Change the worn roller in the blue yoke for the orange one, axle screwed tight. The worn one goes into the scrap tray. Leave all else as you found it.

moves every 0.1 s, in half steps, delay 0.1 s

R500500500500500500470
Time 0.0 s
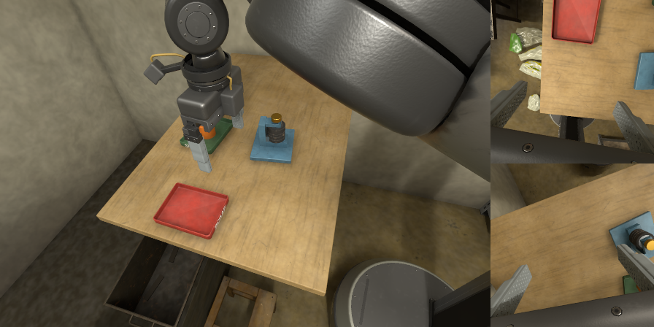C548 R558569437500600500456500410110e619497439 L482578333500600500544500590110e514506280

R499502494501492502500
R497506483502482503500e505492497
R491512466504462507500e508492498
R486518450507444512500e509496499
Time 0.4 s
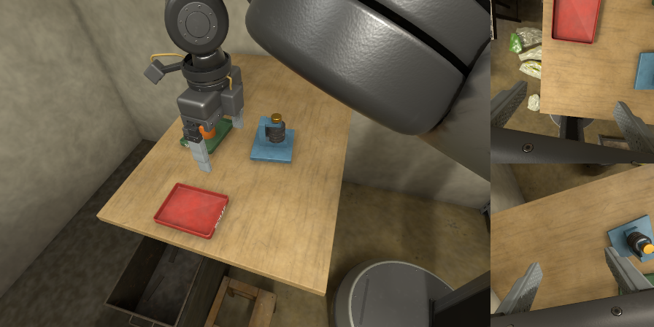C548 R557570435499600501463500407080e619497439 L482578333500600500544500590110e514506280

R481524434509428515500
R478526425510416517500
R477528418510410517500
R477530418510408517500e492506502
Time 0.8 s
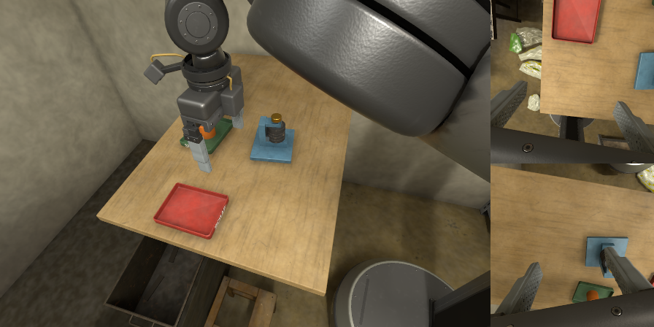C548 R553575421486599504518506402080e620497439 L482578333500600500544500590110e514507280

R477530416510408517500e488504500
R477530416513408518500
R477530416519412519500
R477530418526414517500
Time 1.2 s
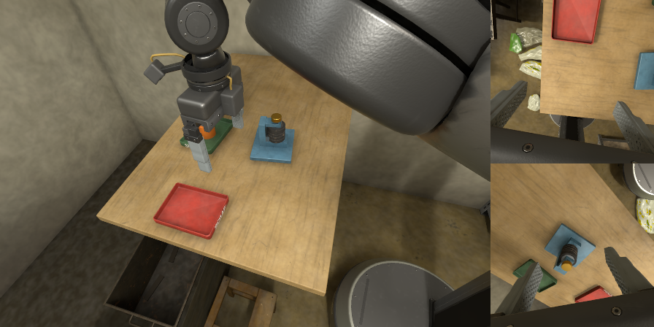C548 R550581407475597501564517425080e618498439 L482578333500600500544500590110e514506280

R475528417532414518500e448494468
R477528418534414517500e443494464
R475528417533414520500e442498462
R477528418533416520500
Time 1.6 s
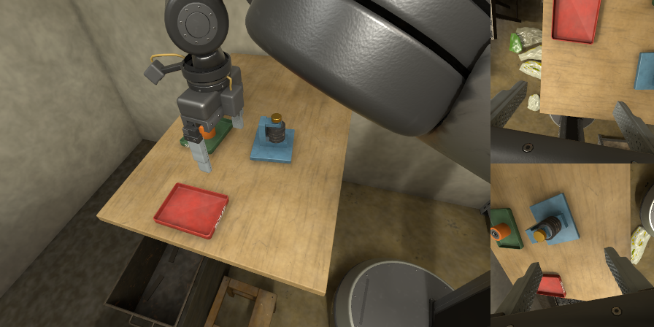C548 R545587389461592503591539483080e606497432 L482578332500600500544500590110e514506280

R478528417535416519500
R477528416536416518500
R477528416541418517500
R477528418548424518500
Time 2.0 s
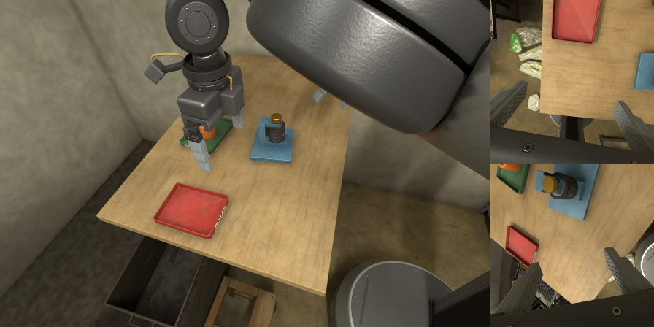C548 R541592375451587499581546535080e596499426 L482578333500600500544500590110e514506280

R477528418554426519500e413500394
R478528417556426520500
R478528417556428520500
R479526419554428519500
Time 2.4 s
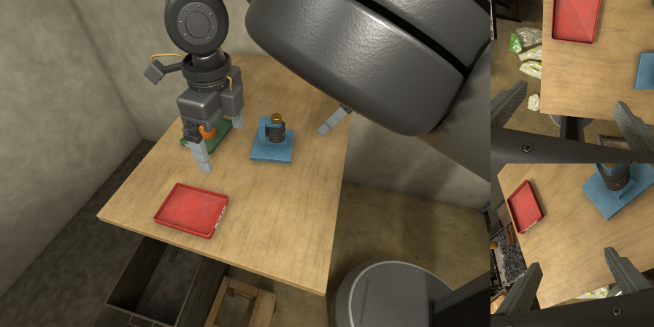C548 R537597360440580502546533582080e580500408 L482578332500600500544500590110e514506280

R481524425548434518500
R482520436543444516500
R487516452533458513500
R492512467521472508500
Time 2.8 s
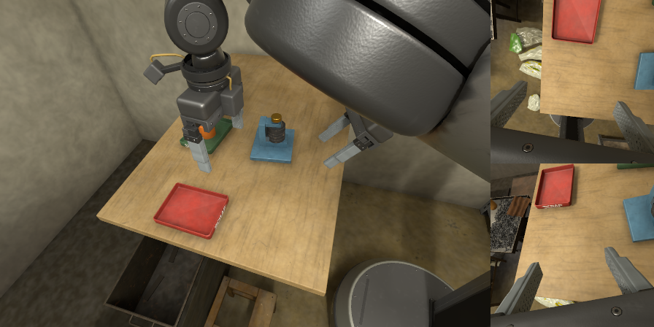C548 R533602346431572499505507600080e569505389 L482578333500600500544500590110e514506280

R497506483512484504500
R500502496504494502500
hold
hold
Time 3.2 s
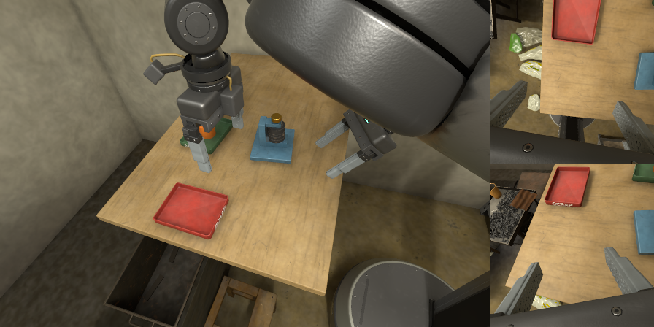C548 R533603343429571497495499600080e567507384 L482578333500600500544500590110e514506280

hold
B499500501
B495500509
B488500522
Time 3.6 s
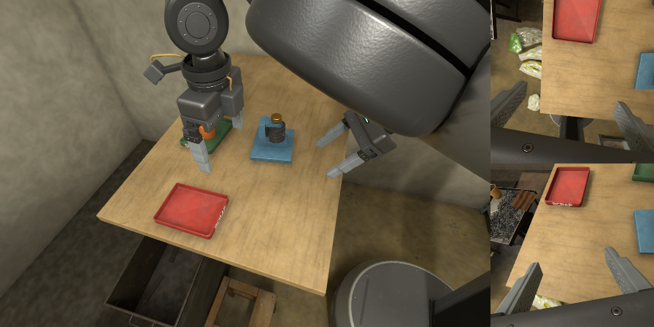C548 R533603342429571496495500600080e567507383 L482578331500600500543500590110e515506279

R502498496 L502498496 B480499537
R504496491 L504496491 B473499551
Re502494495 L505494488 B467498561
B462498569
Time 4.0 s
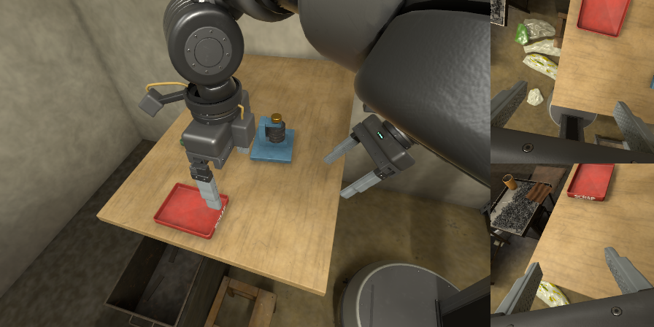C548 R536603327430571489484500599080e566507374 L487578311500600500533500594110e523506265

R502500499 B459497575
L503498501 B459497576
R502498499 B460497574
B461497570
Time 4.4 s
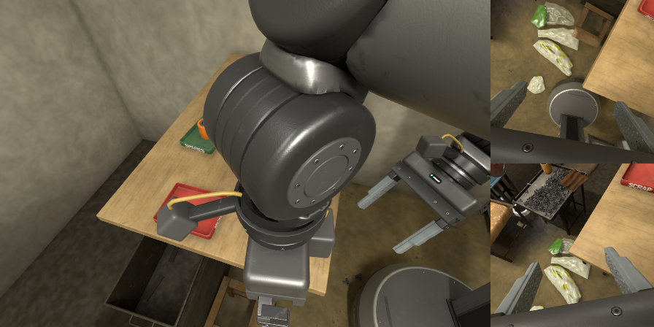C548 R549603298434571474463500593080e568507350 L504578272500600500512500599110e548506236

B465498562
B471498552
L499502506 B478499540
R496502506 L496502506 B486499526
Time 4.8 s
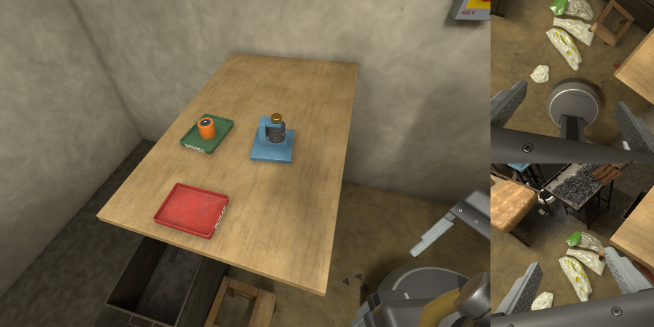C548 R564602278439570463447500585080e573507332 L525578244500600500494500600110e575506216

B493500510
L494502506 B497500496
B497500483
B494500471
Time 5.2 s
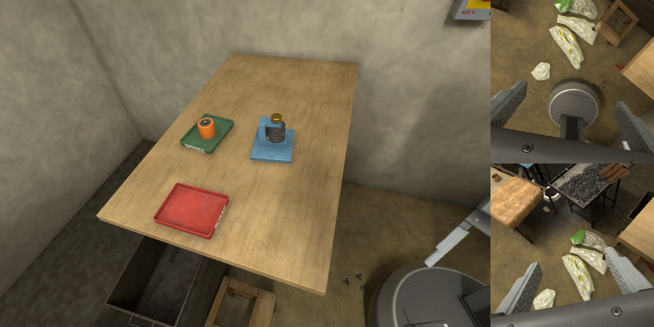C548 R566603278440571462447500585080e577507330 L527578243500600500493500600110e581506214

R504498504 L504498504 B491500460
L504496504 B489500449
R502498504 L502498504 B487500439
B485501431
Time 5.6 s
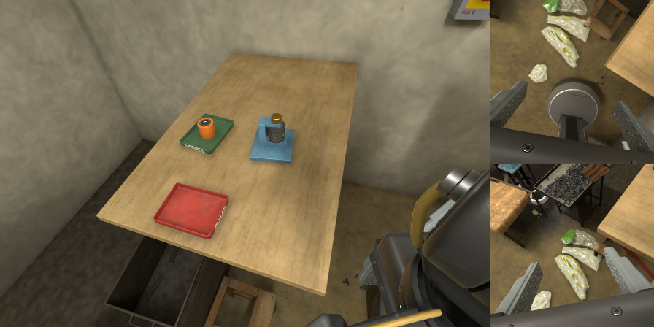C548 R569603291436571469457500590080e583507339 L527578261500600500505500600110e578507223

L499500504 B483501424
R502498502 B482501420
B481501418
B481501417
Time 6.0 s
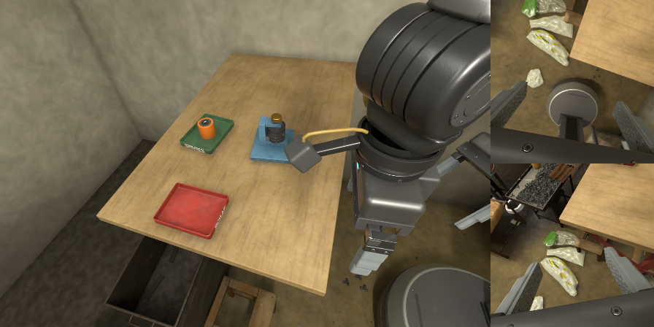C548 R578603314431571484477500597080e602507358 L530578295500600500526500597110e572507246

B481501417
R500500500 B482501420
B483501426
B485501433
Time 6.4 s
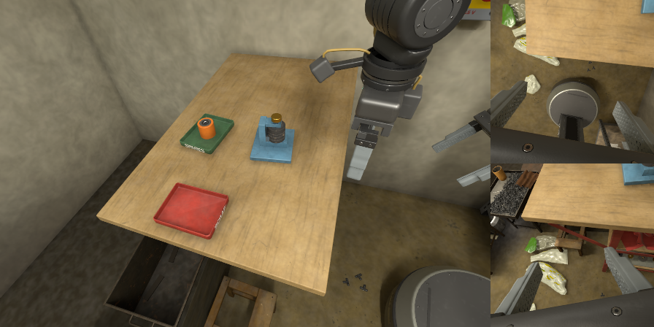C548 R594603336429571500500500600080e627507373 L542578328500600500547500588110e572507272

L500500497 B487501441
B489500451
R497500497 L497500497 B491500464
B494500475
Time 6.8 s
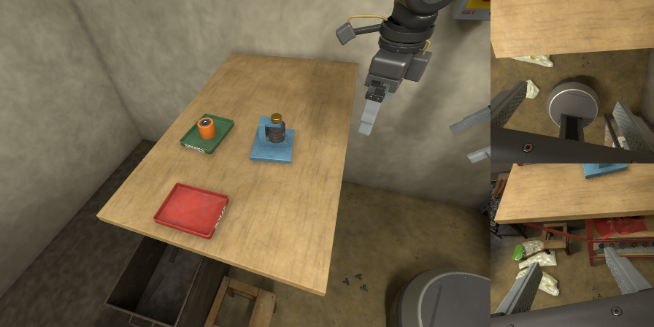C548 R607603349430570511515500599080e647507381 L555578349500600500561500579110e576507290

L496500496 B497500487
R497500497 L496502496 B503500497
L497502497 B512500502
B524500502
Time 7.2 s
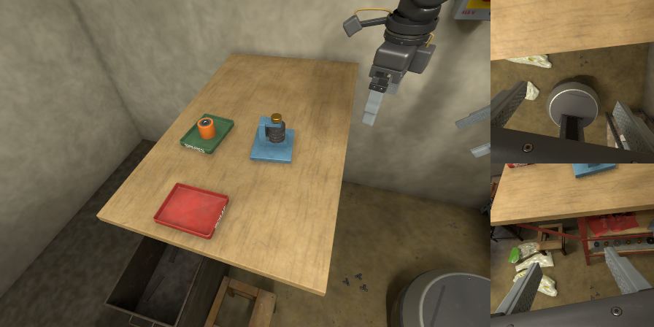C548 R610602352430570514519500598080e653507382 L558578353500600500564500577110e577506295

B536500503
B546500503
B554500503
R497502503 B560500502
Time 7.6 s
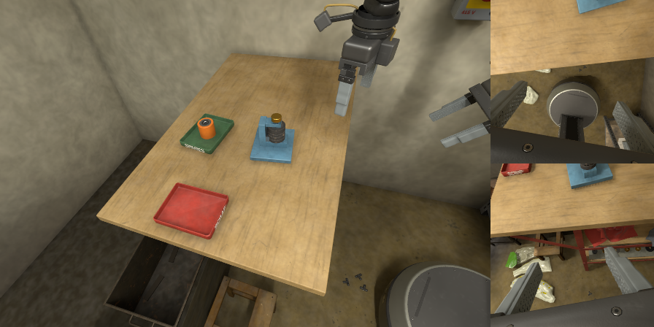C548 R595603364430571514519500598080e638507394 L543578365500600500564500577110e562507307

B566500501
B567500501
B568500501
B566500500
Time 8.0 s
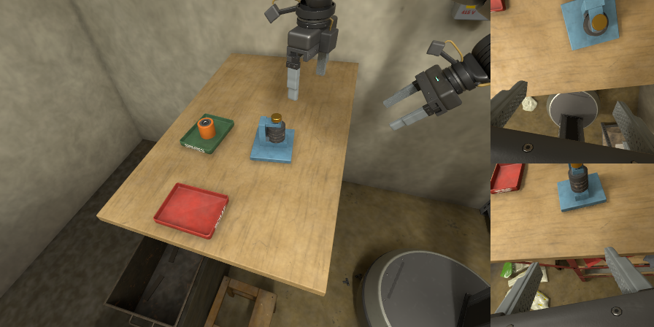C548 R573603381430571513519500598080e616507412 L521578383500600500563500577110e540507324

B562500500
B556500500
B547500500
B538500500
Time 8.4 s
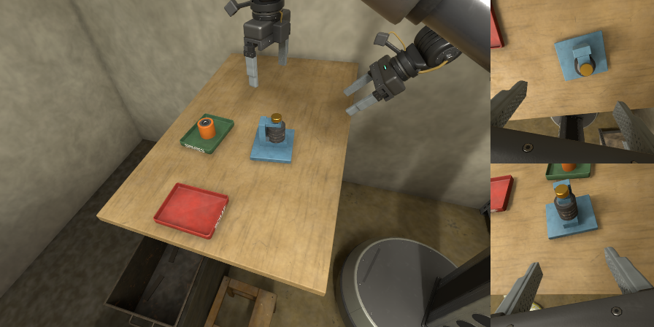C548 R556603395431571513519500598080e602507424 L504579397500600500563500577110e526507336

B527500500
B515500500
hold
hold
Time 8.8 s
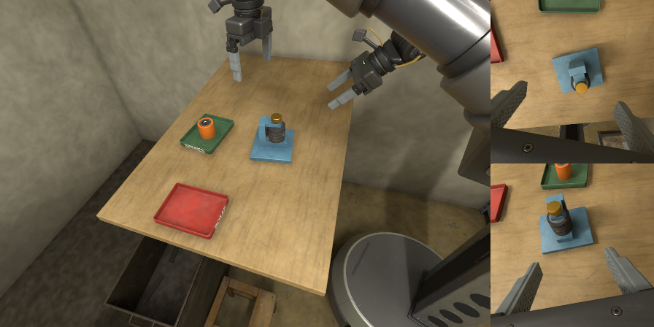C548 R549603401431571513518500598080e592507432 L497579403500600500563500578110e516507344

hold
hold
hold
hold
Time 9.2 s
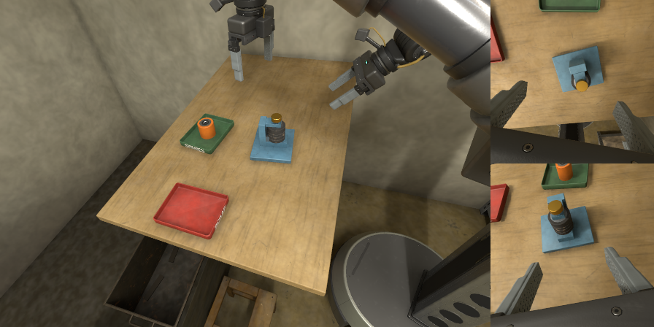C548 R549603401430571513519500598080e592507432 L497578402500600500563500577110e516507344

hold
hold
L504502499500518500460e506488497
L503508500500540500500e511476494
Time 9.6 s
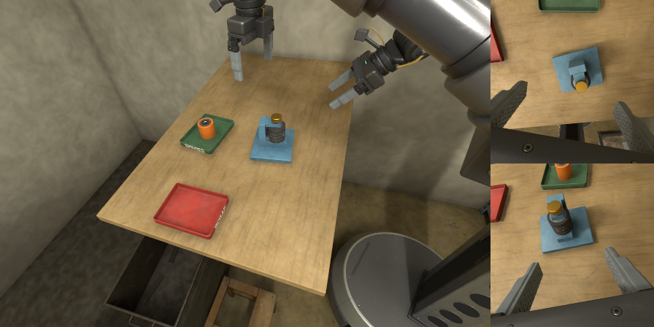C548 R550603401430571513519500598080e592507432 L498578402500600500564500577110e516507344

L506514500500568500500e514470492
L509516497500590500500e511476492
L511520497500608500500e504488493
L511522497500616500500
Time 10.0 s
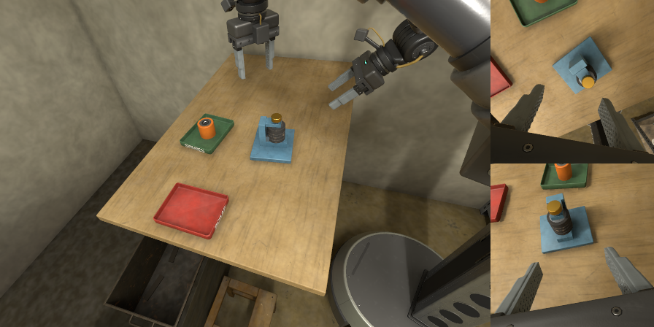C548 R550603401430571513519500598080e592507432 L499581402500600500595500531070e519502343

L510524499500622500500
L510524499500622500500e497500494
L510522499500622500500e494504494
L511522497501622499500e487512496
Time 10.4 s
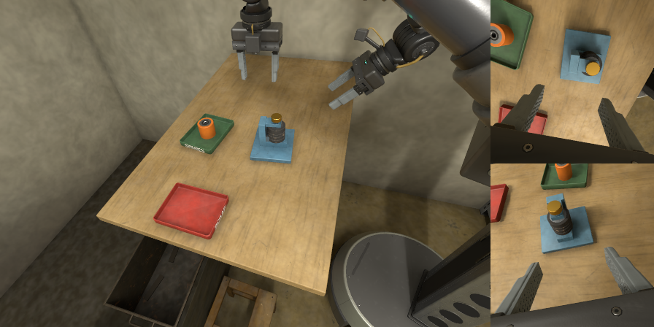C548 R549603401430571513519500598080e592507432 L501585402500600500593500463070e519501342

L511522497500622500500e492510497
L510524499500620500500e490512498
L513526499500622500500e496506501
L511524497500624500500e494508500
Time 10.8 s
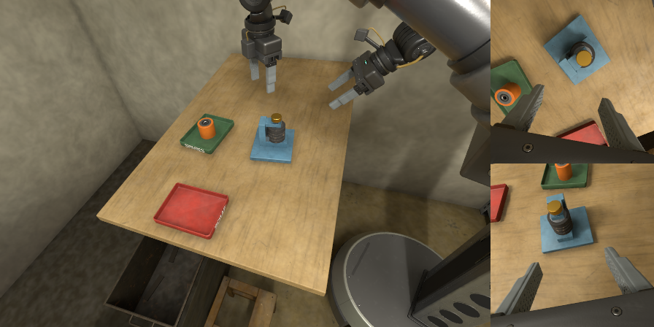C548 R549603401430571513519500598080e592507432 L503590401500600500538500407070e517503342

L511522497500622500500e493510499
L511522497500622500500e494510500
L510524499500622500500e494508500
L510524499500622500500e496508501
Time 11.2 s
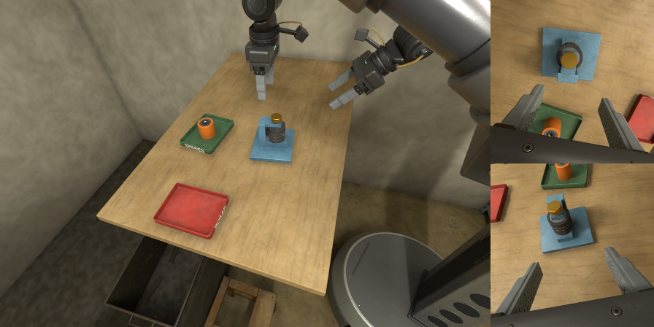C548 R549603401430571513519500598080e592507432 L505594401500600500460500408070e516505342

L511524500500622500500e492514500
L513524499500622500500e494512500
L511524497500622500500e493512501
L510522499501622499500e496508501
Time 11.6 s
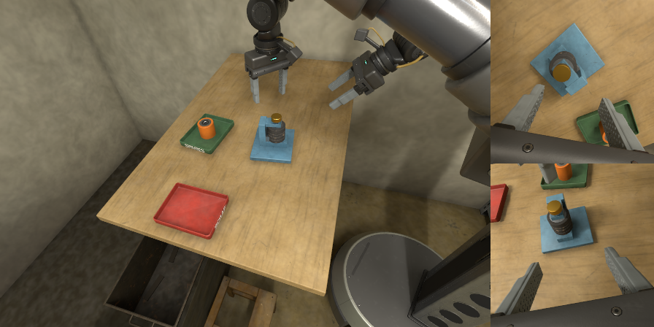C548 R549603401430571513519500598080e592507432 L507599401500600500406500465070e515507342

L510522499501622499500e493512501
L511524497500622500500e497510503
L511524497500622500500e496512504
L511524497500622500500e496512504
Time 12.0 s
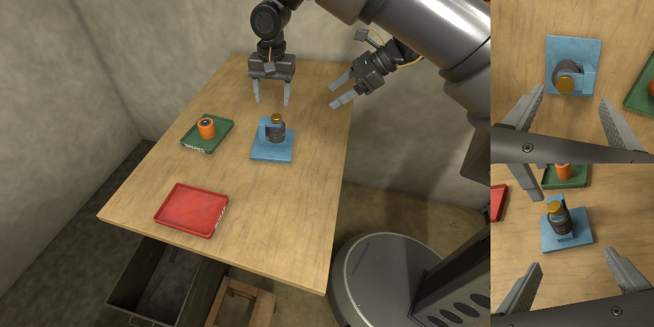C548 R549603401430571513519500598080e592507432 L509604401500600500410500543070e514509342

L511524497500622500500e496512504
L510522499500620500500e503504506
L510520499500612500500
L510518499500600500500
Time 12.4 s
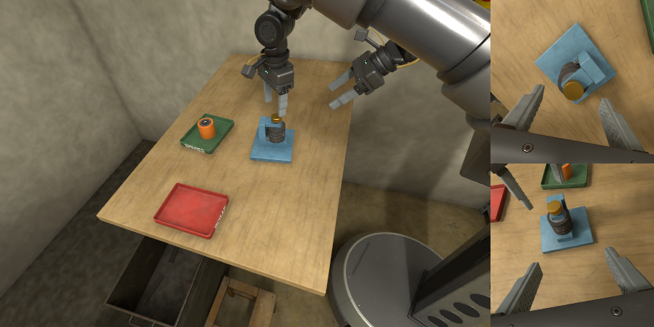C548 R549603401430571513519500598080e592507432 L511609400500600500476500597070e514510344

L507514499500574500500
L504508499500550500500
L501504499500526500500
hold
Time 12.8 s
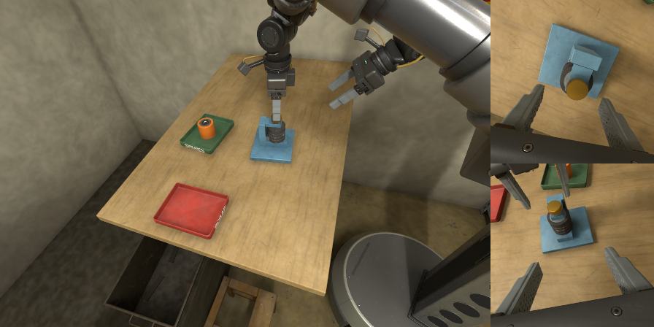C548 R550603401430571513519500598080e592507432 L512611400500600500513500599070e515509345

hold
hold
L501514507500490500476
L501526513500480500500
L501536513500476500500
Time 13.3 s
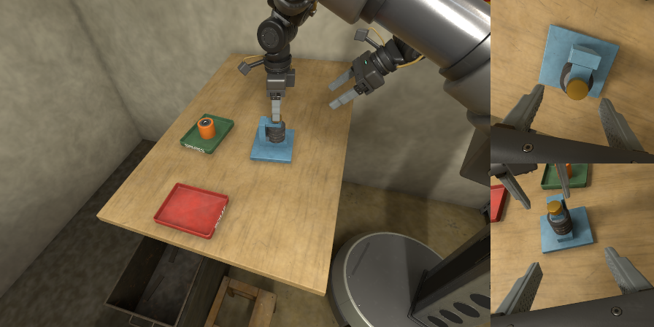C548 R550603401430571513519500598080e592507432 L512611400500600500514500599070e516510345

L500534508500480500500
L500530503500484500500
L500526500500488500467
L500516500500492500500
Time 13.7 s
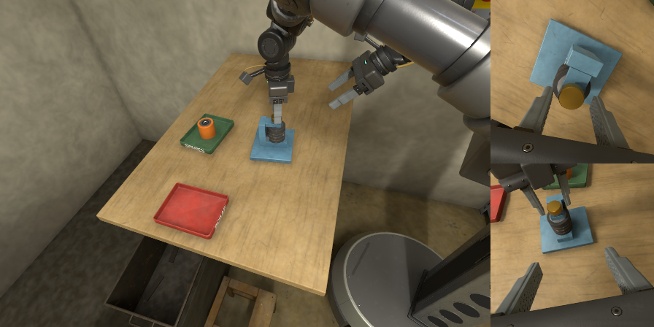C548 R549603401430571513519500598080e592507432 L512618402500600500500500600046e515515348

hold
hold
hold
hold
L501508501501462499500e485522493
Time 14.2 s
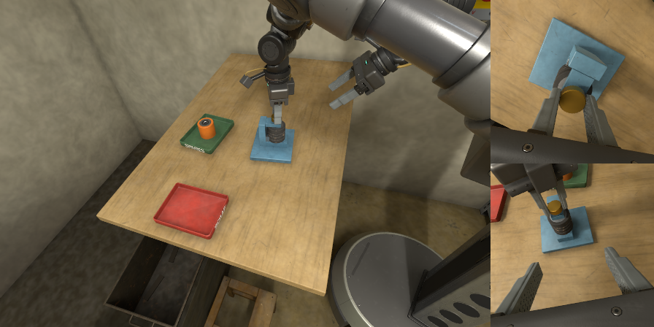C548 R550603401430571513519500598080e592507432 L512619402500600499497501600030e514517348

L501506501500426500500e475534486
L501506501500394500500
L501506501501384499500
L501506501503380500500
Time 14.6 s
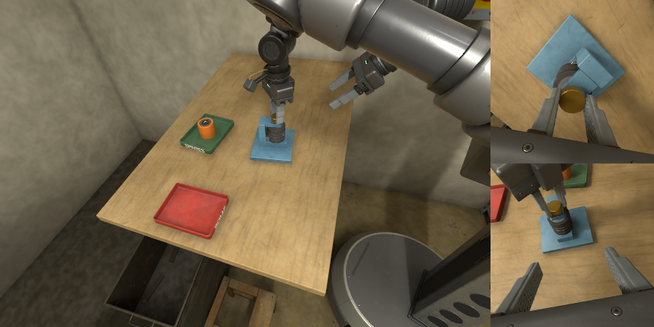C548 R549603401430571513519500598080e592507432 L512619402500600499460500592030e511521347

L501506501501380501500
L501506501500382500500
L503506500501380501500e492516494
L503506500501380501500
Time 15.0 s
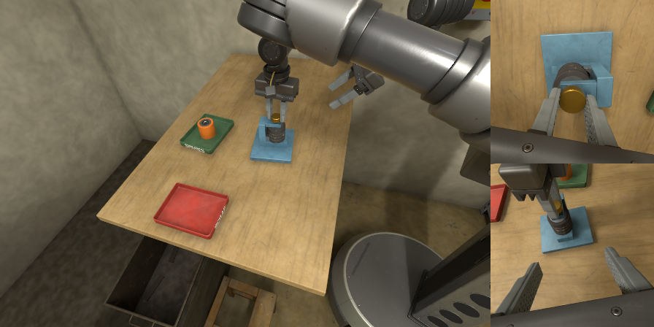C548 R549603401430571513519500598080e592507432 L512619402500600500407500537030e509526346

L503506500500382500500
L503506500500380500500e493520499
L503506500500380500500e496512499
L504506499500380500500e500500500
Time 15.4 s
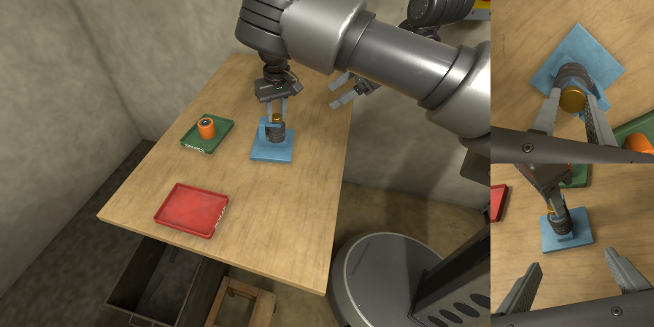C548 R549603401430571513519500598080e592507432 L512619402500600500408500461030e507529345

L504506499500382500500
L506506500499380499500e501500501
L506506500499380499500
L506506500499382499500e501500501
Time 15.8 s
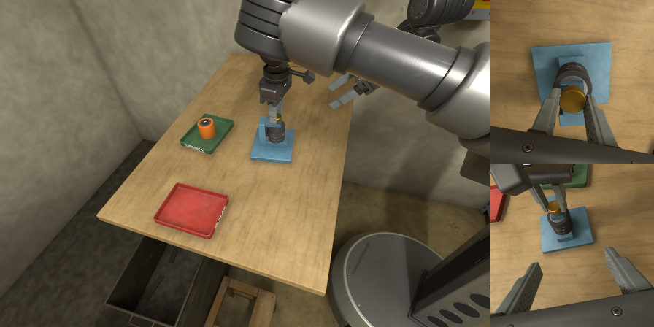C548 R549603401430571513519500598080e592507432 L511619402499600500462500408030e507529344

L504506501500382497500e499506501
L506506503500382497500e503496503
L506506503500380497500
L506506503501380499500e501504504
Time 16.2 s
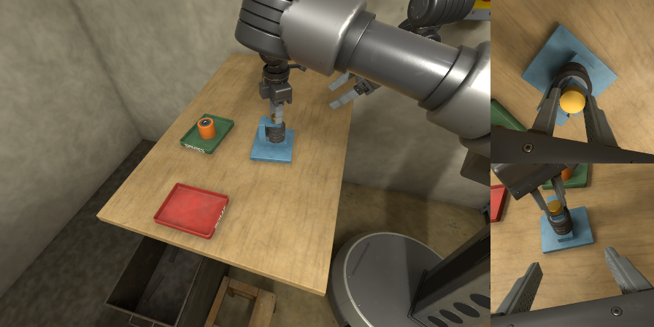C548 R549603401430571513519500598080e592507432 L511619402499600500537500407030e507529345

L506506503501380499500e499506501
L504506504501380499500e500500500
L504506504501382499500e499504499
L504506504501382499500e497506497
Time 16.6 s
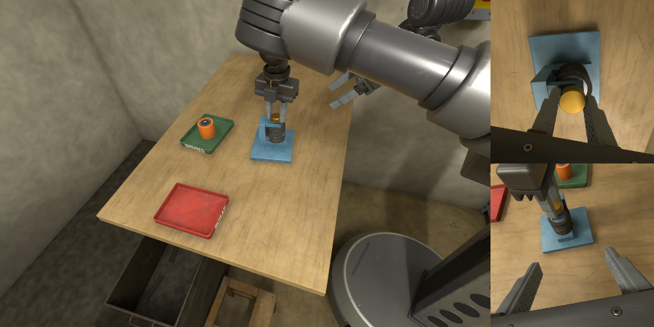C548 R549603400430571513519500598080e592507432 L512619402499600500595500469030e507529345

L504506504501384499500e499502499
L504506504501398499500
L503506506501418499515
L501506504501450499512
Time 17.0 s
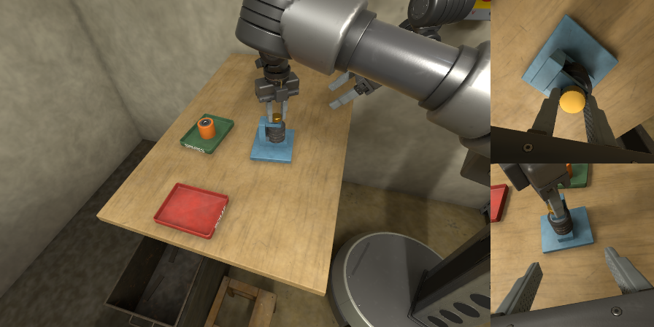C548 R550603400430571513519500598080e592507432 L512619402500600500595500532030e507529345

hold
hold
hold
L501500499
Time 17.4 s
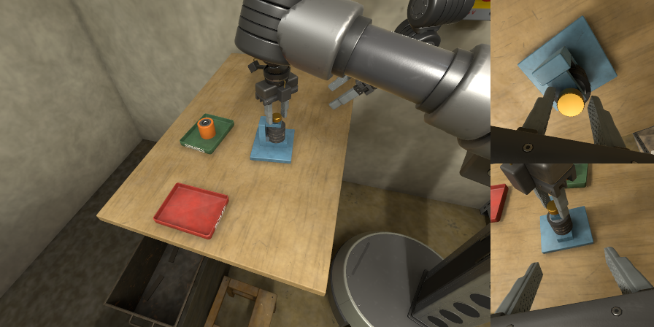C548 R549603401430571513519500598080e592507432 L512620402500600500586500552042e507531345

hold
hold
hold
L500500500500538500500
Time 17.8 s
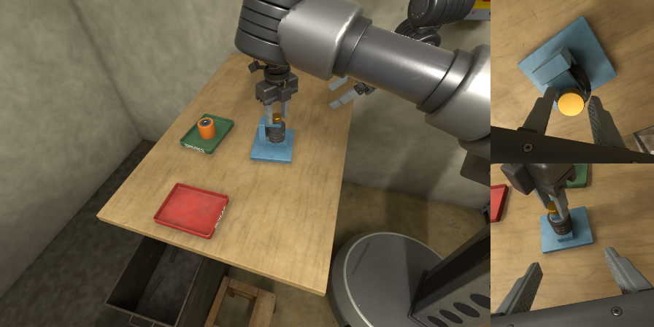C548 R550603401430571513519500598080e592507432 L512620402500600500586500552042e507531344

L500500500500578500500e510478507
L500498500500608500500
L501498501501618501500
L500500500501622501500
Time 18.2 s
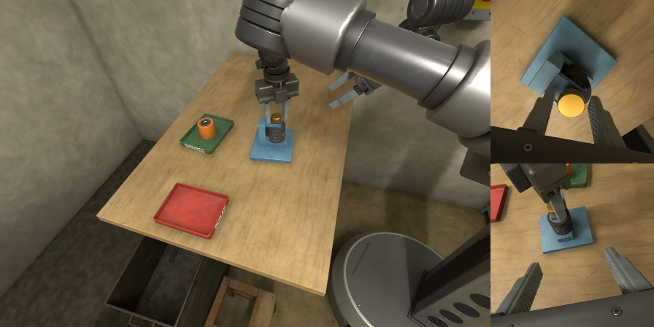C548 R549603401430571513519500598080e592507432 L512620402500600500599500514042e508528345

L500500500500624500500e514470506
L500500500500622500500
L500498500500624500500
L501498499500624500500
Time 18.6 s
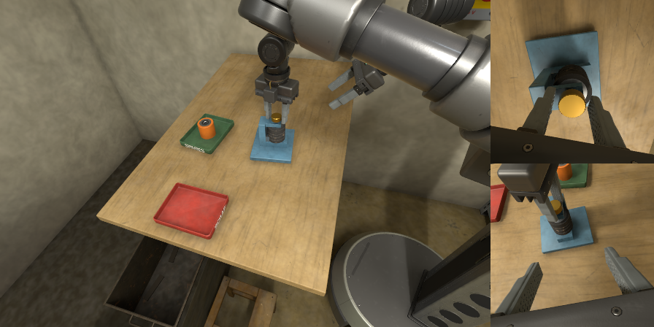C548 R549603401430571513519500598080e592507432 L512620402500600500579500438042e510523346

L500498500500624500500e508488506
L500500500500624500500e501498501
L500500500501624501500
L500500500501624501500e500498500
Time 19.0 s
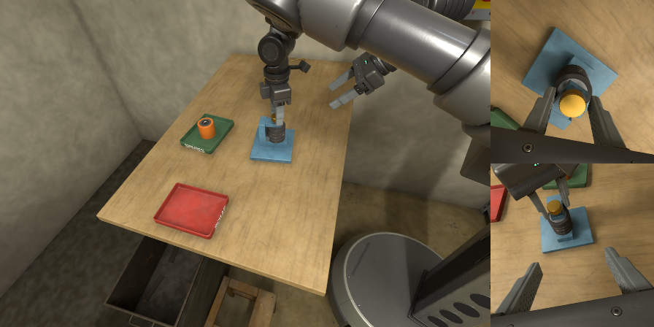C548 R550603401430571513519500598080e592507432 L512619402500600500509500400042e512520347

L500500500500622500500
L500500500500624500500e497504497
L500500500500622500500
L500500500500624500500e497504497
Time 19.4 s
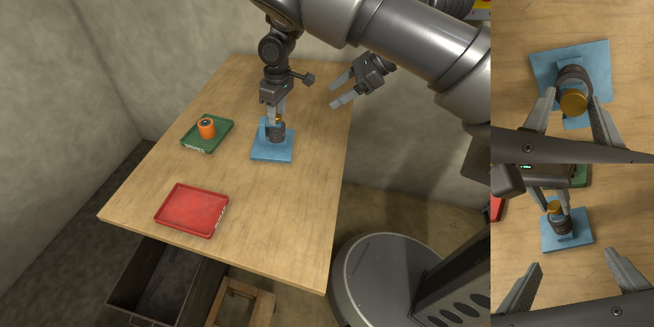C548 R550603401430571513519500598080e592507432 L512619402500600500435500424042e512519347

L500498500500624500500e500500500
L500500500500624500500e496506499
L500500500500624500500e497504497
L500500500500622500500
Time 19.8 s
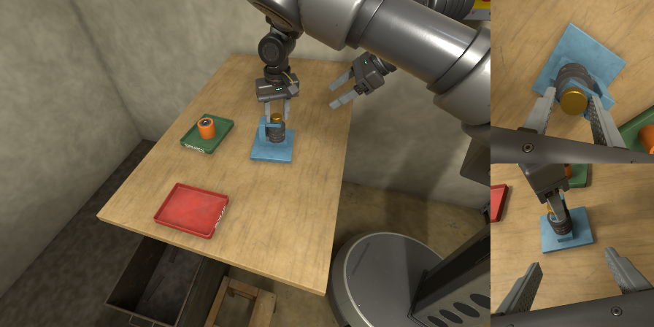C548 R549603401430571513519500598080e592507432 L512619402500600500400500506042e512520347

L500500500500624500500e500500500
L500498500500624500500
L501500499500622500500e496506499
L501500499500606500500
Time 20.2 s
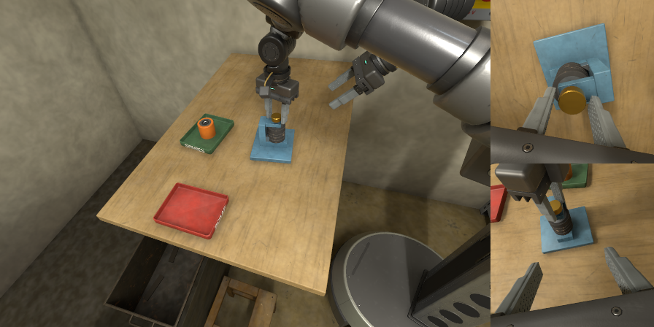C548 R549603401430571513519500598080e592507432 L512620402500600500428500569042e512520347

L501502499500584500500
L500500500500550500500
hold
hold
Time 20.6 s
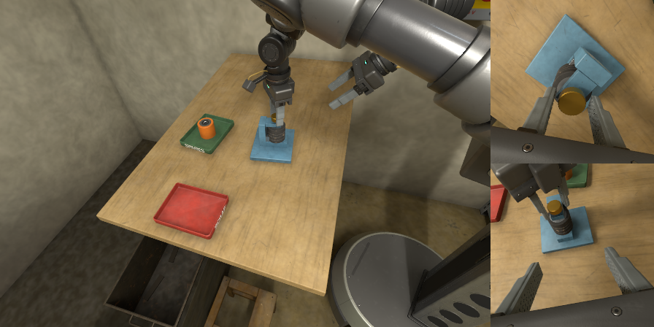C548 R549603401430571513519500598080e592507432 L512620402500600500477500597042e512519347

L500500500500500500479
hold
hold
hold
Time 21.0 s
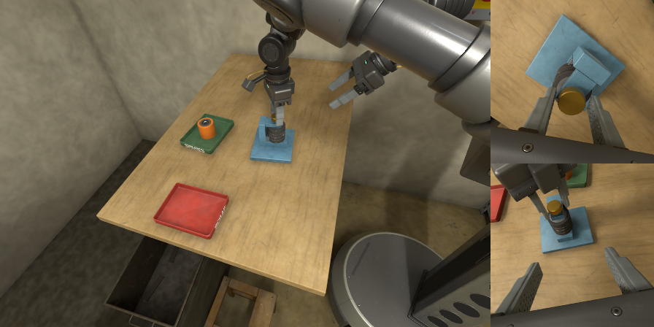C548 R549603401430571513519500598080e592507432 L512620402500600500479500598031e513519347

hold
hold
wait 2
L500498503500462500500
L500498503500422500500
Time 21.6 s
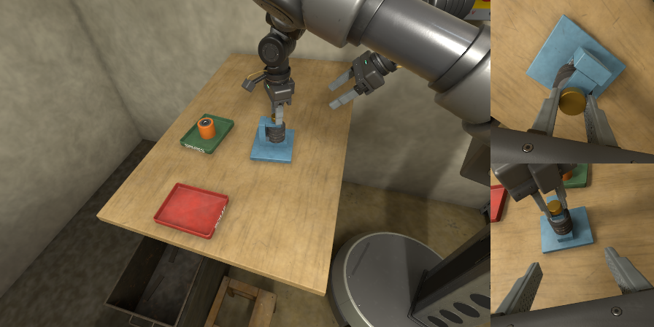C548 R549603401430571513519500598080e592507432 L512620402500600500478500598031e513519347

L500498503500392500500
L501498501500382500500
L501498501500376500500
L501498501500374500500
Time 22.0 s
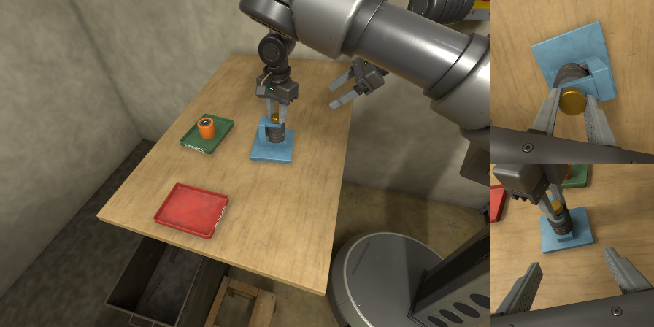C548 R549603401430571513519500598080e592507432 L512620402500600500421500561031e510523346

L501498501500376500500
L501498501500376500500
L503498500500376500500e490520493
L503498500500376500500e496506496
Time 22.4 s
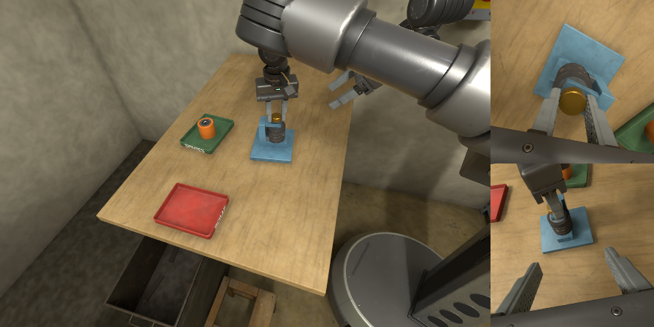C548 R549603401430571513519500598080e592507432 L512620402500600500401500484031e508528345

L503498500500378500500e499500499
L503498500500376500500e501496501
L504498501500376500500e500500500
L504498501500376500500e503496503
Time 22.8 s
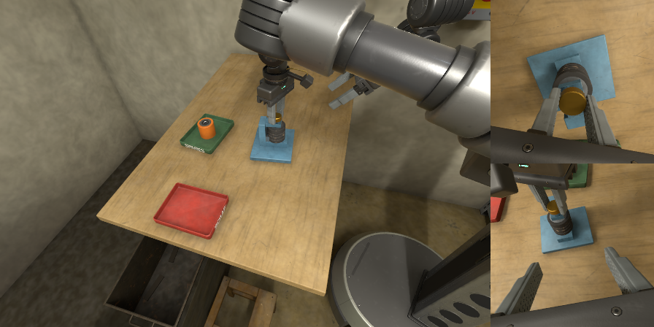C548 R549603401430571513519500598080e592507432 L511620402500600500443500418031e507529345

L504498501500378500500e500500500
L504498501500378500500e503496503
L506498503500376500500
L506498503500376500500e501498501
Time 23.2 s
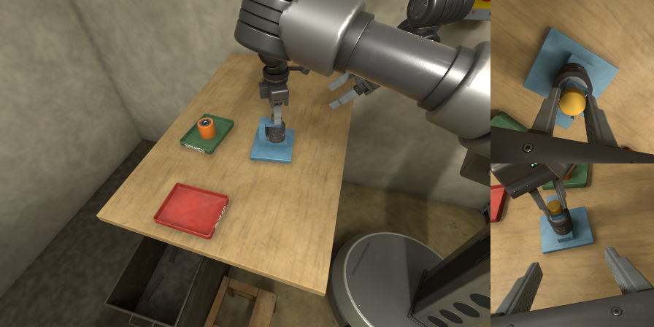C548 R549603401430571513519500598080e592507432 L511619402500600500520500402031e507529345

L506498503500376500500
L504498504500378500500e504494504
L504498504501378499500e500500500
L504498504501378499500e503492500
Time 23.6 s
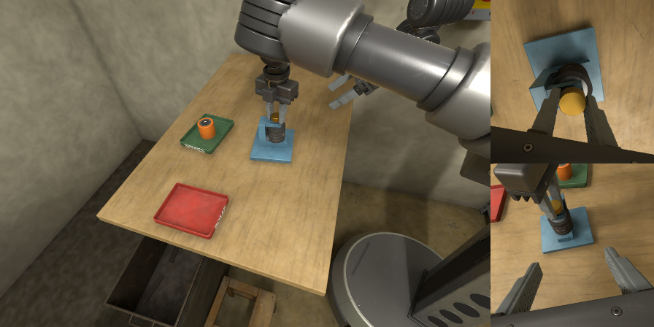C548 R549603401430571513519500598080e592507432 L512619402500600500585500447031e507530345

L504498504501376499500
L503498506500378500500e501494499
L503498506500394500500
L503498506501416501514e500498500
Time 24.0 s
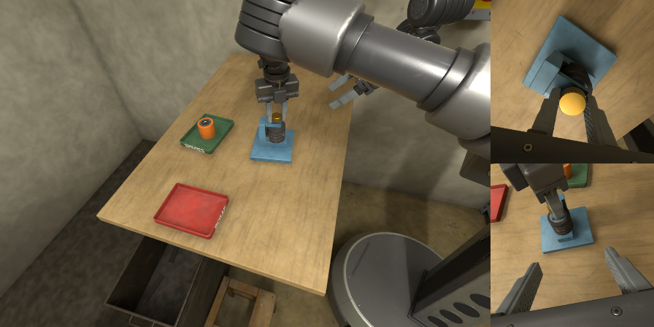C548 R549603400430571513519500598080e592507432 L512619402500600499597500524031e507530345

L501498504501448501511
hold
L500500503500496500500
L501500501
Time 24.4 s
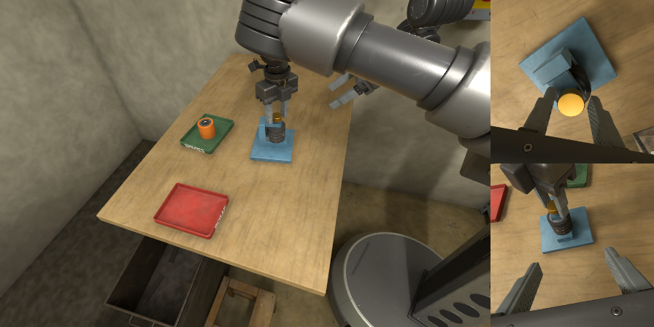C548 R550603401430571513519500598080e592507432 L512619402500600500585500552042e507530345

hold
hold
hold
L500500500500538500500
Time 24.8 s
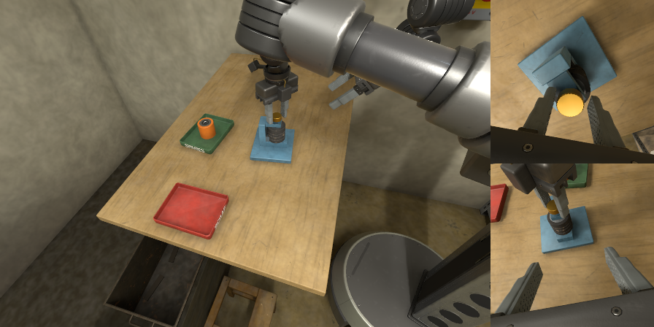C548 R549603401430571513519500598080e592507432 L512619402500600500585500552042e507530345

L500500500500578500500
L500500500500608500500e510476504
L500500500500618500500
L500498500500622500500
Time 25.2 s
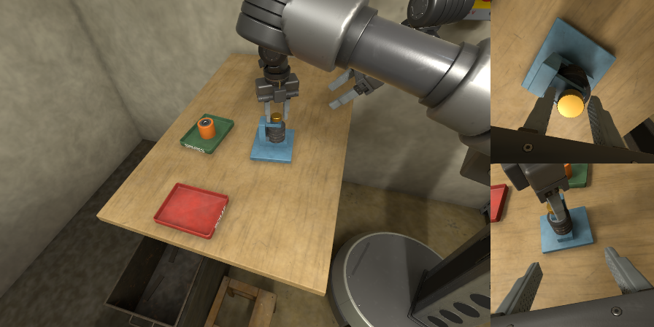C548 R549603401430571513519500598080e592507432 L512619402500600500600500504042e508528345

L501498499500624500500e513470504
L500498500500624500500
L499500499500622500500
L500500500500622500500
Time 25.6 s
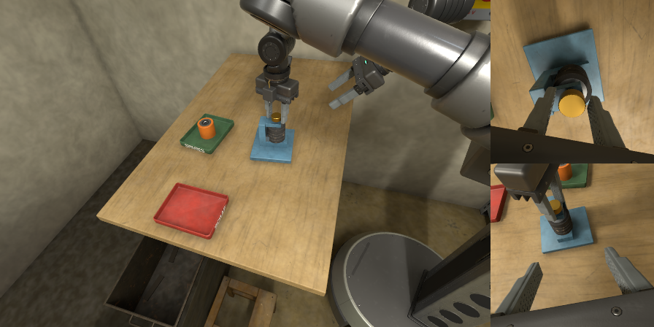C548 R549603401430571513519500598080e592507432 L512619402500600500565500424042e511521347

L501500499500624500500e507488501
L500500500500624500500e500498497
L500500500501624499500
L500500500500622500500e497502497
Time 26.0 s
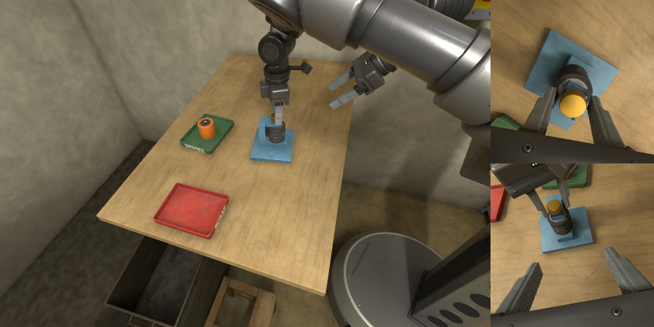C548 R550603401430571513519500598080e592507432 L512619402500600500499500400042e512520347

L500498500500622500500
L500500500500624500500e499502499
L500498500500624500500e497502497
L500500500500624500500
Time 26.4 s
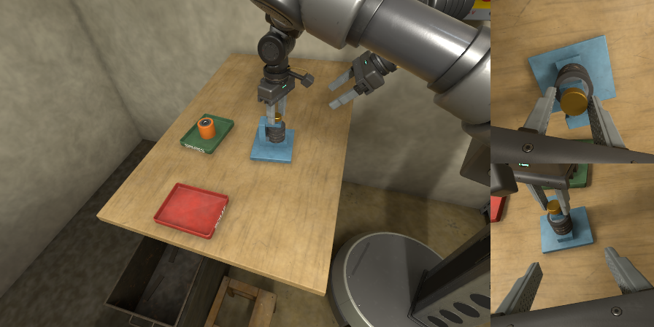C548 R550603401430571513519500598080e592507432 L512619402500600500420500439042e512520347

L500500500500624500500e497502497
L500500500501624499500
L501500499501624499500e496504496
L500498500500622500500e500500500
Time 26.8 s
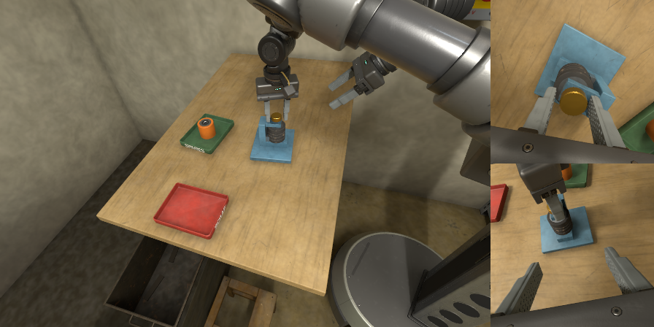C548 R549603401430571513519500598080e592507432 L512619402500600500400500506042e512520347

L500500500500624500500e499502499
L500500500500624500500e501498501
L500500500500620500500e500500500
L500500500500606500500
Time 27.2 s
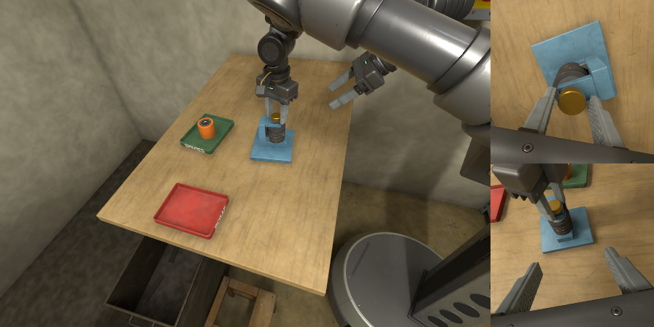C548 R549603401430571513519500598080e592507432 L512619402500600500435500576042e512520347

L500500500500584500500
L500500500500550500500
L503500500500522500500
hold
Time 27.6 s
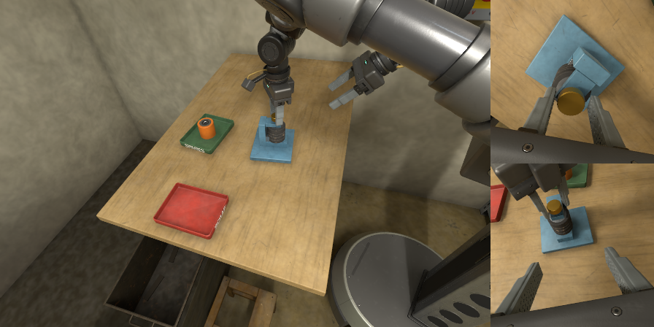C548 R549603401430571513519500598080e592507432 L512619402500600500479500598042e513518347

L500500500500500500479
hold
hold
hold
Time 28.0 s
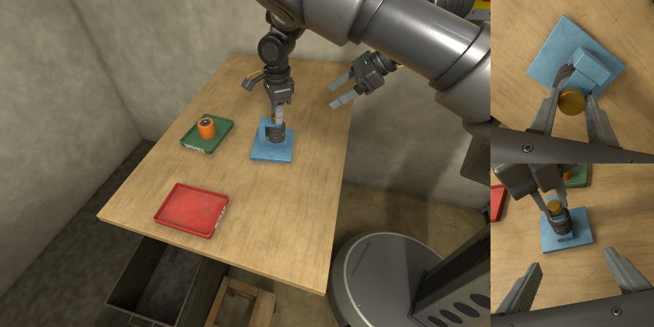C548 R549603401430571513519500598080e592507432 L512619402500600500479500598031e513518348

hold
hold
L500498503500462500500
L500498503500422500500
L500498503501390501500
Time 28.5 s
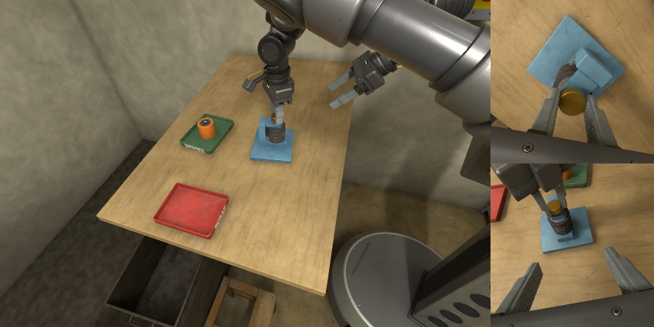C548 R549603401430571513519500598080e592507432 L512619402500600499466500594030e513519348

L500498503501380501500
L500498503501376501500
L501498501501376501500
L501498501501374501500
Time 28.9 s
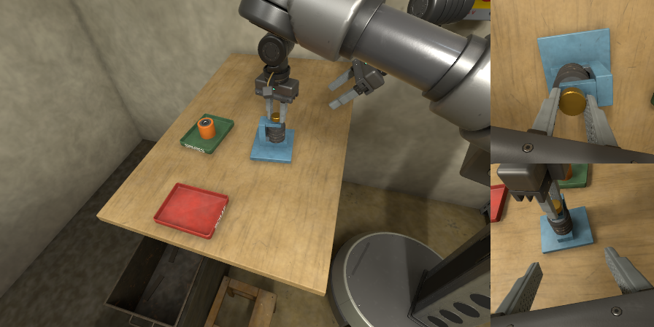C548 R549603401430571513519500598080e592507432 L512619402500600499406500535030e509525346

L501498501501374501500
L501498501501374501500e492522497
L501498501501376501500e497504497
L501498501501376501500
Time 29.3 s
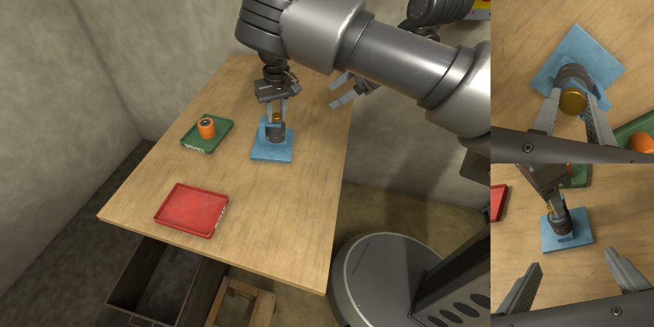C548 R549603401430571513519500598080e592507432 L512619402500600500410500456030e507529345

L503498503500378500500e501498501
L503498503500378500500e501500501
L504498501500376500500e503496503
L504498501500376500500e500500500
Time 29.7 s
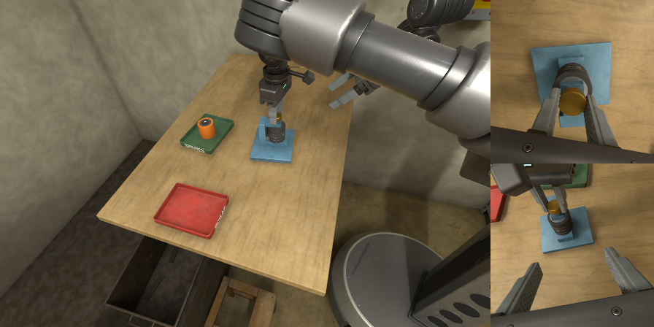C548 R549603401430571513519500598080e592507432 L512619402500600500460500408030e507529345

L503498503500376500500e501498501
L503498503499378499500e501498501
L503498503499376499500e503498503
L504498504500376500500e501498501
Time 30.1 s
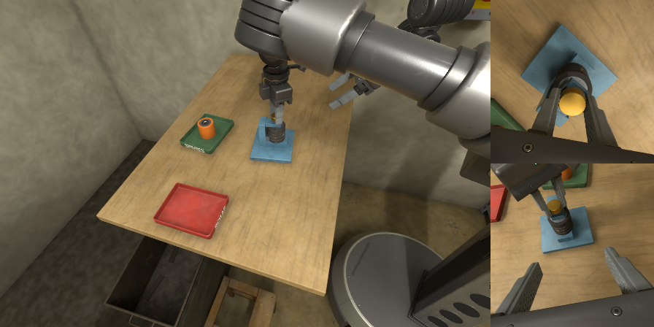C548 R549603401430571513519500598080e592507432 L512619402500600500549500413030e507529345

L504498504500376500500e503498503
L504498504500376500500e501500501
L504498504501378499500e501498501
L503498506501376499500e500500500
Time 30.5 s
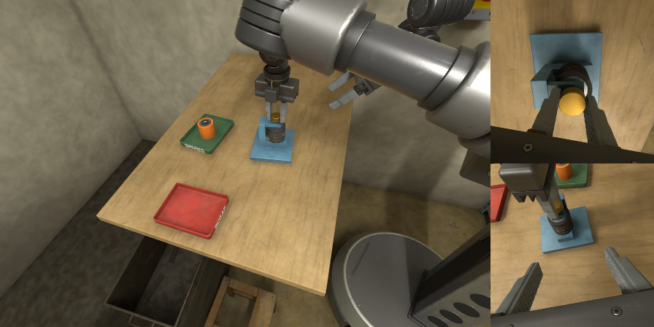C548 R549603401430571513519500598080e592507432 L512619402499600500597500475030e507529345

L503498506501378499500
L503498506501394499500e500500500
L501498504501416499515
L501498504501450499512
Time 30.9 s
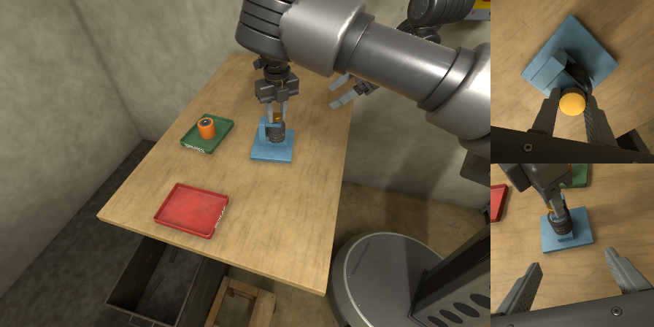C548 R549603400430571513519500598080e592507432 L512619402500600500590500543036e508529345

L500500503500478500500
hold
hold
hold
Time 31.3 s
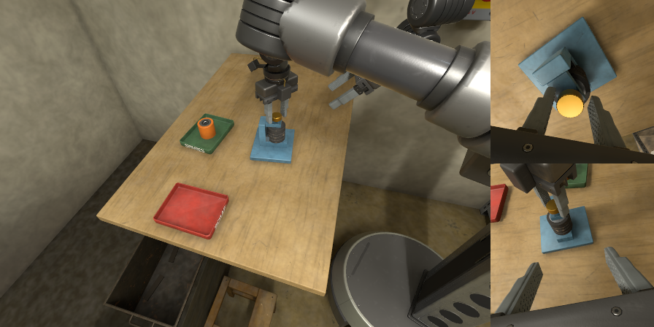C548 R549603401430571513519500598080e592507432 L512619402500600500585500552042e507529345

hold
hold
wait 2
L501500499500538500500e504486501
L501500499500578500500
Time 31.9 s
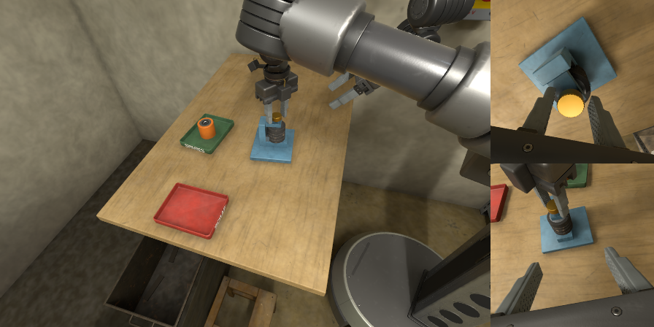C548 R549603401430571513519500598080e592507432 L512619402500600500586500552042e507529345

L500498500500610500500
L500498500500618500500e511474503
L501498501500622500500
L501500501500624500500
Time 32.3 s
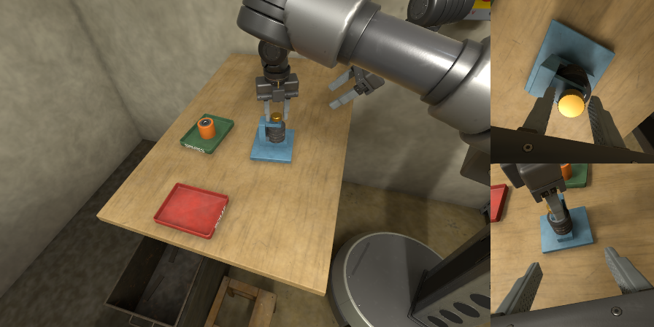C548 R549603401430571513519500598080e592507432 L512619402500600500600500494042e509525346

L500500500500624500500e514472506
L500500500501624499500
L500498500500622500500e507484501
L500498500500624500500e500498500
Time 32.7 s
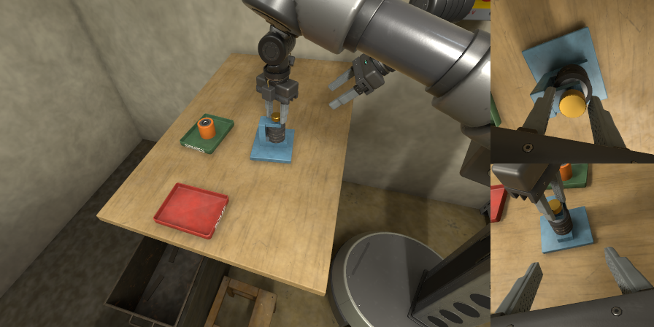C548 R549603401430571513519500598080e592507432 L512619402500600500556500417042e512520347

L500500500500624500500
L500500500500624500500e500500500
L500500500500624500500
L500500500500622500500e497504497
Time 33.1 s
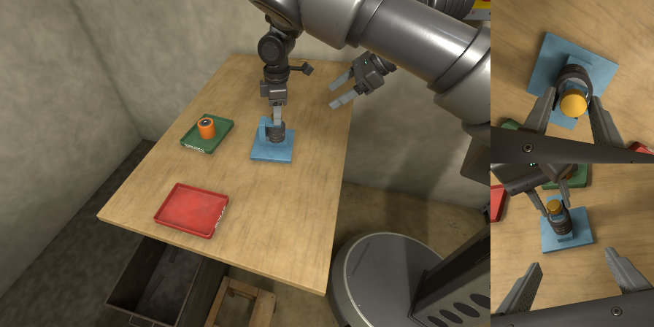C548 R549603401430571513519500598080e592507432 L512619402500600500479500402042e512520347

L500498500500622500500
L500500500500624500500e497504497
L500498500500624500500
L501502499500624500500e496504496
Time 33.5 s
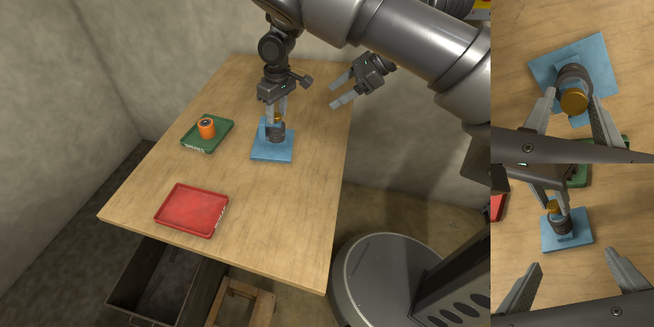C548 R549603401430571513519500598080e592507432 L512619402500600500421500439042e512519347

L500500500500624500500e496502496
L501500499501624499500
L500500500500624500500e499500499
L500498500500624500500
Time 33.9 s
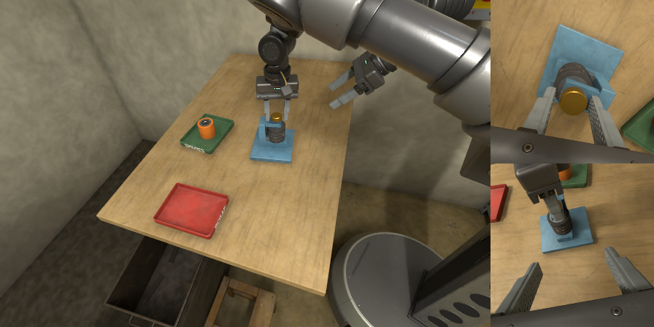C548 R549603401430571513519500598080e592507432 L512619402500600500403500525042e512519347

L500500500500624500500e497506500
L500498500500622500500
L500502500500606500500e497506500
L500500500500584500500e499502499
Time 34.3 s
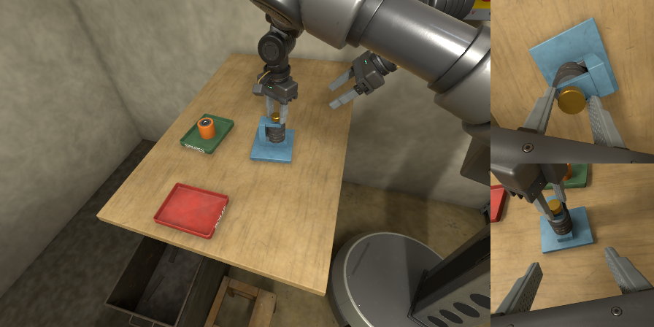C548 R550603401430571513519500598080e592507432 L512619402500600500443500582042e512519347

L500500500500550500500
L500498500500522500500
hold
L501500499500500500479
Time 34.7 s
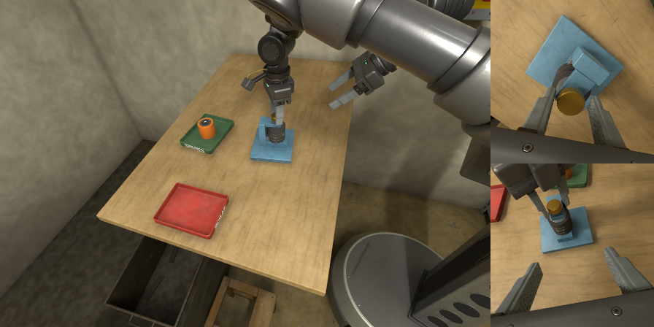C548 R549603401430571513519500598080e592507432 L512619402500600500479500598042e512519347

hold
L500500500
hold
hold
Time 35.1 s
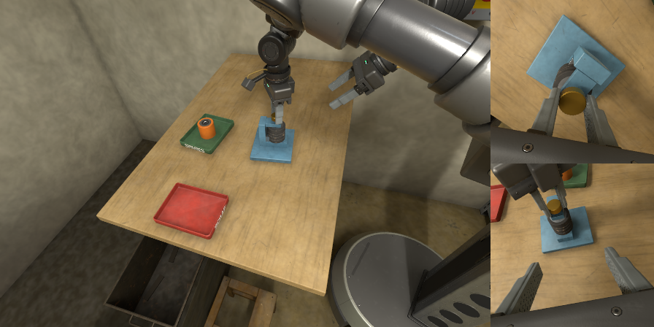C548 R549603401430571513519500598080e592507432 L512619402500600500479500598031e512519347

hold
L500500503500462500500
L500500503500422500500
L500500503500390500500
L500500503500382500500
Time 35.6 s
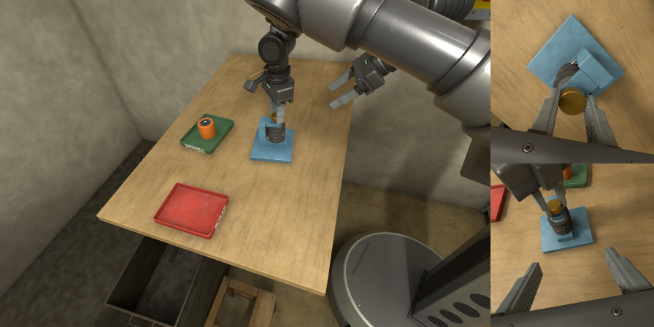C548 R550603401430571513519500598080e592507432 L512619402500600500458500591031e511521347

L500500503500376500500
L500500503500374500500
L501500501500374500500
L501500501500376500500e492522497
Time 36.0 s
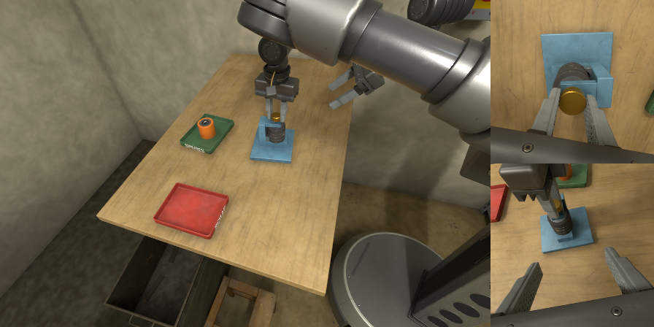C548 R549603401430571513519500598080e592507432 L512619402500600500406500535031e509526346

L501500501500376500500e496506496
L501500501500376500500
L501500501500376500500e500500500
L503500503500376500500
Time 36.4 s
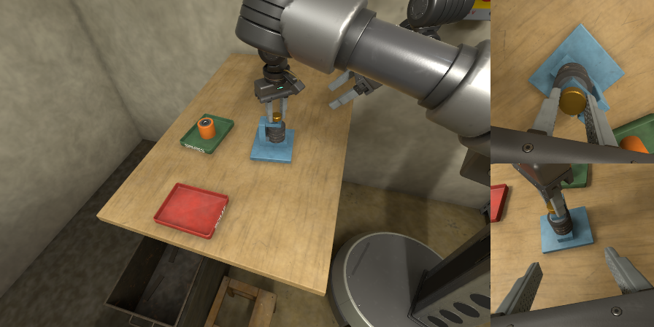C548 R549603401430571513519500598080e592507432 L512619402500600500410500456031e508529345

L504500501500376500500e501494499
L504500501500376500500
L504500501500378500500e503490500
L504500501500378500500
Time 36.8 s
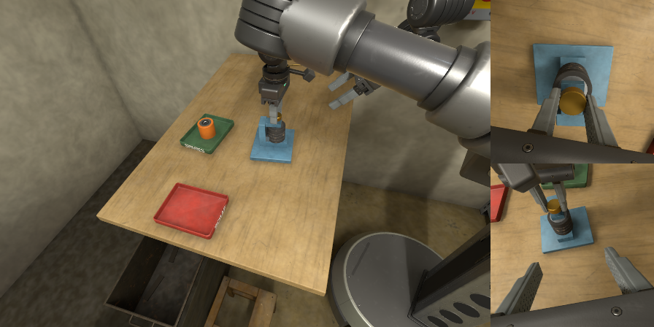C548 R549603401430571513519500598080e592507432 L511619402500600500471500404031e507529345

L504500504500376500500e503494503
L504500504500376500500
L504500504500378500500e504496504
L504500504500376500500e501500501
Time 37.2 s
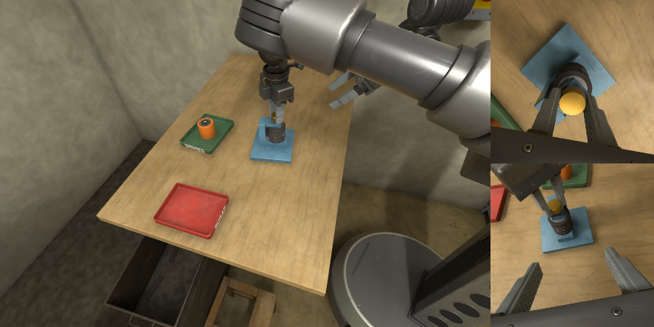C548 R549603400430571513519500598080e592507432 L511619402500600500548500412031e507529345

L504500504501376499500e503492500
L503500506501376499500
L503500506501376499500e500500500
L503500506501380499500e499502499
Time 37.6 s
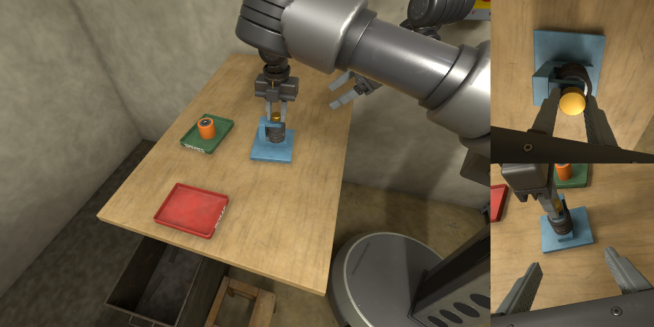C548 R549603400430571513519500598080e592507432 L512619402500600499599500485031e507529345

L503500506501394499500
L501500507501414499515
L501500507501450501511
L501500507501478501500
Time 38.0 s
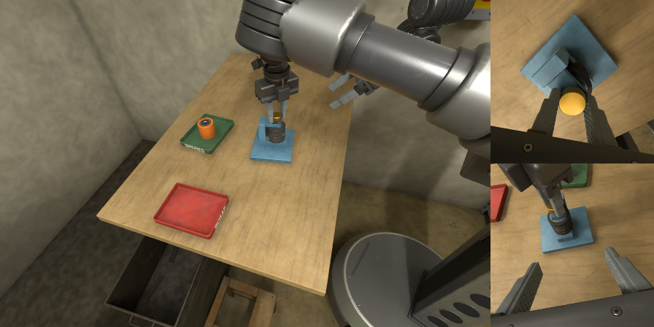C548 R549603401430571513519500598080e592507432 L512619402500600499590500544031e507530345

L501500504
L500500500501500499500
hold
hold
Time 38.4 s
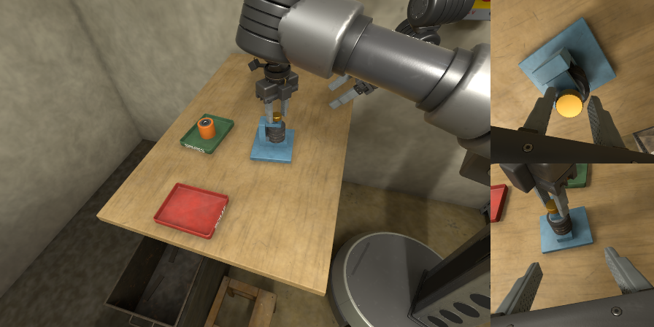C548 R550603401430571513519500598080e592507432 L512619403500600500585500552042e507531345

hold
hold
hold
L500500500500538500500
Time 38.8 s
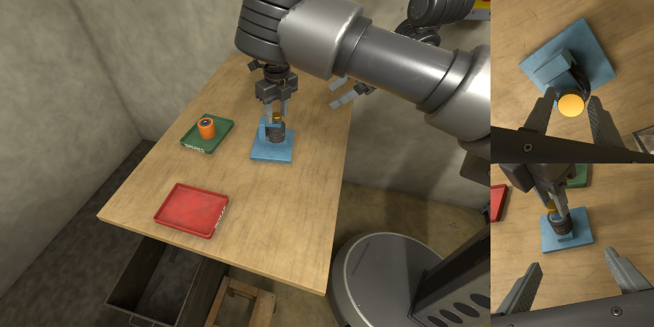C548 R549603401430571513519500598080e592507432 L512619402500600500586500552042e507531344

L500500500500578500500e508480506
L500498500500608500500
L501498501500618500500
L501500501500622500500e513474507
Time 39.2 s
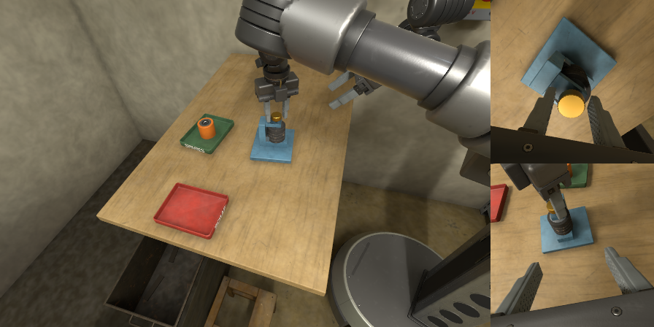C548 R549603401430571513519500598080e592507432 L512619402500600500599500514042e508528345

L500500500500624500500
L499500499500624500500
L501498499500624500500e514472506
L501500499500624500500
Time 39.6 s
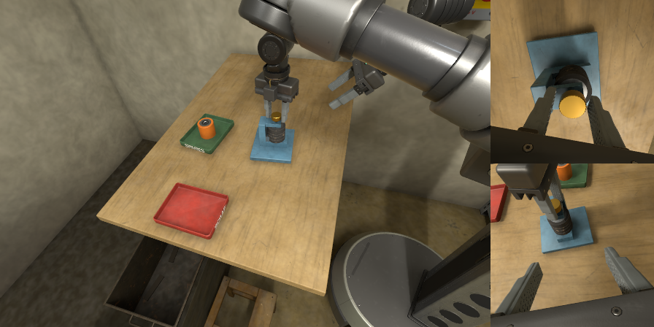C548 R549603401430571513519500598080e592507432 L512619402500600500572500430042e511522346

L500498500501622501500e508482503
L500500500500624500500
L499500501500622500500e499502499
L500500500500624500500
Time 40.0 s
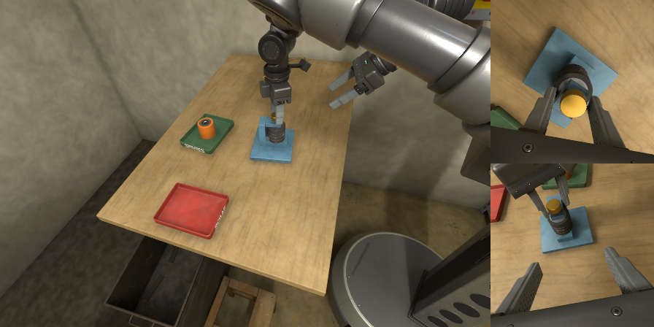C548 R550603401430571513519500598080e592507432 L512619402500600500499500400042e512519347

L500500500501622499500e497502497
L500498500500624500500e499498496
L501500499500624500500
L500500500500624500500e500500500
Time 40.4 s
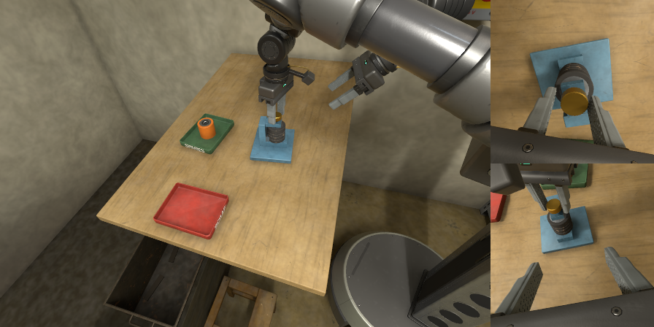C548 R549603401430571513519500598080e592507432 L512619402500600500435500424042e512519347

L500500500500624500500
L500500500500624500500e496506499
L500500500500624500500
L500500500501624499500e496504496
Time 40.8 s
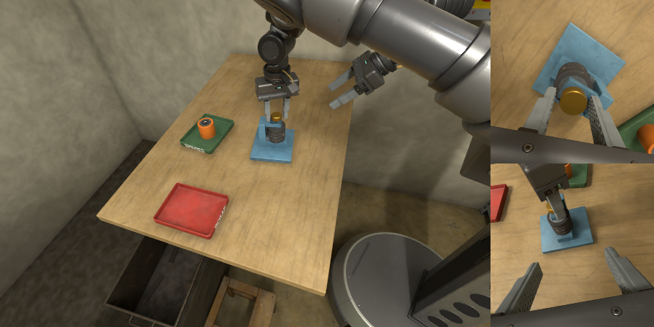C548 R549603401430571513519500598080e592507432 L512619402500600500400500496042e512519347

L500500500500624500500e501498499
L501500499500624500500e497504497
L500500500500622500500e500500500
L500498500500606500500e496504499
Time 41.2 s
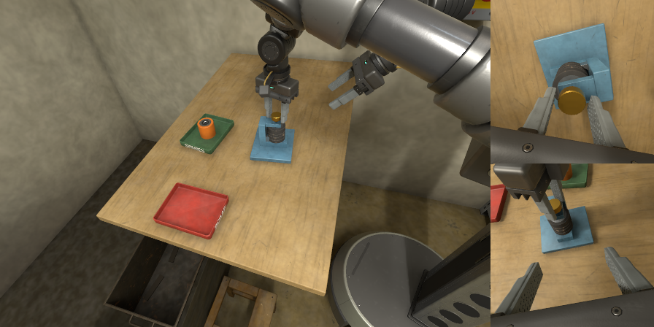C548 R549603401430571513519500598080e592507432 L512619402500600500428500569042e512519347

L500500500500582500500
L500500500500550500500
L500500500500522500500
hold
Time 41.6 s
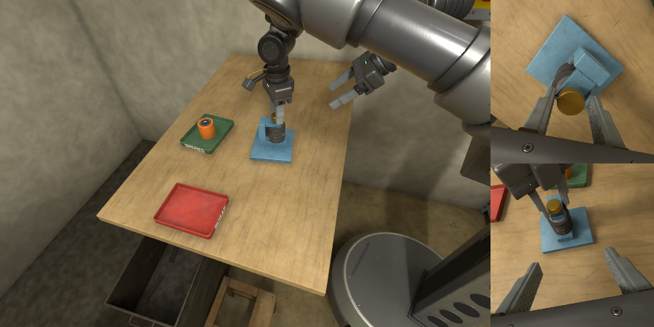C548 R549603401430571513519500598080e592507432 L512619402500600500477500597042e512519347

L501500499500500500479
hold
L500500500
hold
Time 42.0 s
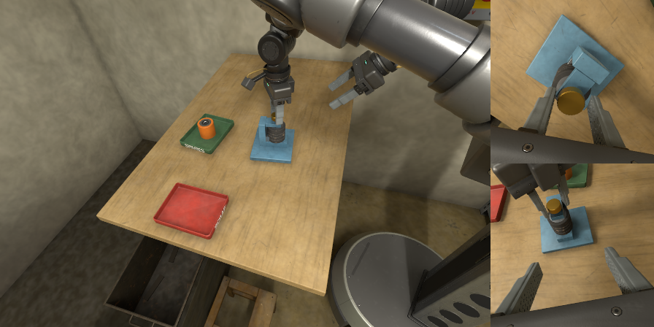C548 R549603401430571513519500598080e592507432 L512619402500600500479500598036e512519347

hold
hold
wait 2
L500498503500462500500
L500498503500422500500
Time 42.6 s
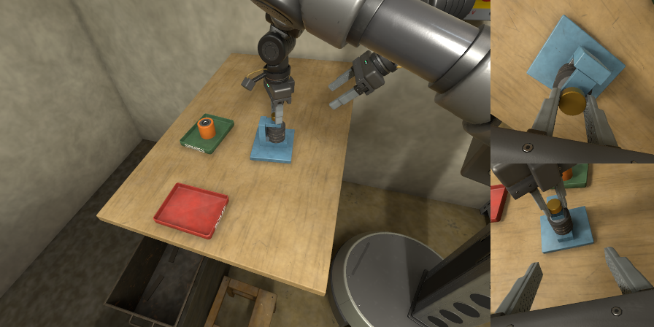C548 R549603401430571513519500598080e592507432 L512619402500600500478500598030e512519347

L500498503500390500500
L500498503500382500500
L500498503500376500500
L500498503500376500500
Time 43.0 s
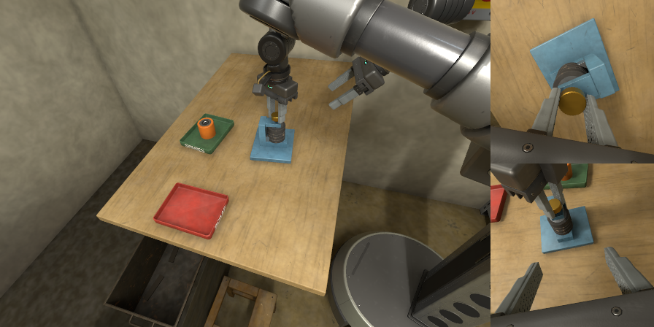C548 R549603401430571513519500598080e592507432 L512619402500600500421500562030e509524346

L500498503500376500500
L500498503500374500500
L501498501500374500500e497510500
L501498501500374500500e500500500
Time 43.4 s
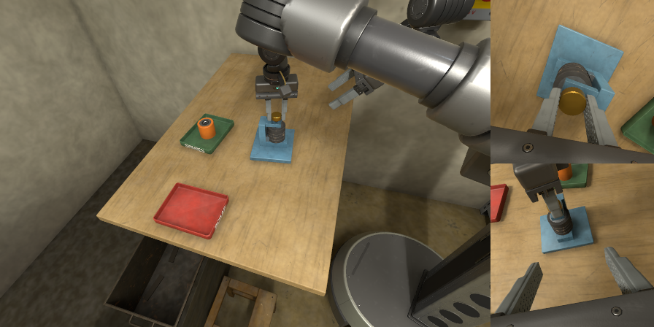C548 R549603401430571513519500598080e592507432 L512619402500600500400500496030e508528345

L503498503500376500500e503492500
L503498503500376500500
L503498503500378500500e501498501
L503498503500376500500e501498501
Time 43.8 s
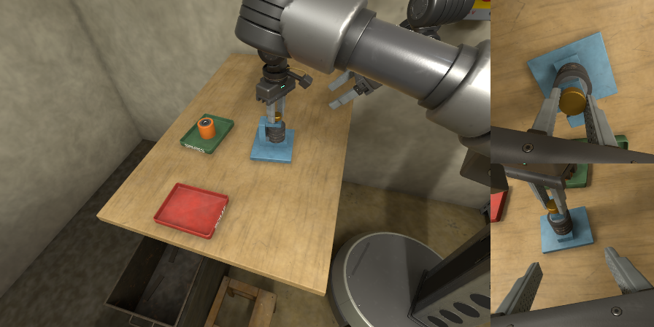C548 R549603401430571513519500598080e592507432 L512619402500600500435500424030e507529345

L503498503500378500500e504494504
L503498503500378500500e501500501
L504498504500376500500e503496503
L504498504500376500500e503500506
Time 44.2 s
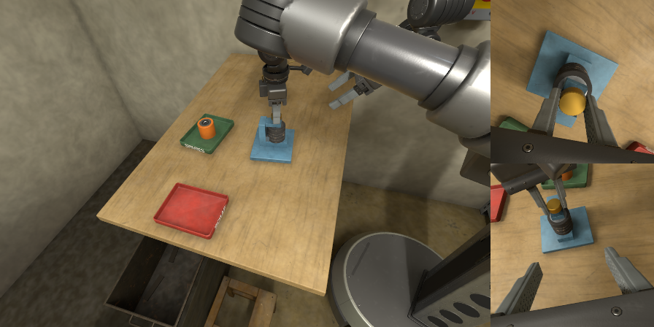C548 R549603401430571513519500598080e592507432 L511619402500600500510500400030e507528344

L504498504500376500500e501502504
L504498504500376500500e503498503
L503496506500376500500
L503496506501376499500e501498501
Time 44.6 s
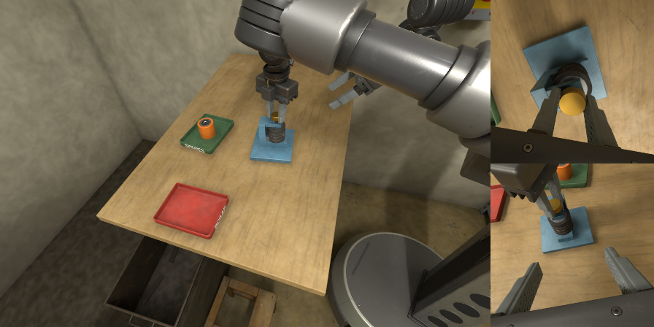C548 R549603401430571513519500598080e592507432 L512619402499600500579500439030e507528345

L503496506501376499500e500498500
L503494506501378499500e503490500
L501494507501394499500
L501494507501416499500
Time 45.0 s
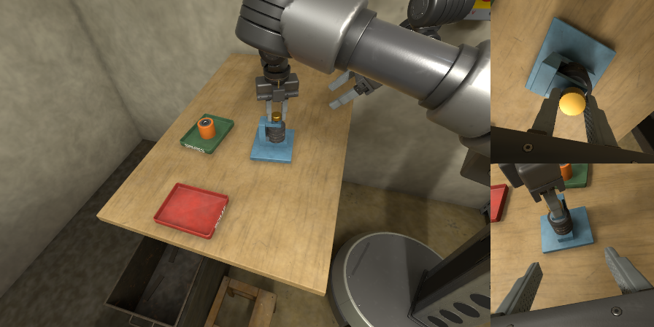C548 R549603401430571513519500598080e592507432 L512618402500600499599500515030e508528345

L501494507503450500500
L501494507503478500500
hold
hold
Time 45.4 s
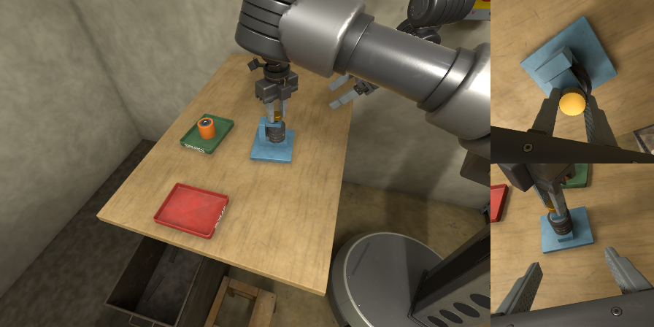C548 R549603400430571513519500598080e592507432 L512618402500600500585500552030e507530345

L500478506
L500458506e510458496
L501432504e517434495
L503418503e520428492
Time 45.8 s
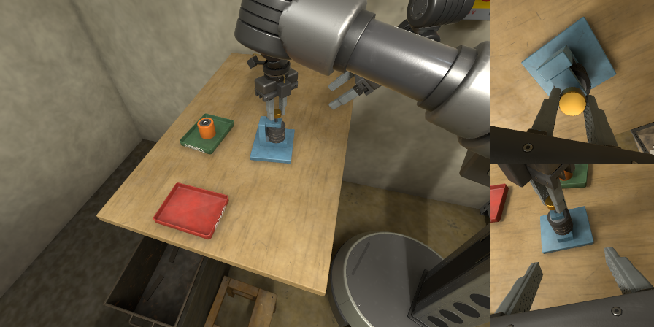C548 R549603401431571513519500598080e592507432 L512614402500600499585500552030e509524344

L503408503e521428487
L501410496e524426485
L496428470e507438462
R500500500 L489450435e485454433
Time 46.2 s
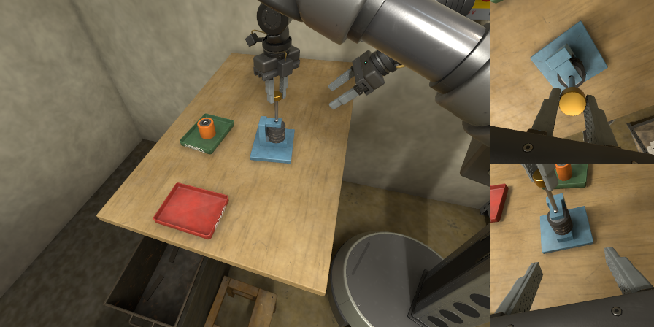C548 R549603401430571513519500598080e592507432 L512599402500600500585500552030e512513342

R490508498 L483472402
R477520497 L478486384
R459536498 L477494374
R446548499500502500500 L479498375
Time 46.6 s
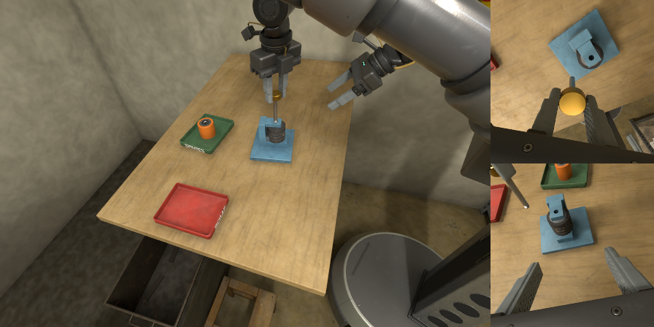C548 R548604401430571513519500598080e591509433 L510593387500600501586500552030e507507326

R438558502 L479496378e477496382
R436562501500502500500 L480498382e486496388
R434564501 L481496395e500484402
R432562499 L487498415e505484422
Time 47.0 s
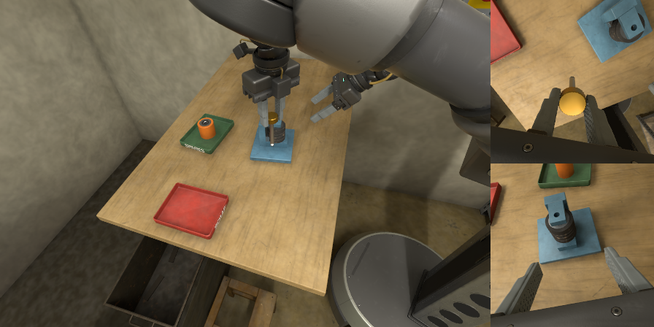C548 R537614401431571514520500598080e587522436 L506592364500600501586500552030e502507304

R438556499 L492496443
R448548501499502501500 L496498467
R463534500e493550504 L497498486
R477522500e497546511
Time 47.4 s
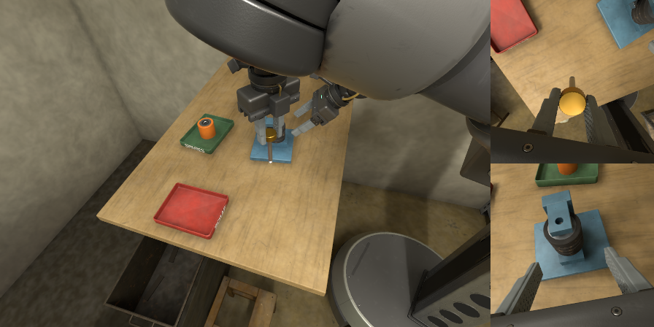C548 R524626400431571515521500598080e584536437 L504592351500600501586500552030e502505291

hold
hold
hold
L501498499
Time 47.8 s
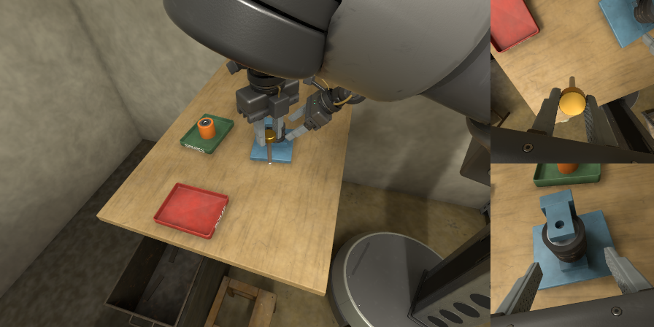C548 R522628400431571515521500598080e584540438 L503592350500600500586500552030e502505291

R500500500
hold
R493506501
R480516503
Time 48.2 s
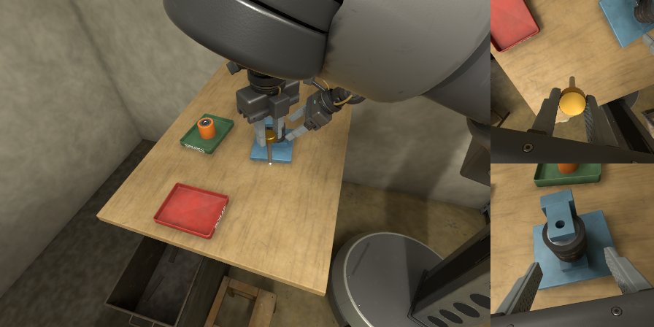C548 R522628400431570515521500598080e584540438 L504592350500600500586500552030e502505291

R465524504501498499500
R456526507
R456520507500498500500
R459512507
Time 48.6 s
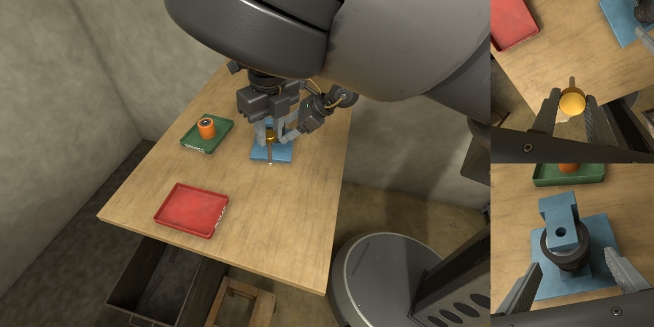C548 R515633401431571515520499598080e583544437 L504592350500600500586500552030e502505291

R465504507e500522503
R467502507e500526506
R476500507e501522507
hold
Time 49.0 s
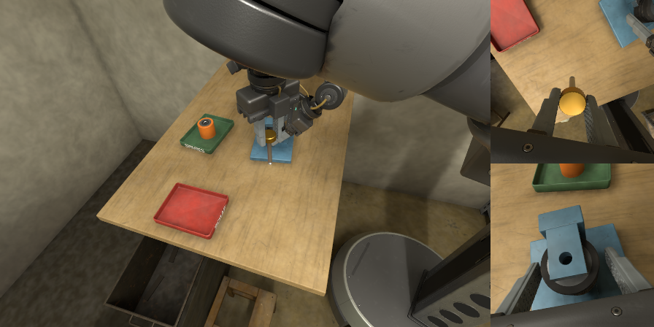C548 R509634402431571514520500598080e583547437 L504592350500600500586500552030e502505291

hold
hold
R500500500500500500464
hold
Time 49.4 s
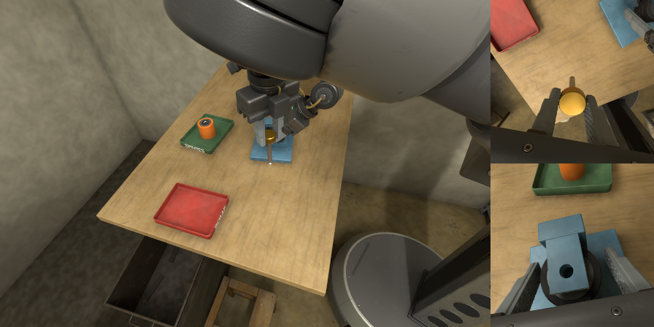C548 R507634402431571514520500598080e583549438 L504592350500600500586500552030e502505291

R500500500
hold
hold
hold
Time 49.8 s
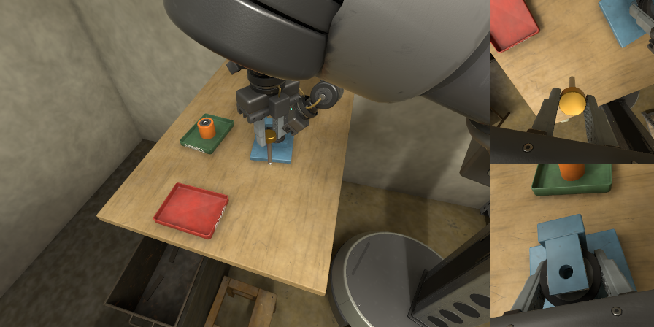C548 R507634402431571514520500598056e583549438 L504592350500600500586500552030e502505291

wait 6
R518498496
R534496492
R552498488
R558496488
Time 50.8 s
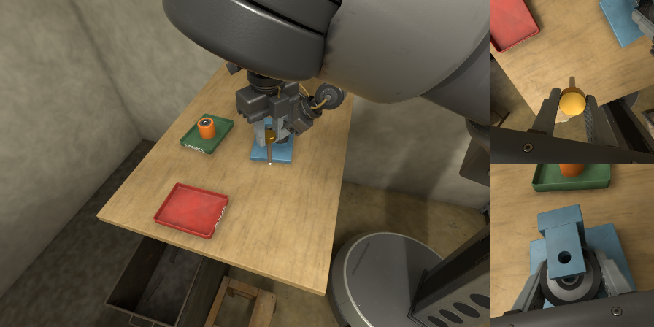C548 R511634401431571514520500598056e584548439 L503592350500600500586500552030e502505291

R564490491
R559476498
R544446507
R528416514e514430514
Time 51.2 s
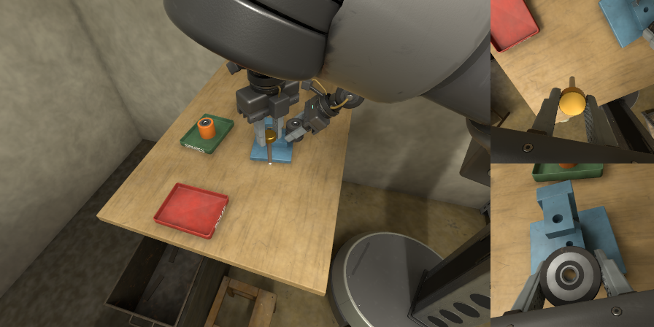C548 R522631400431571514520500598056e585547441 L503592350500600500586500552030e502505291

R513396513e515412507
R506398506e516416502
R501418501e511432494
R500442500
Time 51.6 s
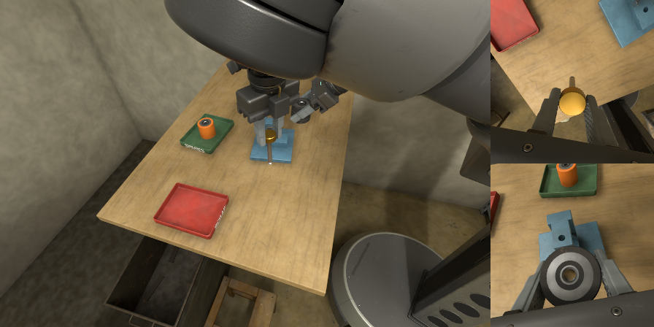C548 R525613402431571514520500598056e588533443 L504592350500600500586500552030e502505291

R500470500
hold
hold
hold
hold
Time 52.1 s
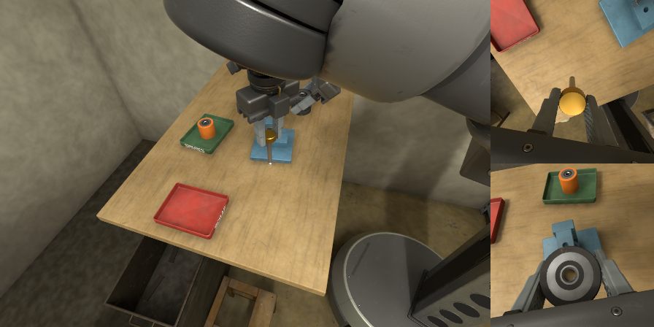C548 R524608402431571514520500598056e589527443 L504592350500600500586500552030e502505291

B500500501
B502500508
B506500521
R499498499 L499500499 B510500537
B513501551
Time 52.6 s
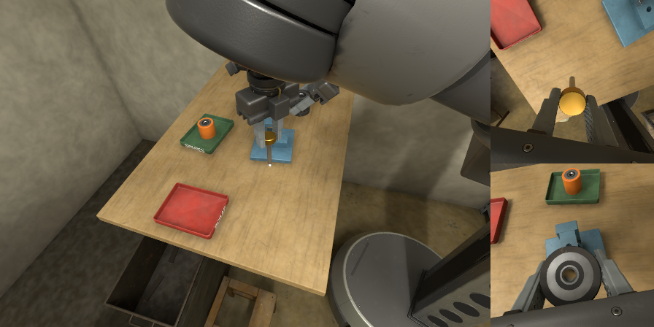C548 R523608400430571513518500598056e586527442 L503592348500600500584500554030e503505288

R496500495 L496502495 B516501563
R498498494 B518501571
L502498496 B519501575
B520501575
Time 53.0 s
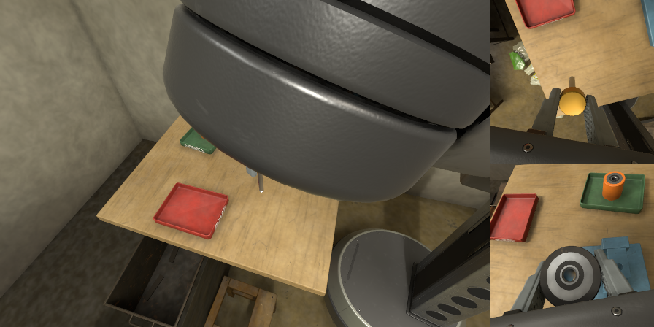C548 R505608379430571499498500600056e557527431 L496592324500600500572500569030e510505263

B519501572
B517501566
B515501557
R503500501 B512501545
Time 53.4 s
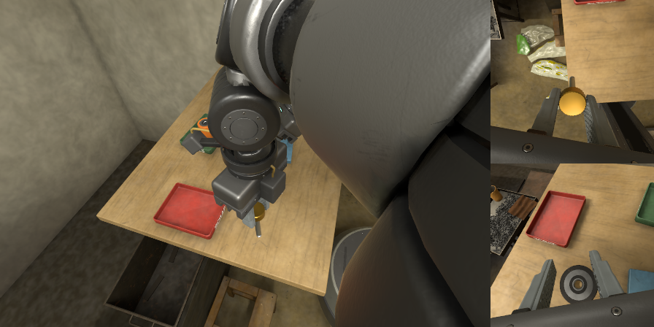C548 R494608358431571486480500598044e538527421 L495592302500600500558500581030e518505247

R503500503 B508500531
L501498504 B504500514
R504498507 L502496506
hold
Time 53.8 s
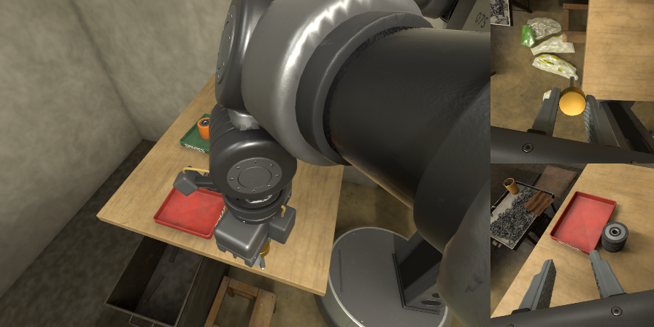C548 R489608345433571480471500596044e527527413 L496592290500600501550500586030e524505238

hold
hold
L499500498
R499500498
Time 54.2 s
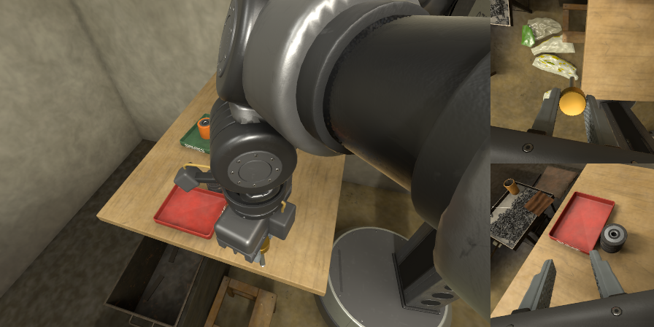C548 R490608346432571479471500596044e527527413 L496592291500600500550500586030e524505238

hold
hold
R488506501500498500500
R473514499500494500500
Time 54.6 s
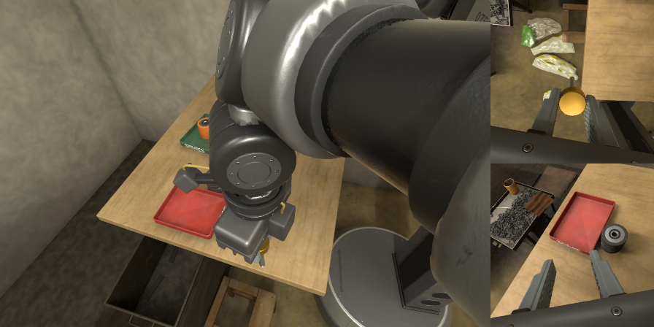C548 R490608346432571480471500596044e527527413 L496592291500600500550500586030e524505238

R449528498500490500500
R432538496500486500500
R413548496500482500500
R405552496500480500500e494558524
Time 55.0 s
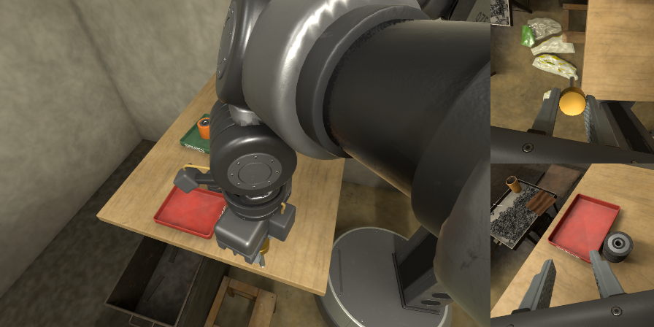C548 R482612345434571476466500594044e526533418 L496592291500600500550500586030e524505238

R401554495498480501500e494554508
R403552494498480501500
R415546495499482502500
R432534496499484502500
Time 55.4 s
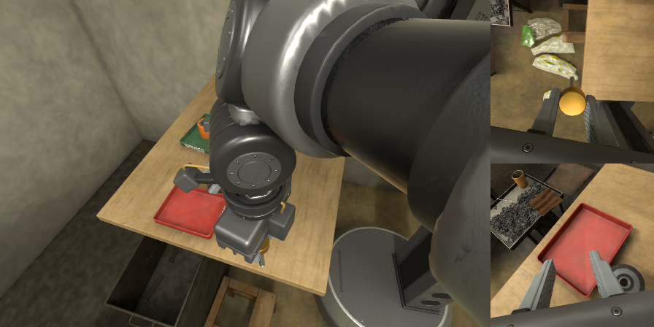C548 R461624344438571467453500588044e525546419 L496592291500600500550500586030e524505238

R456524498501488502500
R474514497
R489506497
hold
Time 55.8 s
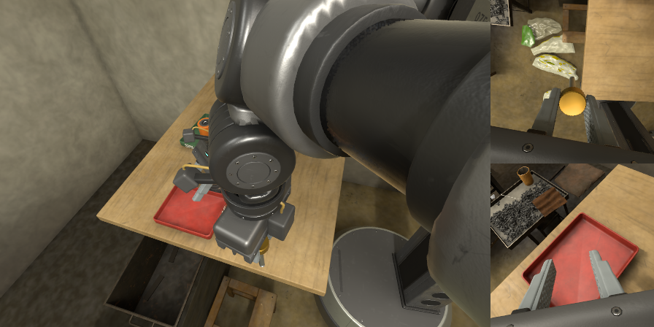C548 R453628343440571463447499585044e525550417 L496592291500600500550500586030e524505238

R500500500
hold
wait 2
R504500505500494500534
R510500512500488500500
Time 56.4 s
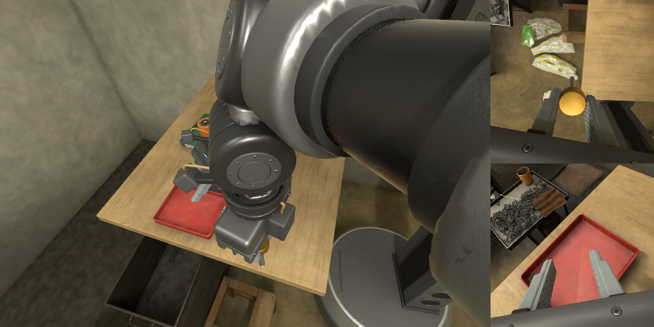C548 R452628343440571463447499585044e525550416 L496592291500600500550500586030e524505238

R515500525500478500500
R522500533498470499500
R525500543498464499500
R527500544500462500500
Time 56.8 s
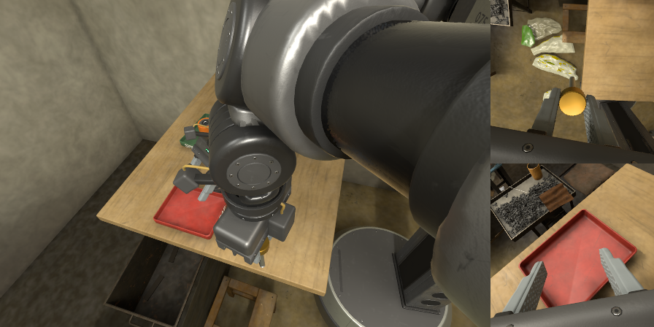C548 R456629348446571454435500576078e526549427 L496592291500600500550500586030e524505238

R529500544500460500500
R529502544500460500500
R530502546500460500500
R529502544500460500500
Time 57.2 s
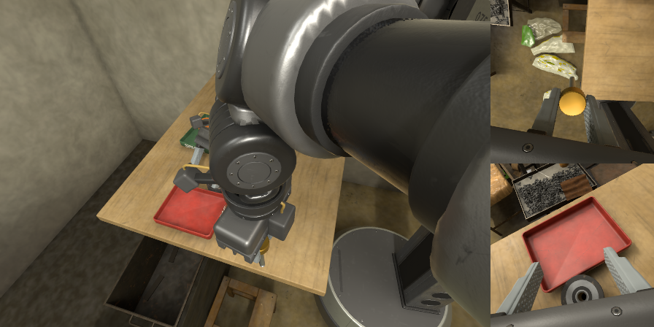C548 R460629355458571443420500559078e528548435 L496592291500600500550500586030e524505238

R526502540499464498500
R522502533499472498500
R515500523500480500500
R510500512500488500500
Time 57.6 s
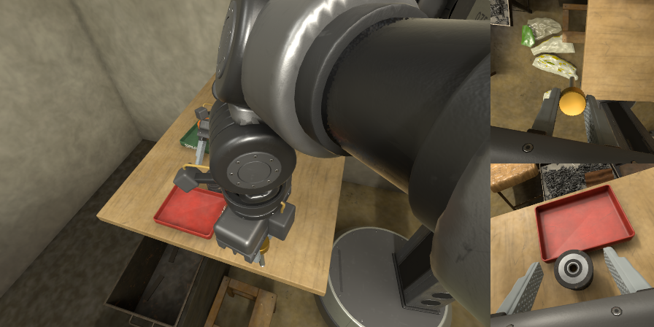C548 R465629364473571435407500538078e530548442 L496592291500600500550500586030e524505238

R505500505
R502500501
hold
hold
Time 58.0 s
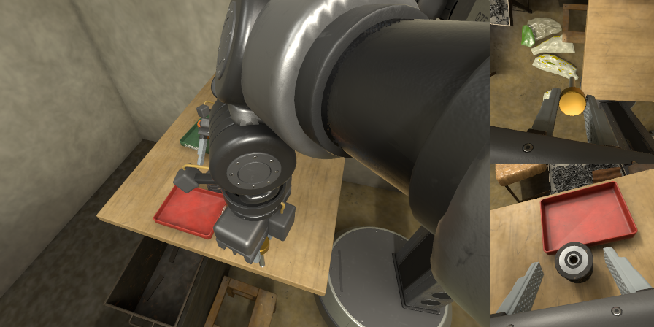C548 R466629365476571434406500534078e530548442 L496592291500600500550500586030e524505238

R498514492
R496530485
R494544479
R492544479
R493540481e496542480
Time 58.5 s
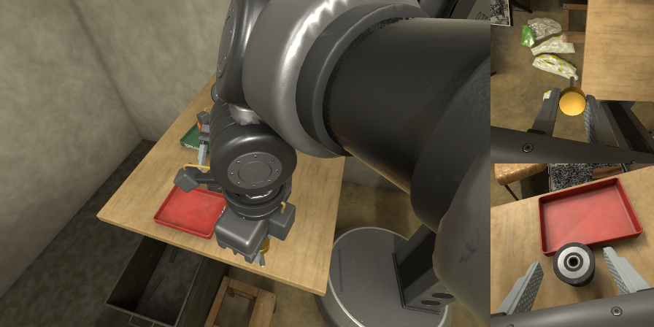C548 R465634362476571434406500534078e529551439 L496592291500600500550500586030e524505238

R493536483
R496532487
R497528488
R498516492
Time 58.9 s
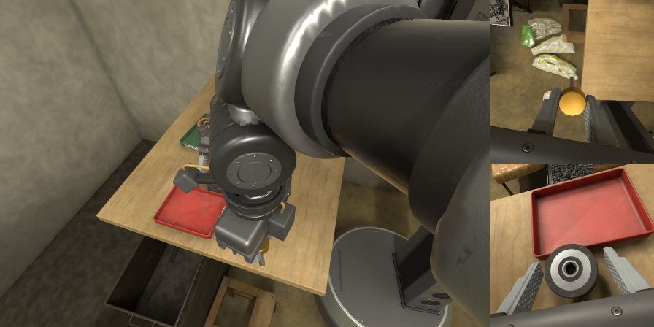C548 R464641359476571434406500534078e528559435 L496592291500600500550500586030e524505238

hold
R500500500
R500500500500500500466
hold
hold
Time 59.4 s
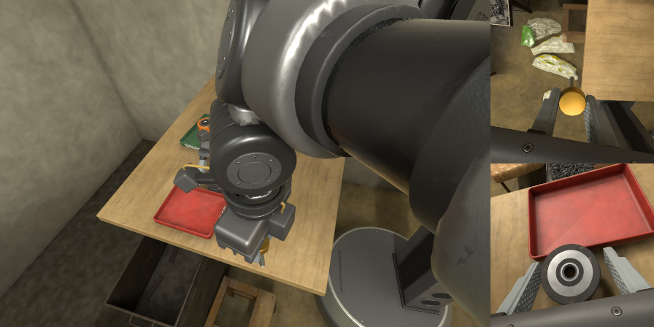C548 R464643358476571434406500534078e528561434 L496592291500600500550500586030e524505238

hold
hold
hold
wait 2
R502480501
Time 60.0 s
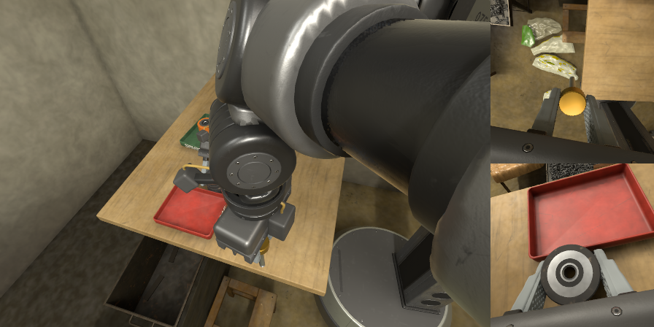C548 R464643358476571434406500534056e528561434 L496592291500600500550500586030e524505238

R501462502
R495440497500502500500
R493438491500506500500
R484452482500518500500
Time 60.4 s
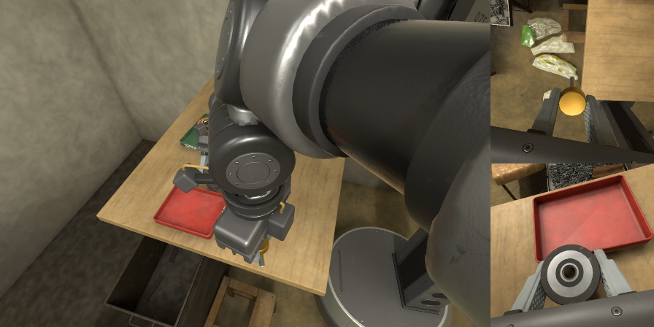C548 R463636358475571434406500535056e528556435 L496592291500600500550500586030e524505238

R476476476500530500500
R470492467498538501500
R465498466501542502500
R465498464501542502500
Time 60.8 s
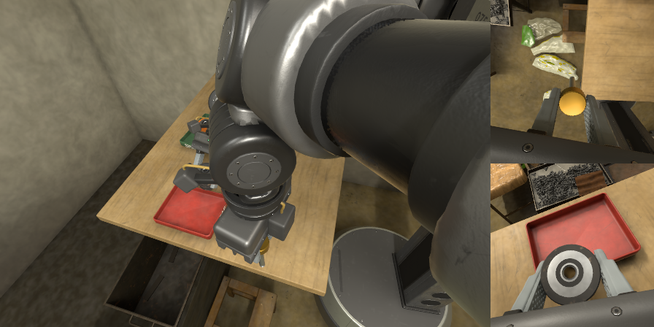C548 R459632353463571440415500553056e527553433 L496592291500600500550500586030e524505238

R465498464500540500500
R467498464500540500500
R467498466500540500500
R471498471501536502500
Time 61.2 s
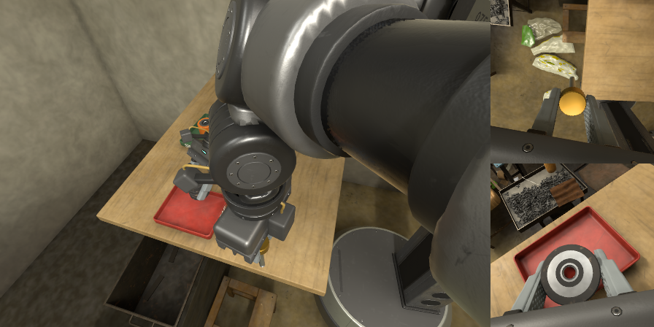C548 R452632346449571452432500573056e526555424 L496592291500600500550500586030e524505238

R477498477501528502500
R485498485500520500500
R491496490500512500500
R496498495500506500500
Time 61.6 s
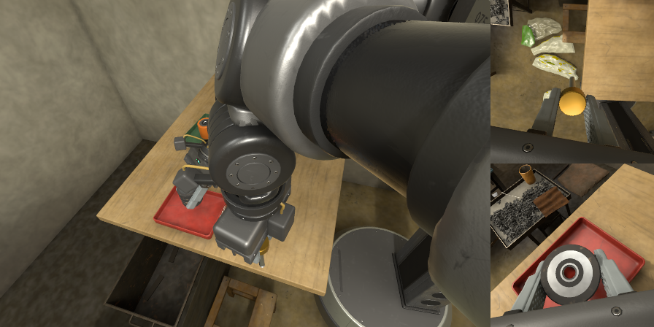C548 R448632342441571462446500584056e525557414 L496592290500600500550500586030e524505238

R500498500
hold
hold
R499510498
R496522495
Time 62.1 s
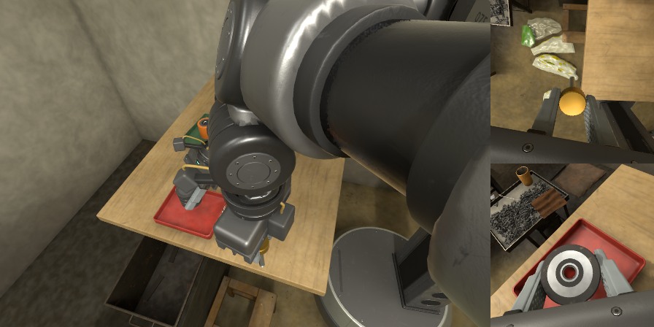C548 R447632341440571463447500585056e525558413 L496592291500600500550500586030e524505238

R496532493
R495528495
R498526499
R501522502
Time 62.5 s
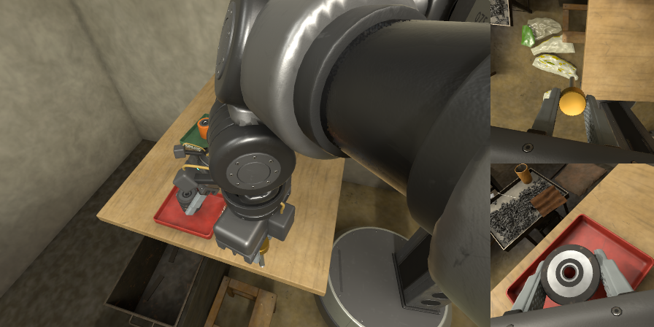C548 R446637340440571463447500585056e525561410 L496592291500600500550500586030e524505238

R502522501
R500518500500500500517
R502514499
hold
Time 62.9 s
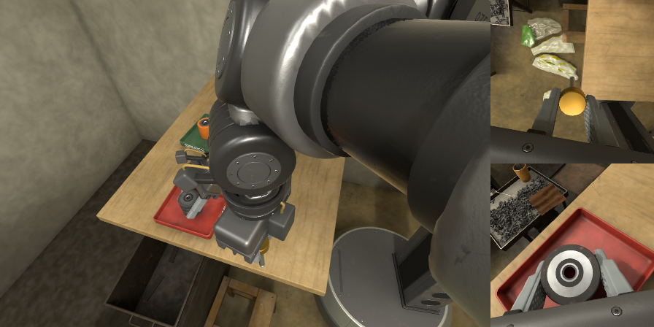C548 R446642340440571462447500585056e526565409 L496592291500600500550500586030e524505238

hold
hold
hold
hold
R507482504
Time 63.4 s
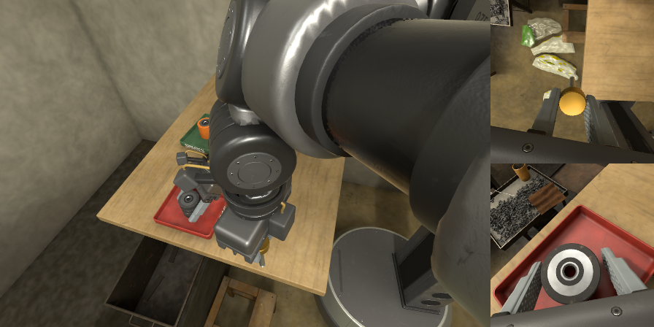C548 R446642340440571463447500585073e526565409 L496592291500600500550500586030e524505238

R515462510e495462526
R526438518
R534426526500500500506
R533428545500502500500
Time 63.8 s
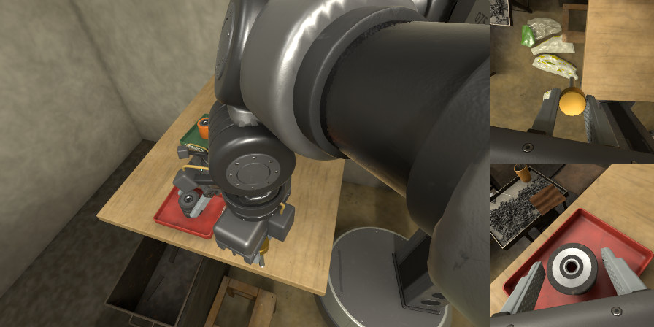C548 R449637342440571463447500585073e525559413 L496592290500600500550500586030e524505238

R526440570
R515460596500504500500
R508476614
R503486622500504500500
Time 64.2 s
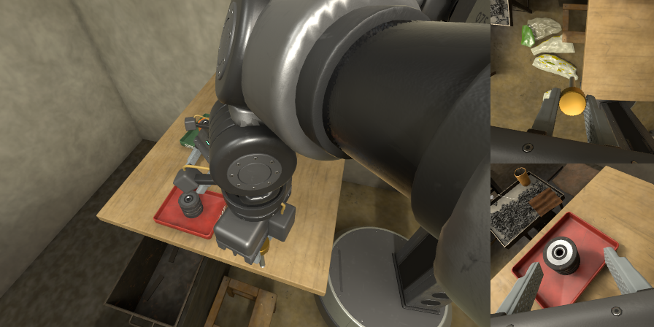C548 R454625354439571464448500586079e526550428 L496592290500600500550500586030e524505238

R502488624500504500500e531482593
R503486622500504500500e535476588
R504486624500504500500
R504490624499504498500
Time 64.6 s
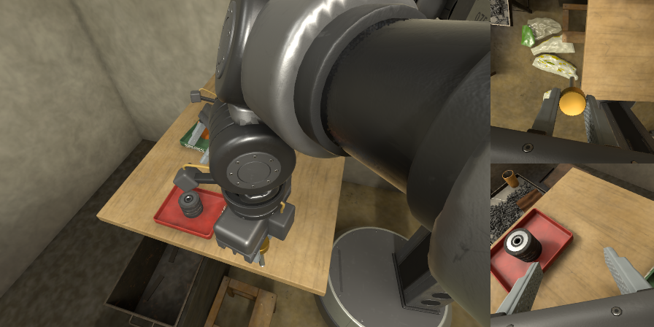C548 R454622379438571465451500587079e534545450 L496592291500600500550500586030e523505238

R505498626499506498500
R504508624500506500500
R505520619
R504528609500504500500
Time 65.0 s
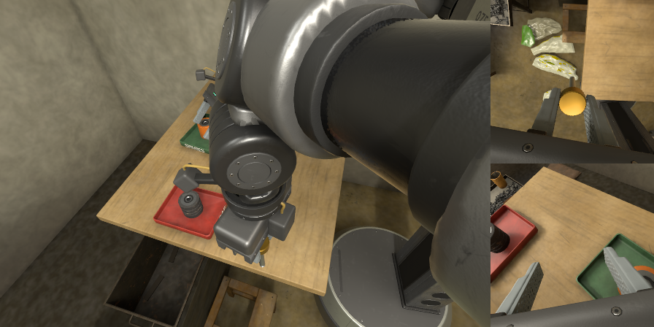C548 R454621400437571467454500589079e540545462 L496592291500600500550500586030e523505238

R503530597
R502524572
R502518549500502500500e516508518
R501508525e506502507
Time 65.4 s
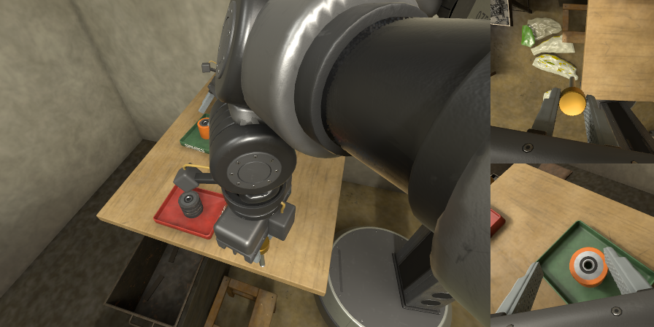C548 R455627420437571468455500589079e547549471 L496592291500600500550500586030e523505238

Re500496500
hold
hold
hold
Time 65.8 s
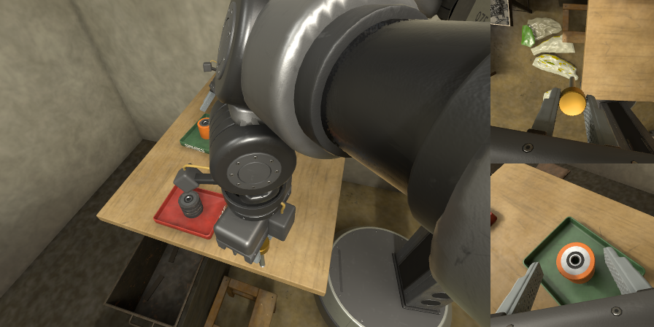C548 R455628422437571469456500590079e547549472 L496592291500600500550500586030e524505238

R493516498
R486532496
R479546491
R477546492
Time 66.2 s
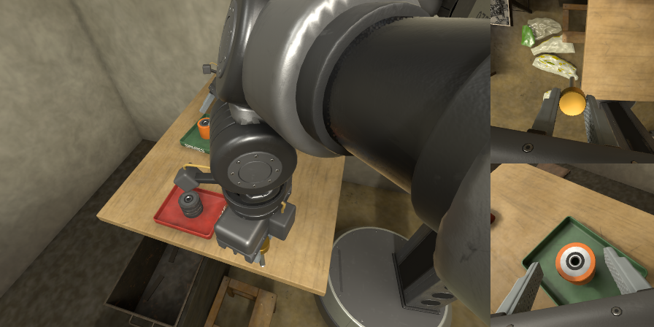C548 R454631422437571469456500590079e546551470 L496592291500600500550500586030e524505238

R479544493
R484538494
R486530494
R490526494
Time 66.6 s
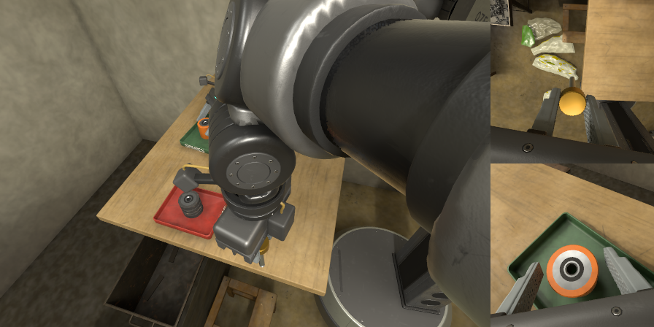C548 R449639420437571469456500590079e543557465 L496592291500600500550500586030e523505238

R493516496
R498508499
hold
R502500499500500500466
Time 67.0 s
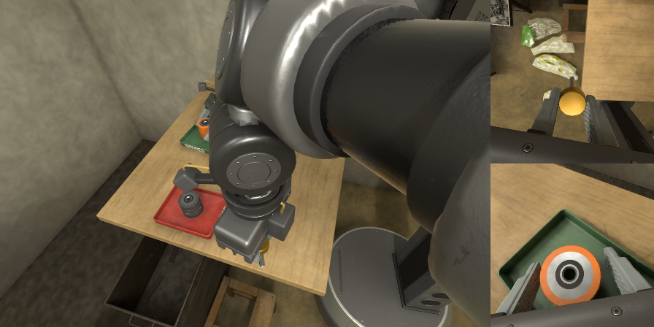C548 R448643419437571469456500590079e541560463 L496592291500600500550500586030e523505238

hold
hold
hold
hold
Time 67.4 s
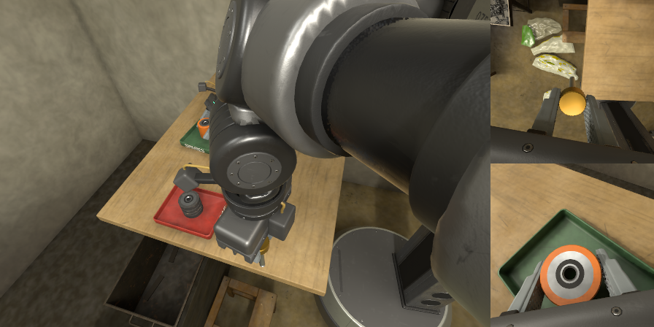C548 R448643419437571469456500590056e541560463 L496592291500600500550500586030e523505238

hold
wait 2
R500478500
R501456498
R505430488
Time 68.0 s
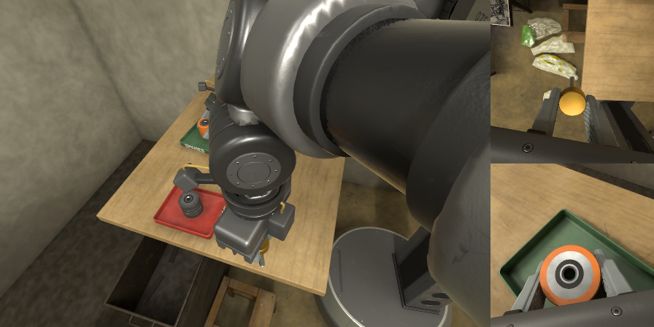C548 R448640419437571469456500590055e542558464 L496592291500600500550500586030e524505238

R516424475
R531432448500504500500
R546450420500506500500
R558462403500506500500e487466485
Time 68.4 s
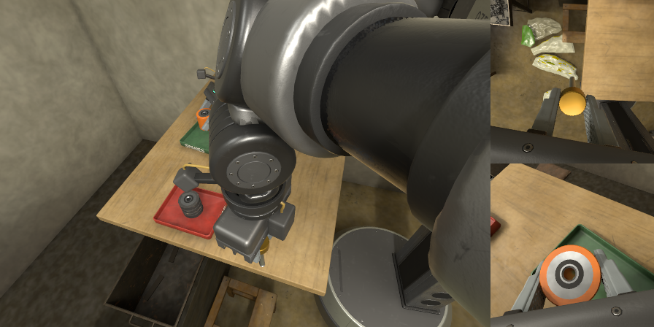C548 R452629413436571470457500590055e542551466 L496592291500600500550500586030e523505238

R560466396500506500500e482466474
R560466396500506500500e478468465
R562466395500506500500e473472456
R562466395500506500500e470470446
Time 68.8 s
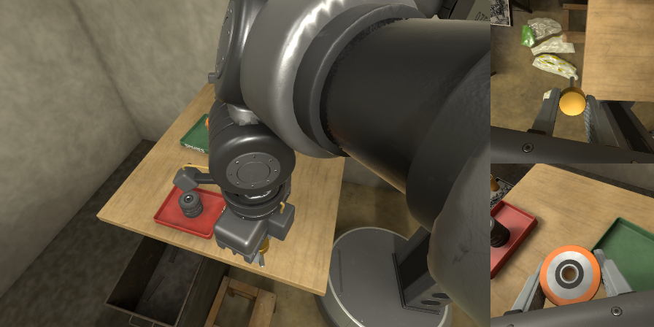C548 R463622394435571473461500592055e540545462 L496592291500600500550500586030e524505238

R562466395500506500500e464468431
R560466396500506500500e462464419
R560468396500506500500e460464403
R560466396500506500500e463460392
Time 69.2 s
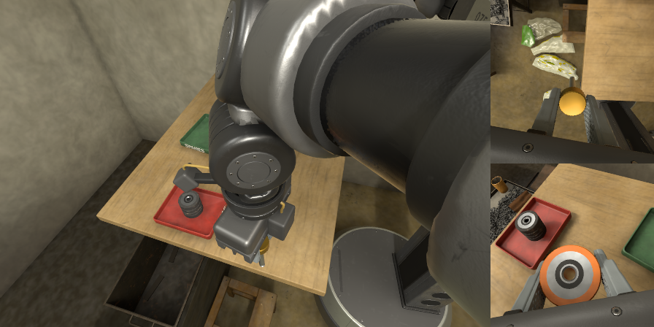C548 R475616375434571475465500594055e534539450 L496592291500600500550500586030e524505238

R560468396500506500500e468458380
R558468403500506500500
R553472410500506500500
R540476430
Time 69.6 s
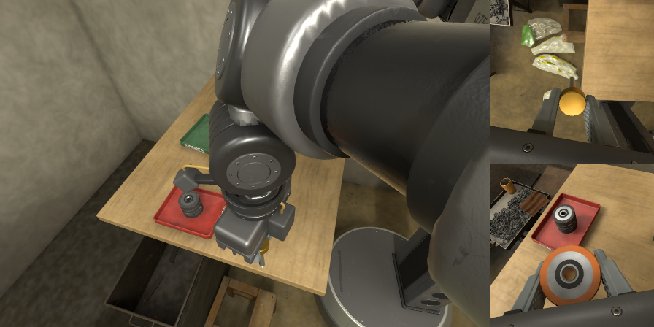C548 R486610356433570477468500595055e528532429 L496592291500600500550500586030e524505238

R528484453502504499500
R517490472
R512494484
hold
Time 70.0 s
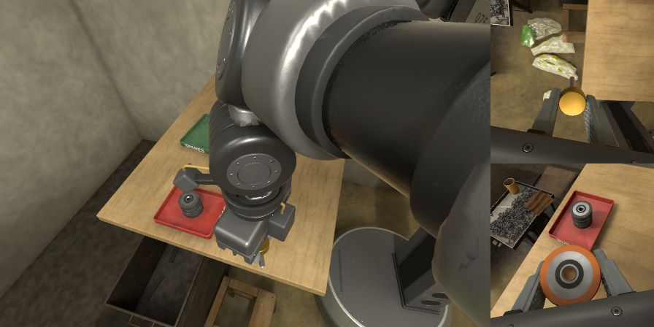C548 R491608347432571480470499596055e527527414 L496592290500600500550500586030e524505238

hold
hold
B500500499
B498500492
B494500478
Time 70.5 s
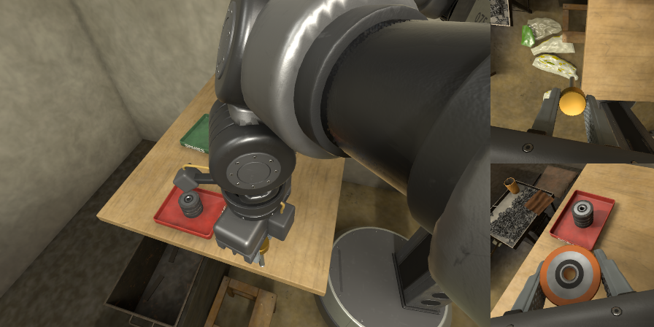C548 R492608346432571480471499596055e527527413 L496592291500600500551500586030e524505238

B490500462
R506496505498502501500 L504496505 B486501447
B483501436
R504496505 L502496506 B480501428
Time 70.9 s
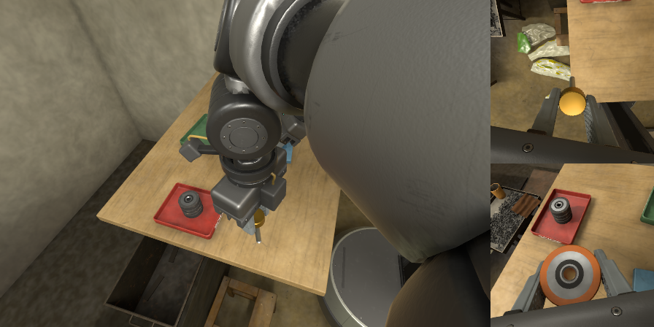C548 R497608361430571488483500599055e538527421 L495592305500600501560500580030e518505247

L502498504 B480501425
B480501425
B481501428
B482501435
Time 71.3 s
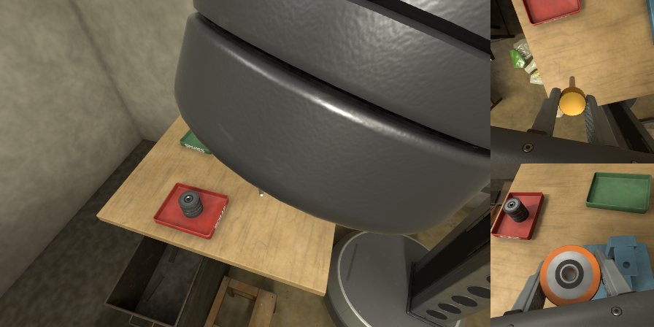C548 R512607385429571503504500600055e564527435 L498592331500600500576500565030e508505270

B485501446
L500498497 B489501460
B494500478
R496500496 L497500494
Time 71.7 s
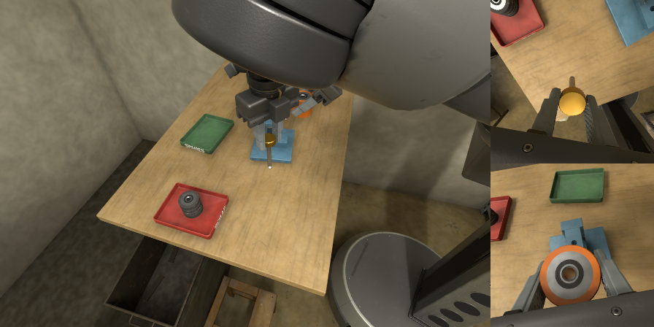C548 R526607400430570513519500598055e587527442 L504592349500600500585500553030e503505289

hold
hold
L501498499
hold
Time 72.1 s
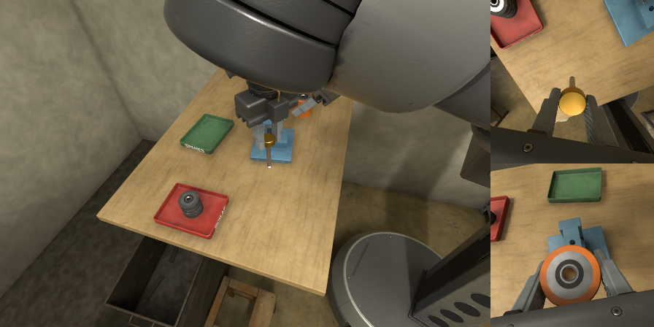C548 R525608399431571513519500598055e587527442 L503592348500600500585500553030e503505288

R503498500500498500500
hold
hold
R500498500
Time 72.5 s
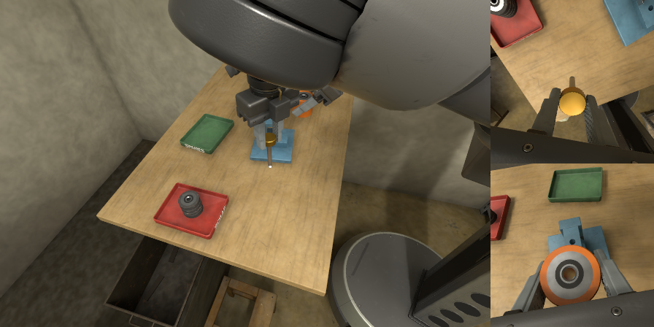C548 R525608399431571513518500598055e587527442 L503592348500600500585500553030e503505288

hold
hold
R503514500
R501532499
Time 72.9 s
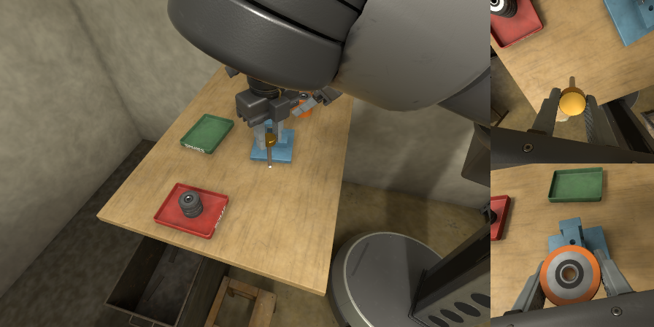C548 R525608399430571513518500598055e587527442 L503592348500600500584500553030e503505288

R503556497500502500500
R503570500
R500576500500502500500
R496570501500502500500
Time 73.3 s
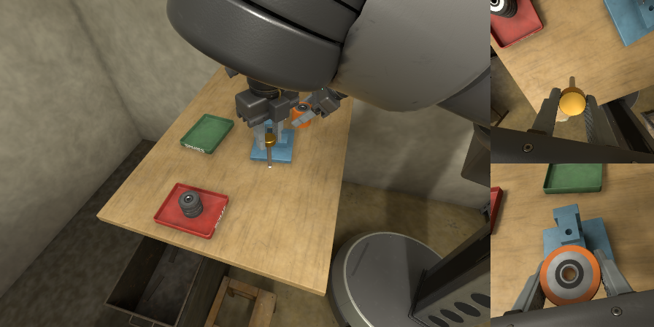C548 R525619399431571513519500598055e585535442 L503592348500600500585500553030e503505288

R489560502
R481548504e497538500
R477536505e497528500
R479526504e496518498
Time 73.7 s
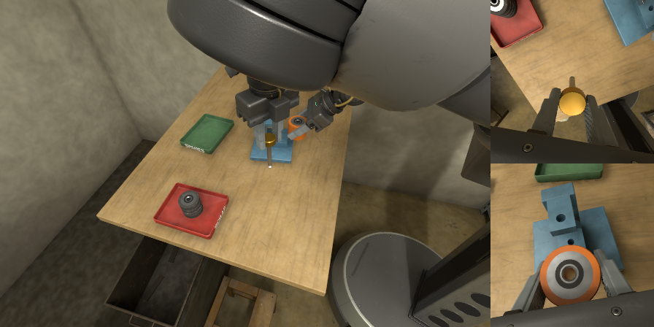C548 R521631399431571514520500598055e584546441 L503592348500600500585500553030e503505288

R489516502
hold
hold
R501496501
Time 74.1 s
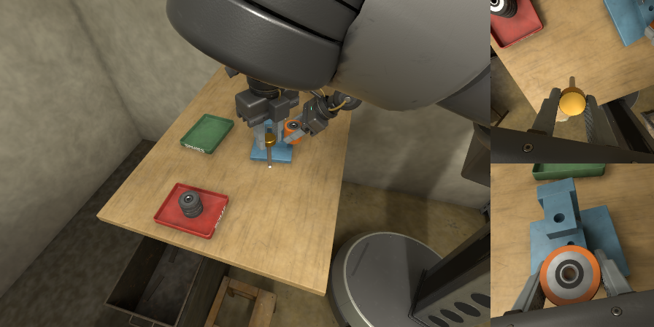C548 R520633400431571514519500598055e584548441 L503592348500600500585500553030e503505288

hold
R496498501
R489500502
R480500502
R474500505
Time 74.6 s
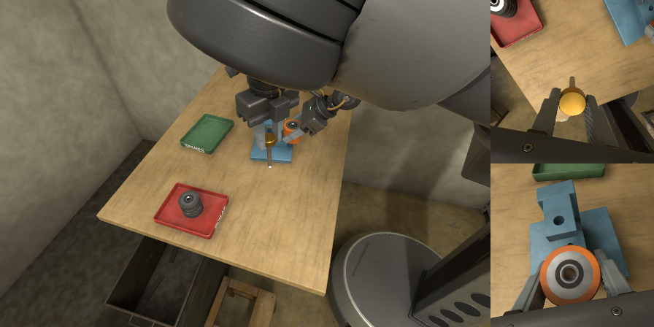C548 R518633400431571514520500598055e584548441 L503592348500600500585500553030e503505288

R469498508
R467498509
R469498508
R473498506
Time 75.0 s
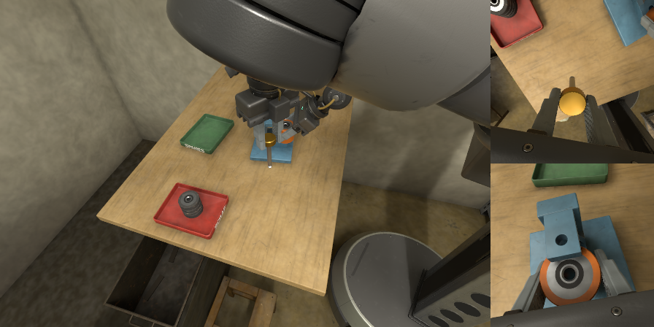C548 R512633401431571514520500598055e583549441 L503592348500600500585500553030e503505288

R479498504
R484498501
R490498501
R491498503
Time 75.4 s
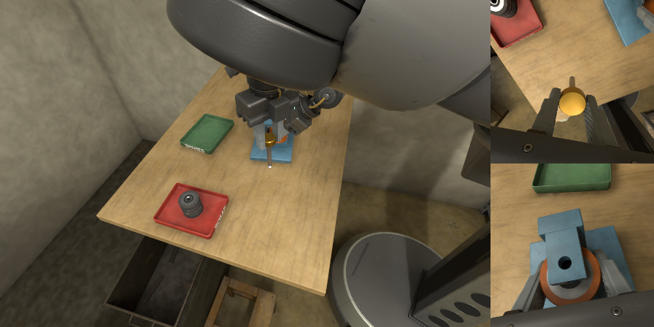C548 R508634402431571514519500598055e583549440 L503592348500600500585500553030e503505288

R494498503
R496498501
R500498500
hold
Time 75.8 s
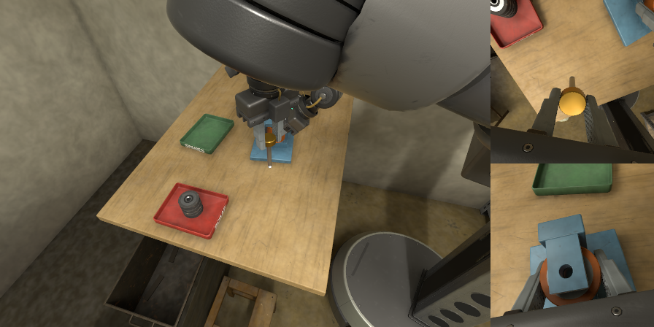C548 R507634402431571514519500598055e583550439 L503592348500600500585500553030e503505288

hold
hold
hold
R501498499
R501500499
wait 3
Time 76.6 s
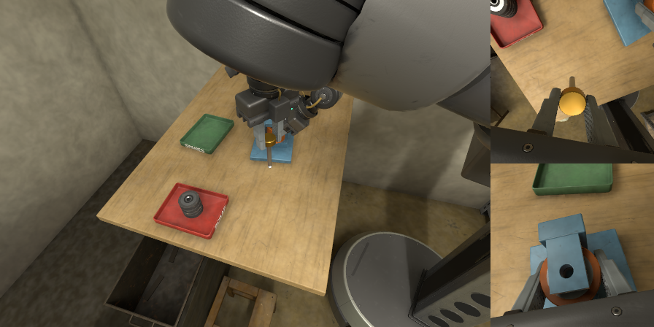C548 R507634402431571514520500598055e583550439 L503592348500600500585500553030e503505288

R503496500
hold
hold
R501500499
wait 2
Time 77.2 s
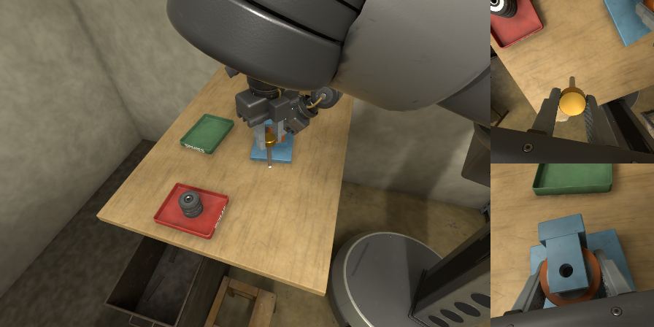C548 R507634402431571514520500598055e583550440 L503592348500600500585500553030e503505288

R501498501
hold
hold
hold
R501500499500500500525
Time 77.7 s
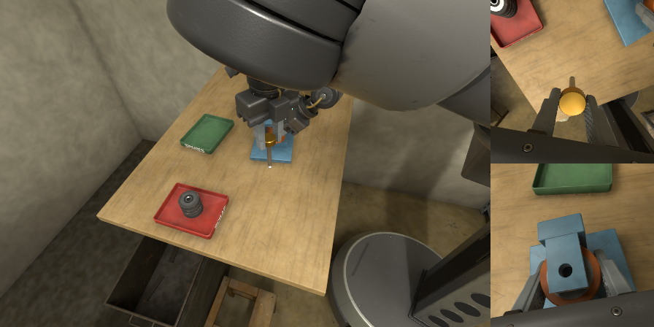C548 R507634402431571514519500598055e583550440 L503592348500600500585500553030e503505288

hold
hold
hold
hold
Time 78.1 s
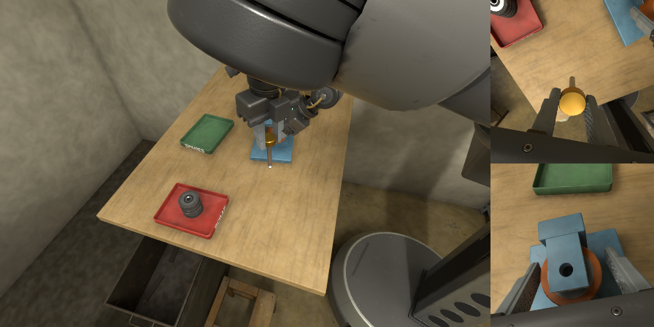C548 R507634402431571514520500598080e583550440 L503592348500600500585500553030e503505288

hold
R516494496
R533490494 L499500499
R554484490
R565480488 L501498501
R575472490e505470509 L504498513
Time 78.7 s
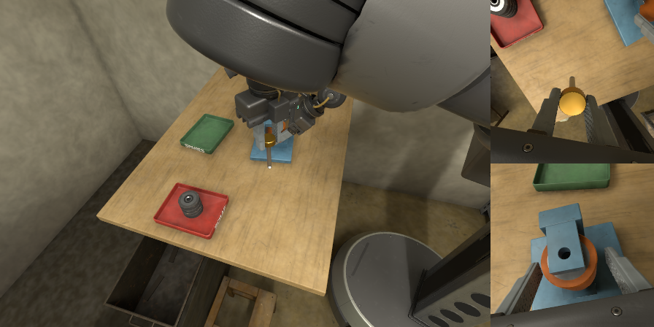C548 R512632401431571514519500598080e583549441 L503592347500600500585500553030e503505288

R578468492 L508498526
R585460500 L510500543
R592454504 L511502558
R595448507e502434487 L513504575501502501500
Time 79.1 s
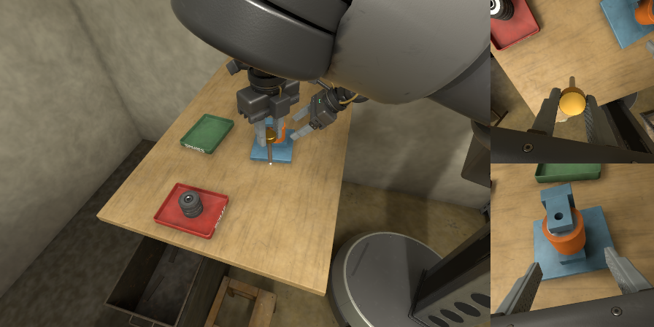C548 R529625400431571513519500598080e585540443 L504592353500600500584500554030e503505295

R592450507e497408462 L516504587
R579454508e496400446 L517504594
R566462506e498402436 L518504595
R548474504e499430449 L517504597
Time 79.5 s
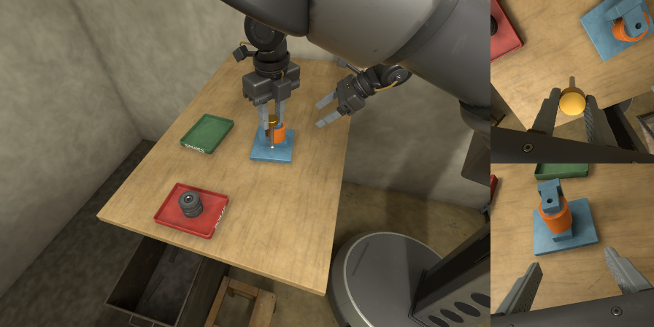C548 R544617401430571513519500598080e585527438 L506593367500600500585500553030e504505308

R532484505 L517504597503502500500
L517506597
R506496503 L517506594
L514504583501500501500e532506575
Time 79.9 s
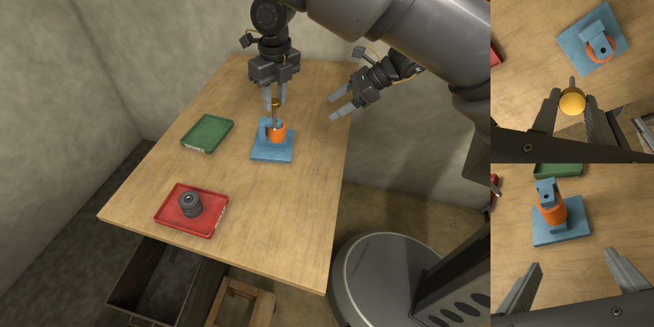C548 R551613402431571514519500598080e585518432 L509594385500600501585499552030e508506325

L512502568e531504562
R501500499 L508502547e524502543
L506504533501502501500
L502508520
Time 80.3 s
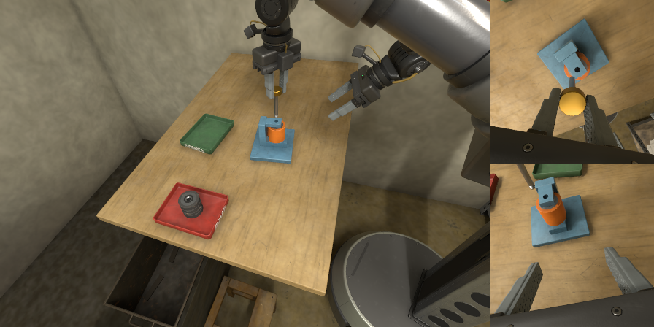C548 R551613402431571514520500598080e585518432 L512595399499600502585500552030e514508338

L502514511
L501516504
L501516501
L500514500
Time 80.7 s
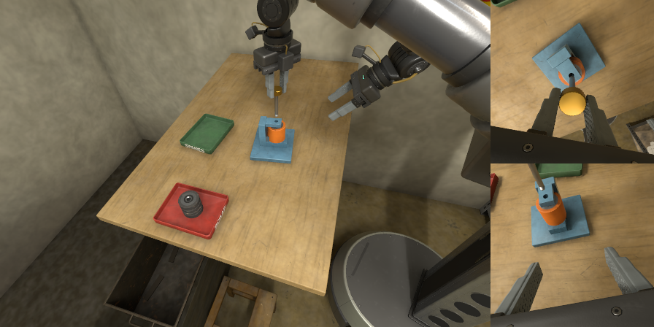C548 R551613402431571514519500598080e585518432 L512598402499600502586500551030e514509341

L500514500
hold
hold
hold
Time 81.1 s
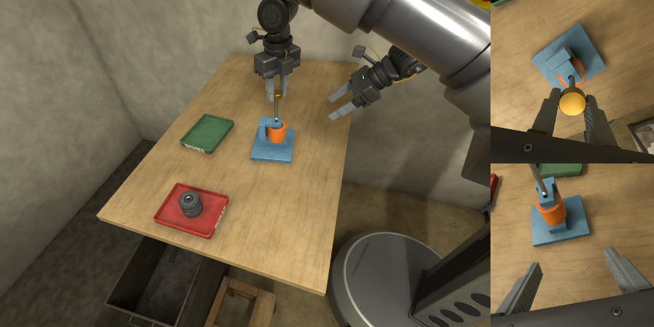C548 R551613402431571514519500598080e585518432 L512600402499600502586500551030e514511341

L501498499
hold
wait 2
L500504497
L500508497
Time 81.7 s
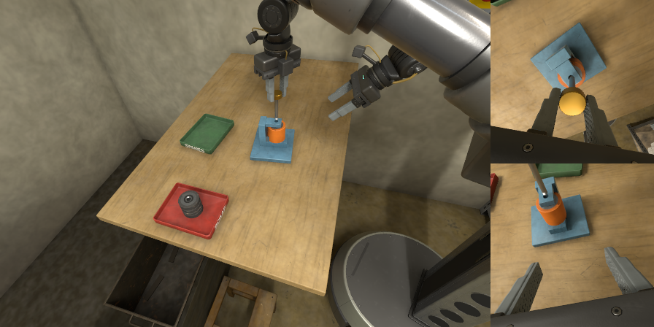C548 R551613402431571514520500598080e585518432 L512600402499600502586500551030e514511341

L500512497
L499512499
L500514500
L501512499
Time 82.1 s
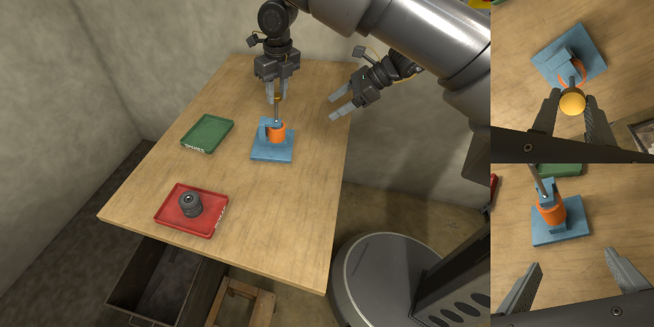C548 R551613402431571514520500598080e585518432 L512602402499600502586500551030e513512341

L501508499
hold
hold
hold
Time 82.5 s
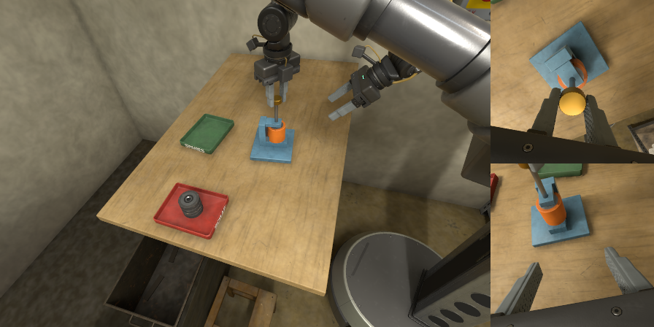C548 R551613402431571514519500598080e585518432 L512604402499600502586500551030e512514341

L501502501
L501508501
L501512501
L500512500
L500510500
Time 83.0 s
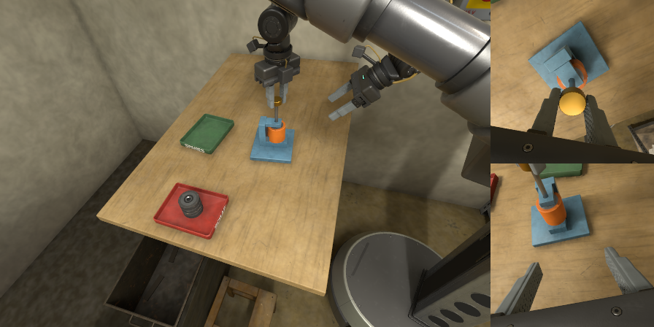C548 R551613402431571514520500598080e585518432 L512606402499600502586500551030e512515342

L501510499
hold
hold
hold
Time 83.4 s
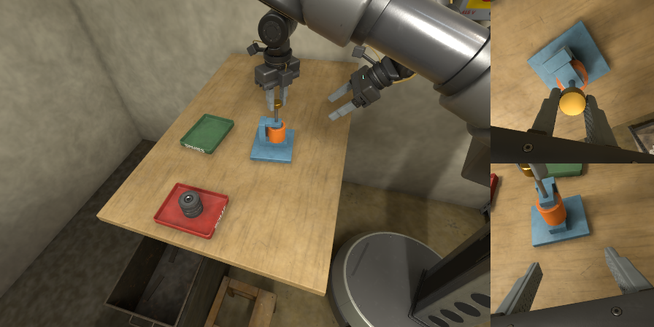C548 R551613402431571514519500598080e585518432 L512608402499600502586500551030e512516342

L500512500
L500526500
L500538500
L500538500
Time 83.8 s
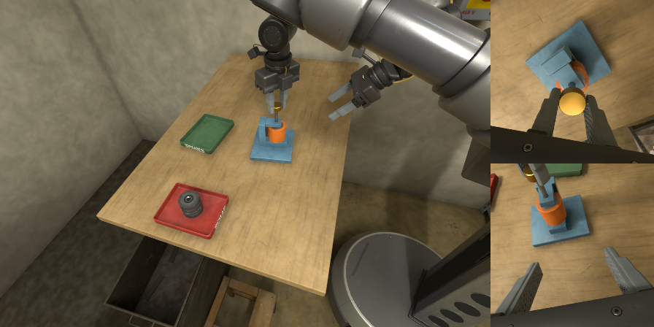C548 R551613402431571514520500598080e585518432 L512612402499600502586500551030e511519343

L500534500
L500526500
L501520499e500508506
L501516499
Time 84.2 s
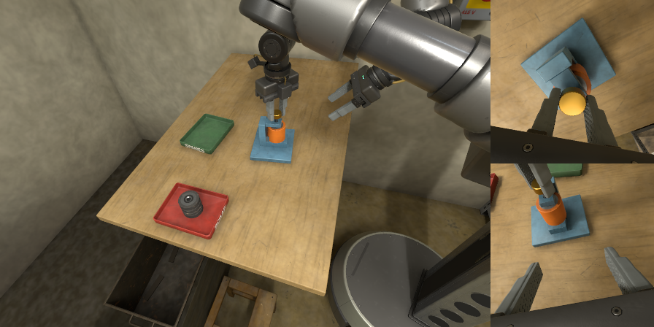C548 R551613402431571514519500598080e585518432 L512617402499600502586500551030e510522344

hold
hold
L501502501500538500500
L501502501500578500500
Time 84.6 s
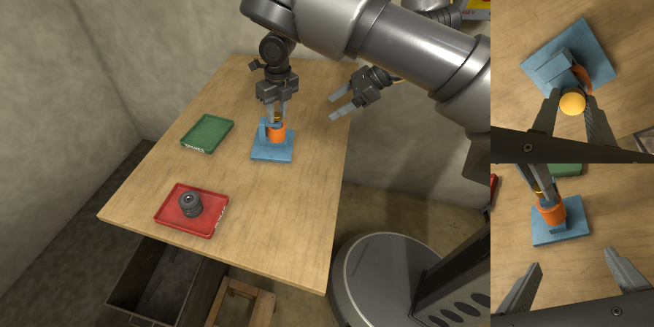C548 R551613402431571514520500598080e585518432 L512618402499600502586500551030e510523344

L501502501500610500500e513478505
L501502501500620500500e510484505
L503502500500626500500
L503502500500626500500e500500500
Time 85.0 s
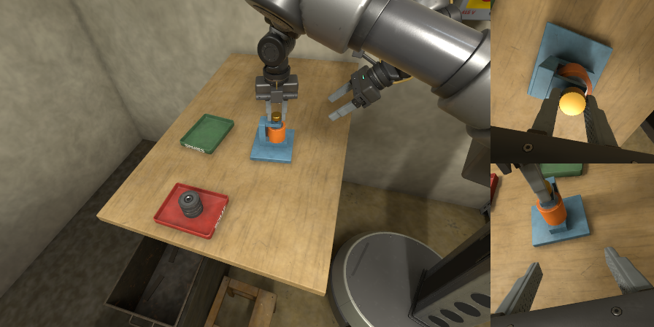C548 R551613402431571514519500598080e585518432 L512618402500600502599500484030e512520345

L503502500500628500500e499506501
L504502499500624500500
L506502500500626500500e500506503
L504502499500626500500
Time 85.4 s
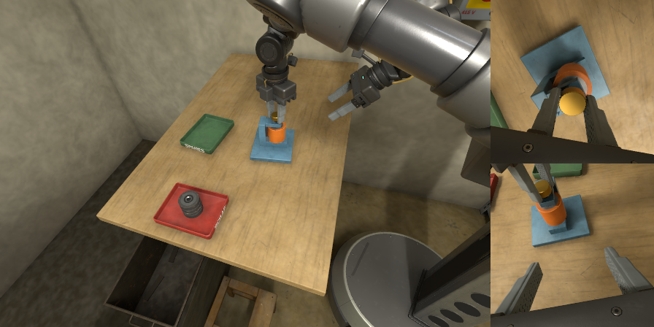C548 R551613402431571514520500598080e585518432 L511619402502600501546500411030e512519345

L504502499501626499500e499506501
L506502497501626499500e501504504
L506502497501626499500e500504503
L506502497501626499500e500504503
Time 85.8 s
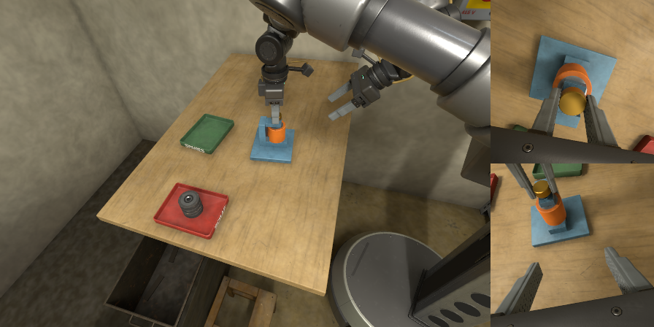C548 R551613402431571514520500598080e585518432 L511619402502600499466500406030e513520346

L504502496500626500500e501502504
L504502496500626500500e499506501
L504502496500626500500
L503502494499626499500e501502501
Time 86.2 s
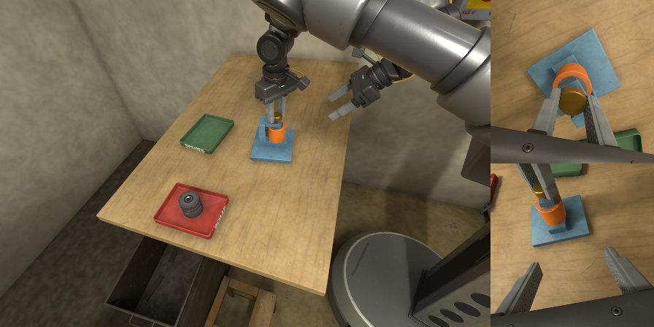C548 R551613402431571514520500598080e585518432 L512619402500600499412500452030e513520347

L503502494499624499500e499504501
L503502494499626499500
L502502496500626500500e500502503
L502502496500626500500e499502499
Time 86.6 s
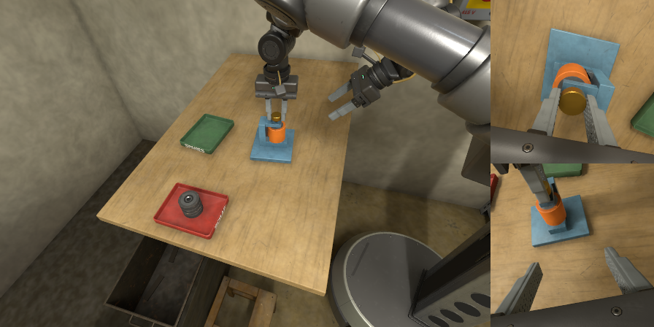C548 R551613402431571514520500598080e585518432 L512619402499600499405500532030e514519347

L500502494500624500500e495504494
L500502494500622500500
L499502496499608501500e497502497
L500504497499586501514
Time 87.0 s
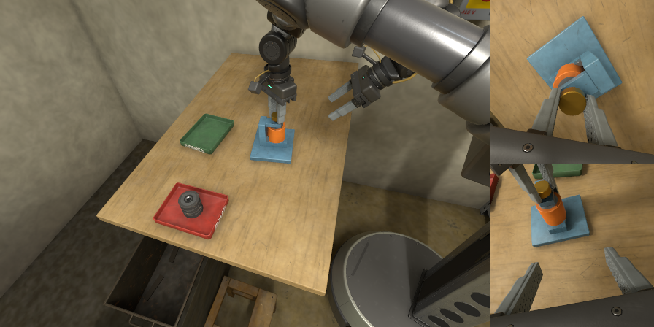C548 R551613402431571514519500598080e585518432 L512619402498600500465500593030e514519347

L500504497500552500511
hold
L499500499
hold
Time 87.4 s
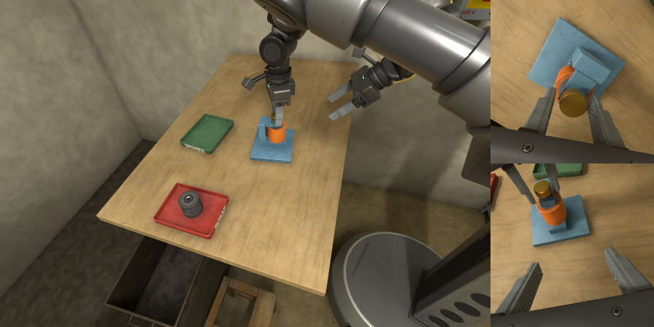C548 R551613402431571514519500598080e585518432 L512619402498600500487500599041e513519347

hold
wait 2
L501498501501462499500
L501494501502422496500
L501496501502390496500
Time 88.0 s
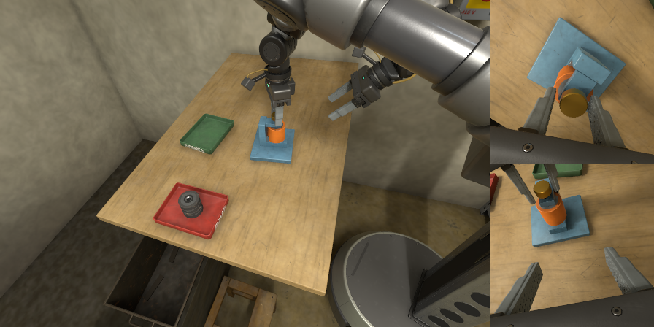C548 R551613402431571514519500598080e585518432 L512619402498600500481500598041e513519346

L500498500500380497500
L500500500499376499500
L500498500499374501500
L500500500499376501500
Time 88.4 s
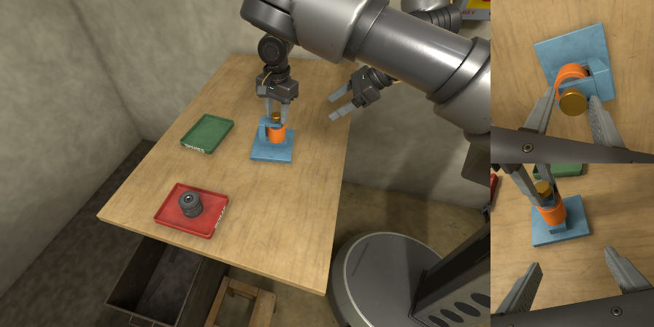C548 R551613402431571514519500598080e585518432 L512619402500600500419500558041e510524345

L500500500500376500500
L501500499500374500500e496510498
L500500500500372500500
L503500500500376500500e503494503
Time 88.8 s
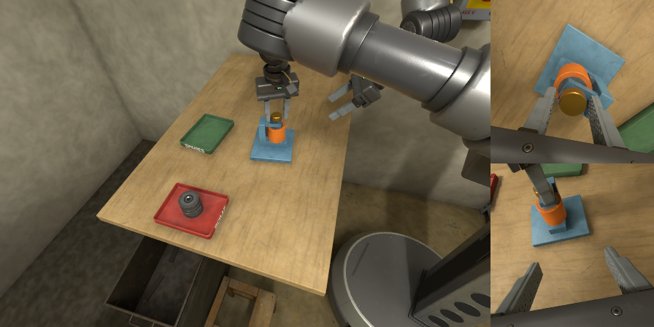C548 R551613402431571514519500598080e585518432 L512619402500600500402500480041e508529344

L503500500500374500500
L501498501500376500500e503492500
L500500500500374500500
L500500500500376500500e501494499
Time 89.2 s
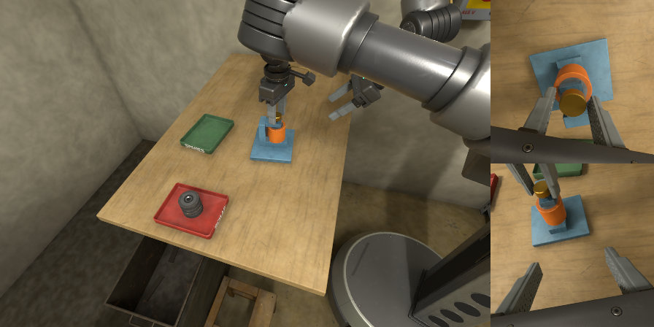C548 R551613402431571514520500598080e585518432 L512619402500600500448500414041e508529344

L501500499499376499500e500500500
L500500500500374500500e501492499
L500500500500374500500
L500500500500376500500e501496501
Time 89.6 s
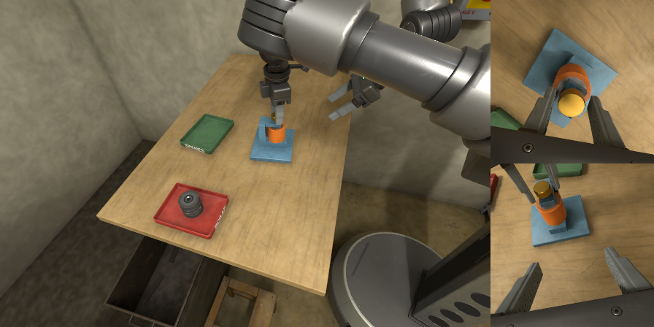C548 R551613402431571514519500598080e585518432 L512618402500600500528500404041e508529344

L500500500499374499500
L500498500500374500500e504490502
L501500499500374500500
L500498500500374500500e501494499
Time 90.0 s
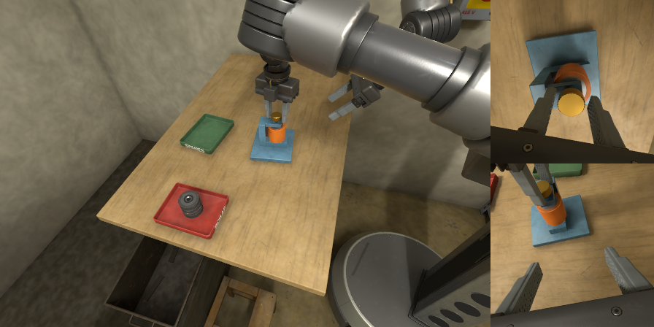C548 R551613402431571514520500598080e585518432 L512619402500600500589500455041e508529344

L500500500500378497500e499502499
L500500500500392500500e503494503
L500502500500416500479e501496501
L500500500500450500500
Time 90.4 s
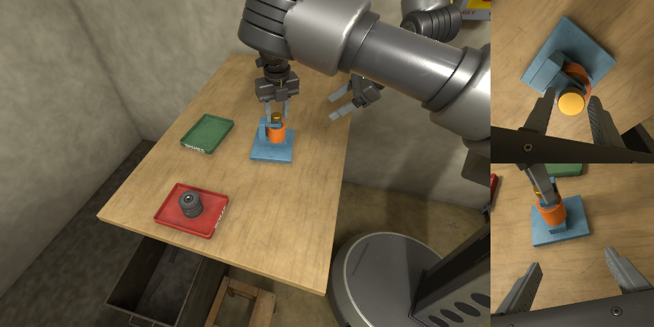C548 R551613402431571514519500598080e585518432 L512618402500600500595500531041e508529344

hold
hold
L503500500500500500500
hold
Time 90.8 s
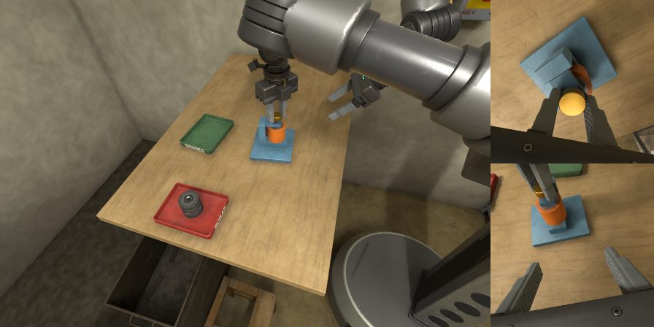C548 R551613402431571514519500598080e585518432 L512619402500600500586500552030e508528344

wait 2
L503500500500540500500
L503500500500580500500
L503500500500610500500e511474503
L503500500500620500500
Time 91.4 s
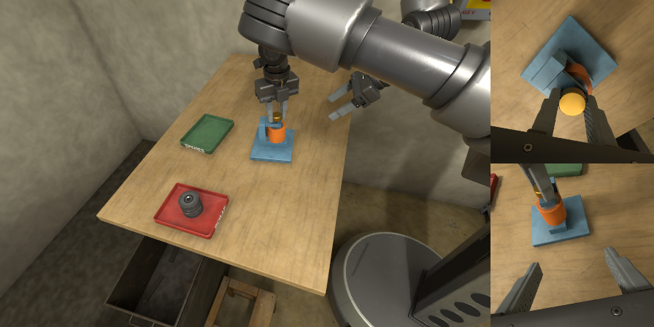C548 R551613402431571514519500598080e585518432 L512619402500600500597500523030e509527344

L503500500500626500500
L503500500500628500500e514472506
L503500500500628500500
L503500500500626500500
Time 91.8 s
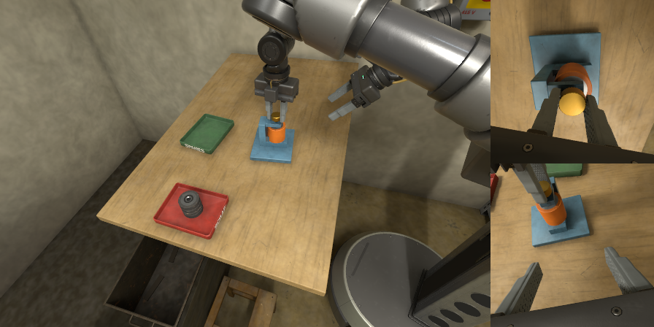C548 R551613402431571514519500598080e585518432 L512619402500600500578500437030e512521346

L503500500500626500500e507488502
L503500500500626500500e500500500
L504500499500626500500
L504500499500626500500e499500499
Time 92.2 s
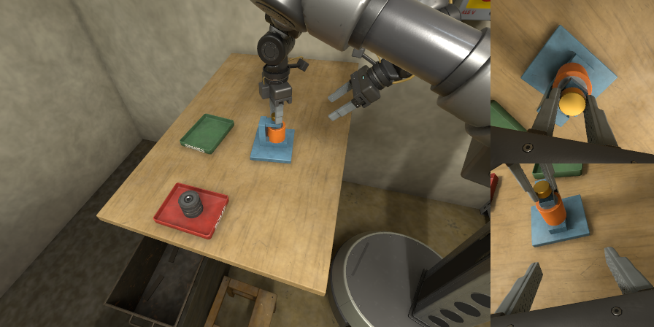C548 R551613402431571514520500598080e585518432 L512619402500600500508500400030e513519346

L504500499500628500500e497504497
L504500499500628500500
L504500499500628500500e499500499
L504500499500626500500
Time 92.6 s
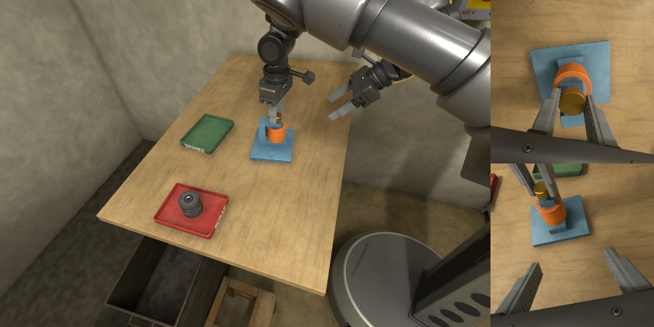C548 R551613402431571514520500598080e585518432 L512619402500600500439500420030e513519346

L504500499500628500500e496506498
L503500497500628500500
L503500497500628500500e497504497
L503500497500628500500e499502499
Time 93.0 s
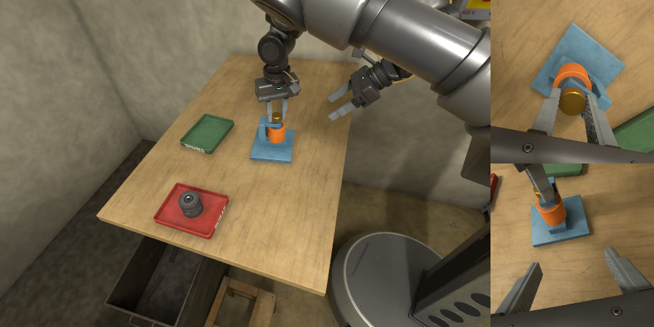C548 R551613402431571514520500598080e585518432 L512619402500600501400500500030e513519346

L503500497500628500500e497504500
L503500497500626500500e499504501
L503500497500626500500
L501500499500624500500e500500500
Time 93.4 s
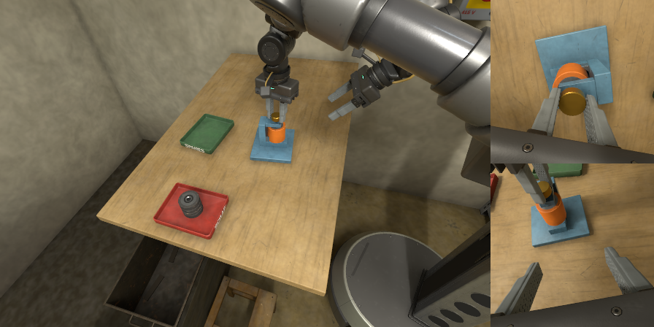C548 R551614402431571514520500598080e585518432 L512619402500600501432500573030e513519346

L501500499500610500500
L501500499500588500515
L501500499500552500512
L501500499500524500500
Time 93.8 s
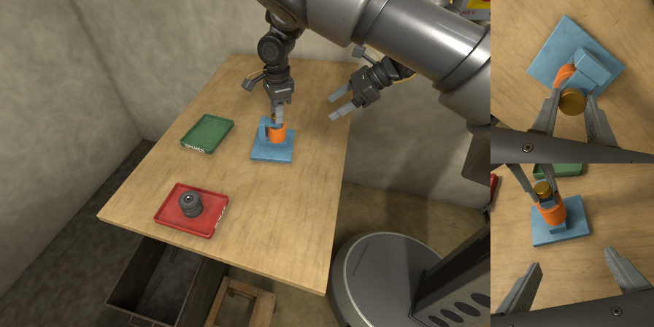C548 R551613402431571514520500598080e585518432 L512619402500600500485500599040e514518347

hold
hold
hold
L500498500500460500500
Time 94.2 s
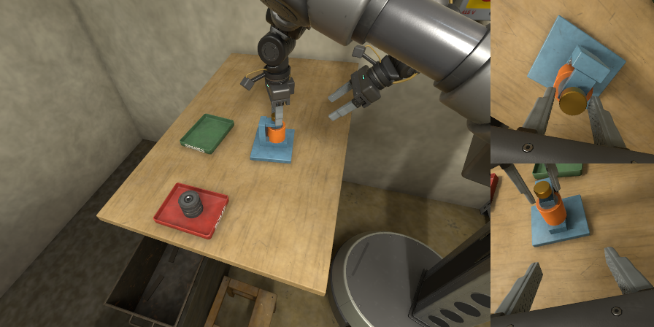C548 R551613402431571514519500598080e585518432 L512619402500600500487500599042e514518347

L501498499500420500500
L503500500500390500500
L500502500500380500500
L499500501500374500500
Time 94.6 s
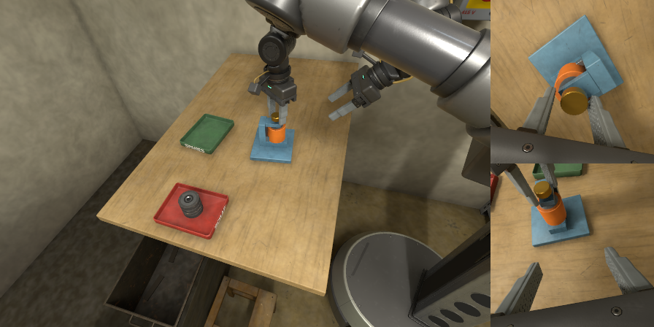C548 R551613402431571514519500598080e585518432 L512619402500600500441500580042e512520346

L500500500500374500500
L501500499500376500500
L501500499500374500500
L500500500499374499500
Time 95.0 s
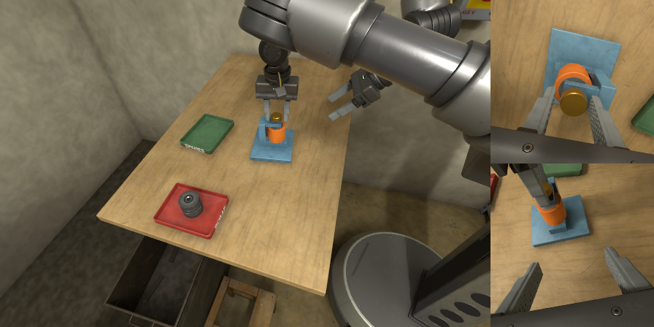C548 R551613402431571514519500598080e585518432 L512619402500600501401500511042e509526344

L500500500499374499500e499508501
L501500501500376500500
L501498501499374501500e504492502
L503500500500374500500e501500501
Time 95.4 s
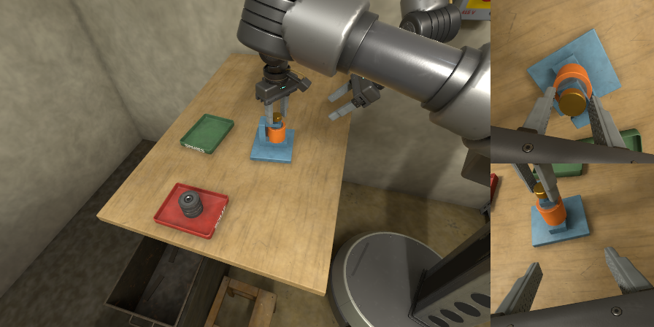C548 R551613402431571514520500598080e585518432 L512619402500600501425500434042e508529344

L500500500500374500500e501494499
L500500500500374500500e499502499
L499500499499374499500e501498501
L500500500499374499500e500500500
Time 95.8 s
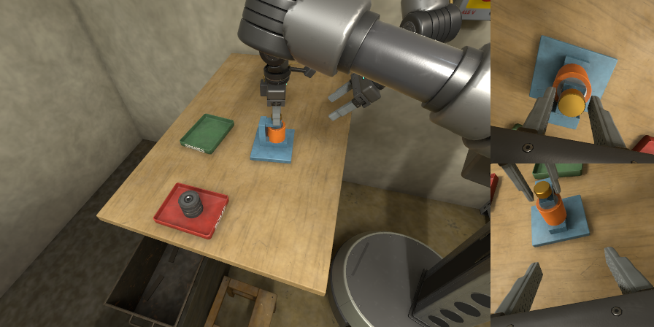C548 R551613402431571514519500598080e585518432 L512619402500600500507500400042e508529344

L500500500500374500500e500498500
L501500501500374500500e500502500
L501500499500376500500e500500500
L501500499500374500500e500502500
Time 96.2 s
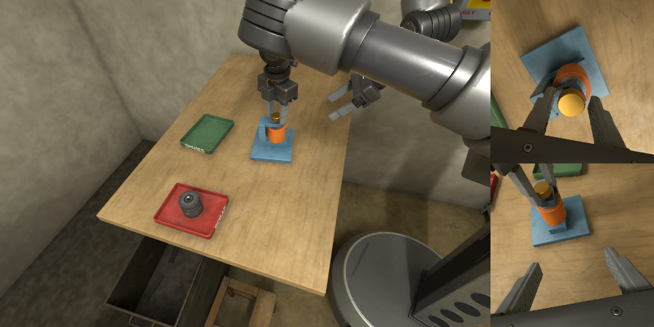C548 R551613402431571514520500598080e585518432 L512619402500600500571500430042e508529344

L500498500500374500500e501496501
L500500500500374500500e499502499
L500500500499378499500e500500500
L500500500499394499500
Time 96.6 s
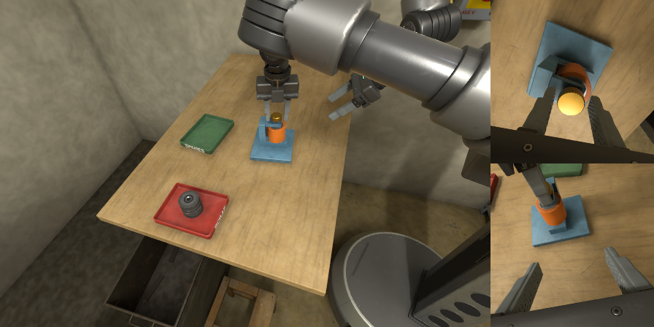C548 R551613402431571514520500598080e585518432 L512619402500600500600500505042e508529344

L500500500500416500500e497504497
L500500500500450500500
hold
L500498500500496500500
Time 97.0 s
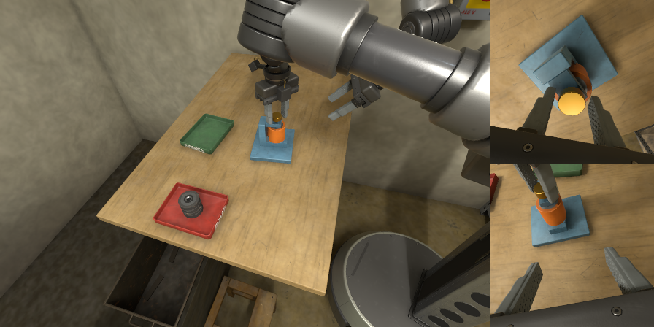C548 R551613402431571514520500598080e585518432 L512619402500600500586500551042e508530344

L501498501500500500478
hold
L500500500
L503500500
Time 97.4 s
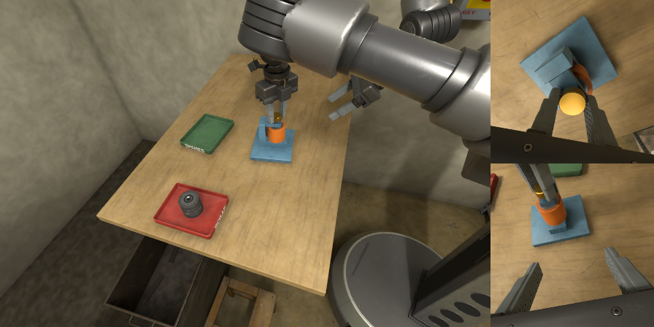C548 R551613402431571514519500598080e585518432 L512619402500600500586500552031e508530344

hold
hold
L503500500501538499500
L503500500501578499500
L503500500501610499500
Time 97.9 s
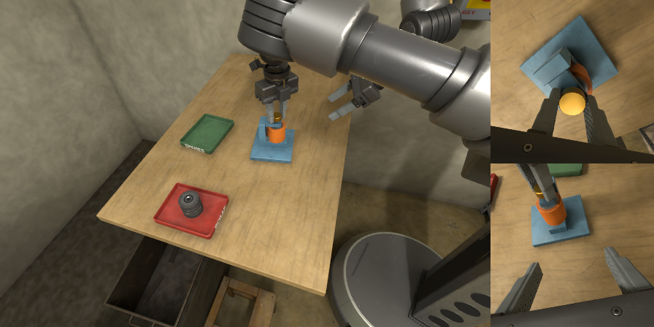C548 R551613402431571514519500598080e585518432 L512619402500600500592500539030e508529344

L503500500501620499500e511470503
L503500500500626500500
L503500500500628500500
L503500500500626500500
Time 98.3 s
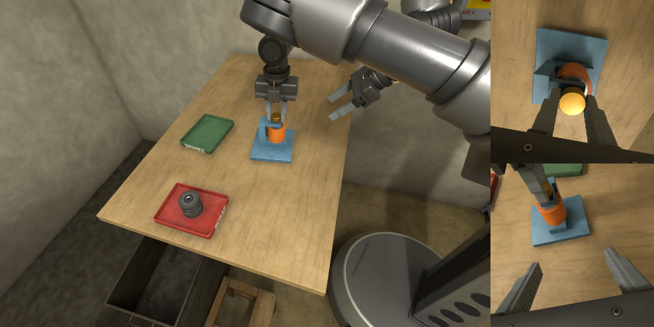C548 R551613402431571514519500598080e585518432 L512619402500600500589500454030e511523345

L506500500500626500500
L504500499500626500500
L504500499500626500500
L504500499500628500500e504494502
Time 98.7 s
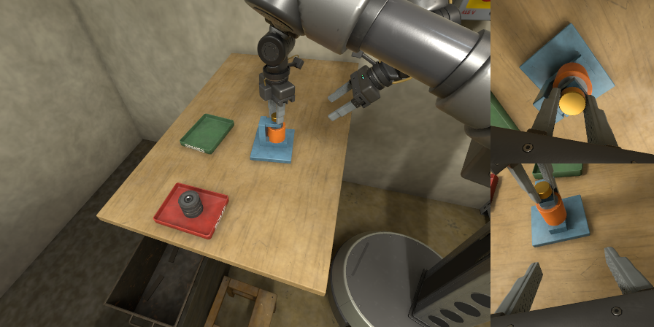C548 R551613402431571514520500598080e585518432 L512619402500600500537500407030e512520346

L504500499500626500500
L504500499500626500500e496506498
L504500499500626500500
L504500499500626500500e496506498
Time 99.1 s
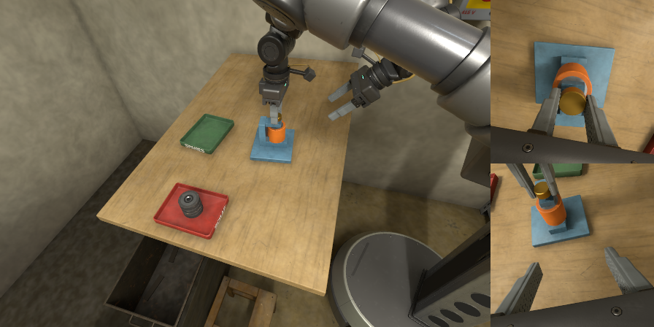C548 R551613402431571514520500598080e585518432 L512619402500600500448500415030e513519346

L504500499500626500500e496506498
L504500499500626500500
L504500499500626500500e501500501
L504500499500626500500
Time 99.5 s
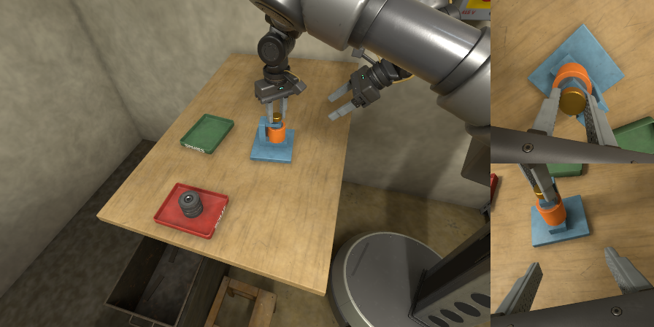C548 R551613402431571514520500598080e585518432 L512619402500600500402500481030e513519346

L503500497500626500500e497504497
L503500497500628500500e499500499
L503500497500626500500e496506498
L503500497500626500500e497504500
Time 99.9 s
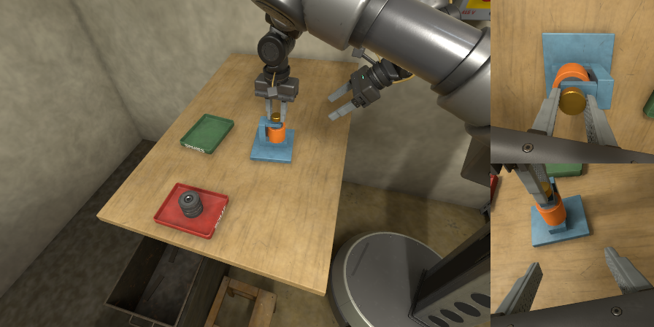C548 R551613402431571514519500598080e585518432 L512619402500600500414500550030e513519346

L503500497500622500500
L503500497500608500500
L503500497500586500515
L503500497500552500511
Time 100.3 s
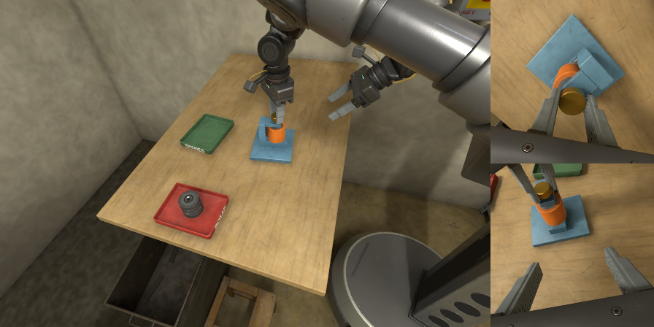C548 R551613402431571514520500598080e585518432 L512619402500600500471500596030e514518347

hold
L500500500
hold
hold
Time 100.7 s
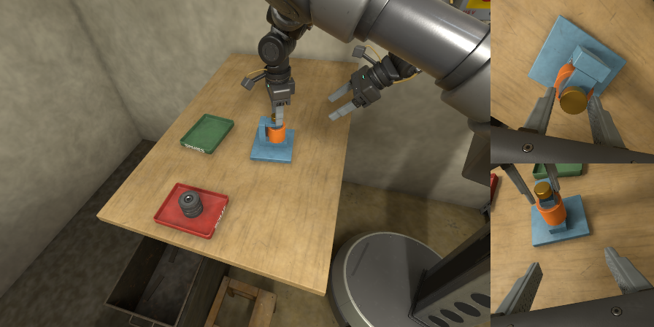C548 R551613402431571514519500598080e585518432 L512619402500600500487500599041e515517347

hold
hold
L501498499500462500500
L501498499500422500500
L500500500500390500500
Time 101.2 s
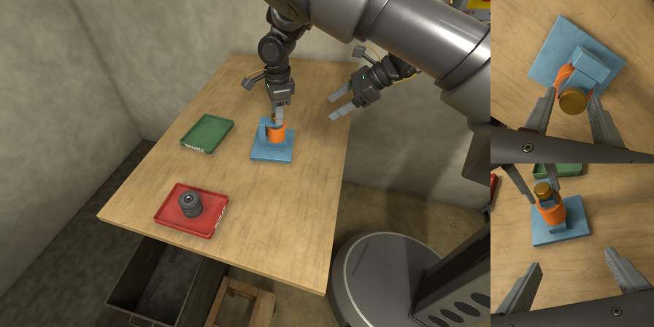C548 R551613402431571514519500598080e585518432 L512619402500600500481500598041e514518347

L500500500500380500500
L500502500500374500500
L500500500500374500500
L500500500500376500500
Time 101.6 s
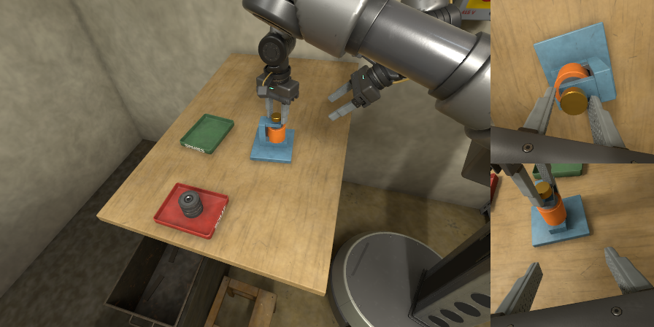C548 R551613402431571514519500598080e585518432 L512619402500600500419500558041e511523345

L501500501500376500500
L500500500500376500500
L500500500499374499500e494514497
L500500500500374500500
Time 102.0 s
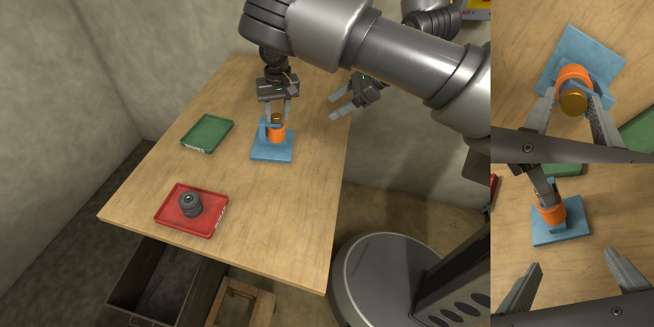C548 R551613402431571514520500598080e585518432 L512619402500600501402500480041e508528344

L503500500500374500500e503498503
L501500499500374500500e501500501
L500498500499376499500e504494504
L500500500499374499500e500500500
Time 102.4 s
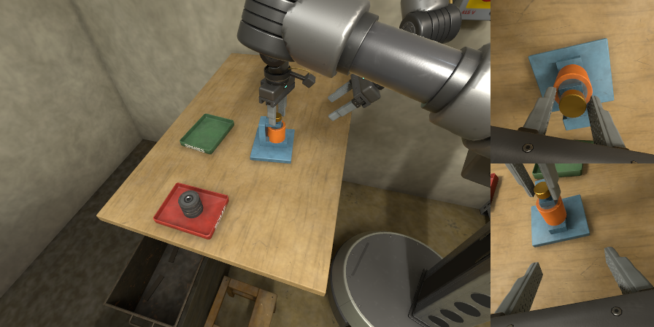C548 R551613402431571514520500598080e585518432 L512619402500600501448501415041e508529344

L500500500499374499500e501498501
L500500500500374500500e499502499
L500500500500376500500e500500500
L501500499500374500500e499502499
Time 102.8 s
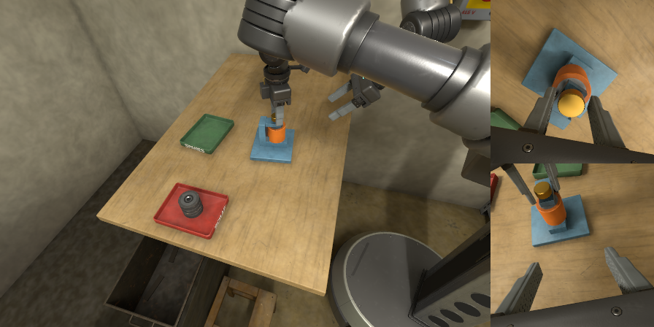C548 R551613402431571514520500598080e585518432 L512619402500600500527500404041e508529344

L501500499499374499500e501498501
L500500500499374499500e501500501
L500500500500374500500e501498501
L500500500500374500500e499502499
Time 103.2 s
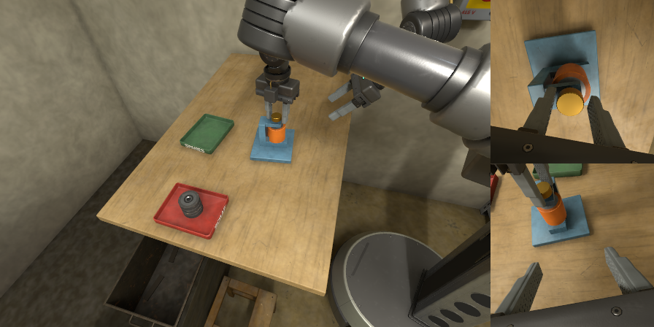C548 R551613402431571514519500598080e585518432 L512619402500600500589500455041e508529344

L500498500500378500500e500498500
L500500500499392499500e501498501
L500500500500416500500
L500500500500448500500
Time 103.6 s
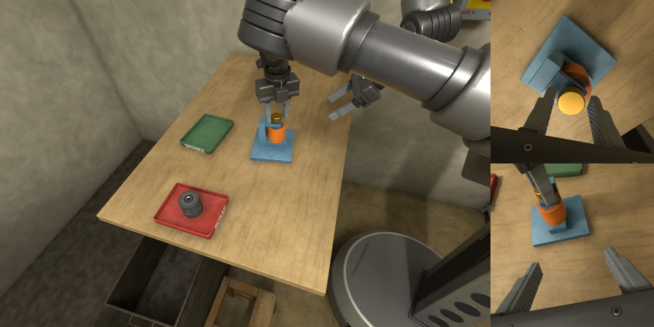C548 R551613402431571514520500598080e585518432 L512619402500600500595500531041e508529344

hold
hold
L501498499500500500479
hold
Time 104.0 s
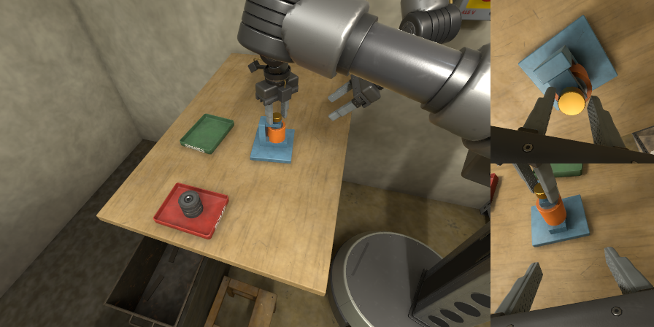C548 R551613402431571514520500598080e585518432 L512619402500600500585500552041e508530344

hold
hold
hold
hold
L503500503500540500500
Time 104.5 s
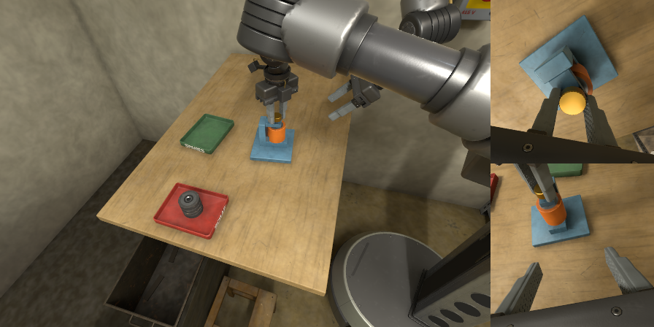C548 R551613402431571514519500598080e585518432 L512619401500600500585500552030e508530344

L503500503500580500500
L503500503500612500500e511474506
L504500502500622500500
L504500502500626500500
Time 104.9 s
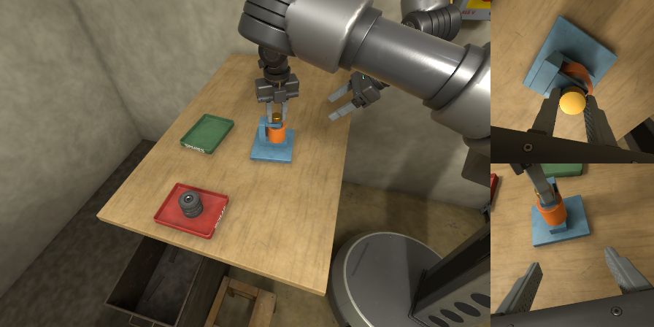C548 R551613402431571514519500598080e585518432 L512619401500600500600500504030e509527344

L504500502500626500500e515470508
L506500503500628500500
L507500502500628500500
L507500502500628500500e508486503
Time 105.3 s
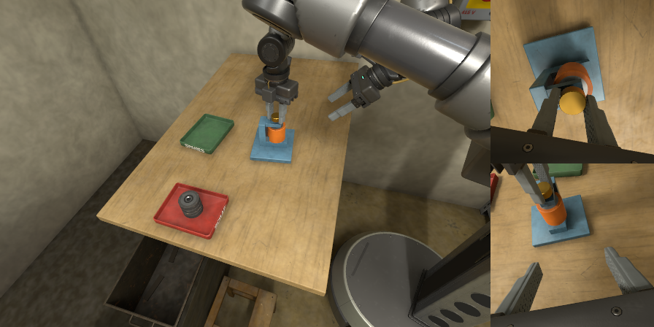C548 R551613402431571514519500598080e585518432 L511619402500600500571500430030e512522346

L507500502500628500500
L508500500500628500500e500498497
L508500500500628500500e499502499
L507500499501628499500
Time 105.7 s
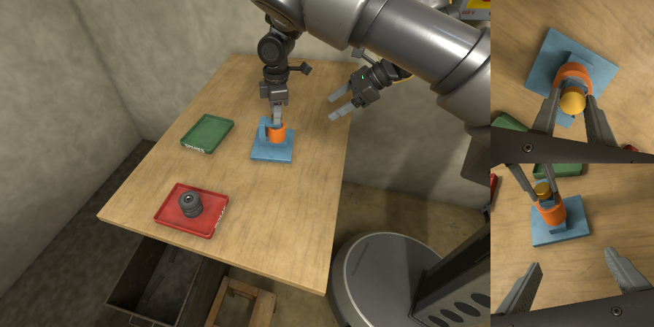C548 R551614402431571514519500598080e585518432 L511619402499600500497500400030e513519347

L509500497500628497500e497502497
L509500497499628499500
L509500497499630499500e496504496
L507500496499630499500e500500500
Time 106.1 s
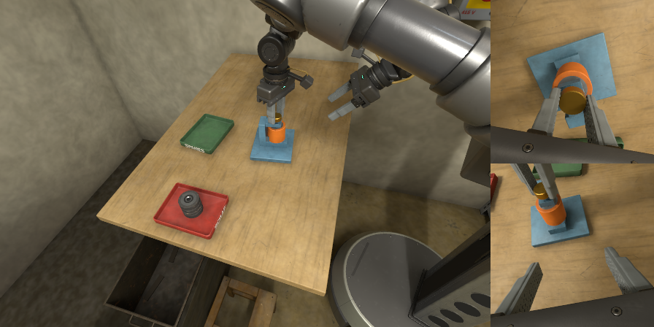C548 R551614402431571514520500598080e585518432 L511619402499600501425500434030e513519346

L507500496499628499500e497502497
L507500496500626500500e499502499
L506500495500626500500e499504501
L504500496500628500500e497504500
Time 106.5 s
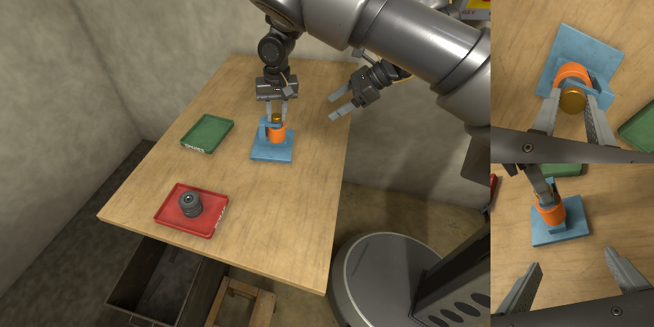C548 R551614402431571514520500598080e585518432 L512619402500600501402500521030e513520346

L504500496500628500500e501498501
L504500496499628501500e500502500
L503500497499624501500
L502500496500608500500e499502499
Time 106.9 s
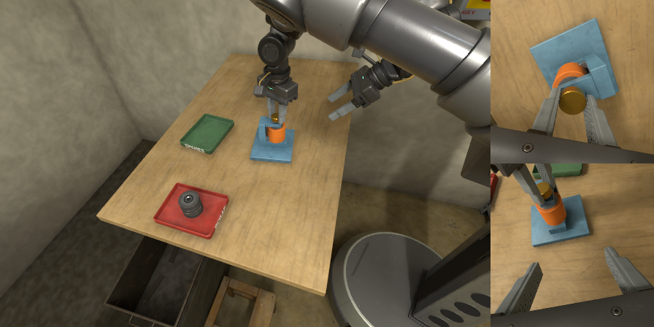C548 R551613402431571514520500598080e585518432 L512619402500600500449500586030e513520346

L503500497500586500514
L501500499500550500512
L501500499500524500500
hold
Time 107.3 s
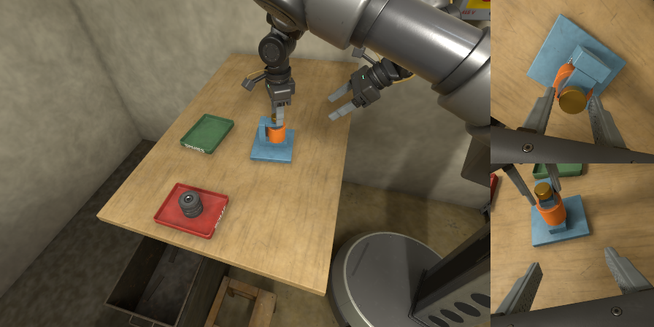C548 R551613402431571514519500598080e585518432 L512620402500600500486500599042e513519347

hold
hold
L500500500500460500500
L500500500500420500500
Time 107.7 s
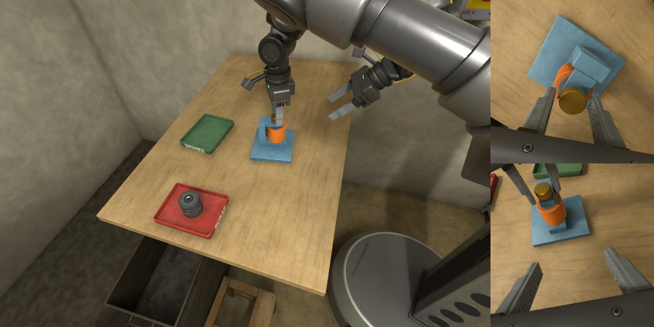C548 R551613402431571514519500598080e585518432 L512619402500600500486500599042e513519347

L500500500500390500500
L500498500500382500500
L500500500500376500500
L500500500500374500500
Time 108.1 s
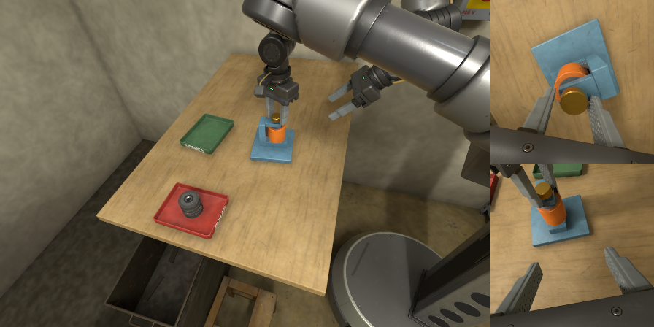C548 R551613402431571514519500598080e585518432 L512619402500600500425500567042e511523345

L501500501500374500500
L500500500500376500500
L500500500500374500500e496510498
L500500500500374500500
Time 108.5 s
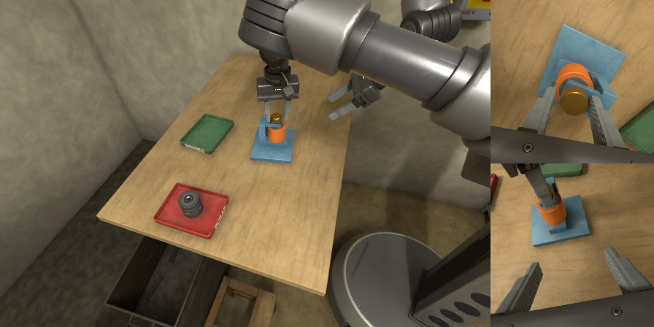C548 R551613402431571514519500598080e585518432 L512619402500600501400500491042e508529344

L501500499499374499500e503494503
L501500499499374499500
L500498500500374500500e503494503
L501500501500376500500
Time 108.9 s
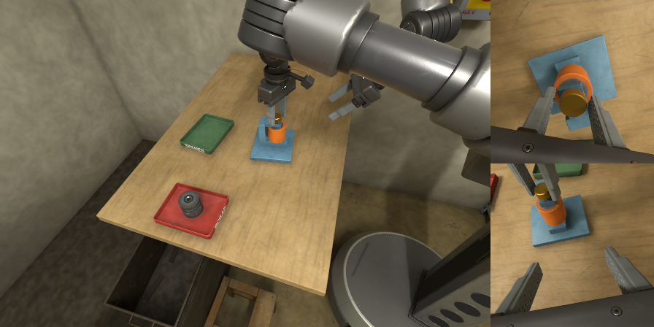C548 R551613402431571514520500598080e585518432 L512619402500600500440500420042e508529344

L500500500500376500500e504494504
L501500499499374499500
L500498500500374500500e503492500
L500500500500374500500
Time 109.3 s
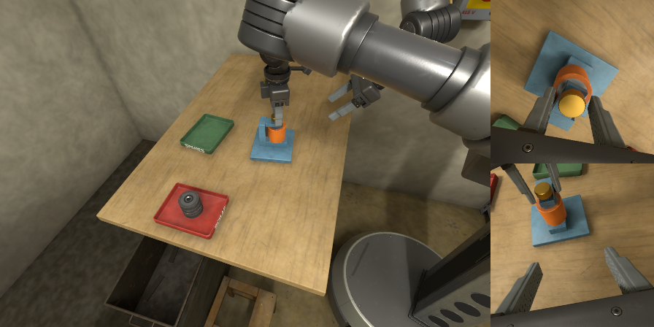C548 R551613402431571514519500598080e585518432 L512619402500600500528500404042e508530344

L500500500500376500500e503490500
L501500499499374499500
L500498500500376500500e503496503
L500500500500374500500e500502500
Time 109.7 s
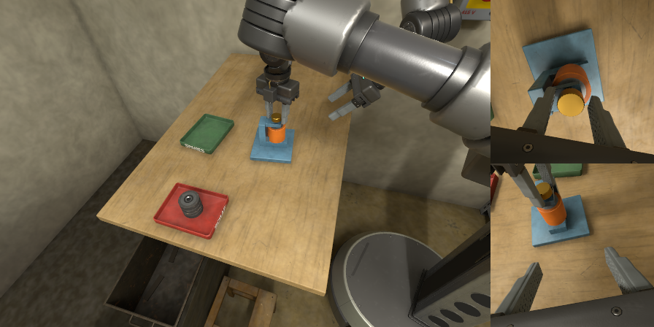C548 R551613402431571514520500598080e585518432 L512619402500600500584500446042e508529344

L500500500500374500500e501492499
L501500499499378499500
L501500499500394500500e499506501
L500500500500414500500e501498501
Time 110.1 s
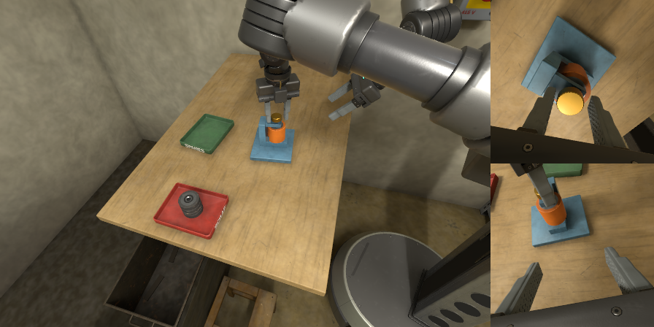C548 R551613402431571514520500598080e585518432 L512619402500600500597500523042e508529344

L499500501500448500500
hold
hold
L500498500500500500479
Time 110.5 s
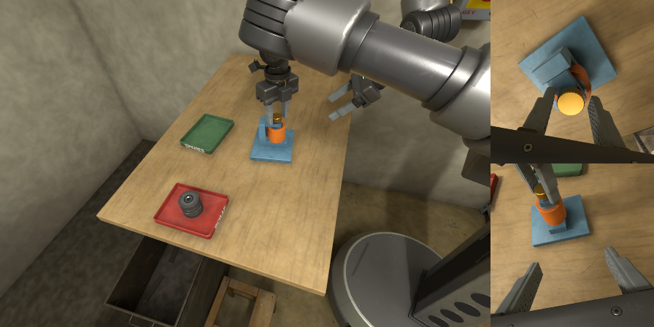C548 R551613402431571514520500598080e585518432 L512620402500600500586500552042e509529345

hold
hold
L503500500
hold
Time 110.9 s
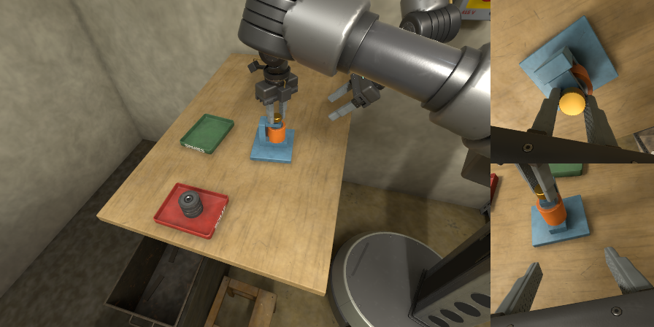C548 R551613402431571514519500598080e585518432 L512619402500600500585500552030e509529345

hold
L504500502501540499500
L504500502501580499500e507480502
L504500502501612499500
L504500502501620499500
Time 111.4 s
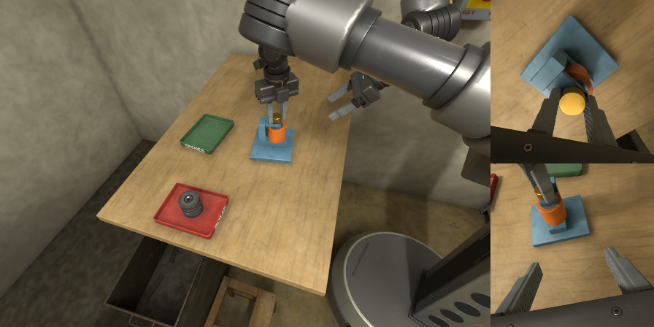C548 R551613402431571514519500598080e585518432 L512619402500600500597500523030e509528345

L504500502500626500500e513472505
L504500502500628500500
L506500500500628500500
L506500500500628500500
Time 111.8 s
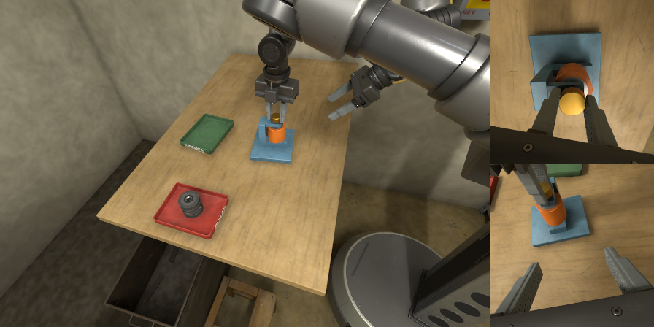C548 R551613402431571514519500598080e585518432 L512619402500600500584500446030e511522346

L506500500500628500500e508486503
L506500500500628500500e501498501
L506500500500628500500
L506500500500628500500e500500500
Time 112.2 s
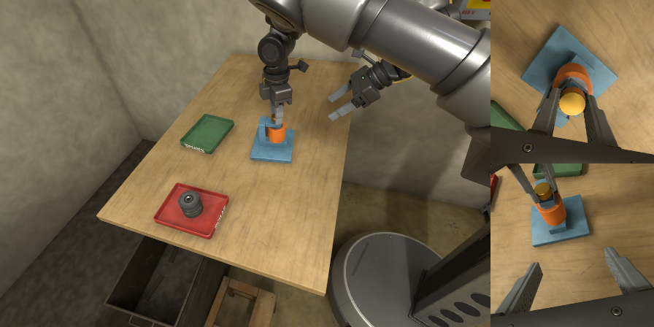C548 R551613402431571514520500598080e585518432 L512619402500600500507500400030e513520346

L506500500500628500500e499504499
L506500500500628500500
L506500500500628500500e499504501
L506500500500626500500
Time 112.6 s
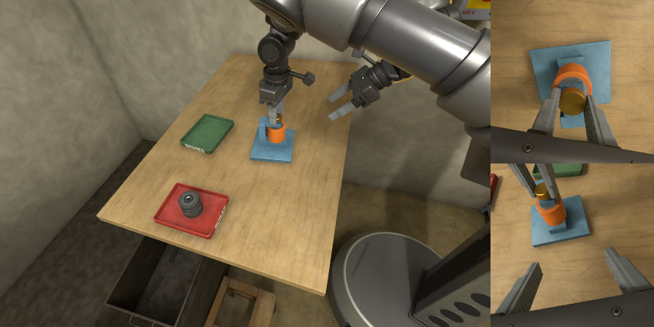C548 R551613402431571514519500598080e585518432 L512620402500600501439500420030e513520346

L506500500500628500500e497506500
L506500500500628500500
L504500499500628500500e499502499
L504500499500628500500e499504501
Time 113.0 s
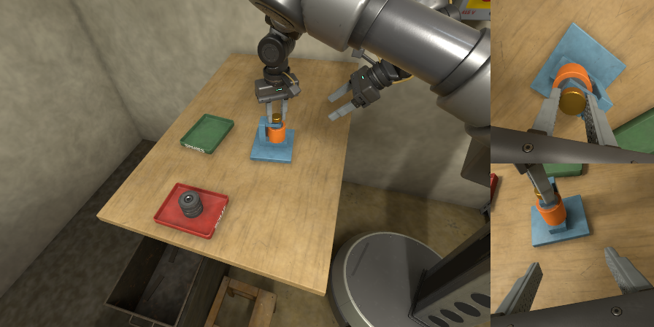C548 R551613402431571514519500598080e585518432 L512620402500600501401500490030e513520346

L504500499500628500500
L504500499500628500500e500504503
L504500499500630500500e501500501
L504500499500624500500e497506500
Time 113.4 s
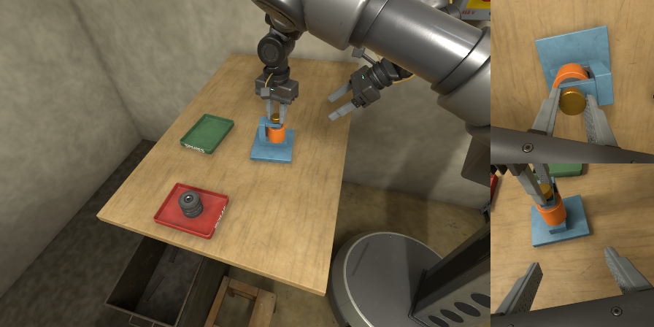C548 R551613402431571514520500598080e585518432 L512620402500600500432500574030e513520346

L504500499500610500500
L504500499500588500500
L504500499500556500500
hold
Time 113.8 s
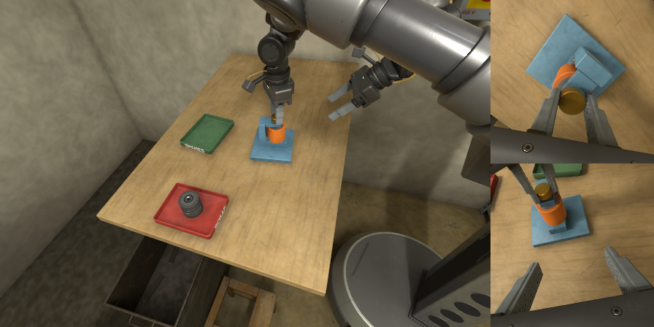C548 R551613402431571514520500598080e585518432 L512620402500600500483500599031e514519347

hold
L501500499500504500500
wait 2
L500500500500504500524
hold
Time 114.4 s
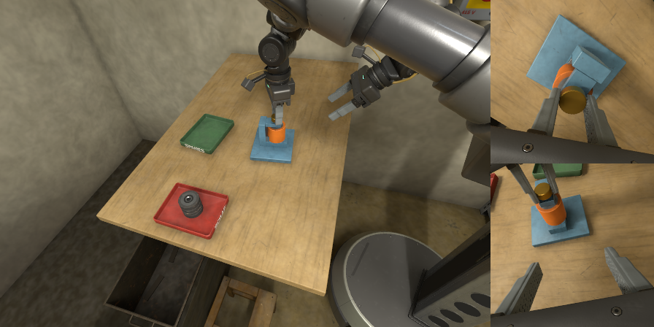C548 R551613402431571514520500598080e585518432 L512620402500600500486500599031e514518347

hold
hold
L500500500
hold
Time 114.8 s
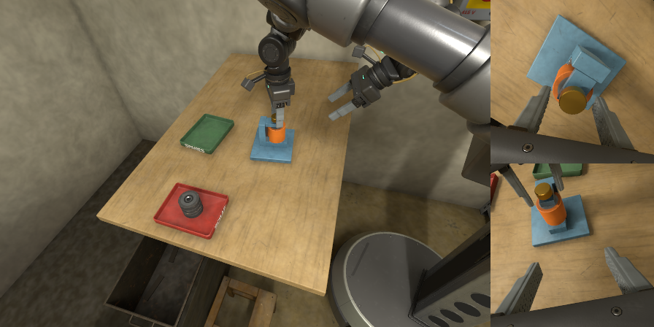C548 R551613402431571514519500598080e585518432 L512620402500600500487500599055e514519347

L500490500500496500500
L500472500500488500500
L502450496500480500500
L504432493500472500500
L512428478500468500500
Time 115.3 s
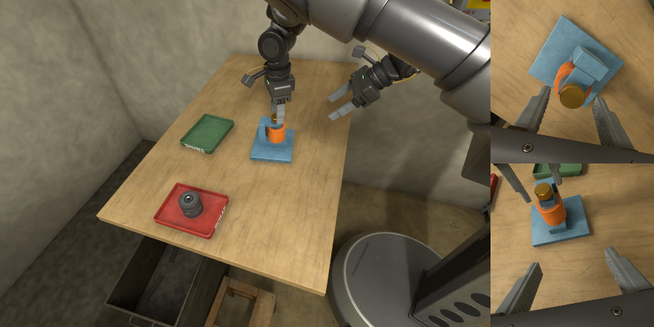C548 R551613402431571514519500598080e585518432 L512615402500600500481500598055e514516346

L520434460500464500500
L526446446500464500500
L527456441500468500500
L524464450500474500500
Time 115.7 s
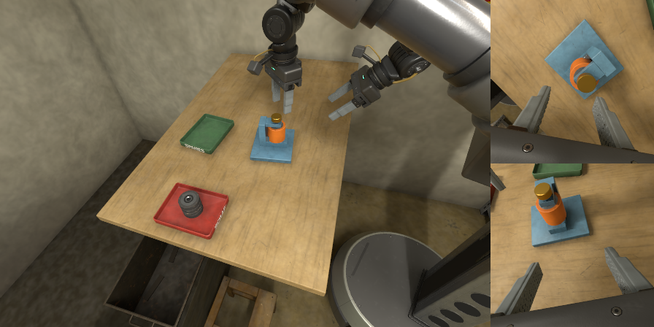C548 R551613402431571514519500598080e585518432 L516603396500600501459499591055e513508338

L518474461499480499500
L512484478499488499500
hold
hold
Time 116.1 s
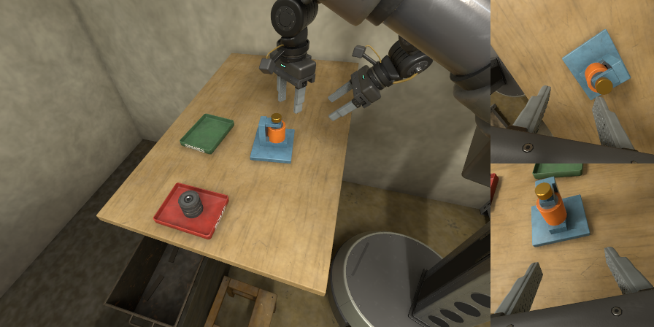C548 R551613402431571514519500598080e585518432 L519597388500600501447499585055e511504330

hold
hold
hold
hold
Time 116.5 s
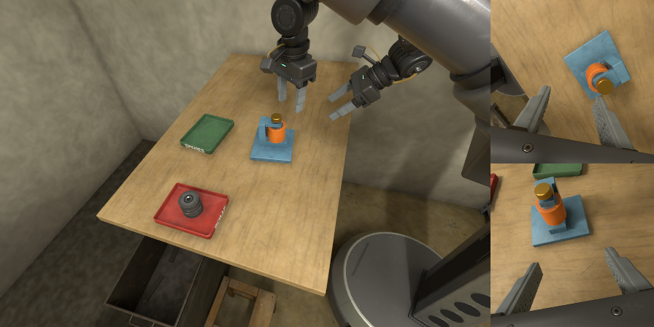C548 R551613402431571514520500598080e585518432 L519597388500600500446500584055e512504330

hold
hold
hold
hold
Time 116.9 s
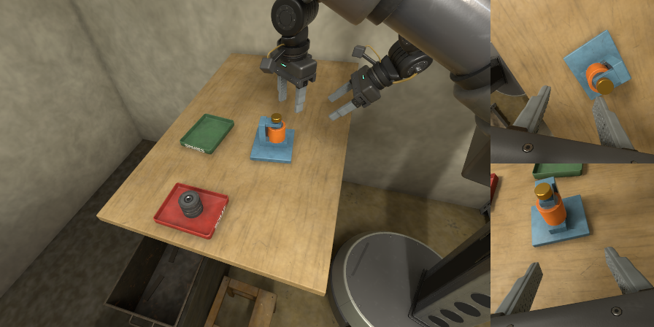C548 R551613402431571514520500598080e585518432 L519597388500600500446500584055e512504330

done
